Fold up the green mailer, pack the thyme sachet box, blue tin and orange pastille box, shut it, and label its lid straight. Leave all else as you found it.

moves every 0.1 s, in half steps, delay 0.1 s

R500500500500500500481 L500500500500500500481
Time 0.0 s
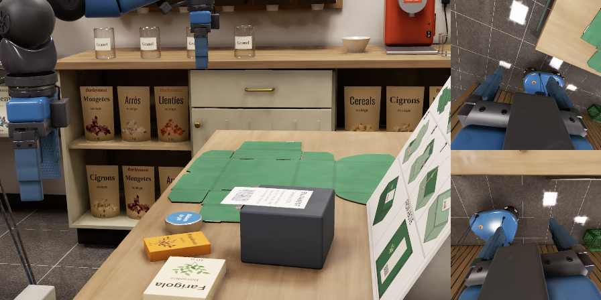C514 R435569480500600500501500400094e372523528 L485552676500600500501500400094e410509656

R516498531500500498500 L493506482500500498500
R544494576500500494462 L480514455500500494462
R559490603500500492500 L473520439500500492500
R561490609501500490465 L473522435501500490460
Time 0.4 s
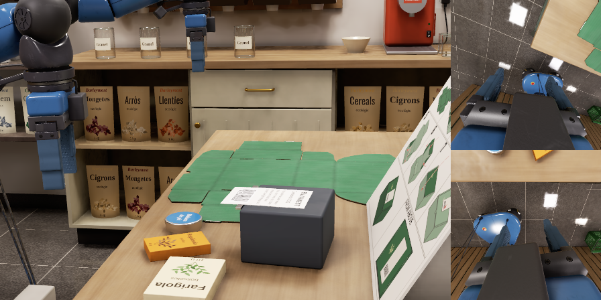C514 R443568494503600500501500400058e371524530 L482555668504600500501500400075e403513652

R563490609501500490500 L473522435499500490462
R565490609503500490475 L473522433498500492460
R565490609503500490500 L473524433500500492472
R564490611501500490477 L473524435501500490468
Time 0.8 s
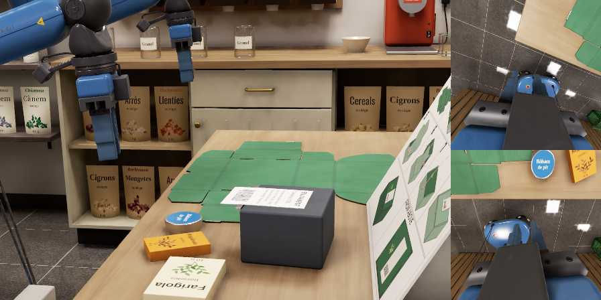C514 R458566518511599500501499400019e374523533 L476560653511599501501500400019e392519646

R564490611501500490500 L473522435498500492500
R565490609503500490500 L473522435498500492500
R546492580502500492500 L480516453
R520496535 L491506482500500496500
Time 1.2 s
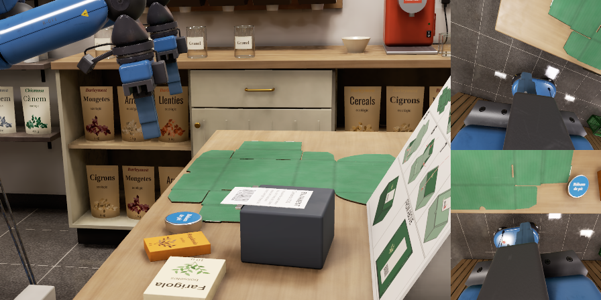C514 R470565540517599499501499400000e382522536 L470564640517599500501500400000e382522642

hold
R500500500
hold
hold
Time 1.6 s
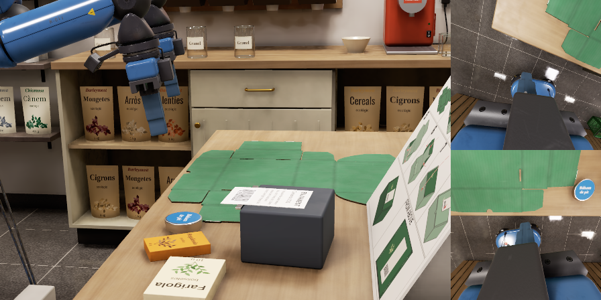C514 R471565541517598500501500400000e382522536 L470565639518598500501500400000e381522642

L500500500
B503500499
B507500497
B512500495
B517501493
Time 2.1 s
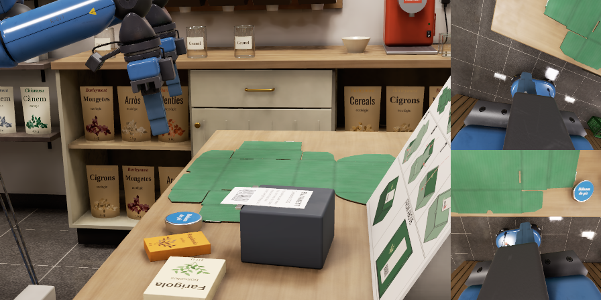C514 R473564540518598500500500400000e385522536 L473564638518598500500500400000e385522642

B521501491
B525501489
R502500500 B528501488
B530501487
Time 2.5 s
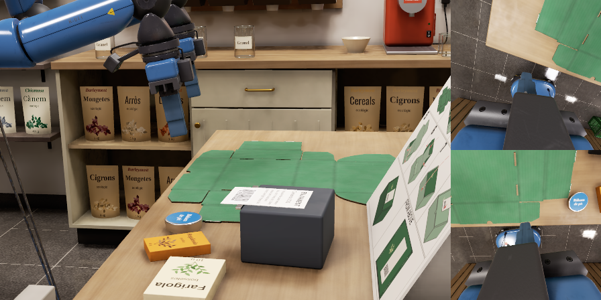C514 R483564536517598499497500400000e394522535 L486565635518598500497500400000e397522641

B532500486
B535500485
B536501485
B536501485
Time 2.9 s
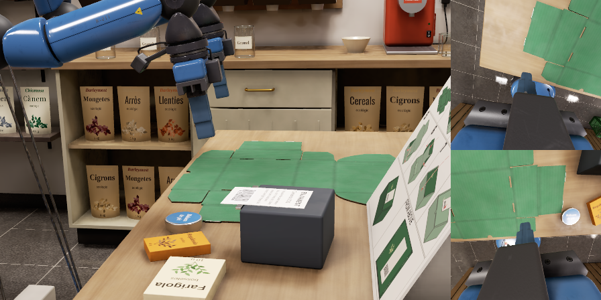C514 R495564530517598499492500400000e407522533 L503564628518598499493500400000e415522639

B536501485
B535501485
B533501485
B531501487
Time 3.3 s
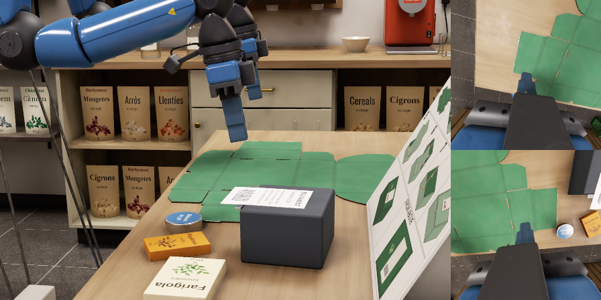C514 R508565523517599498488500401000e420522531 L520565621517598498488500401000e433522636

B529501488
B526500489
B522500490
B518501492
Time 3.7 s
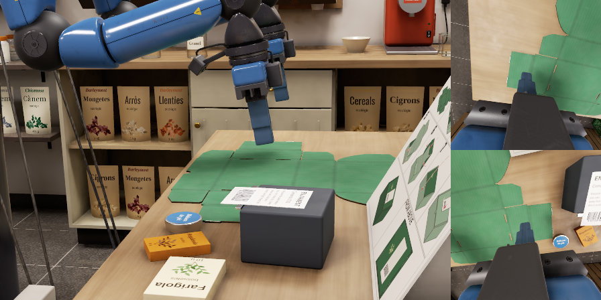C514 R518565518517599497484500401000e429522528 L533565615517598498485500401000e446522633

B513501494
B509500497
hold
hold
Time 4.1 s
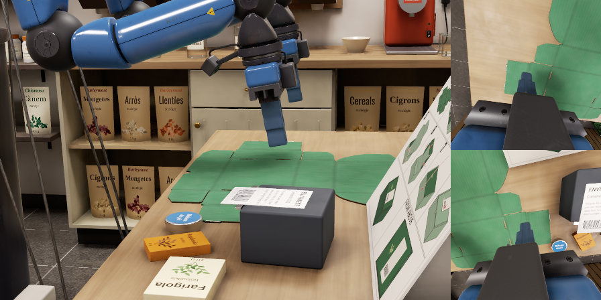C514 R521565516517599497483500401000e433522527 L538565613517598497483500401000e451522632

hold
hold
hold
hold
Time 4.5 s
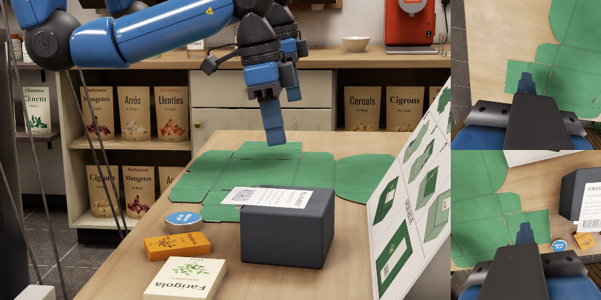C514 R521564516517598497483500401000e433522527 L537564613518598497483500401000e451522632

R524538493501494510500 L524538491501506510500
R545572484503490518500 L547572484503512518500
R553578483503488520500 L555578483505514520500
R551574485501488520500 L553574483505512520500
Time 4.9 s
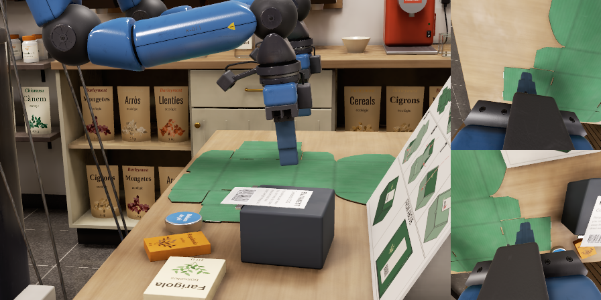C514 R528577514506600499490500401000e446518525 L545577611506600499476500403000e464518629

R535566490501492514500 L535566488503508514500
R512554497 L510554495
R498540500 L496540500
R494526502 L496526502
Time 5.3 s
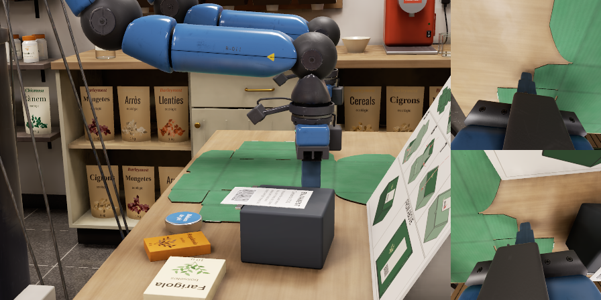C514 R533590512499600500493500400000e456513523 L550590609500600501473500404000e474513626

R498514500 L498516500
hold
R502502500
R500502500
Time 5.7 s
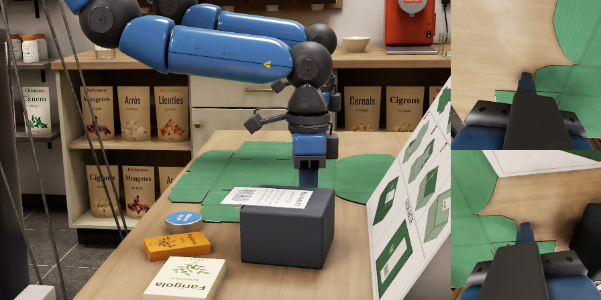C514 R533592512500600500493500400000e456513523 L549592609500600500473500404000e474513626

hold
R502502504 L502502494
R505502512 L503502486
R507502514 L501500484
R505500510 L501500488
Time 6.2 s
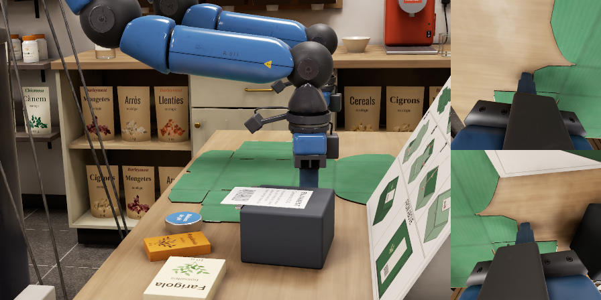C514 R533592514500600500493500400000e457513524 L550592607500600500473500404000e475512625

R502498506501498490500 L500498494496500492500
R502496504499498476500 L500494494491500476500
R500492504498500464500 L498490494490500463500
R500488506498500456500 L496486494488500459500
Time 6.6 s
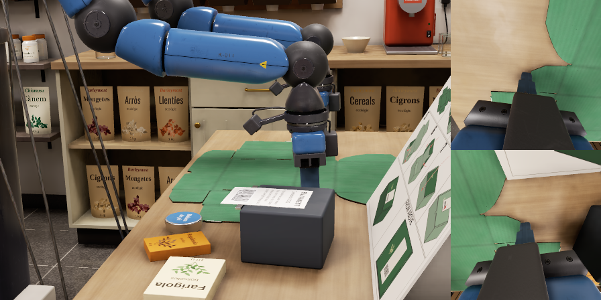C514 R534591514512599499493499400000e447518525 L550591607512599497473500404000e464518628

R498486508514512461500 L496488494476488469500
R498490508537532472500 L496492494457470486500
R502492508551530483500 L498492492446470497500
R504490508551514489500 L500488492448486503500
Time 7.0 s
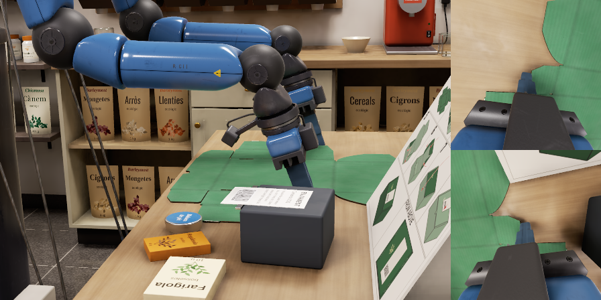C514 R533589515537592510480519404000e435521525 L549589606531593478487482403000e453521633

R507478516536502492500 L501478484462500504500
R511466529520494495500 L501468472478506501500
R510462547508490496500 L496464456492508500500
R505466562500490500500 L487466445500510500500
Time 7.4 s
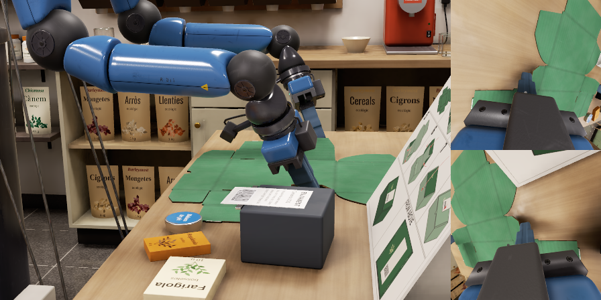C514 R535584518542586530480541411000e435521523 L549584603529586458489459409000e453521634

R505478568496492504500 L485476439504508502500
R508492571496494506500 L487492437508504504500
R511512567493496510500 L489510437510504508500
R511530559493496512500 L491530443509506510500
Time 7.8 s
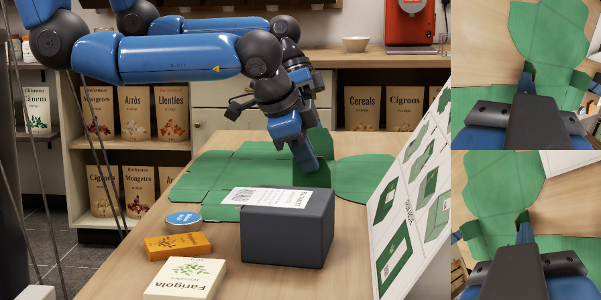C514 R536579533538587531485539409000e435521526 L546579590526587459485461409000e453521631

R508540544493496514500 L494542458511506511500
R505542528493496514500 L497544472511504511500
R503532514495496510500 L499532484508502508500
R502516506 L498516494
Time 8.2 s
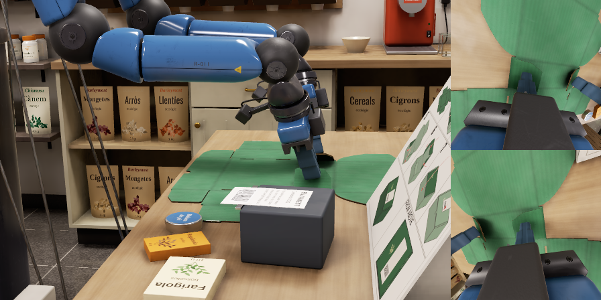C514 R538588543527593526484531406000e445518529 L545588580516593466484469406000e462518625

R500492506498498504500 L498490496502502502500
R499468510496498508500 L496466492506502506500
R503444512496498506500 L501444488506502504500
R503432514 L499432484
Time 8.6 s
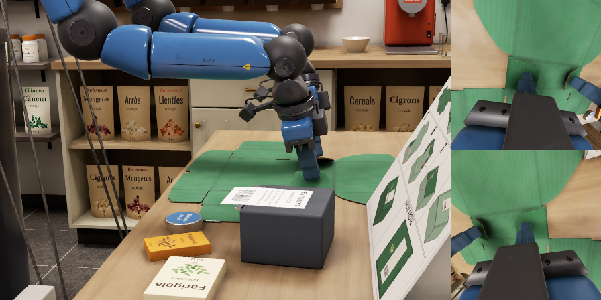C514 R539584545522594524484528405000e446518530 L544584578513594470484472405000e463518624

R474444495498500504500 L475444511506500502500
R430468462492498508500 L441470553512502505500
R409490437488498509500 L430490583516504507500
R414502424487496511500 L441502595516504507500
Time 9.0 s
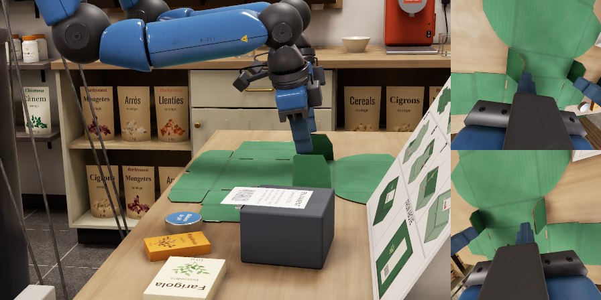C514 R529574541518596520484523404000e437521529 L537574585511596476483477404000e454521628

R430512410487494511500 L461512602516506507500
R445524399485492511500 L480524611518508507500
R453530393485492513500 L490530614518508507500
R456530390485492513500 L492530616516508507500
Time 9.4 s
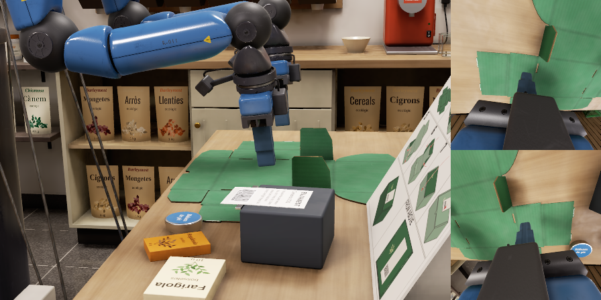C514 R514577520510599511487512402000e430523527 L529577608506599487479488403000e448523633

R454528389485492511500 L490528618518508507500
R451528391485490511500 L488528616518508507500
R464534420490492507500 L490534586512506505500
R484544463494498504500 L496544540506504502500
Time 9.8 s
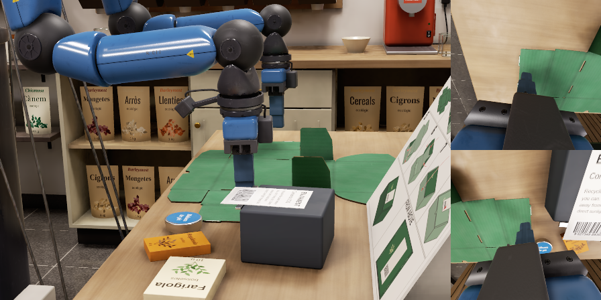C514 R505583497501600502493502400000e429523524 L528584632500600498474498403000e448523636

R496544492 L499542510504502500500
R500532500 L500532500
R500518500 L500518500
hold
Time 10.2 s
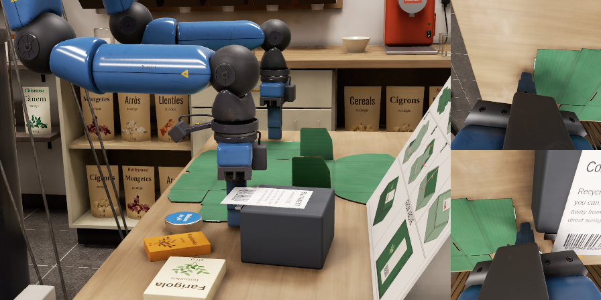C514 R504592495500600500493500400000e430522523 L528592635500600500473500404000e448522636

R498502500
L498502500
hold
R500502506 L496502496
R499502514500498500500 L492502492
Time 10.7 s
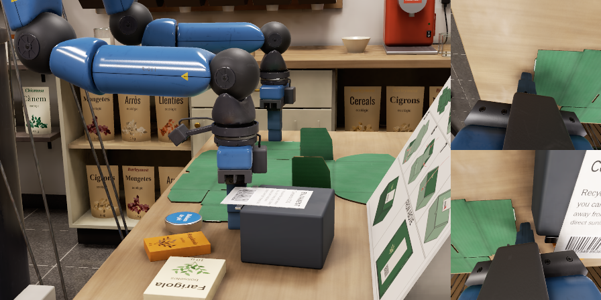C514 R504592495500600500493500400000e430522523 L528592635500600500473500404000e448522636

R501502518 L491500488500498500500
R501500514 L495500488
R501498510501500490500 L498498492496500492500
R502496506501500476500 L500494494491500476500
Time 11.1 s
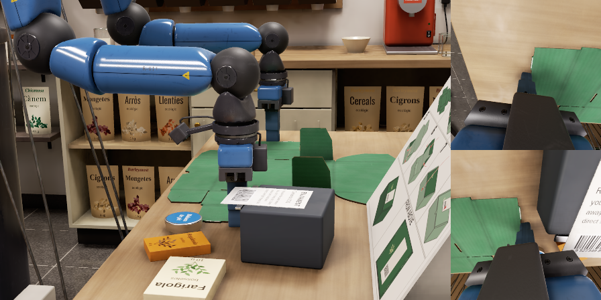C514 R504592498501600499494499400000e427523525 L526592633501600501474501403000e446523636

R500492506500500464500 L498490494488502463500
R500488508500500456500 L498488492488502459500
R498486508506512462500 L496488494484488467500
R498488506515530475500 L496490494477470481500
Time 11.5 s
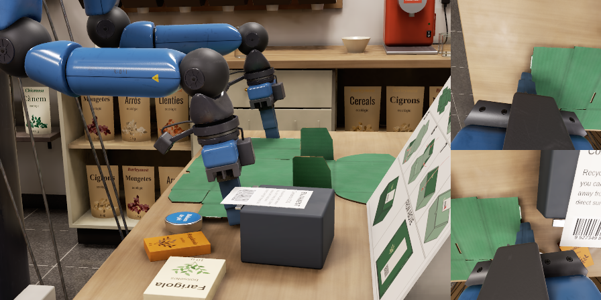C514 R504590498524597498493499400000e416524528 L527590633523597495474501403000e433524636

R502490506523528485500 L500490494474470493500
R504486504522512491500 L502486494476486499500
R503476510520502495500 L501474490480498501500
R505462516516498497500 L499462482484504501500
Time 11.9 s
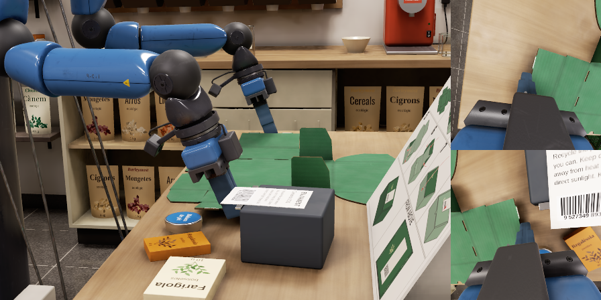C514 R504587499537593506477516404000e411524531 L526587632533593482491484402000e427524636

R505454524516496497500 L497454476484504501500
R505448528518498497500 L497448472482502501500
R506448534518500497500 L496448466480500501500
R508452540518500495500 L496452460480500503500
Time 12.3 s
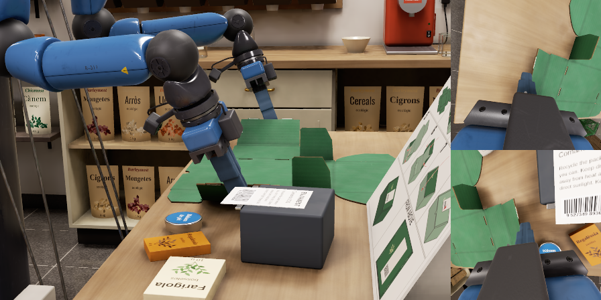C514 R505576504539590518479528406000e411524531 L525576627531590470489472405000e427524636

R508458542518500495500 L494458456482500503500
R506464542516500497500 L494464458484500501500
R503486518 L497486482
R497512484496500500500 L503512516504500498500
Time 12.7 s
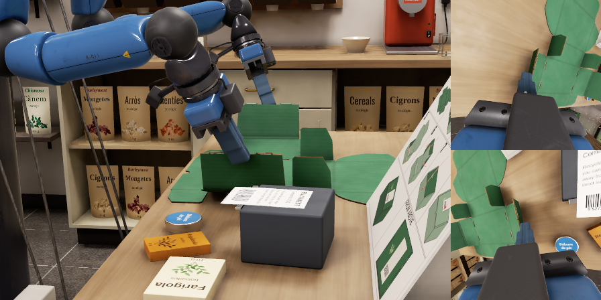C514 R506568512541587528480539410000e411524531 L524568619530587460490461408000e427524636

R494534462488500503500 L506534538514500499500
R492548454482500505500 L508548544520500499500
R494556456478500505500 L508554542522500497500
R494558462478500505500 L506558538522500497500
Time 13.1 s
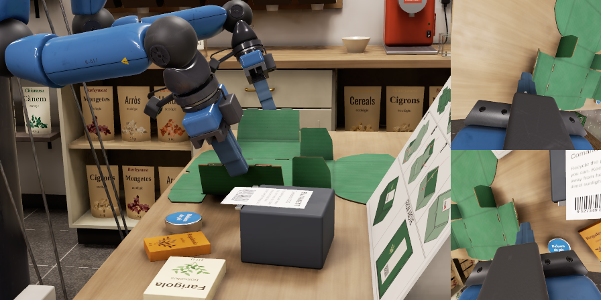C514 R505576504539590519479529407000e411524530 L525576627531590470490471405000e428524636

R490540467482496507500 L498540536520504501500
R481512471487488511500 L490512534516512507500
R455490484491488518500 L463492528515512515500
R420482504491492528500 L423482518517508525500
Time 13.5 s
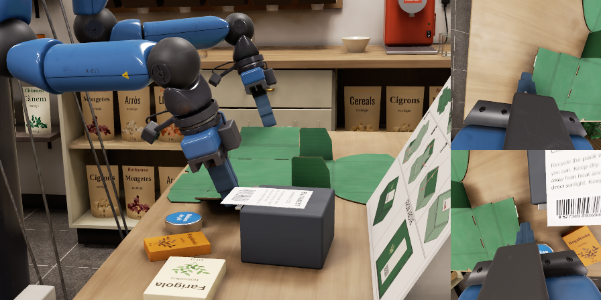C514 R501582497532594510483516403000e412524530 L524582634527594480485484403000e428524636

R408484535490496532500 L400484495517504527500
R415488566490498530500 L398488465517502525500
R445506587489490527500 L421506432519510523500
R483528601489480523500 L455526408519520519500
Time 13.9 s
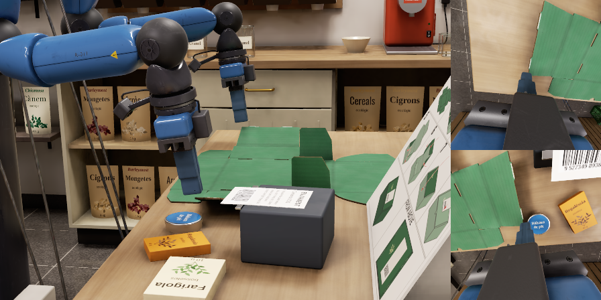C514 R483579508510599504484506401000e402524533 L503579630508599493483494402000e419523637

R504544580493482516500 L482542423513518513500
R506550536498492508500 L496550464
R504542508 L498544492
R500528500 L498530500
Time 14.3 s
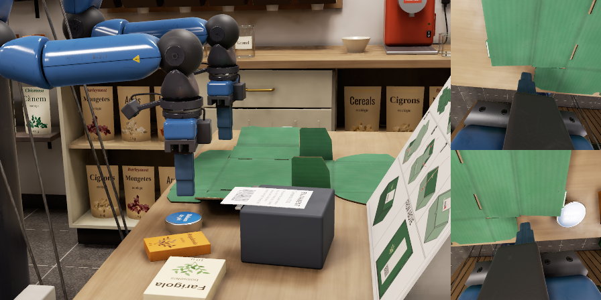C514 R483588521500600500494500400000e404524531 L499588618500600501474501404000e422524639

R496516500 L498516500498500500500
hold
hold
hold
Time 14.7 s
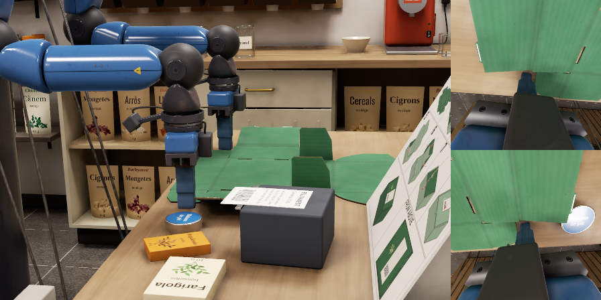C514 R483592521500600500494500400000e404524531 L499592618500600500474500404000e422524638

R502502508 L499502490
R501502514 L497502484
R501502514 L497500484
R501500510500498498500 L499500490500500498500
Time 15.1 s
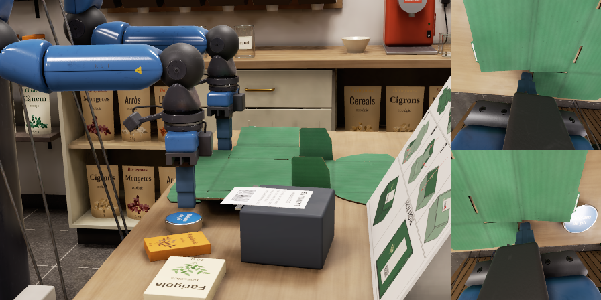C514 R483592522500600500494500400000e404524531 L498592616500600500474500404000e422524639

R502498506501498484500 L500498494497500486500
R502494504500500470500 L500494496491500472500
R502490506500500460500 L498490496488500461500
R502486508504502456500 L498486494484498459500
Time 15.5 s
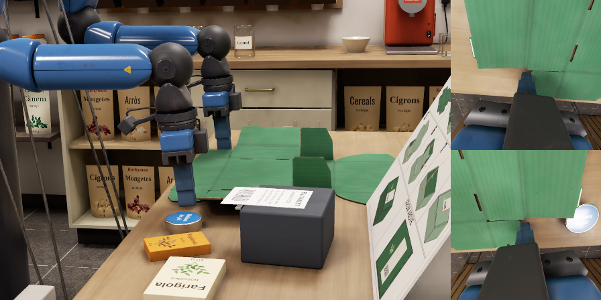C514 R483591523515599498494499400000e393522532 L499591615515599497474501403000e412522642

R500488508524520465500 L496488494467480474500
R498492508543534478500 L496492494450466491500
R502490506551526487500 L498490492448476501500
R505484510547508488500 L503484488452492504500
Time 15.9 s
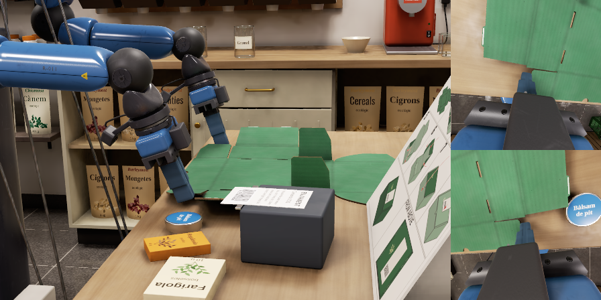C514 R482589524537592513479522405000e386520539 L497589615531592475489478403000e402519639

R509474520530498492500 L503474478468502502500
R510466533516492497500 L502464466484506501500
R507464552506490500500 L491464449494508500500
R505468562498492500500 L485468439502510500500
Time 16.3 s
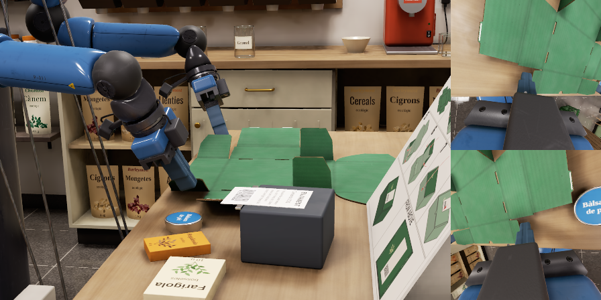C514 R485582529541585532482542411000e387520539 L498582609529586457489458410000e402519638

R505482566496494504500 L485482435506508502500
R509498567494494508500 L487500433508504504500
R511520561493494512500 L491520437510504508500
R509536553493496514500 L495536448509506512500
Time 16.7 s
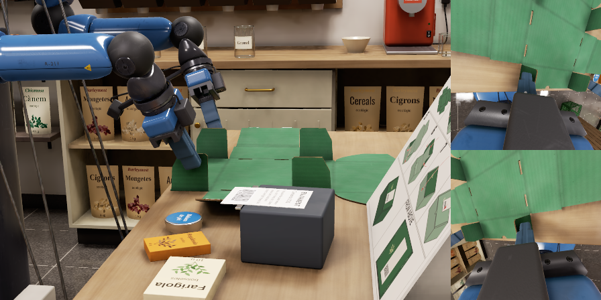C514 R486580544536589530485537408000e387520531 L494580595525588461485463408000e407520646

R506542538493496514500 L496542462509506512500
R505540522495496512500 L497540478509504510500
R501526510498498508500 L499526490506502506500
R500508504 L498508496
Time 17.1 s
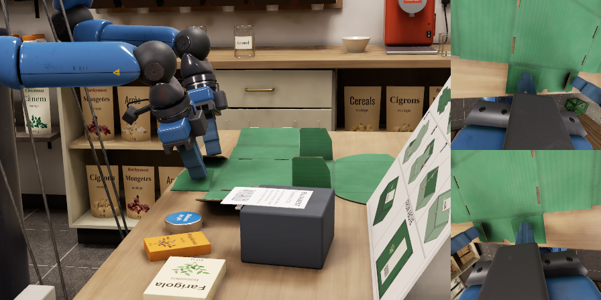C514 R488589551526593526484531406000e394522528 L494589587516593467485469406000e415522645

R500482506498498504500 L498482494504502504500
R499456512496496508500 L497456490506502506500
R503438514 L499438486504502504500
R507436514498494500516 L499436486504506500517
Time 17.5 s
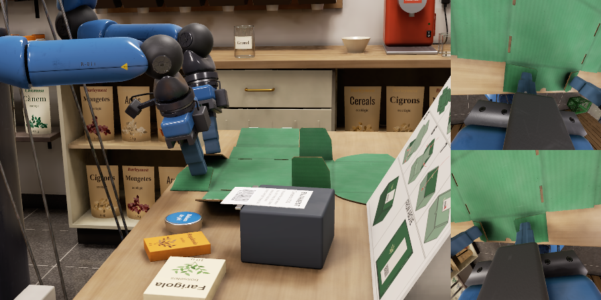C514 R488582553522595524485528405000e396523527 L493582586513595470485472405000e417523644

R526458507496464492500 L498454498514534497500
R546484498493432484532 L499476512526564493535
R554496493491418482500 L503486518532576492500
R557498491489416481540 L503488520532578492540
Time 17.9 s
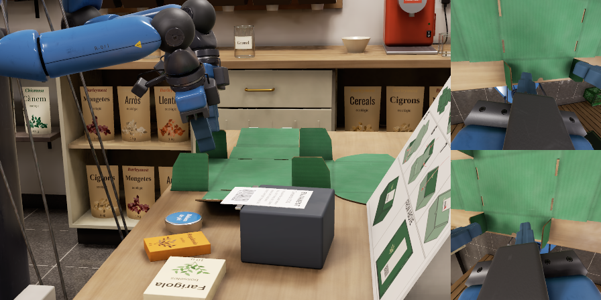C514 R494575554521594528521523405002e405524529 L493574586509598480453486413012e422524642

R557498491489414479538 L503488520532578494533
R552498493491414480540 L503490520528580493534
R551496491491416480500 L499494524518582499500
R550498497491420480523 L497496526510584507522
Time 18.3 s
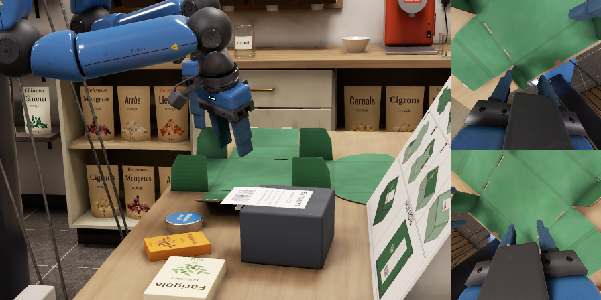C514 R507575551515593533577510438060e420524530 L493572591507600498411506456068e426524640

R547508520499436482500 L499498528506584508500
R542518548509452486508 L499506528506578508500
R534528576516472491500 L499536516504548506500
R529534596524486495509 L500564504500516502500
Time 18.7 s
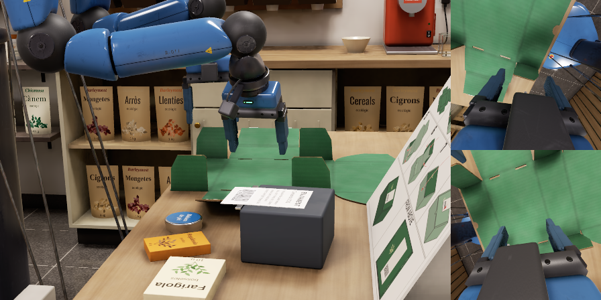C514 R517577558510591540597499477083e432522531 L493573597500600500401500513084e426524639

R527538603528492495500 L500566502496502500500
R523538595526494495500 L500554502494500500500
R513536559516498497500 L500530500494500500500
R505534518 L500508500
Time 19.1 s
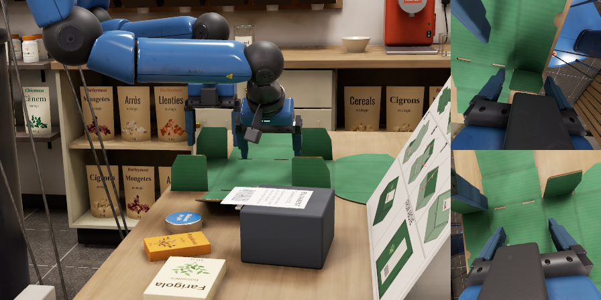C514 R523586579509582557599500484092e441520534 L493586597499600497401500517084e425524640

R500528502
R498520498500500500500
hold
R496522498
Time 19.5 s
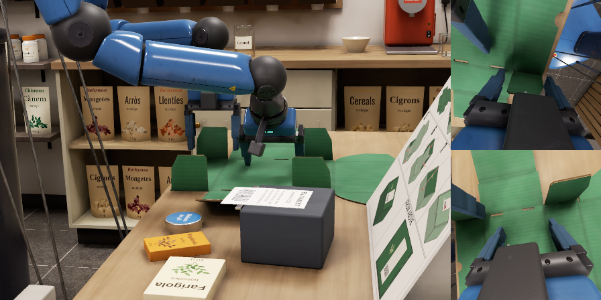C514 R523589580510580559599500484093e443519534 L493586597500600496401501516084e425524640

hold
hold
hold
hold
L506502498
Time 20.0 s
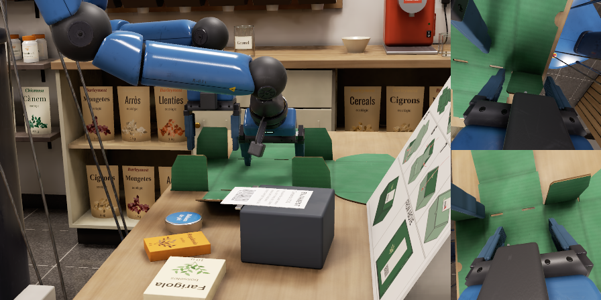C514 R523589580510580559599500484093e443519534 L493586597500600496401501516084e425524640

hold
hold
L504500500
hold
hold
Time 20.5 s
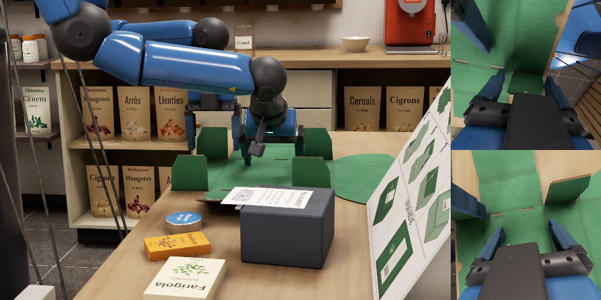C514 R523589580510580559599500484093e443519534 L493586597500600496401501516084e425524640

L510494497
L518484495502498502500
L526474495
L530468496
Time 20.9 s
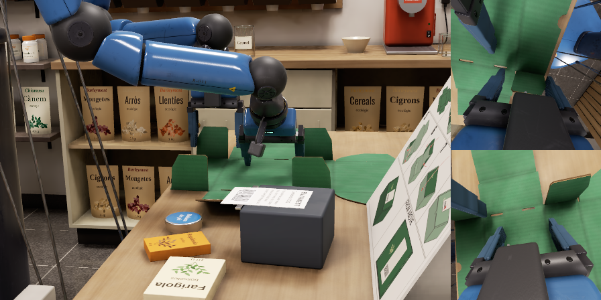C514 R523589580510580559599500484093e443519534 L496583596499600497401499516085e428524638

L538466494
L546468492
L553474491
L557480491
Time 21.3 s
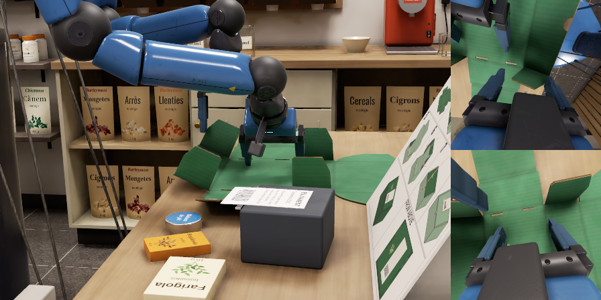C514 R524589580510580559599500484093e443519534 L502575595497600497401498516086e434524634

L561488491498500496500
L561496489
L559506489
L555512489
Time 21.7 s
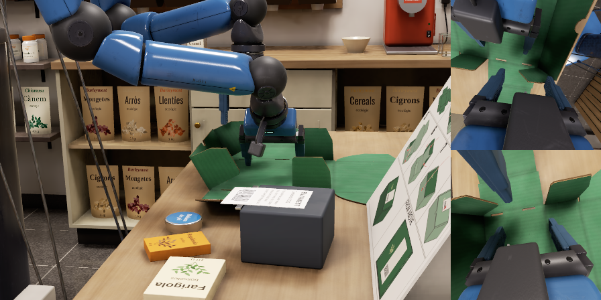C514 R524589580510580559599500484093e443519534 L514573593498600497401498516085e444523629

L544518492
R496516500 L534518494
R494490500 L520514497
R490456497498498500480 L508510498
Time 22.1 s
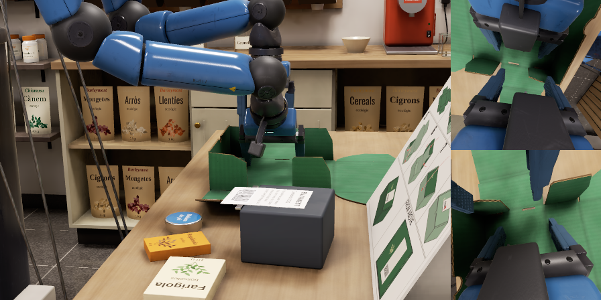C514 R523588580509581558599500484092e441520534 L521575592498600497401498516085e450522627

R488418495
R474408493500500500460
R444424491498500502460
R416446492496500502460
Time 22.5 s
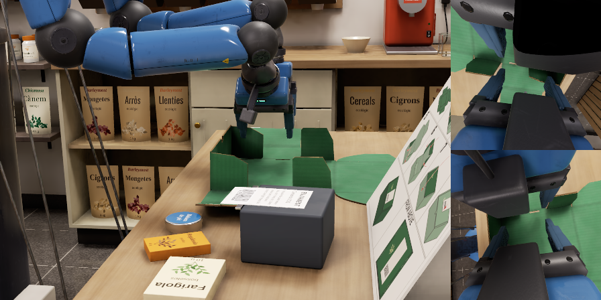C514 R516570578509581558599500484065e432522533 L521575592498600497401498516085e450522627

R404478495498500502467
R408504497
R444510499
R482506501
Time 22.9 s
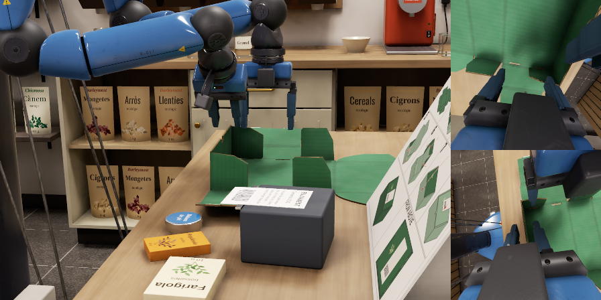C514 R498568578509582557599500484032e415524530 L521575592498600497401499516084e450522627

hold
hold
R502500498500500500500
hold
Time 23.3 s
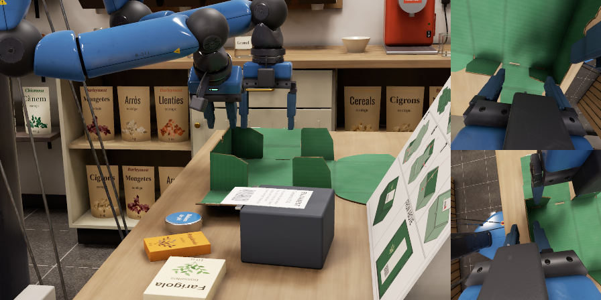C514 R498569578509582557599500484032e415524530 L521575592498600497401498516085e450522627

R502514508500500500492
R507540522500502500500
R509548524500502500480
R505536516
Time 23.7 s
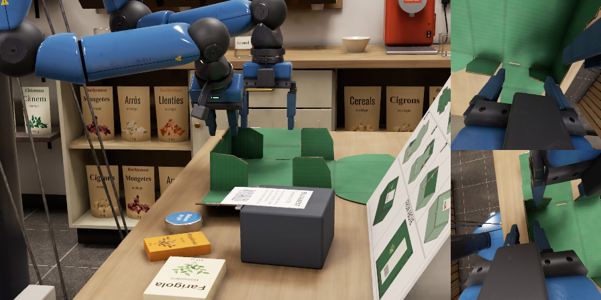C514 R499575582509582557599500484028e416524530 L521575592498600497401499516085e450522627

R502520508
hold
hold
R500500500500500500488
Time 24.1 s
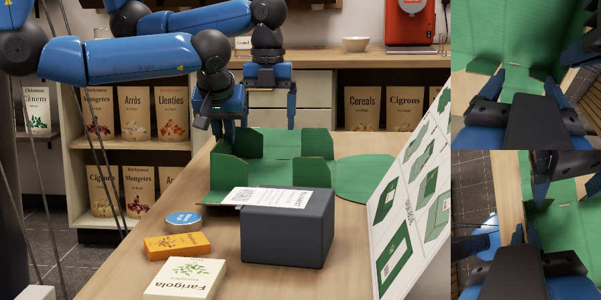C514 R500578583510582557599500484012e417524531 L521575592498600497401498516085e450522627

hold
hold
hold
R498500502 L502506502
R500500508 L510492508504500496500
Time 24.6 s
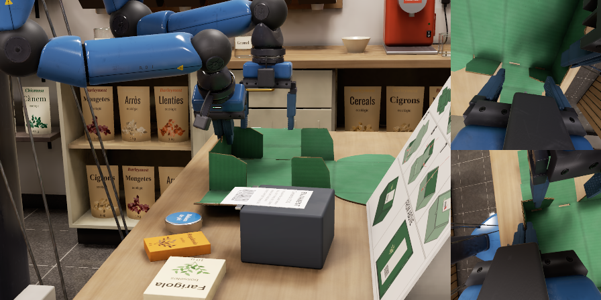C514 R500578583510582557599500483006e417524531 L521575592498600497401498516085e450522627

R501502512 L525478513506502496500
R502508508 L560478503504502496500
R500514504 L593488491
R500516502 L599500485
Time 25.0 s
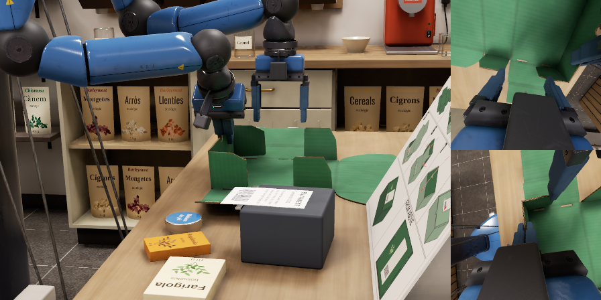C514 R500578584510582556599499483006e417524531 L533571592500600500401500516084e461518623

L589514486
L556542493
L524564497
L506566500496500500500
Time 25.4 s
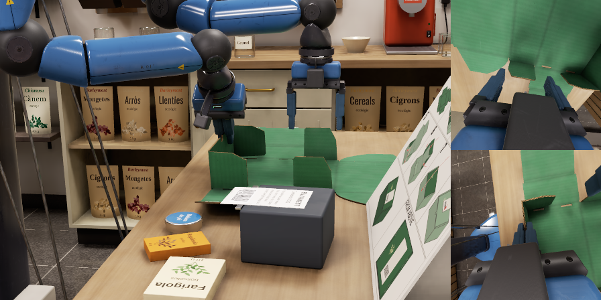C514 R500578584510582557599499483006e417524531 L546579590499600500401499516084e473512619

L500554502492500500500
L500532502
L500512500
hold
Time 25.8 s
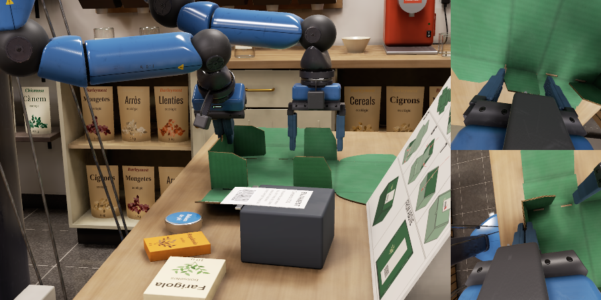C514 R500578584510582556599499483006e417524531 L546586590499600497401500516084e473512620

L502502500
R500516502 L502500502
R502516502500496502500 L498494500
R506516500500494502500 L490488499500502502500
L482478501
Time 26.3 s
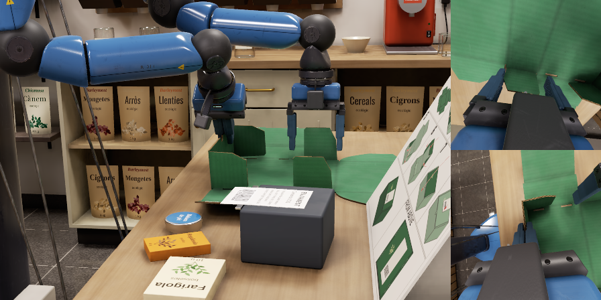C514 R500578584509582557599499485006e418524531 L545585590500600497401500517085e472513620

L474470505
R498516502500498500500 L466468506
L458472508
L451478510
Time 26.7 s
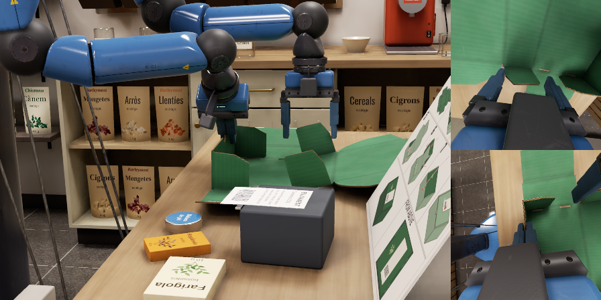C514 R501578584509582557599499486006e419524531 L541578590501600496401502517086e465517622

L447484509500502504491
L448492507
L450500505500500506482
L452508506500500508500
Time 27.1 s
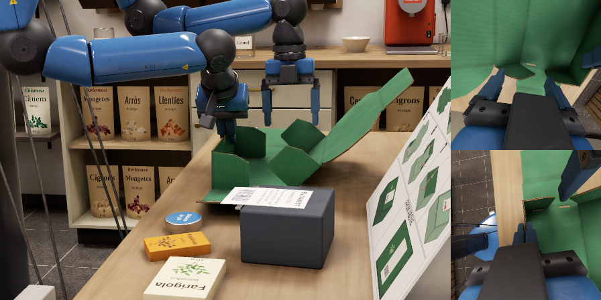C514 R501578584509582557599499486006e419524531 L531573592502600496402503518085e455520626

L456514504498500508476
L462522504
L470524504
L484520501500500506500
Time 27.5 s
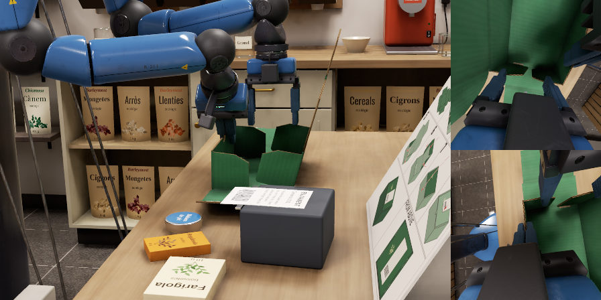C514 R501578584509582557599499486006e419524531 L522574593501600494402502517065e449522628

L494512500
hold
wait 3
R500510502500500502510
R500504502500500502514
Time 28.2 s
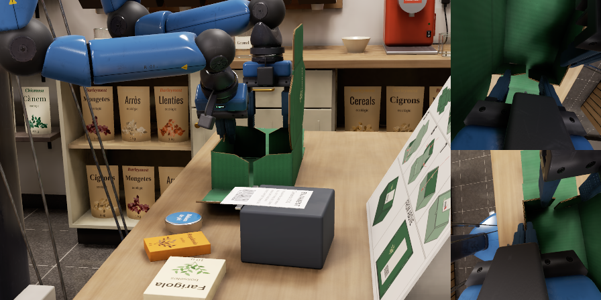C514 R501578584509582557599499486006e419524531 L522574593500600494401501517061e449522628

R500502502
hold
hold
R502496498
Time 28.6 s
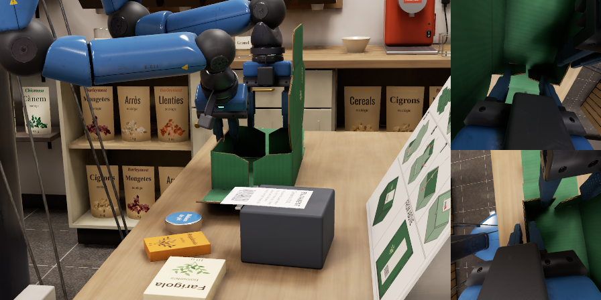C514 R501578584508582557599500486020e419524531 L522574593500600494401501517061e449522628

R499470486500504500500
R498446466498512502488
R498448428484526507500
R498464392469542512480
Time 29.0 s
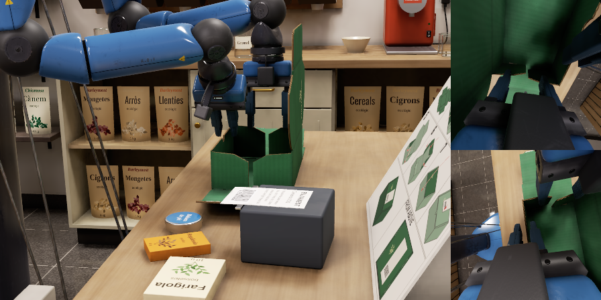C514 R500570578511583554598500479020e415524530 L521574593499600494401500517061e449522628

R500484376473554513500
R504500374485562511500
R508512374495568510500
R508520374502572508500
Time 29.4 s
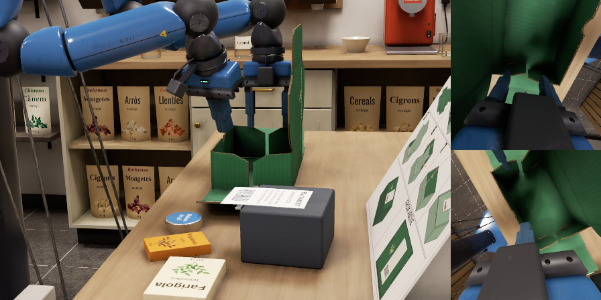C514 R500567552521592534580503441000e408524530 L521574593499600494401500517061e449522628

R508524374504574508500
R508524374504574506500
R509524372504574506500
R507524372504576506500
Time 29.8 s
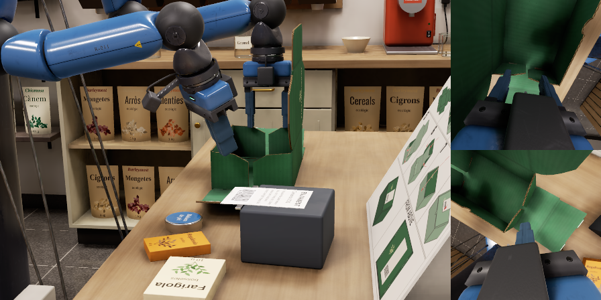C514 R501572524532592523537510407000e406524532 L521574593499600494401500517061e449522628

R507524372504576506500
R506528382504570506500
R506546430502544504500
R503560480
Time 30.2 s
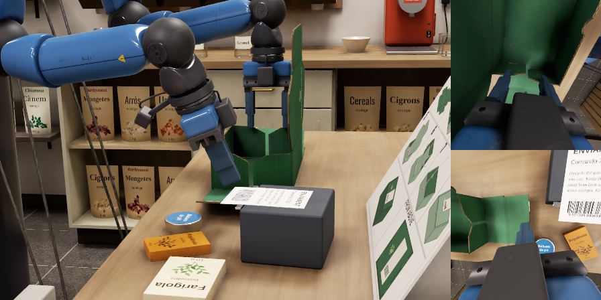C514 R502578498536593508485515402000e411524531 L521574593499600494401500517061e449522628

R502542500
R500514502
hold
hold
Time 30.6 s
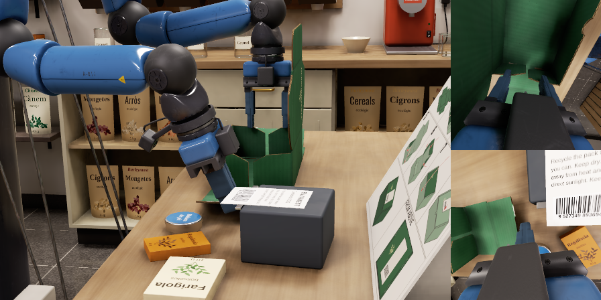C514 R502585498536593507482514403000e411524531 L521574593499600494401500517061e449522628

R503508510504500500500
R507512522508500500500
R509488528516500499500
R506460530524502495515
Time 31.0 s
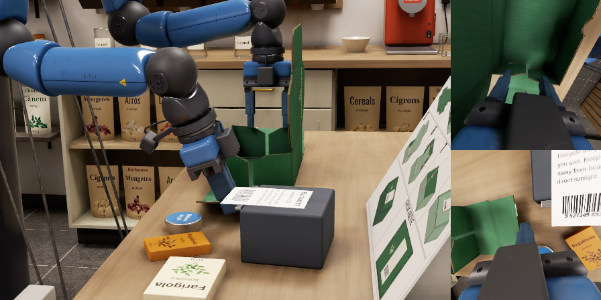C514 R503586501536592511482518403000e411524531 L521574593499600494401500517061e449522628

R512448539538502492500
R518448547548500492536
R523452553544498492500
R525462557534498494540
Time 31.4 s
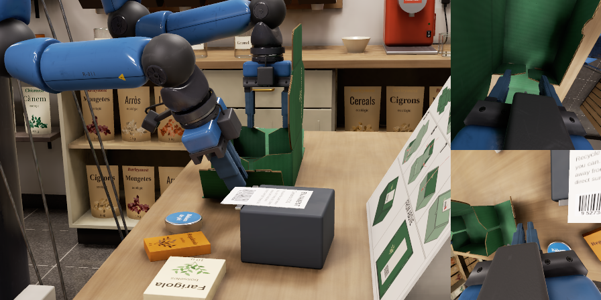C514 R506575510542583537483546413023e414524529 L521574593499600494401500517061e449522628

R523472561520500497527
R523480563
R521488565
R515494565
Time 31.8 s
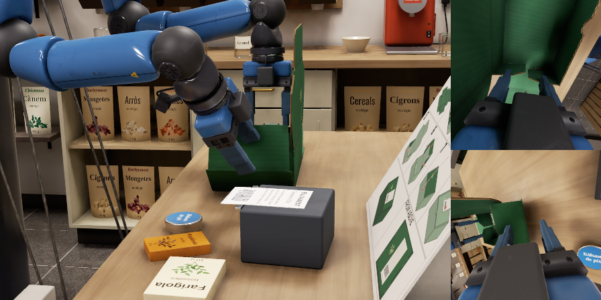C514 R511569523543577547485557419058e413524530 L521574593499600494401500517061e449522628

R511500561
R509506553
R510514545
R508520538
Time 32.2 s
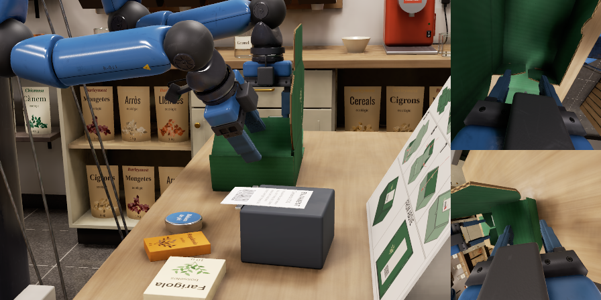C514 R513569536544577546485557419058e411524530 L521574593499600494401500517061e449522628

R506528530500502498500
R507534520496504494500
R507538512482504493500
R510536507468506494500
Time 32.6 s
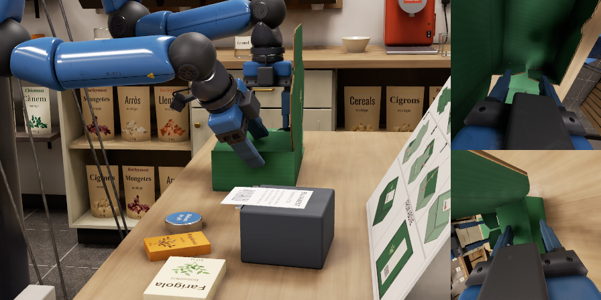C514 R515575542547577543485556418058e409524530 L521574593499600494401500517061e449522628

R510536505456506496500
R510536505450506497500
R510534505448504497500
R510528503450502495500
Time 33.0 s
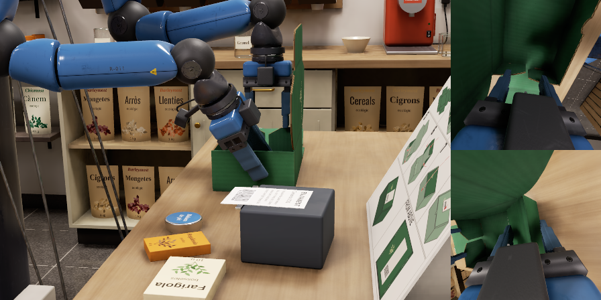C514 R517583543550585514482526405058e409524529 L521574593499600494401500517061e449522628

R506518502462500498500
R504510498474500501480
R501506490486502503500
R499502482494500502466
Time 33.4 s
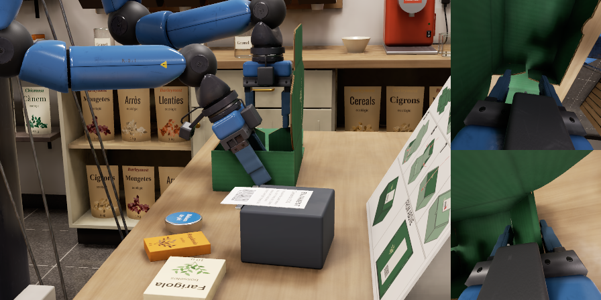C514 R518586543551586491482501402058e411524529 L521574593499600494401500517061e449522628

R499500476488500497500
R499498472480500497462
R499498476480500499500
R499506476476502501490
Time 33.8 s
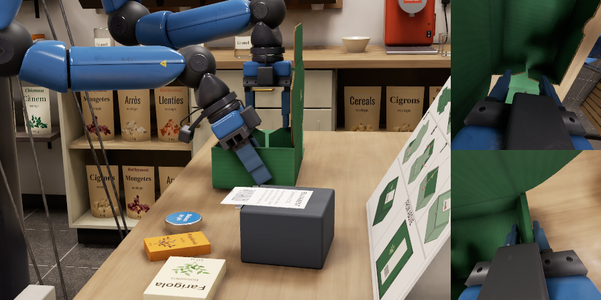C514 R517585539552584486483495402022e410524529 L521574593500600494401501517061e449522628

R503510486478502501492
R505504490484502501508
R503506490
R501506488488502499500
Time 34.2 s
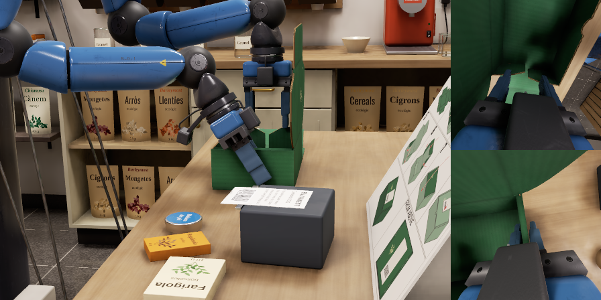C514 R517586537551584481483488402017e411524529 L521574593499600494401500517061e449522628

R499518488
R501524488
R501528488
R501532488
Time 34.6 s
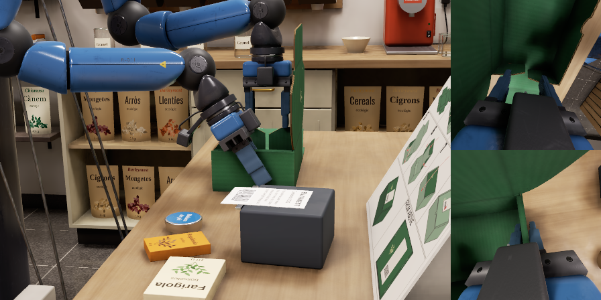C514 R517587537551584482484489402017e411524529 L521574593499600494401501517061e449522628

hold
hold
R502524492
hold
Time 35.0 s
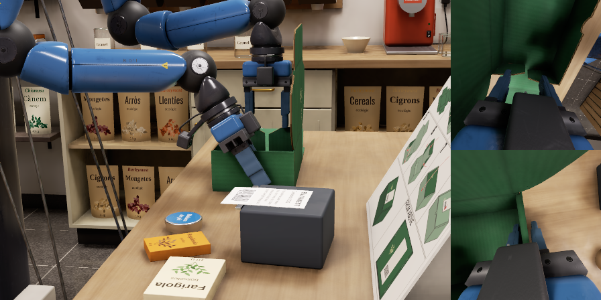C514 R517588537550584478484485403024e412524529 L521574593499600494401500517061e449522628

hold
R506518502514502495493 L498510498
R509512510530502492476 L496508496502500502500
R510510507520502491500 L496494498508500500500
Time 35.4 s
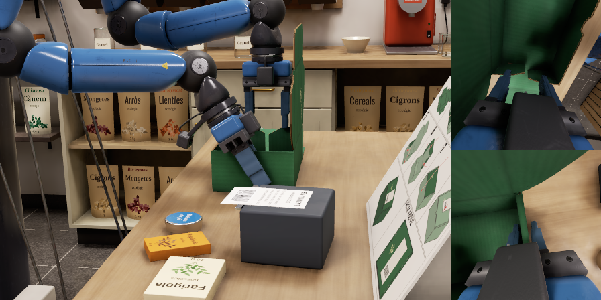C514 R517588538550585486484493402023e410524529 L521574593499600494401500517061e449522628

L498480508510496497480
L496478542505472486500
R504512496500500496500 L492486578495446476469
L498500586485428481500
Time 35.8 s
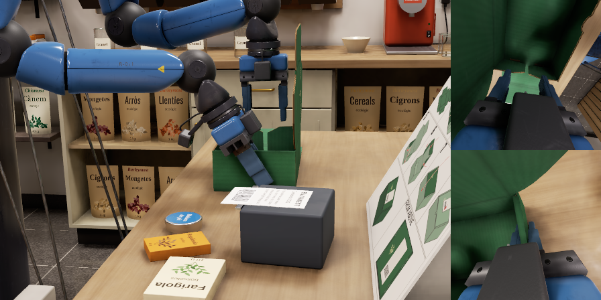C514 R518588539552585491484500401013e410524529 L520570599507600498400507502061e440524632

L510510579476420493466
L520516571472416497500
L523518569472416499485
L520516571472416501500
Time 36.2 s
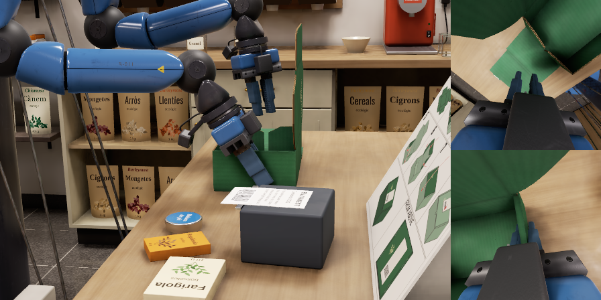C514 R518588539552585491484500401013e410524529 L522572617518598488419508442013e433524636

L522516571472416499490
L522516573474416499500
L519520567476422499500
L512542537484452499500
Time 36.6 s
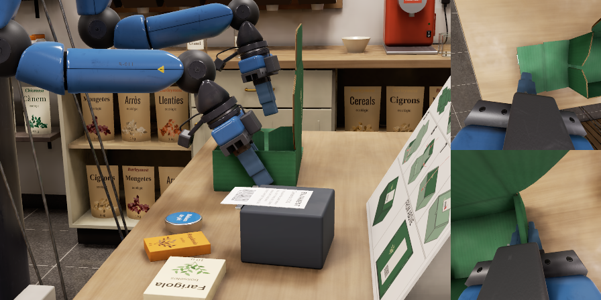C514 R518588539552585491484500401013e410524529 L527576633529594481470490405000e430524636

L506558506
L502540494
L500514496
hold
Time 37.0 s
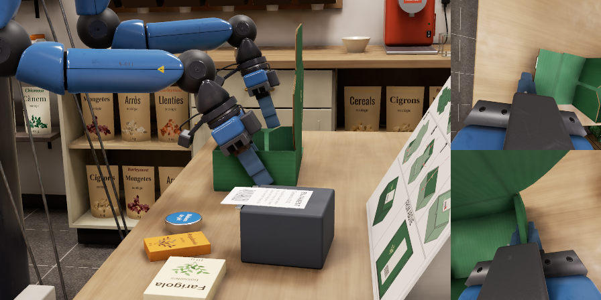C514 R518588538552585491484500401013e410524529 L527585635531593481483485402000e430524636

R502512498
L502502498
L499508490498498502500
L495510482492498502500
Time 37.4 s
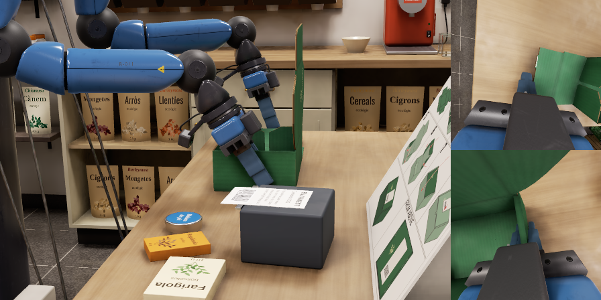C514 R518588538552585491483500401013e410524529 L527585634531593481484485402000e430524636

L493490476484498501500
L496464470474500503515
L498454458462500508500
L503450450453500510536
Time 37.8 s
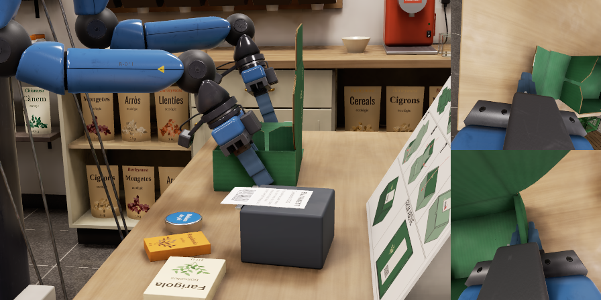C514 R518588538552585491484499401013e410524529 L526580629530590467485470406000e429524636

R502512498 L507454442456502506500
L505462438464502504540
L503472434480500503540
L503480432
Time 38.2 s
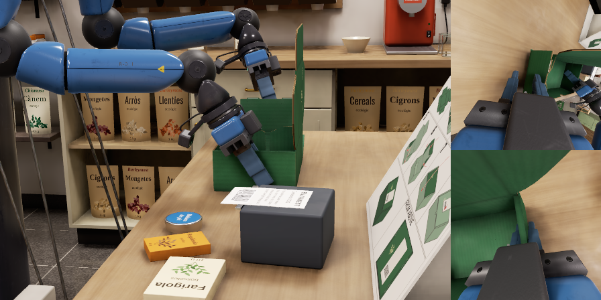C514 R518588538552585490483499401013e410524529 L526570615525577442487443419047e433524636

L499488432
L495494434
L493502440
L495506446
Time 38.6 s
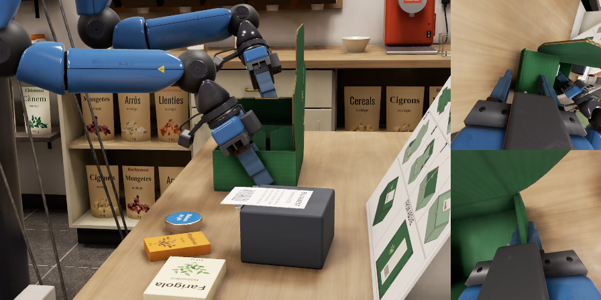C514 R518588538552585490483500402013e410524529 L525568601526577442487443419058e430524636

L496514454
L496520462
L500528470500498498500
L501534478502496494500
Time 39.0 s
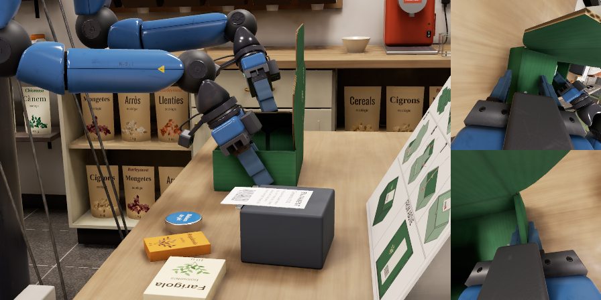C514 R518588538552585490483499401013e410524529 L524572592527577442487443419058e429524636

L505536486515494489500
L506538492529494485500
L508538492539494484500
L508538492545496482500
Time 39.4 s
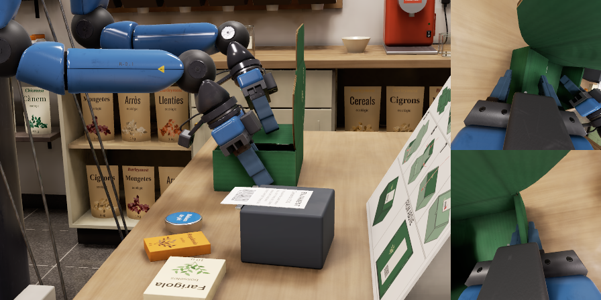C514 R518588538552585490483499401013e410524529 L525580589537583458486461409058e427524637

L508534492547496480500
L508528494545498480500
L508518496537498486500
L506510500526498493480
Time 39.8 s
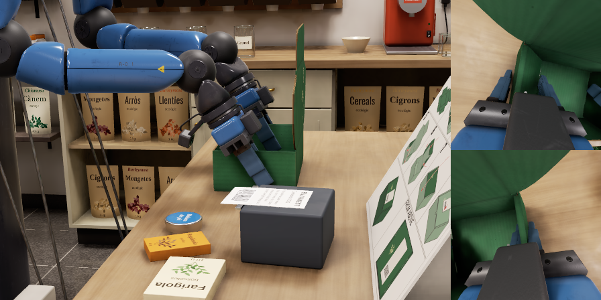C514 R518588538552585491483500401013e410524529 L526586588550586487484494401058e429524637

L504506508514500499500
L503502518506500498466
L507500524510500495500
L511496527516500491460
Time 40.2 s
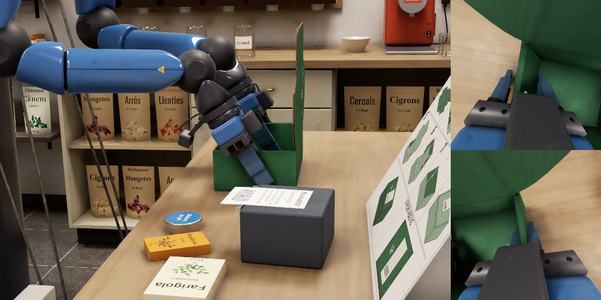C514 R518588539553585492484501401013e410524529 L526587591553585495484503401041e430524637

L509498522520500493468
L505502520520500497490
L502506508516498499492
L502506508512498499507
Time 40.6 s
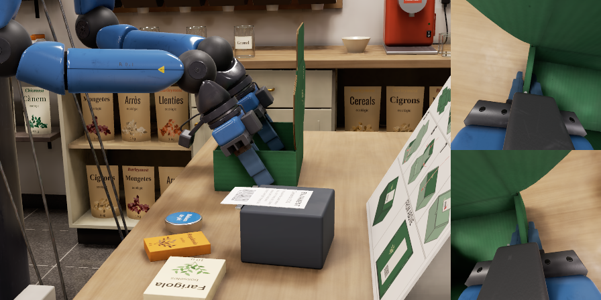C514 R518588539553585492484500401013e410524529 L527585594555583500483511402016e429524637

L503510510512498499500
L503512512514498499500
L502512508
L502520506
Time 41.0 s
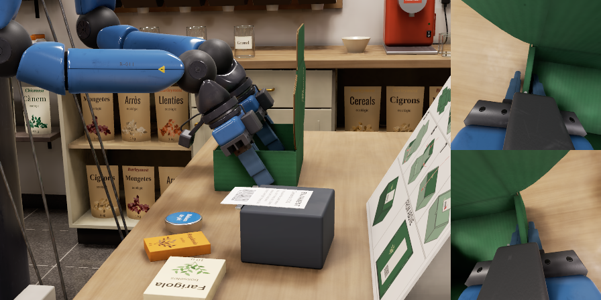C514 R518588539552585491483500401013e410524529 L528587594556583504484516403023e430524637

L502526506
L502528506
L502526506
hold
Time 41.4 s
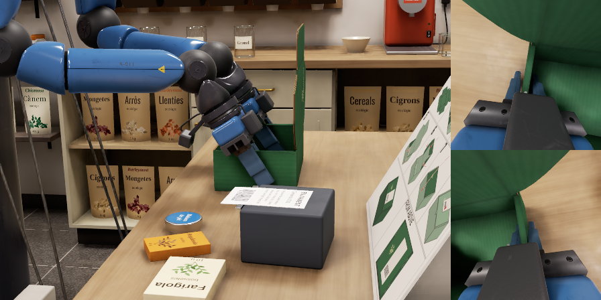C514 R518588539552585491483500401013e411524529 L527588594555583505484516403023e431524636

hold
R500512498500502496521 L504524506502498498511
hold
L504524506502498496500
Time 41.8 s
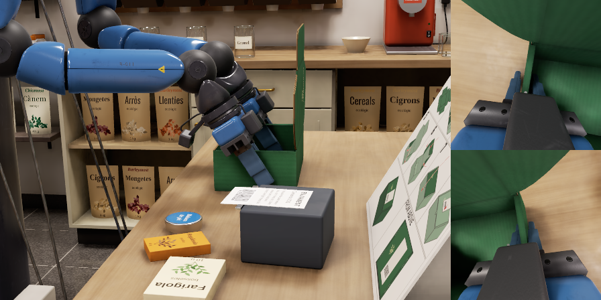C514 R518588539552585491483500401013e411524529 L527588595554584505483516403030e431524636

hold
hold
hold
R500488498498500498500 L504494502492498498500
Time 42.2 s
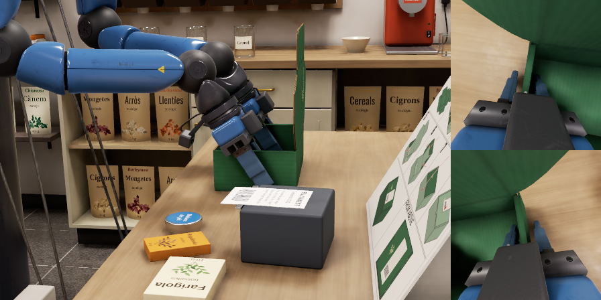C514 R518588539553584491483500401034e410524529 L527588595554584505484517403034e431524636

R504442500500500500500 L506446494478500499500
R510400503502500502500 L509400488474500503500
R504388502501500510500 L500382492483500513500
R491416474501488516508 L489400517493500516503
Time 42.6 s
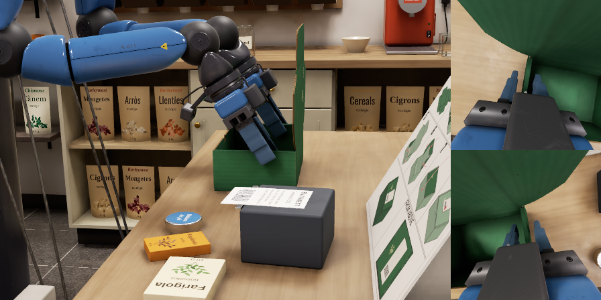C514 R519570539549587491483500401034e412524529 L528570593549587493484502401034e430524637

R478466421501470520500 L479438561497500510500
R470496384501454516517 L473462589500500506504
R462502378501446510500 L471468597502500504500
R456500380500444506526 L469468599502500504506
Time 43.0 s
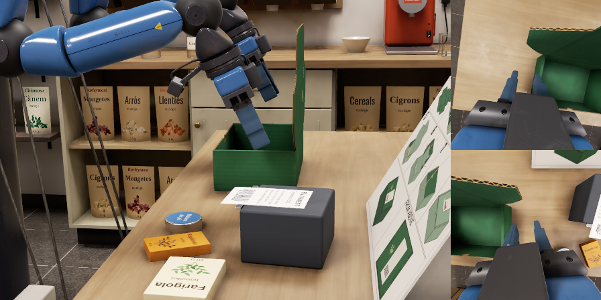C514 R512566517539592506515500401047e412524530 L523559610544590493484500401038e423524639

R452498379498442502500 L467468600502500504500
R450500379496442498508 L474476579502500504500
R450502379496444496500 L488490535
R450506377494446494509
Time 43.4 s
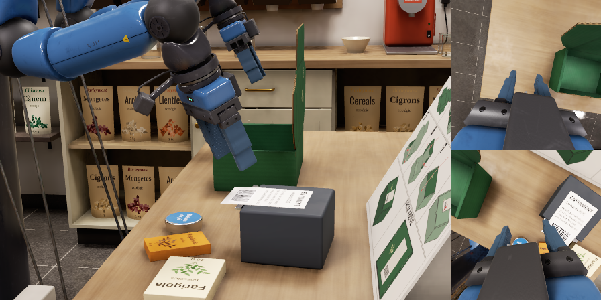C514 R501566491534592521555498417068e418524526 L518554626542591493483500401040e417523637

R452510377492448494500
R456518378492446498509
R460526378492444502500
R470534384494446506508
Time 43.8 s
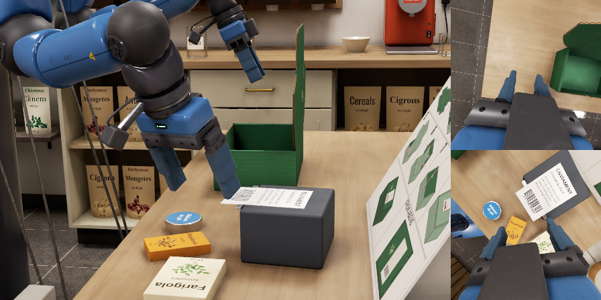C514 R490570464526592529584493447086e427521510 L518554626542591493484500401040e417523637

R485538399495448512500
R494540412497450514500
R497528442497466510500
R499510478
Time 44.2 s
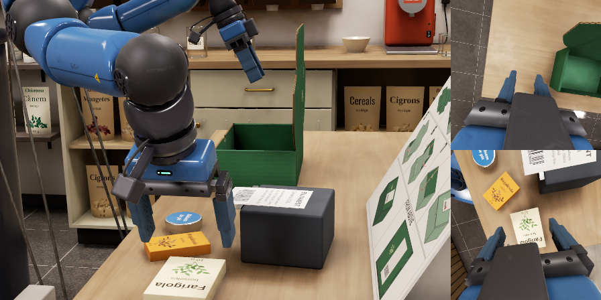C514 R488578445508594534598500478094e439511491 L518554626542591493484500401040e417523637

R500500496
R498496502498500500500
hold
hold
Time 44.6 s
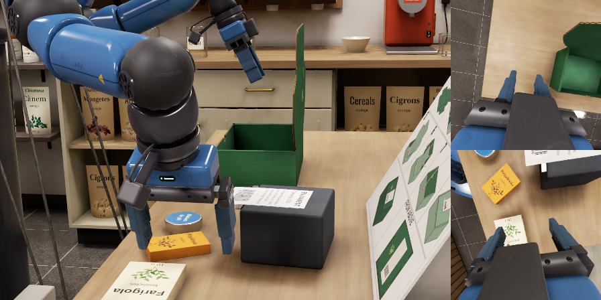C514 R488578445507594533598500479094e439511491 L518554626542591493484500401040e417523637

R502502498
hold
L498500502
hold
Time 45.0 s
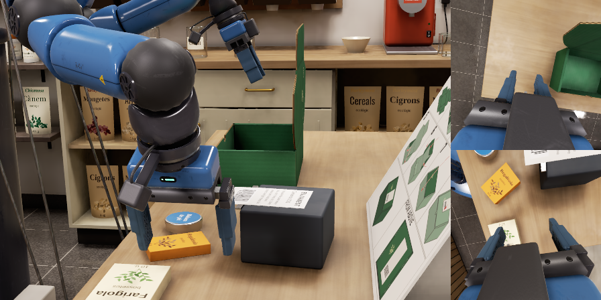C514 R488578445507594533598500479094e439511491 L518554626542591493484500401040e417523637

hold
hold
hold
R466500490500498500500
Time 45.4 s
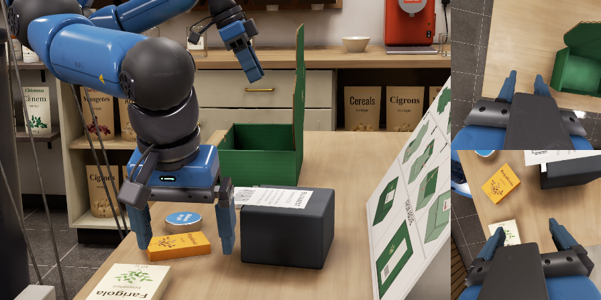C514 R488578445507594533598500479094e439511491 L518554626542591493484500401040e417523637

R433500483500494500500
R423500482500494500500
R429500482500494500500
R456500490
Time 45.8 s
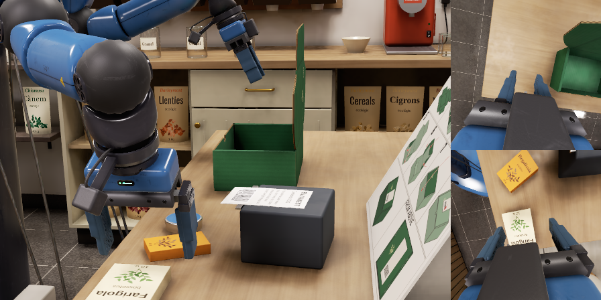C514 R472578441506594533599500483094e432514492 L518554626542591493484500401040e417523637

R486500497
hold
hold
hold
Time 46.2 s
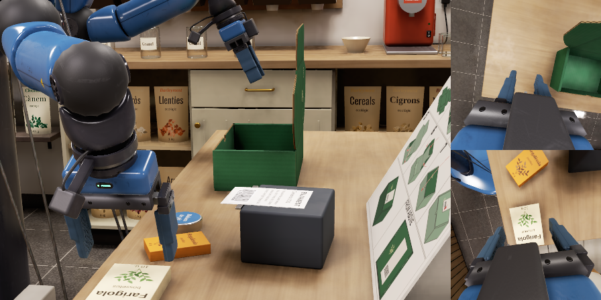C514 R471578441506594534599500484094e432514492 L518554626542591493484500401040e417523637

hold
R500528498
R500554496500502500500
R500554498
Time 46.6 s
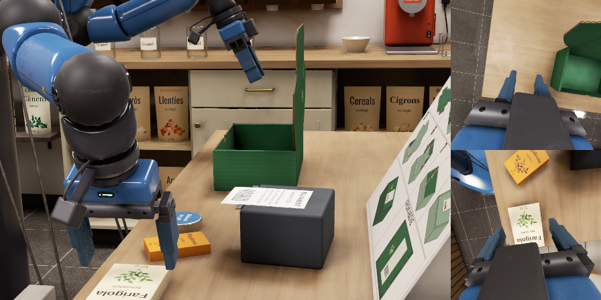C514 R471584441506594534599500483094e432513491 L518554626542591493484500401040e417523637

R500538498
R500522500
hold
hold
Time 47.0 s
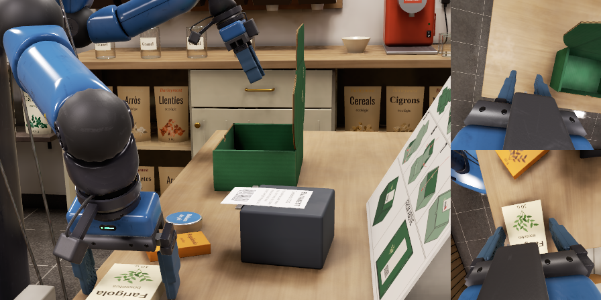C514 R471590440506594534599500483094e433512489 L518554626542591493484500401040e417523637

hold
R498500500500500500460
R500500500500500500460
R500500500500500500460
hold
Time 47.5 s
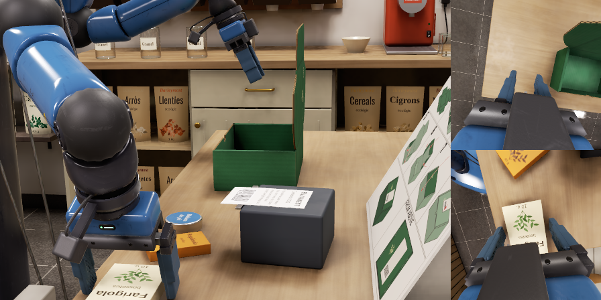C514 R471590440506594533599500483094e433512489 L518554626542591493484500401040e417523637

hold
R500498500500500500460
R500498500500500500490
R500500500500500500490
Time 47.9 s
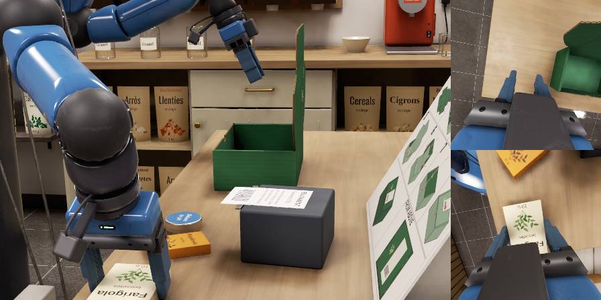C514 R471589440506594533599500483071e433512489 L518554626542591493484500401040e417523637

R500498500500500500490
R500482500500500500490
R500464500
R500450502
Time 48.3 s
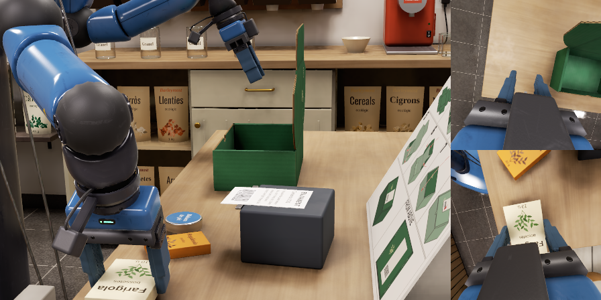C514 R471586440506594533599500483070e432513491 L518554626542591493484500401040e417523637

R500446502
R500466500
R500490500
hold
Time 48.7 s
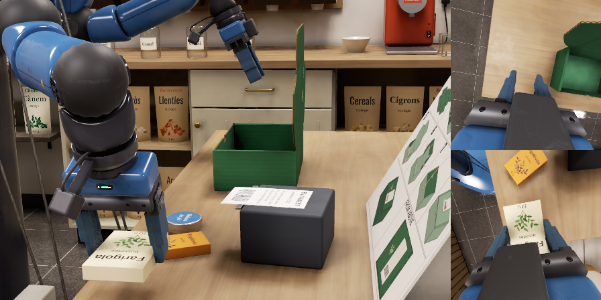C514 R471578440506594533599500483070e432514492 L518554626542591493484500401040e417523637

hold
R511494553502516508500
R525486607501534514500
R528484628499538516500
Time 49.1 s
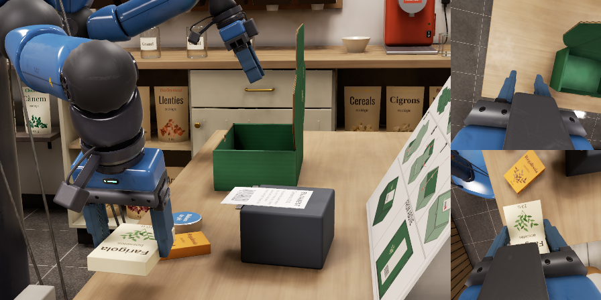C514 R474577451505594533595505470070e430518501 L518554626542591494484501401040e417523637

R530482628497540516500
R532482626497540514500
R534480624497542510500
R536478620495544510500
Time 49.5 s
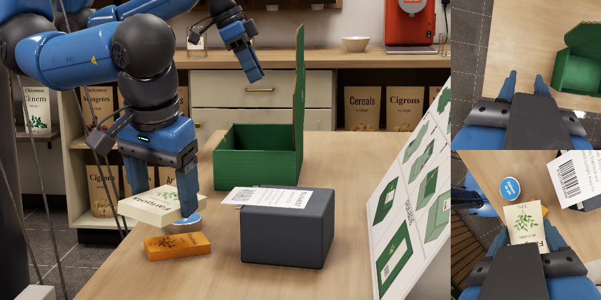C514 R481573479504596528581513443070e423523519 L518554626542591493484500401040e417523637

R540478618494544508500
R544476618494544506500
R546476618494546504500
R548478619494548502500
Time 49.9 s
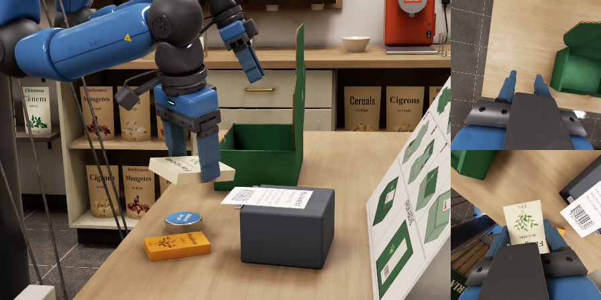C514 R491568505507598520556513418070e416524528 L518554626542591494484500401040e417523637

R550480617494548498500
R554482615492548494500
R556484613492550492500
R558490613495550488500
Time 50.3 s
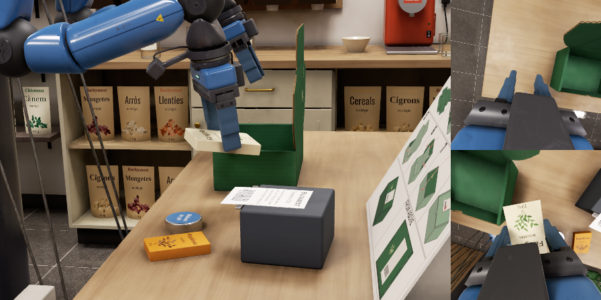C514 R503564530516598509522505403070e416524530 L518554626542591494484500401040e417523637

R560498615495548484500
R560506615495546478500
R557518607495542476500
R535548566499526482500
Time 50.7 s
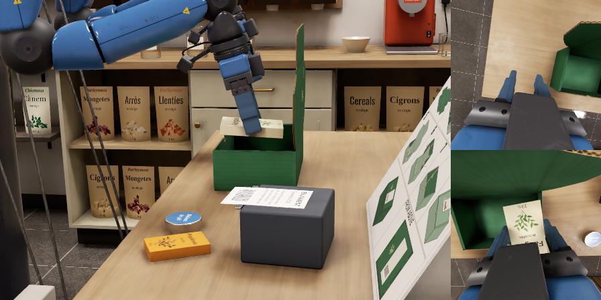C514 R516566554531595495487499401070e423524533 L518554626542591494484500401040e417523637

R511578523
R500590502
R498586498
R498562498
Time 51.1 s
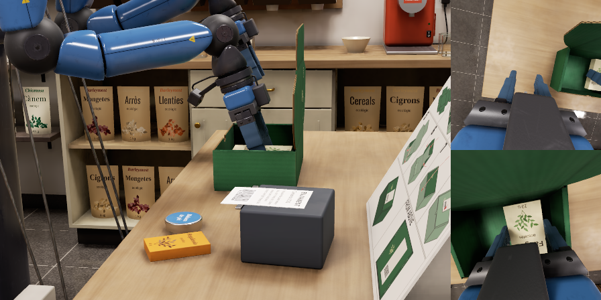C514 R517584557534594495484500401070e422524533 L518554626542591493484500401040e417523637

R500534500
R500514502
hold
hold
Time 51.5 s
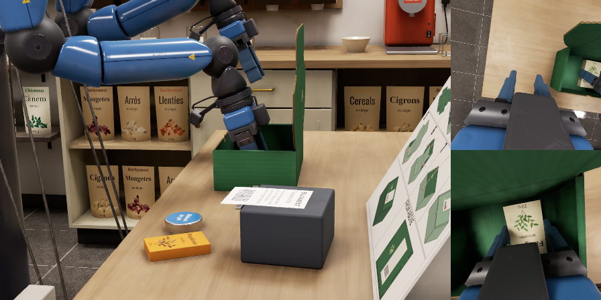C514 R517589557534594495484500401070e423524533 L518554626542591493484500401040e417523637

hold
R500500498500500500516
hold
hold
hold
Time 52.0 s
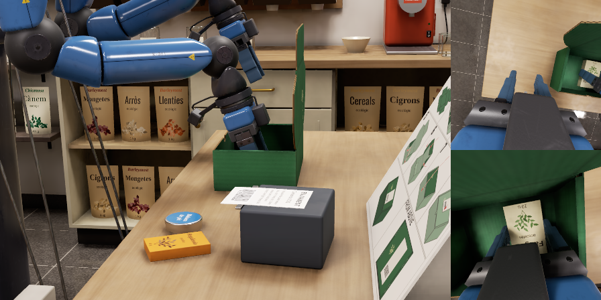C514 R517589557534594495484500401077e423524533 L518554626542591493484500401040e417523637

hold
hold
R500492500
R500454500
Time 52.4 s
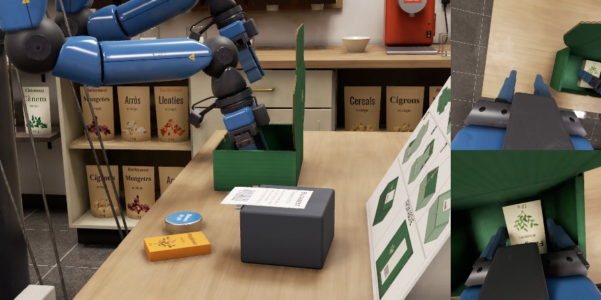C514 R517588557534594495484500401086e422524533 L518554626542591493484500401040e417523637

R500414500
R500398500
R496404492
R480442451500500502500
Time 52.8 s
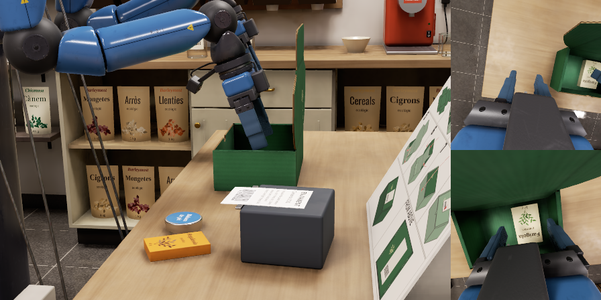C514 R517568556534594495484500401086e422524533 L518554626542591493484500401040e417523637

R461484406500498504500
R450502383500498504500
R446504383500498502497
R444510387500498502500
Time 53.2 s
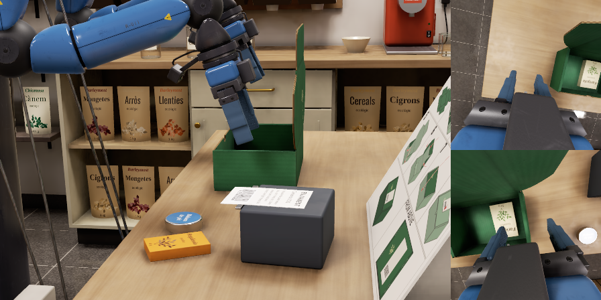C514 R507566533532595496486501401086e409524529 L518554626542591493484500401040e417523637

R439520391
R437530397498500500500
R437538399498500498496
R437540399498504498500
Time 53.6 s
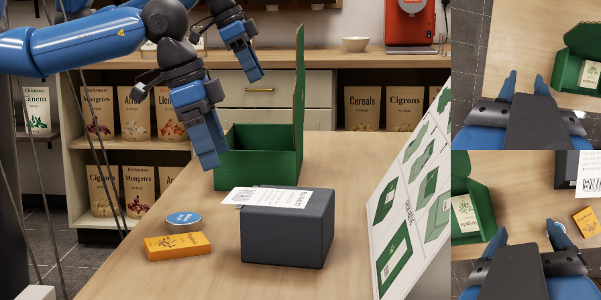C514 R493572510532595497487501401082e397523534 L518554626542591493484500401040e417523637

R439538405498506498500
R461524440498504498500
hold
hold
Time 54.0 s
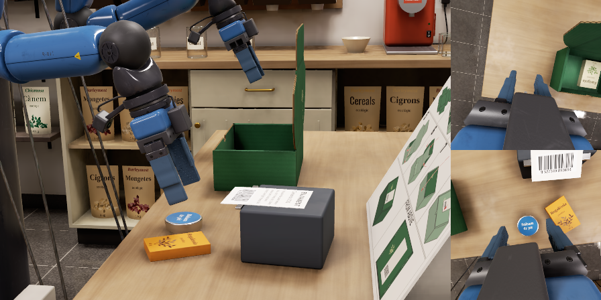C514 R484578497534594495484501401082e395522540 L518554626542591493484500401040e417523637

hold
hold
hold
hold
L498498500
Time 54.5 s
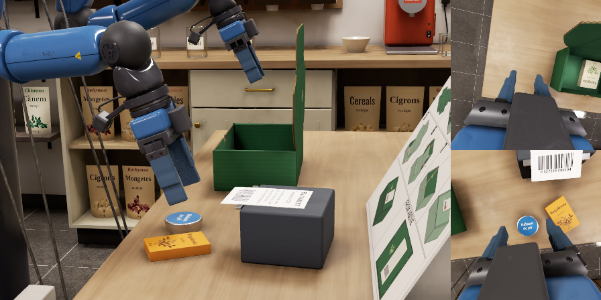C514 R484578497534594495484500401082e395522540 L518554626542591493484500401040e417523637

hold
hold
hold
R500530500
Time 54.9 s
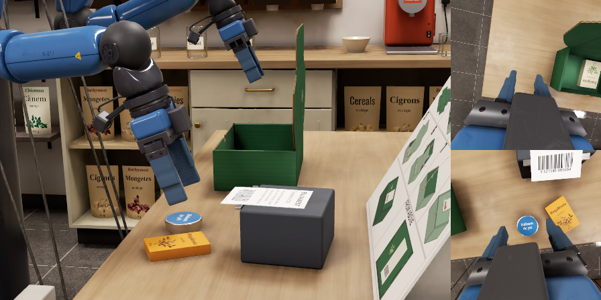C514 R484578497534594495484500401082e395522540 L518554626542591493484500401040e417523637

R500556500498500500500
R500554500
R500540500
R500522500
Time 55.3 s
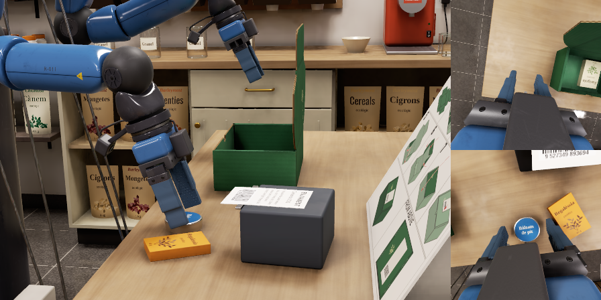C514 R485589497533594494484500401082e396522539 L518554626542591493484500401040e417523637

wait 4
R500500500500500500460 L500500500
R500500500500500500460
R500498500500500500460
hold
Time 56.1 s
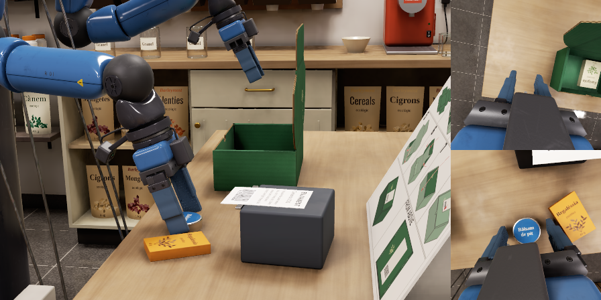C514 R485590497534594494484499401082e396522539 L518554626542591493484500401040e417523637

R498500500500500500460
R498500500500500500460
R500500500500500500490
R500500500500500500490
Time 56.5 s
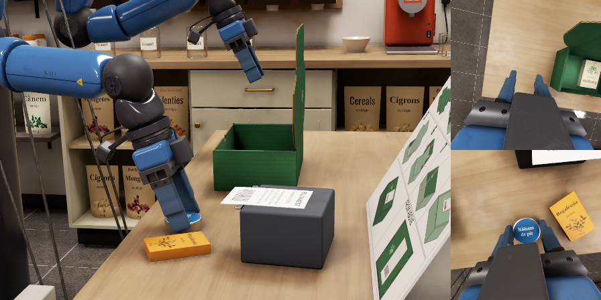C514 R484589497534594494484500401056e396522539 L518554626542591493484500401040e417523637

R500492500500500500490
R500474500
R500456500
R500446500
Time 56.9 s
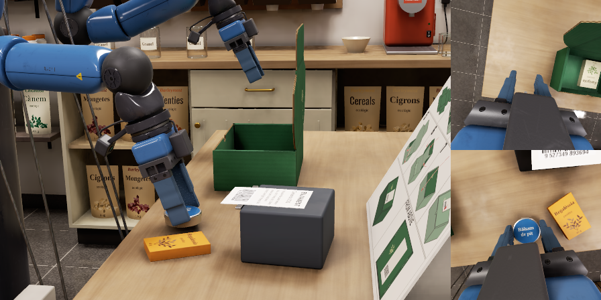C514 R484584497534594494484500401056e395522540 L518554626542591493484500401040e417523637

R500454500
hold
R502496500
hold
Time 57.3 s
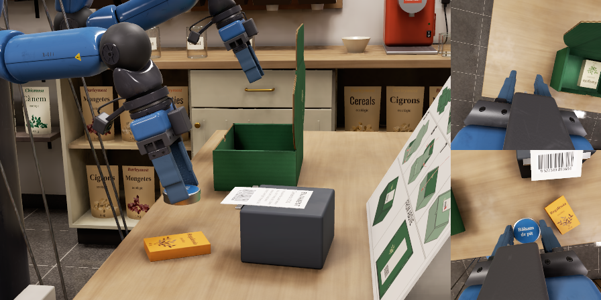C514 R484578497534594494484500401056e395522540 L518554626542591493484500401040e417523637

hold
R526478547500498500500
R553456597500494500500
R562452615500492500500
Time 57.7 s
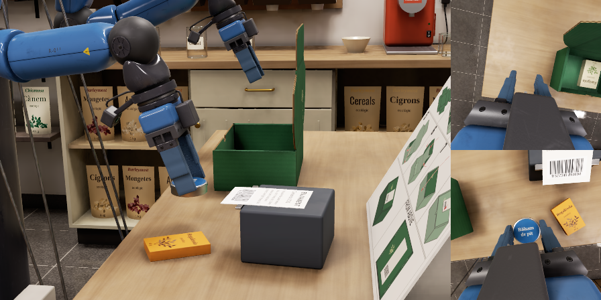C514 R490574507533594494485499401056e395522536 L518554626542591493484500401040e417523637

R562458617
R562466619502496498500
R560476623
R556486625502500500500
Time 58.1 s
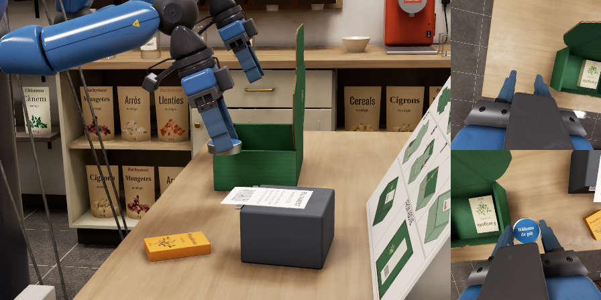C514 R504566533534594495488499401056e405524529 L518554626542591493484500401040e417523637

R554496629502502502500
R549502631502502502500
R547504631502504502500
R545502630502506500500
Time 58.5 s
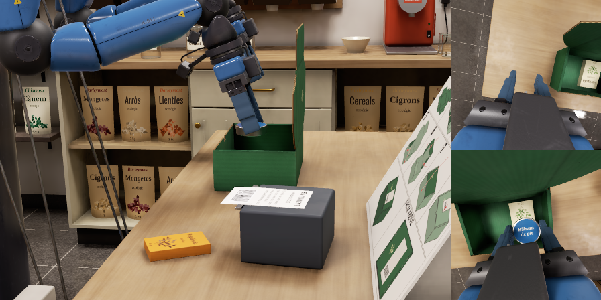C514 R516566562533594494486499401056e424523534 L518554626542591494484500401040e417523637

R542502620502504498500
R524534573502502498500
R509572524
R500592502
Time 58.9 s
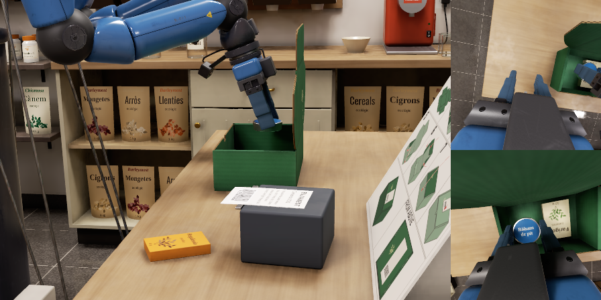C514 R522575579533594494483499401056e433521542 L518554626542591493484500401040e417523637

R498588496
R498562496
R500534498
R500514500
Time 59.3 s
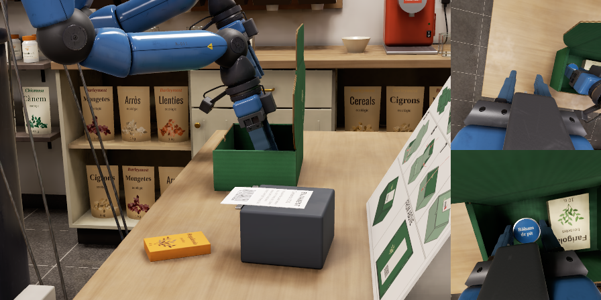C514 R522589578534594494484500401056e434521542 L518554626542591493484500401040e417523637

hold
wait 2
R500504500500500500513
hold
hold
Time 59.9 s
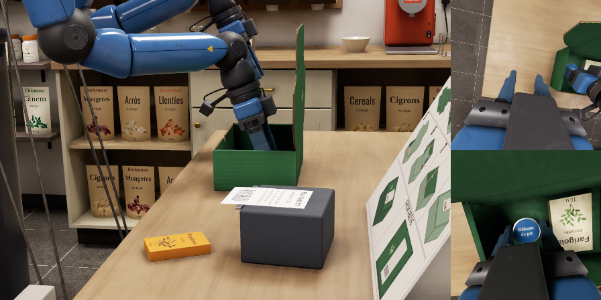C514 R522589578534594494484500401056e434521542 L518554626542591493484500401040e417523637

hold
hold
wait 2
R500500500
R500474500
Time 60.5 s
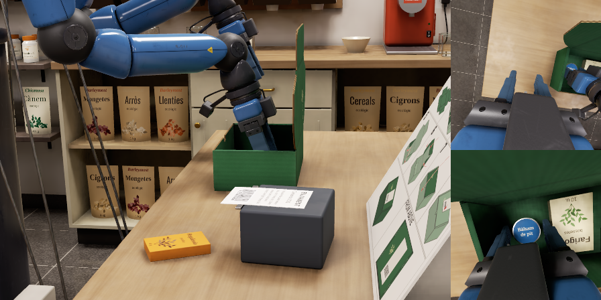C514 R522589578534594494484500401069e434521542 L518554626542591493484500401040e417523637

R500432498
R498404498
R498398500
R489422473500496504500
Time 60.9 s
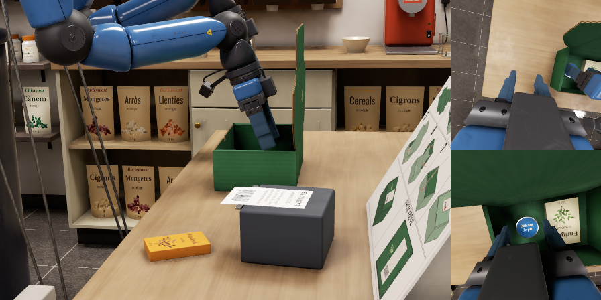C514 R522576578534594495484500401069e433521541 L518554626542591493484500401040e417523637

R476464423500488508500
R464494388501482512503
R458502378501482512500
R458502380501482510500
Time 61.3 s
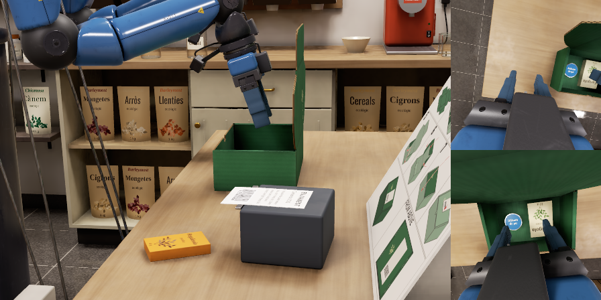C514 R516566561528596499494501400069e424524533 L518554626542591493484500401040e417523637

R456504382502482508500
R456506382502484506500
R456508382500486504500
R456512382500486502500
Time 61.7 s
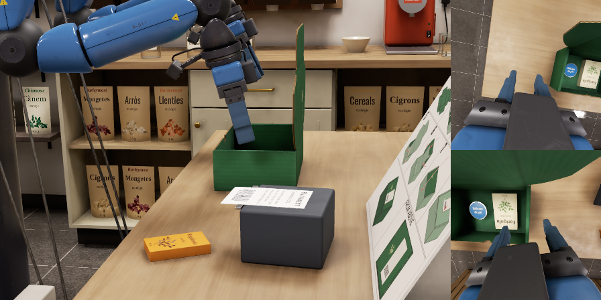C514 R506567534523597504507503400072e413524530 L518554626542591493484500401040e417523637

R454516382500488500500
R456520382500488498503
R456524384498490496500
R456526384498490494500
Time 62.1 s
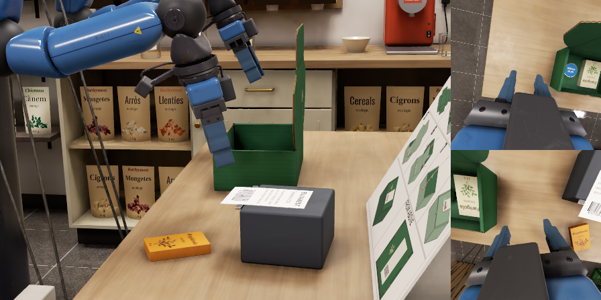C514 R497570512523597508516504401072e408524531 L518554626542591493484500401040e417523637

R458526384498490492500
R460526382497490490500
R460526382497490488500
R471520408497492490500
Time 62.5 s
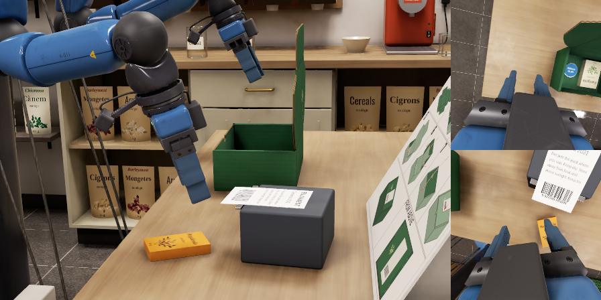C514 R486576483530595509525502403075e411524532 L518554626542591493484500401040e417523637

R486508455
hold
hold
hold
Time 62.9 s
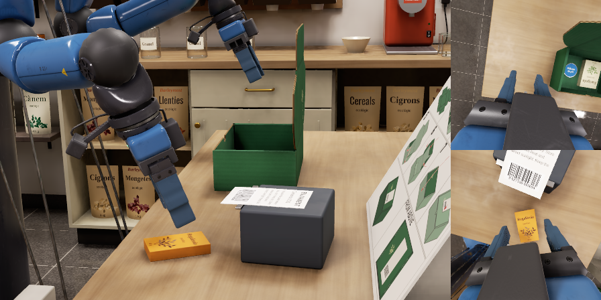C514 R483578474533594509527500404075e413524530 L518554626542591493484500401040e417523637

hold
R498530500
R498558500502498500500
R500556500
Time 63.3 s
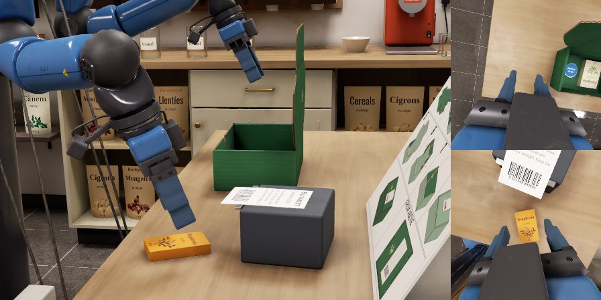C514 R483582475533594509528500404075e413524530 L518554626542591493484500401040e417523637

R500540498
R498520500
hold
hold
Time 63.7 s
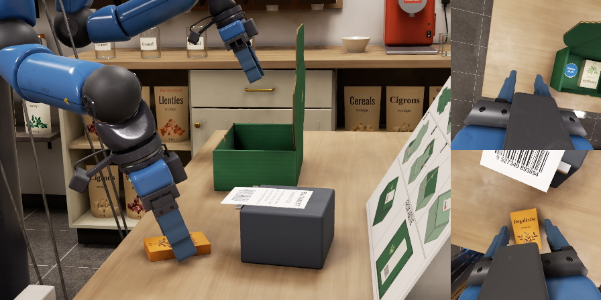C514 R483590474533594510528500404075e413524529 L518554626542591493484500401040e417523637

R500500500
R500500500500500500460
R500500500500500500460
R500500500500500500460
hold
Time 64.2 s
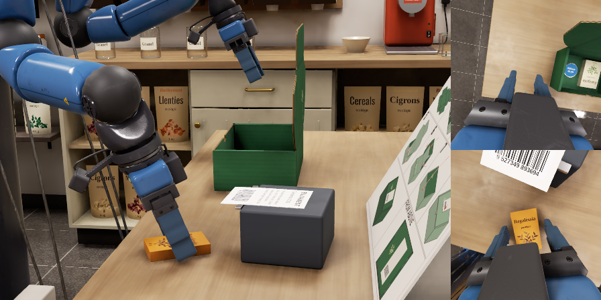C514 R483590474533594510528500404070e413524529 L518554626542591493484500401040e417523637

R500500500500500500460
R500500500500500500460
R500500500500500500490
R500500500500500500490
R500496500500500500490
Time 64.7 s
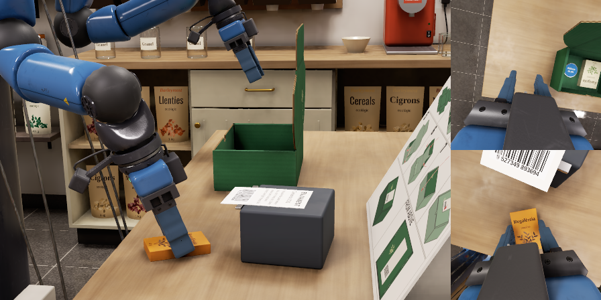C514 R483590474533594510528500404051e413524529 L518554626542591493484500401040e417523637

R500482500
R500466500
R500452500
R500446500
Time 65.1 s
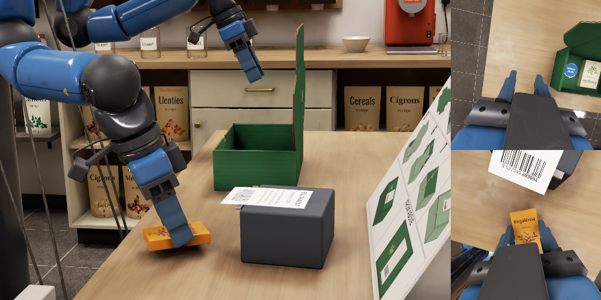C514 R483583474533594510528500404051e413524530 L518554626542591493484500401040e417523637

R500464500
R500488500500500500500
hold
hold
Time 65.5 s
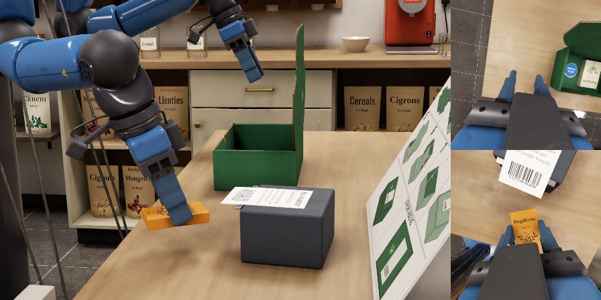C514 R483578474533594510528500404051e413524530 L518554626542591493484500401040e417523637

R508490548500508504500
R517480597502516508500
R522472613502516508500
R528468614500516504500
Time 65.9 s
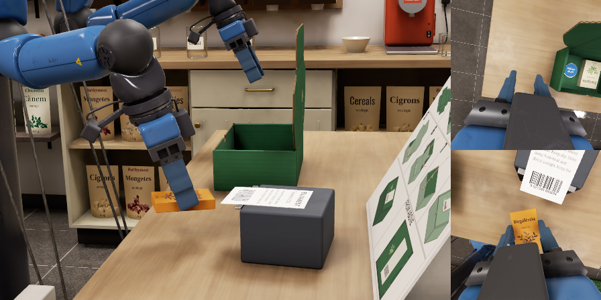C514 R487575491529595507519501402051e406524535 L518554626542591493484500401040e417523637

R535468608500516502500
R541470604502516500500
R547474603502514498500
R553478603500514496500
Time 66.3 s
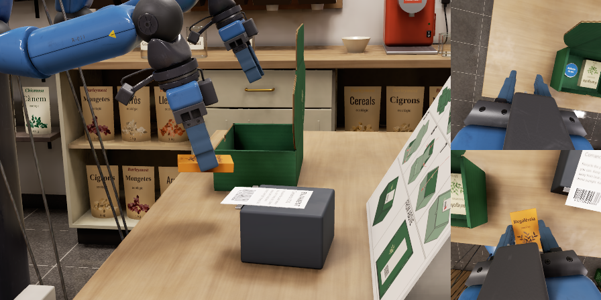C514 R496568514529596503507501400051e402524533 L518554626542591493484500401040e417523637

R557482605500514496500
R557488605500514496500
R557492605500514496500
R555496605502516496500
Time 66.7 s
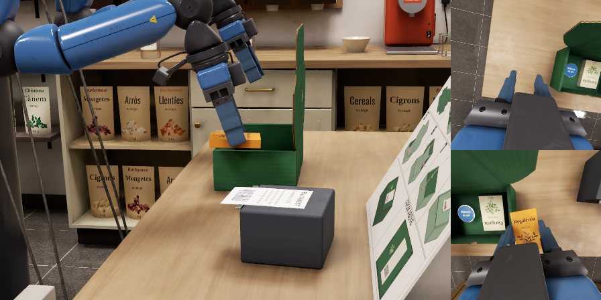C514 R508566537532595498495499400051e412524530 L518554626542591493484500401040e417523637

R549500609502518496500
R541506602500518496500
R523530563
R507558522
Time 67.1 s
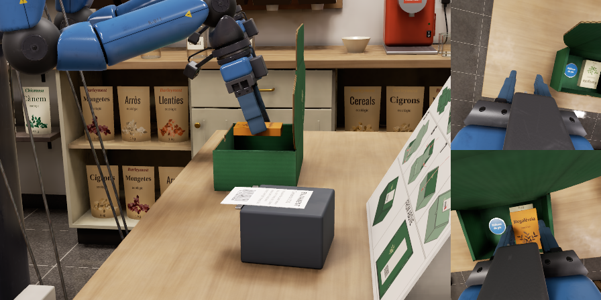C514 R517567556533594494484499401051e422524533 L518554626542591494484500401040e417523637

R500570502502500498500
R498568498
R498550498
R500530498
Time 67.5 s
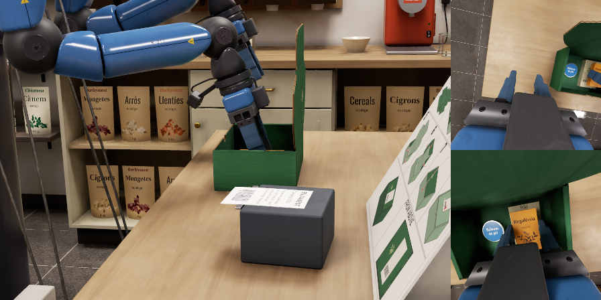C514 R517583557534594495484500401051e422524533 L518554626542591493484500401040e417523637

R500512500
hold
hold
hold
R500500498500500500512
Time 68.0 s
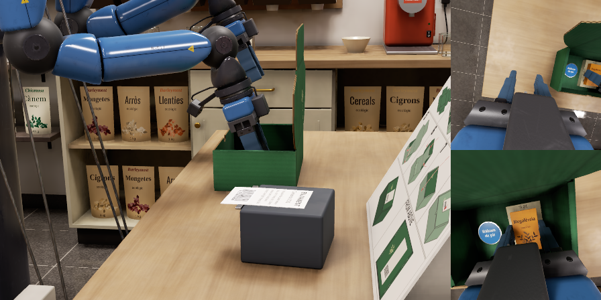C514 R517584557534594495484500401051e422524533 L518554626542591493484500401040e417523637

hold
hold
hold
hold
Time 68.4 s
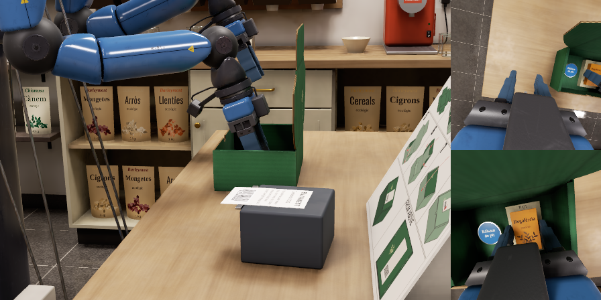C514 R517584557534594495484500401063e422524533 L518554626542591493484500401040e417523637

hold
R500480500 L512496493500518500500
R500446500 L535488478498552498500
R500422500 L550484470496576494500
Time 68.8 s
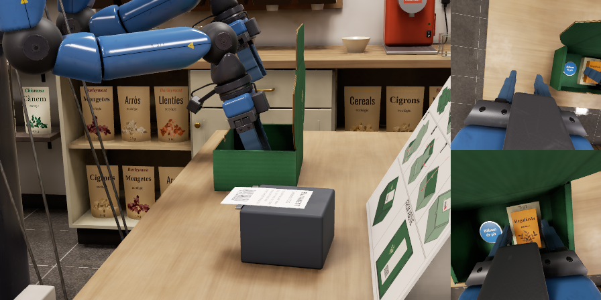C514 R517579557534594495484500401063e422524533 L521553624540590485466500406040e422524637

R500418500 L550482468494582492500
R501432476500492502497 L550482468495582488500
R499454432502478504500 L552480471495582486500
R497468400506466502500 L549480472495582484500
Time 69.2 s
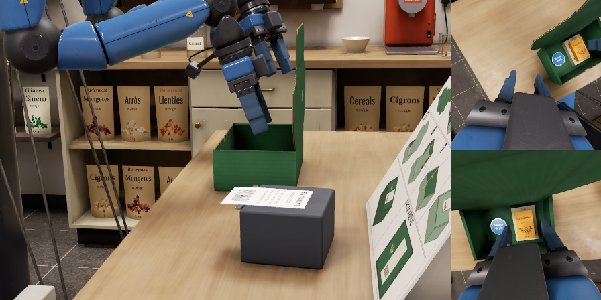C514 R517564550533594498492501400063e421524532 L533549617530586459417502445040e440524637

R500472392506456498500 L546480470495582480500
R507468396506446492500 L538484468495580480500
R517464405507434486491 L526492463495580482500
R524464421505424480487 L514498469497562486500
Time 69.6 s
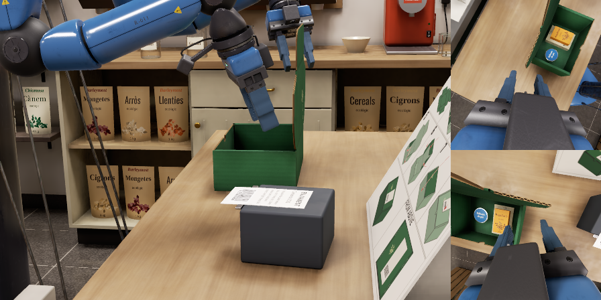C514 R518557527535592519533506406051e421524528 L541546609510581442401515504040e459520638

R527466441505420476500 L505500486498528494500
R528468463503418474496
R525472483499418474500
R522474501499420474497
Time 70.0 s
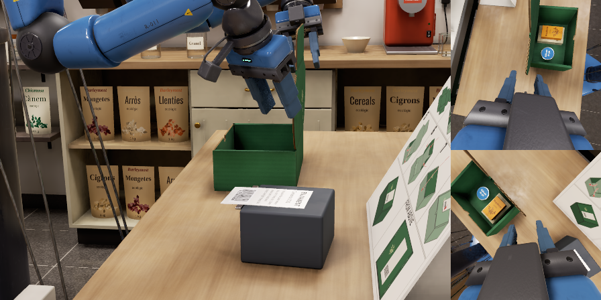C514 R524550518532585543583497444043e433521521 L541546607504580441403517516040e462519638

R519476517499420472500
R513482519499438478500
R505492510499472490500
hold
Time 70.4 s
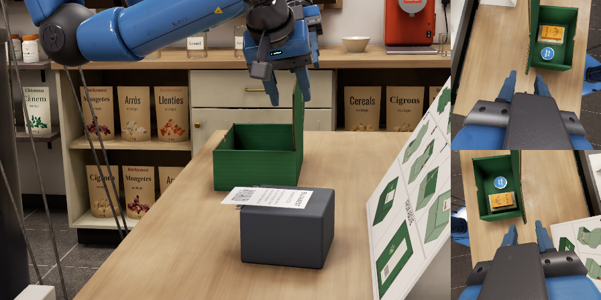C514 R527546521523581555597483484040e442519518 L542546608504580441403517516040e462519638

hold
hold
L500498500
R502504502500500502490 L500504498502500502490
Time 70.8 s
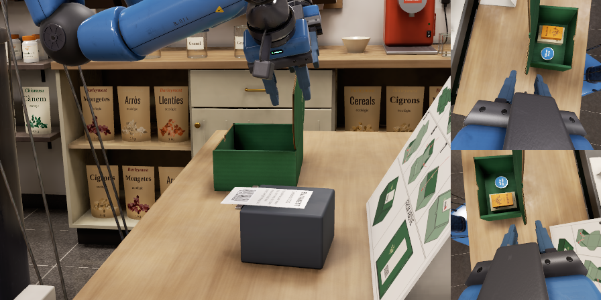C514 R527546521523581554597483484040e441519518 L541546608504580441403517516040e462519638

R503524516501500510500 L499524484504500508500
R504540530503500516460 L497540472503500516460
R505530522501500512500 L497530480501500512500
hold
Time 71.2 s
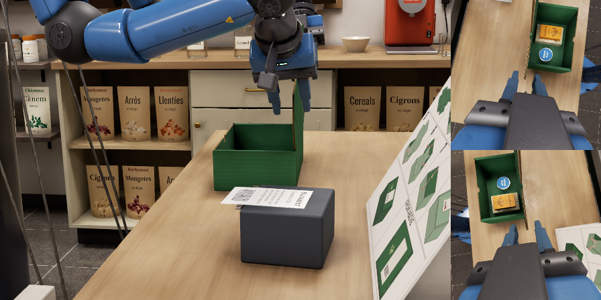C514 R528552525516582556598491484023e444518519 L541552603498582442402509516017e464518636

hold
hold
hold
R496498500500504500500 L498500500500496500500
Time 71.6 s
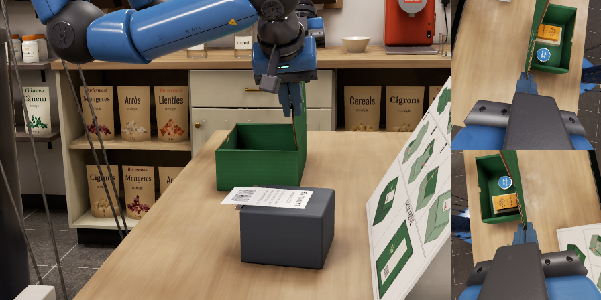C514 R528552525516582555598491484006e444518519 L541552603498582442402509516002e463518636

R480500505502528500500 L480502501498474500500
R463502510504554498500 L462504502496446500500
R453502520506574498500 L450504495494424502500
R455502526508588498500 L448504489494412504500
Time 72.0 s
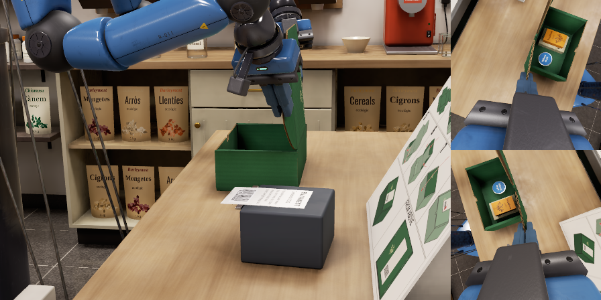C514 R522553527536580548586492449006e427523525 L535553603520579443403509479002e445523636

R464502532508588498500 L455504482494412504500
R474502537508584498500 L465504474494418502500
R484504535508578496500 L473506471494426500500
R490504534508568494500 L479506471494434500500
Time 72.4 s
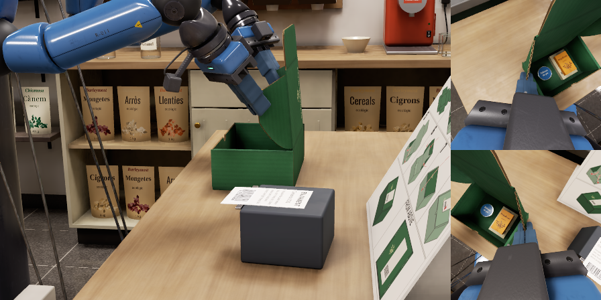C514 R515553533558578523543495410005e407524531 L527553600548578459430505428002e424524637

R492504534506564494500 L479506471494438500500
R494504534506562494500 L482508469494438498500
R496506534506562492500 L484508469492440496500
R493512526505546480500 L483516477491456486500
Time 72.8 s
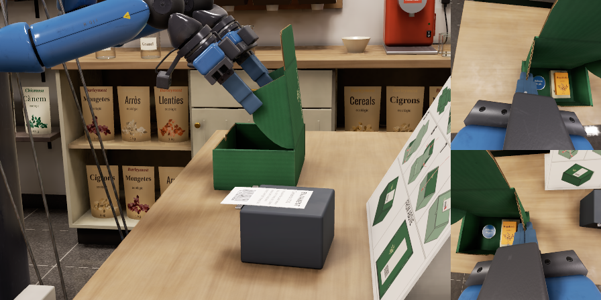C514 R513554541567574492489499401005e398523526 L522554593567573487479501402002e418523645

R483522515500524466500 L478524491492478470500
R476530505494508458500 L476530501494494460500
R476534501494502460500 L476532505494498460500
R478534501494500460500 L478532505494498462500
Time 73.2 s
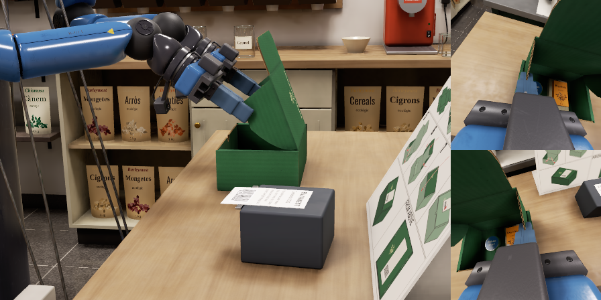C514 R509560543584551482478502402002e389520518 L518560592585551489488498401002e412520655

R482534499492498460500 L486534505496502460500
R486536495490494461500 L490534505500504462500
R488534495488494465500 L492532506502506464500
R490522497493496478500 L494520504501504476500
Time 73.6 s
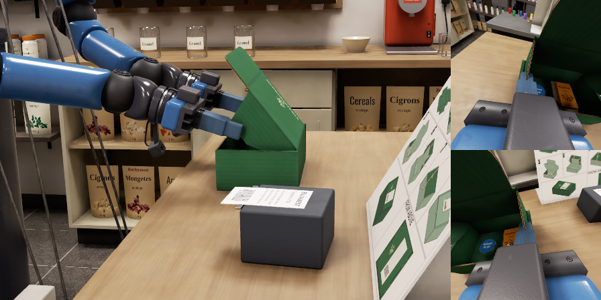C514 R506567543596523483483500401002e388519514 L515567593596523484484500401002e413519659

R494510500498498492500
R498502500500500500500 L500500500
L500500500500500500500
hold
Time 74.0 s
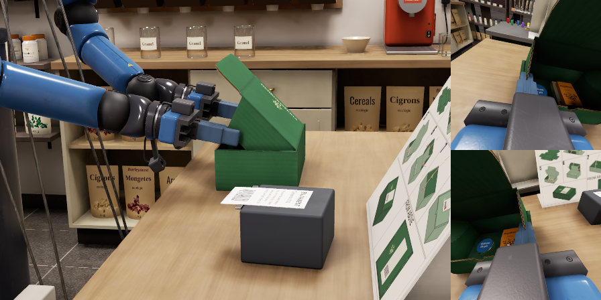C514 R506568543597519484484500401002e389520515 L514568594597519484483500401002e413520658

hold
R500502498500500500518
hold
hold
hold
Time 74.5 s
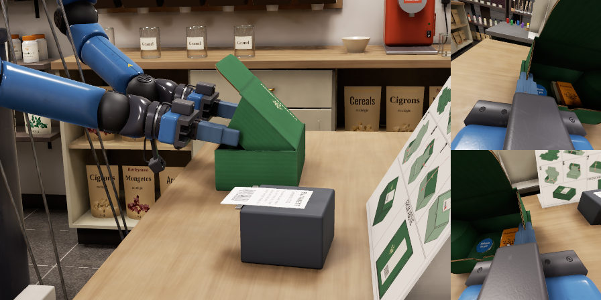C514 R506568543597519484484500401002e389520515 L514568594597519483483500401002e413520658

hold
hold
R498498500
R470490502500494500500
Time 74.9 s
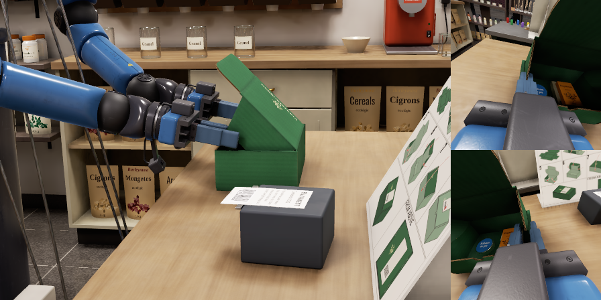C514 R506568543597519484484500401020e389520514 L514568594597520483483500401002e413520658

R438480505500488502507
R447460483488494507500
R476436455469508516514
R499424450463512522500
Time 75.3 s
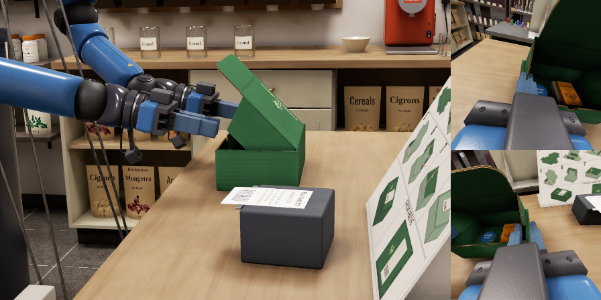C514 R496559539596524483486488402020e379514506 L514568593597520484483500401002e413520658

R510422458465510524500
R520422469465506526509
R527424481465498528500
R532428496464492532508
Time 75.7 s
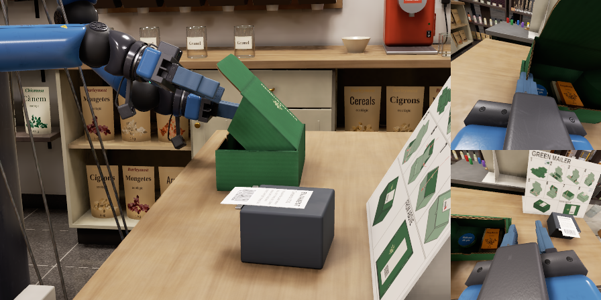C514 R499542532588538472488460409040e377515511 L514568594597520484483501401002e413520658

R541434516462484536500
R548442536462474540508
R553456565460462544500
R553470591458450548508
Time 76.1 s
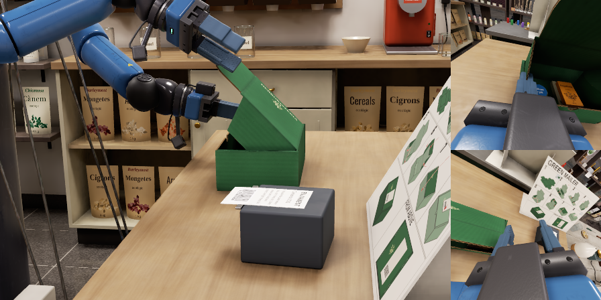C514 R509529540579556475521437425056e395522521 L514568594597520484483500401002e413520658

R544486610457442550500
R530502620459438550506
R512514623464436548500
R496520614468440544500
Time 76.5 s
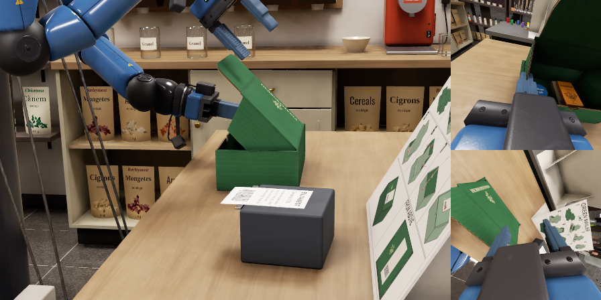C514 R517529566562578488571438468070e422524536 L514568594597520484483501401002e413520659

R478532571482462535500
R467542526497486526500
R472550505503498522500 L500500498
R482554499505502524500
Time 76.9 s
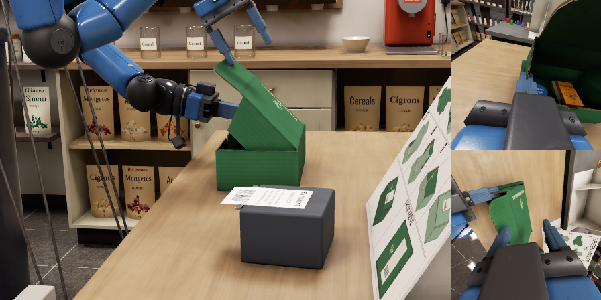C514 R512537576545589492588454486070e428522540 L514568594597519484483500401002e413520658

R492558498505502522500
R500558498503500514490
R502554498500500506500
R500550496500502502479
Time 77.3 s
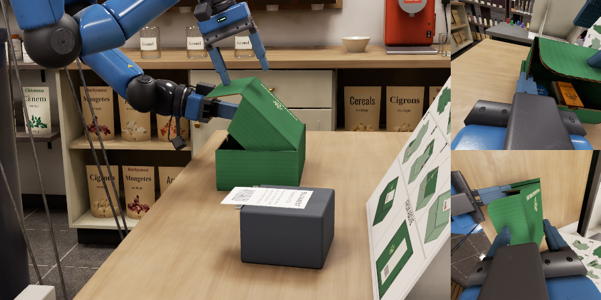C514 R511548576534594494593466485070e428522539 L514568594597519484483500401002e413520658

R502542496500502496500
R512532495499500490482
R518524495497500488500
R522522493499502488487
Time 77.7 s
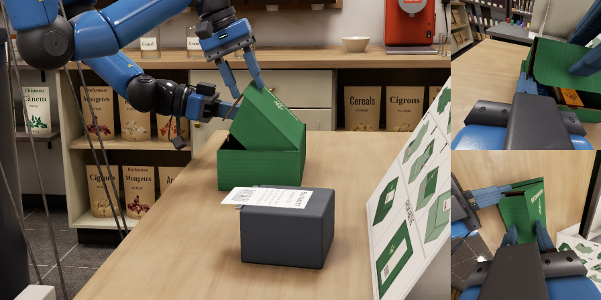C514 R512554576539592493591460485039e425523538 L514568593597519484484501401002e413520658

R524518493499502490500
R518518493498500494500
R514514495500500496497
R508510494500502498500
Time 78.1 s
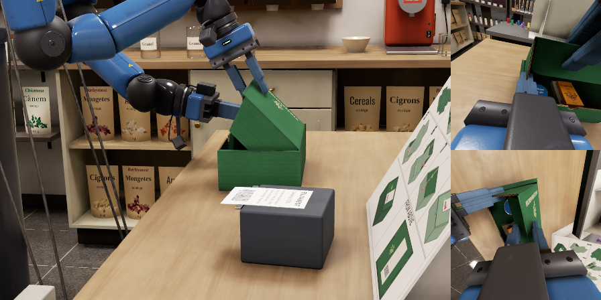C514 R516555575545589493588455486026e425523538 L514568593597520484484501401002e413520658

hold
hold
L498498500500500500514
hold
hold
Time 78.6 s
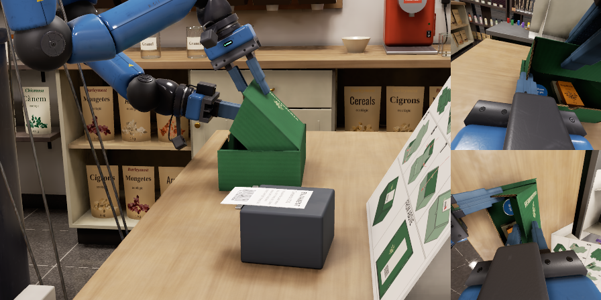C514 R516556575545589492588455486026e425523538 L514568594597520484484501401002e413520658

hold
L494500502500502500500
L466492506500508500500
L445484517500512502500
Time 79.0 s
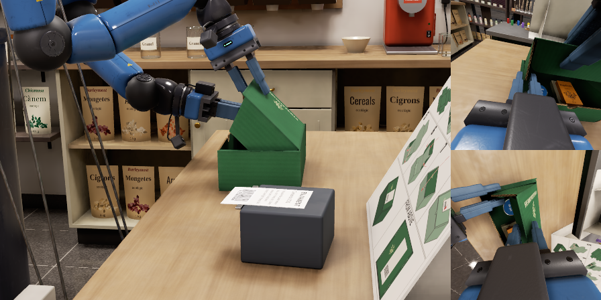C514 R516556575545589493588455486026e425523538 L512567594597519483482501402016e412518662

L484488543507498516500
L537496564517480529496
L559500559516478533500
L560502543512486535500
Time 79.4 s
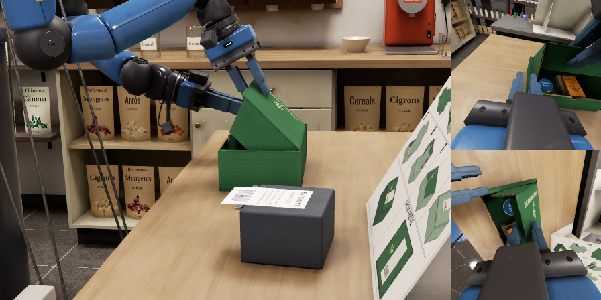C514 R516556575545589492588455486026e425523538 L513566604593535490488506401016e404517660

L557500527510494535500
L551502513508504532500
L550504503508514530497
L551504491507524528500
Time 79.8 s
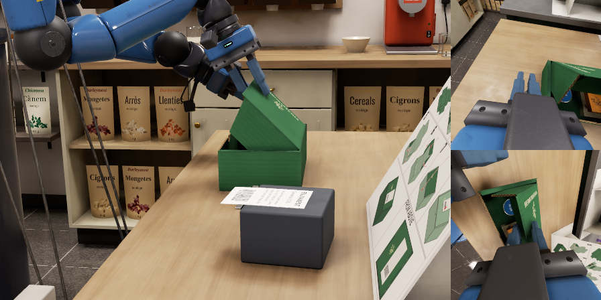C514 R516556575545589492588455485026e425523537 L525566609582557495487510401008e408521647

L551504479507534526500
L554504469509544526500
L556506459509556528500
L555506451511568529500
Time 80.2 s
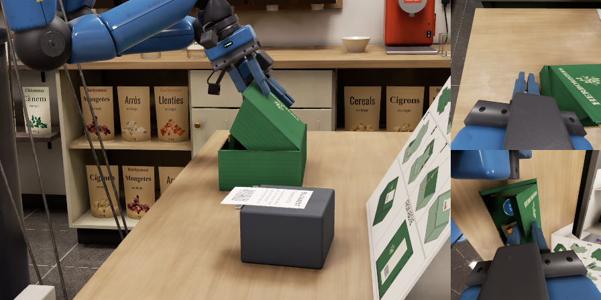C514 R516556575545589492588455486026e425523537 L537567604564573478458511410007e425524637

L549506438515578529503
L540510428517586527493
L528516421517590525500
R500504498500500500506 L514520417517590523500
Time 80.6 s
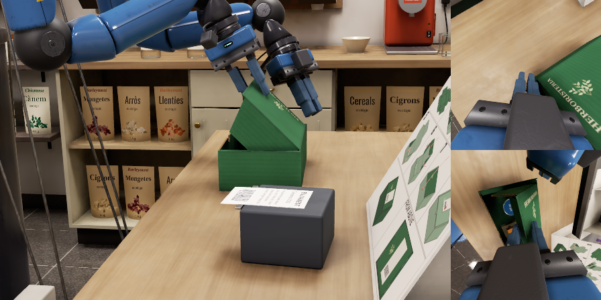C514 R516556575545589492588455486026e425523537 L547569590527587459412505453007e457520630

R498512498 L498524414519584519500
R494520498502498502514 L486526415519576515500
R490526497502498504500 L471520444513550511500
R486530499500500506516 L459510484506520504500
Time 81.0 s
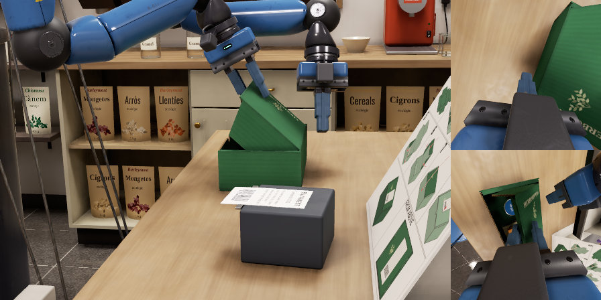C514 R515558575544590494589456486037e424523537 L546574571490594466401494511000e477510618

R484530501500500504500 L466506504
R484526503
R484524501
R482524501500500502505
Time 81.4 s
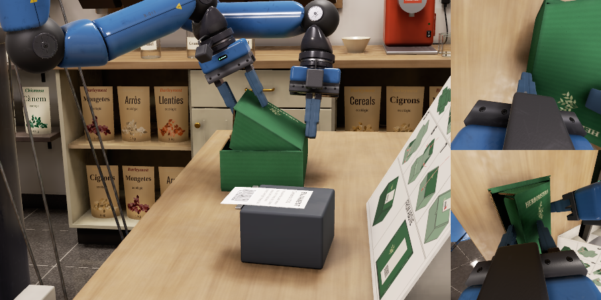C514 R512563575542590494589457486046e421524535 L540575571489594468401493516000e473512619

R480524501503500516500
R478522501504500534503
R480522501506500542500
R486524501506500542504
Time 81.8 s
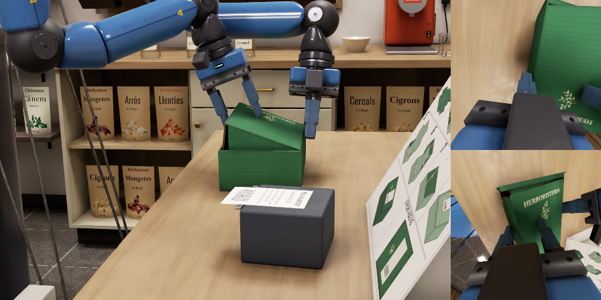C514 R508568576527596496595473486055e426523537 L540576571488594468401493515000e473512619

R490524501504500534500
R492522502503502524500
R494520500501500514500
R498516500
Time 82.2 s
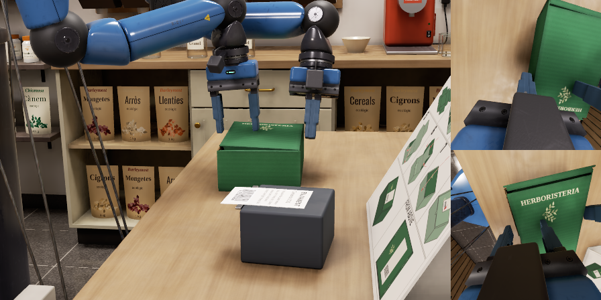C514 R506573576504600499599496485059e433521540 L540576571488594468401493515000e473512619

R498510500
hold
hold
hold
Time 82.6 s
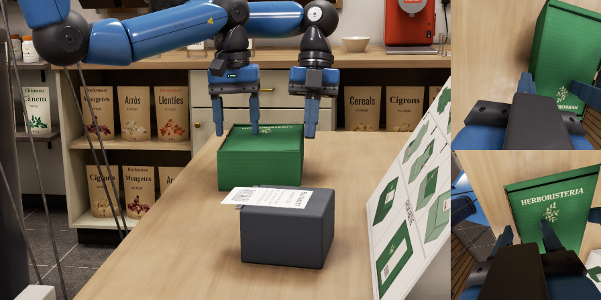C514 R506574576504600499599496485059e432521540 L540575571488594468401493515000e473512619

hold
hold
L502502500
hold
hold
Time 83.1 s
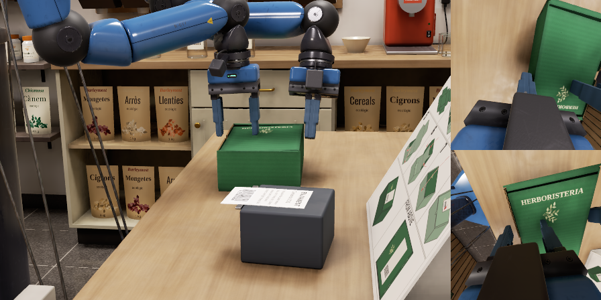C514 R506574576504600499599496485059e432521540 L540576571488594468401493515000e473512619

R498474500 L512456499
R500446492504506504497 L520418503498500498500
R513456451519526517500 L506438532495498484500
R521484407534548534493 L485478567492498468500
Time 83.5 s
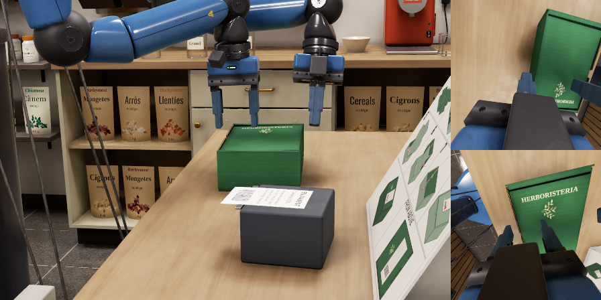C514 R506567574501600502598499481059e434521538 L543565572491594466401496515000e471513621

R518488391548562536500 L474492581490500461500
R509482392554568533490 L476494575492500464500
R501482396557570529500 L484496547495498478500
R493486402559572525496
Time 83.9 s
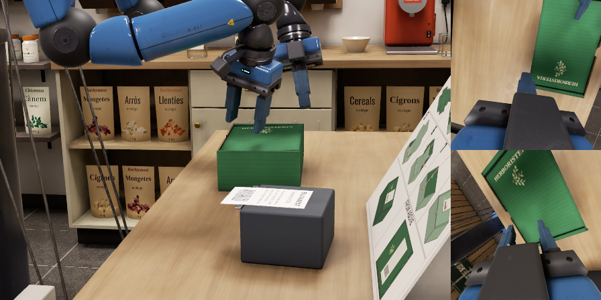C514 R509564551487589544575538445048e437521527 L539563588516591460403523513000e452522631

R487494407557574523500 L500502502500500498500
R483502411555574521497
R480508413555576517500
R476512415553576517497
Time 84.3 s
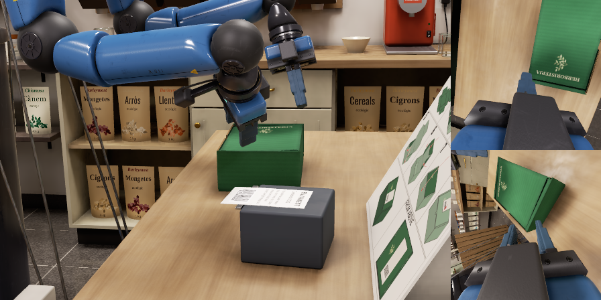C514 R505563529511560579531574440041e427523521 L539563589517590460404524513000e451522631

R474518413553578515500
R475522407551580513497
R473526399550580511500
R474530389548578508495
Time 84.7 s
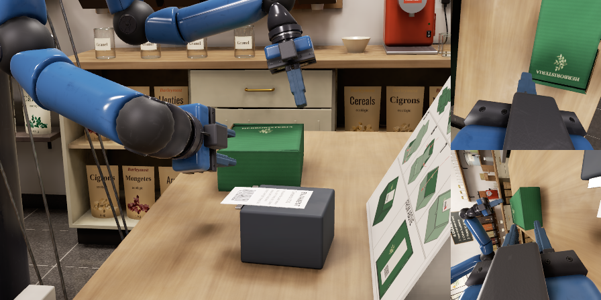C514 R499567509557529577493595470035e418524523 L538563589517590460404524513000e451522631

R480526379540572506500
R488518379530562504500
R496510424516536501500
R499504476
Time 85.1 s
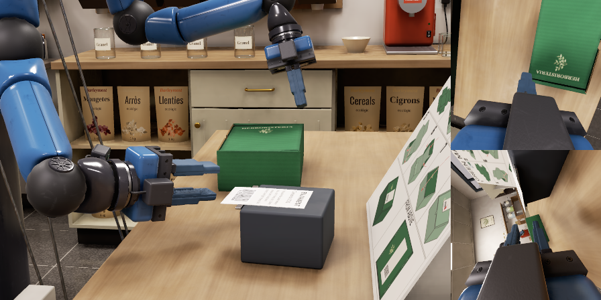C514 R495571484588512546484599505030e417524520 L538563589517590460404524513000e451522631

R502502498498502502500
hold
hold
R524498495500488500497
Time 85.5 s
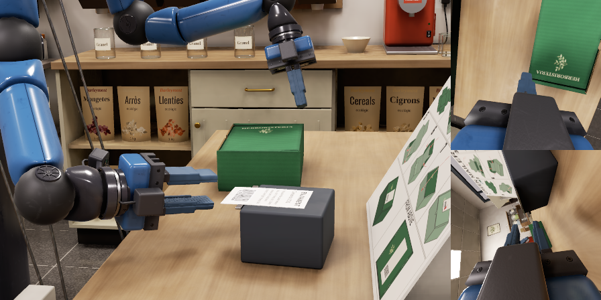C514 R495572482589513544483598505030e417524520 L538563589517590460404524513000e451522631

R545500490502476498494
R543500488502480498500
R529500489502488500500
R514498497
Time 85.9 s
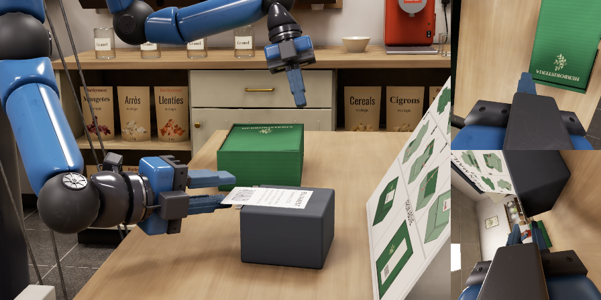C514 R503572480583511555484599504024e425520506 L538563589517590460404524513000e451522631

hold
L498498502
R498500500500500500476
hold
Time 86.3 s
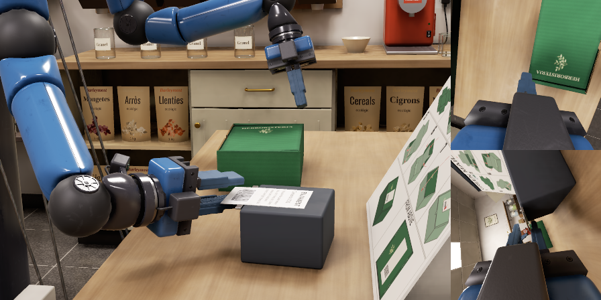C514 R504571480582511556484599504017e425520506 L538563589517590460404524513000e451522631

R502500498
hold
R502494498
R502472498
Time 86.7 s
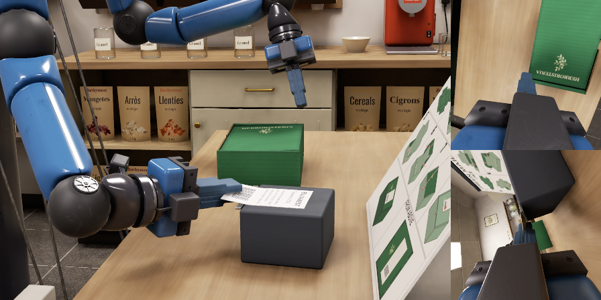C514 R503572480582511557484599505004e425520506 L538563589517590460404524513000e451522631

R500448498
R492436502
R484442505
R488464503
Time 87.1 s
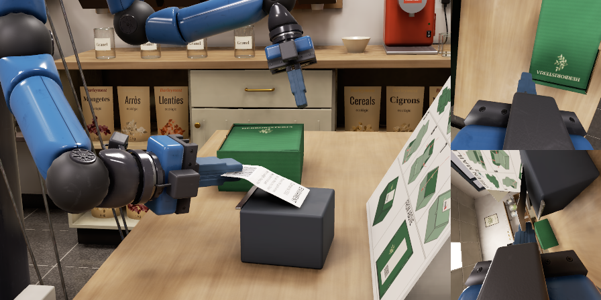C514 R503561480582512556483598504003e421522514 L538563589517590460404524513000e451522631

R496486502
hold
hold
R504500546500498502500
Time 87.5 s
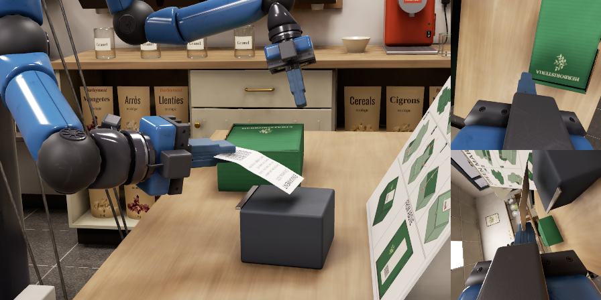C514 R502558481582511556484599505002e420523515 L538563589517590460404524513000e451522631

R505498594500496502500
R506496612500494502500
R506496612500494500500
R504498610500494500500
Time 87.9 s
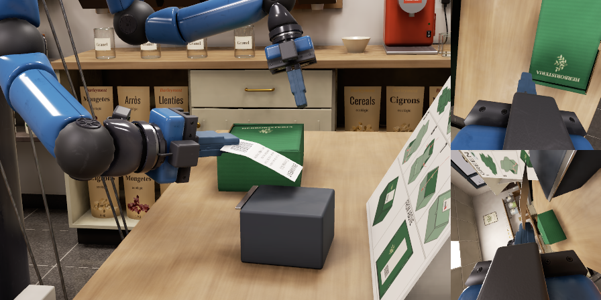C514 R504557500580513559482598504000e413524530 L538563589517590460404524513000e451522631

R504498608502494502500
R507498606502496502500
R507498606502496500500
R504496608500494500500
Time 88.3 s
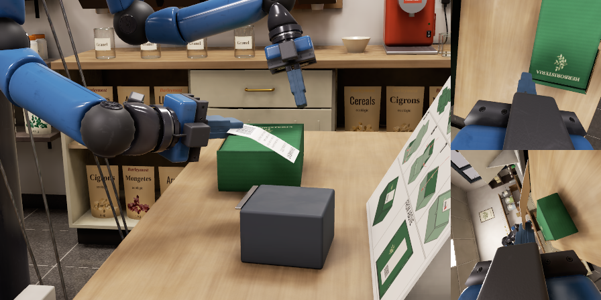C514 R505557524577514562480598503000e402523539 L538563589517590460404524513000e451522631

R504496610500494502500
R506498610502494502500
R506498608502494502500
R507498606
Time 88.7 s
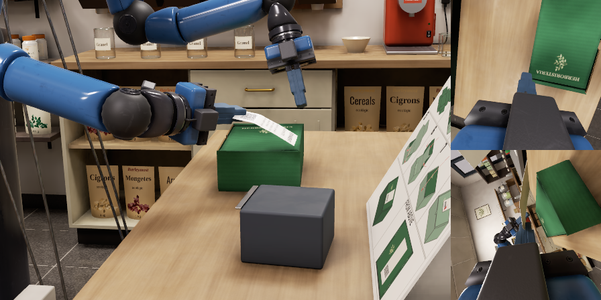C514 R507557549574514566478598503000e392522536 L538563589517590460404524513000e451522631

R505498600500496500500
R501498562500496500500
R499498520
hold
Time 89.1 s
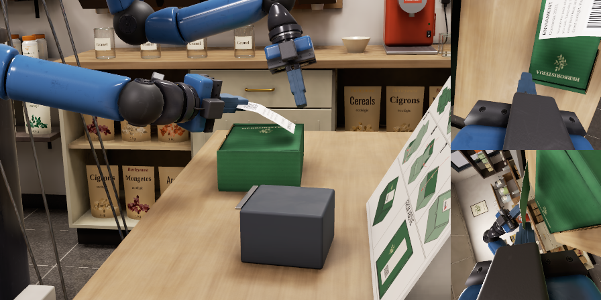C514 R508556566572515567478597503000e390521531 L538563589517590460404524513000e451522631

hold
R504508502502498506500 L490496459500500508500
R506518506501498512500 L478492419497500516500
R502526504501500514500 L475492405497502520500
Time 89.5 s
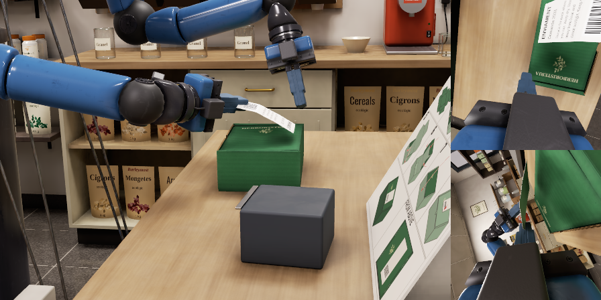C514 R509557566571516568475597503000e392522531 L537562583514590460403520513000e454521628

R498532500501500512500 L475492405497502520500
R492538500501500510500 L475490407497500520500
R490540501 L472494414497500518500
R492524502500500502500 L470522450
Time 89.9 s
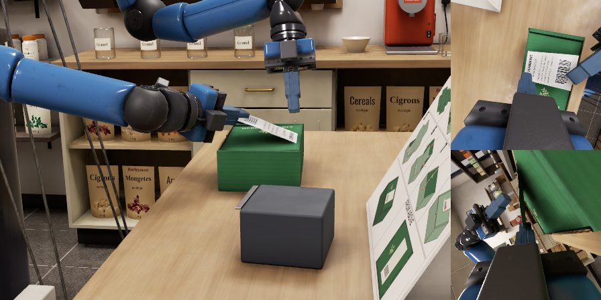C514 R508565567570522568467594504000e393522531 L531561562500591458401506513000e460518621

L473552487500502504500
R498500502 L484554503
L496540504
L500522502
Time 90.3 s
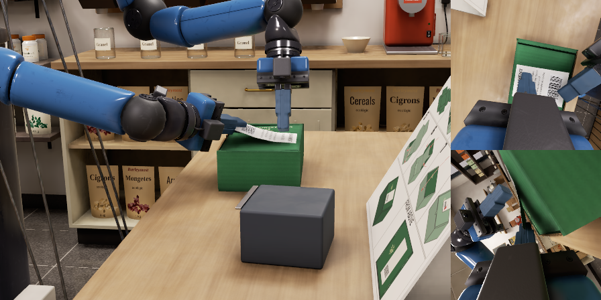C514 R507567567570522568466594504000e393522531 L526570558496591458401502514000e458519621

hold
L500506500
hold
R500500498500500500512
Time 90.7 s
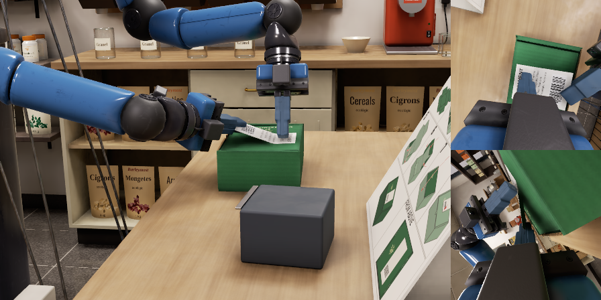C514 R507567567570522568466594504000e393522531 L526571558496591458401503514000e458519621

hold
hold
hold
hold
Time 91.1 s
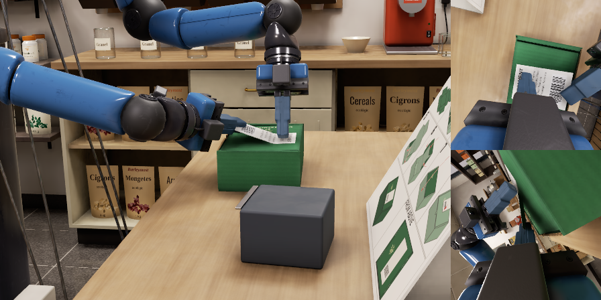C514 R507567567570522568466594504006e393522531 L526571558496591458401503514000e458519621

hold
R496500502
R474494505
R454488500498502502517 L500504500
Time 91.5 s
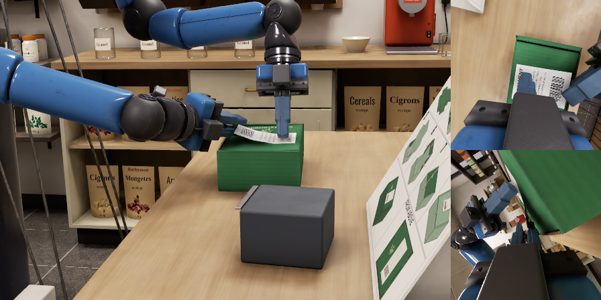C514 R506567567570522568466594504012e393522531 L526571558496591458401503514000e458519621

R462486468494514506500 L500494500
R481484437490528509519 L496486500500498500528
R490482423485536513500 L482486501
R488482419483538513519 L468496504
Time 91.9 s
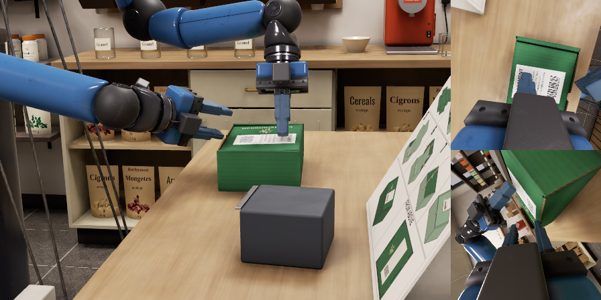C514 R499564560576528559463593504044e380518533 L526570558497591458401503513000e458519621

R486482419485538511500 L476510505
R486482419485538511520 L490520501
R488482417483536513500 L498516500
R488484421485534511500 L500504500
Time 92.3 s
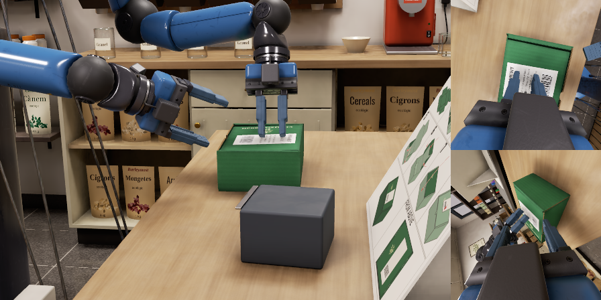C514 R495560541585543529454588505080e369512539 L521572559497591458401503513028e454520623

R495490450492522508500 L500496500
L492486502
L466486504
L442496507
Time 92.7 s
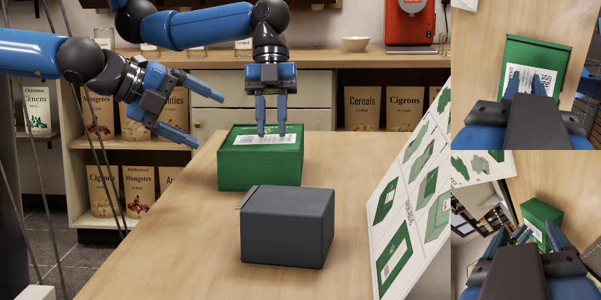C514 R494558532586549515450586506080e367511540 L520570559497591458401503513028e451521624

L454510506
L482520503
L498516500
R502502498500502500500
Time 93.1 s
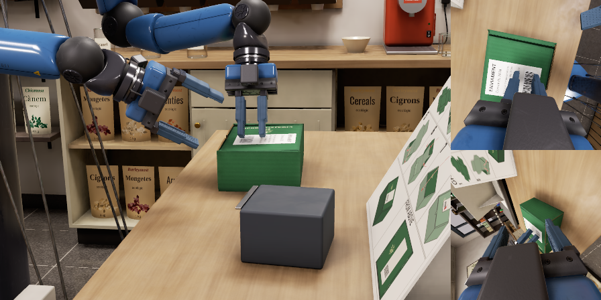C514 R493558532586548515450586506080e367511540 L512572560497591458401503513028e446522627

hold
R500500500500500500500
hold
R502500500
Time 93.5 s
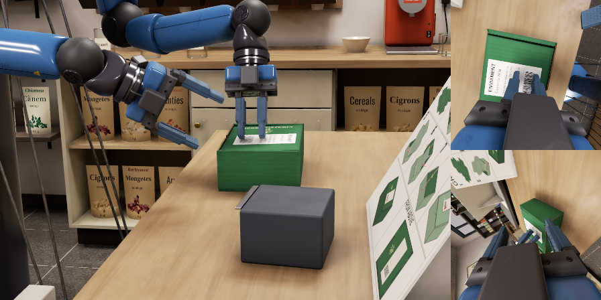C514 R493558532586548514450587506080e367511540 L512572560497591458401503513028e446523627

hold
hold
hold
R502500498
hold
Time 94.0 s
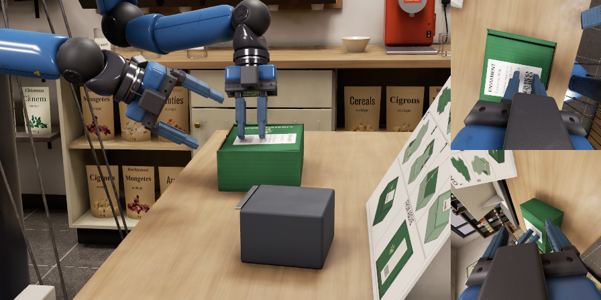C514 R493558532586548515450587506080e367511540 L512572560497591458401503513028e446523627

hold
L502480500
L502456508500500498513
R502500500 L510458547501496490500
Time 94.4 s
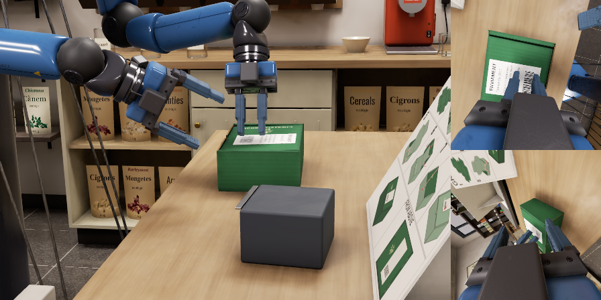C514 R494558532586548515450587507080e367511540 L512567561498591458401504513028e445523627

L515474589503490482526
L516482609503488478500
L518482613503488478526
L520484611503488478500
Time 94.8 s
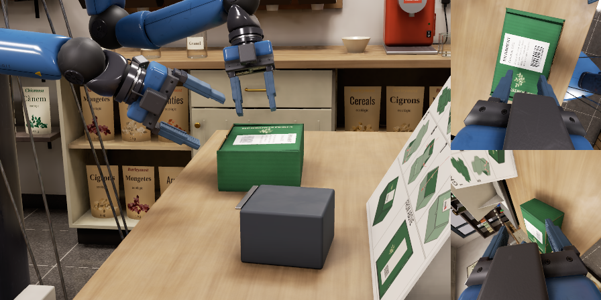C514 R494558532586548515450587506080e367511540 L516562583515590460402518505067e434524635

L520484611503488476513
L520484611503488476500
L519484603503488478500
L511490565503492486500
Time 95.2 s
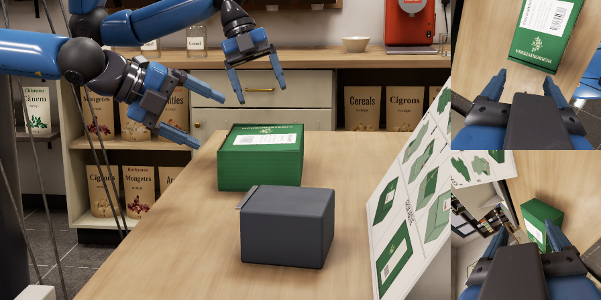C514 R494558532586548515450587507080e367511540 L520558607533587463406535497080e423524637

L503496522
L502500502
hold
hold
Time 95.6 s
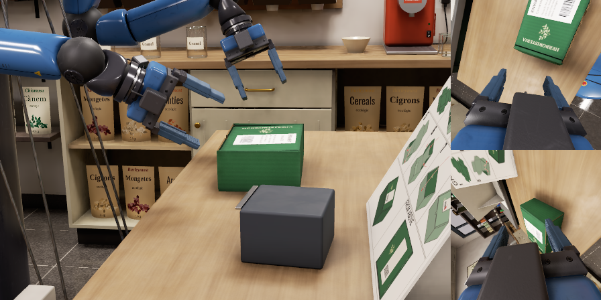C514 R494558532586548515450587507080e367511540 L521558609536586464407537496080e422524637

hold
hold
hold
hold
hold
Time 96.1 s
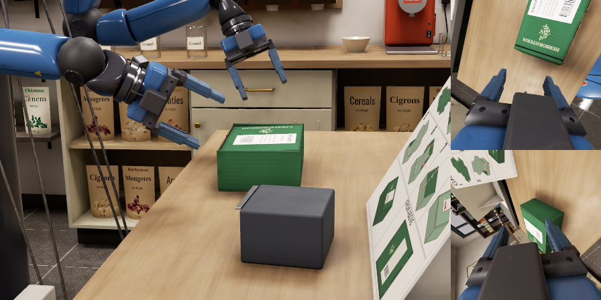C514 R494558532586548515450587507080e367511540 L521558609536586464407537496080e422524637

hold
hold
hold
hold
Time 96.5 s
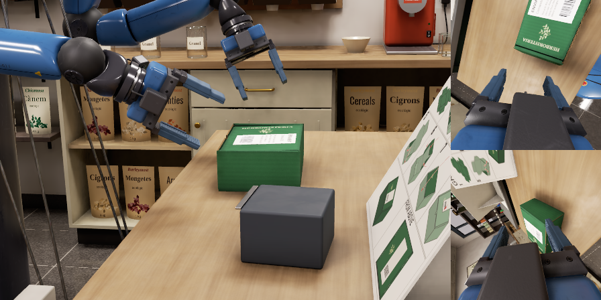C514 R494558532586548515450587507080e367511540 L521558609536586464407537496080e422524637

hold
hold
hold
hold
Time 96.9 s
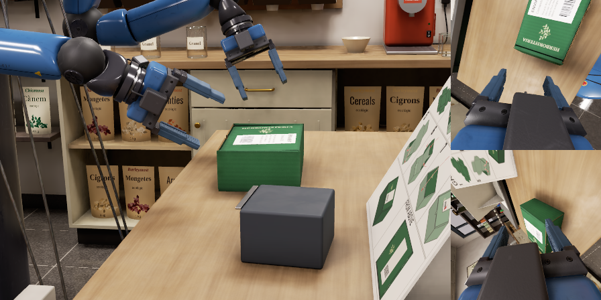C514 R494558532586548515450587507080e367511540 L521558609536586464407537496080e422524637

done
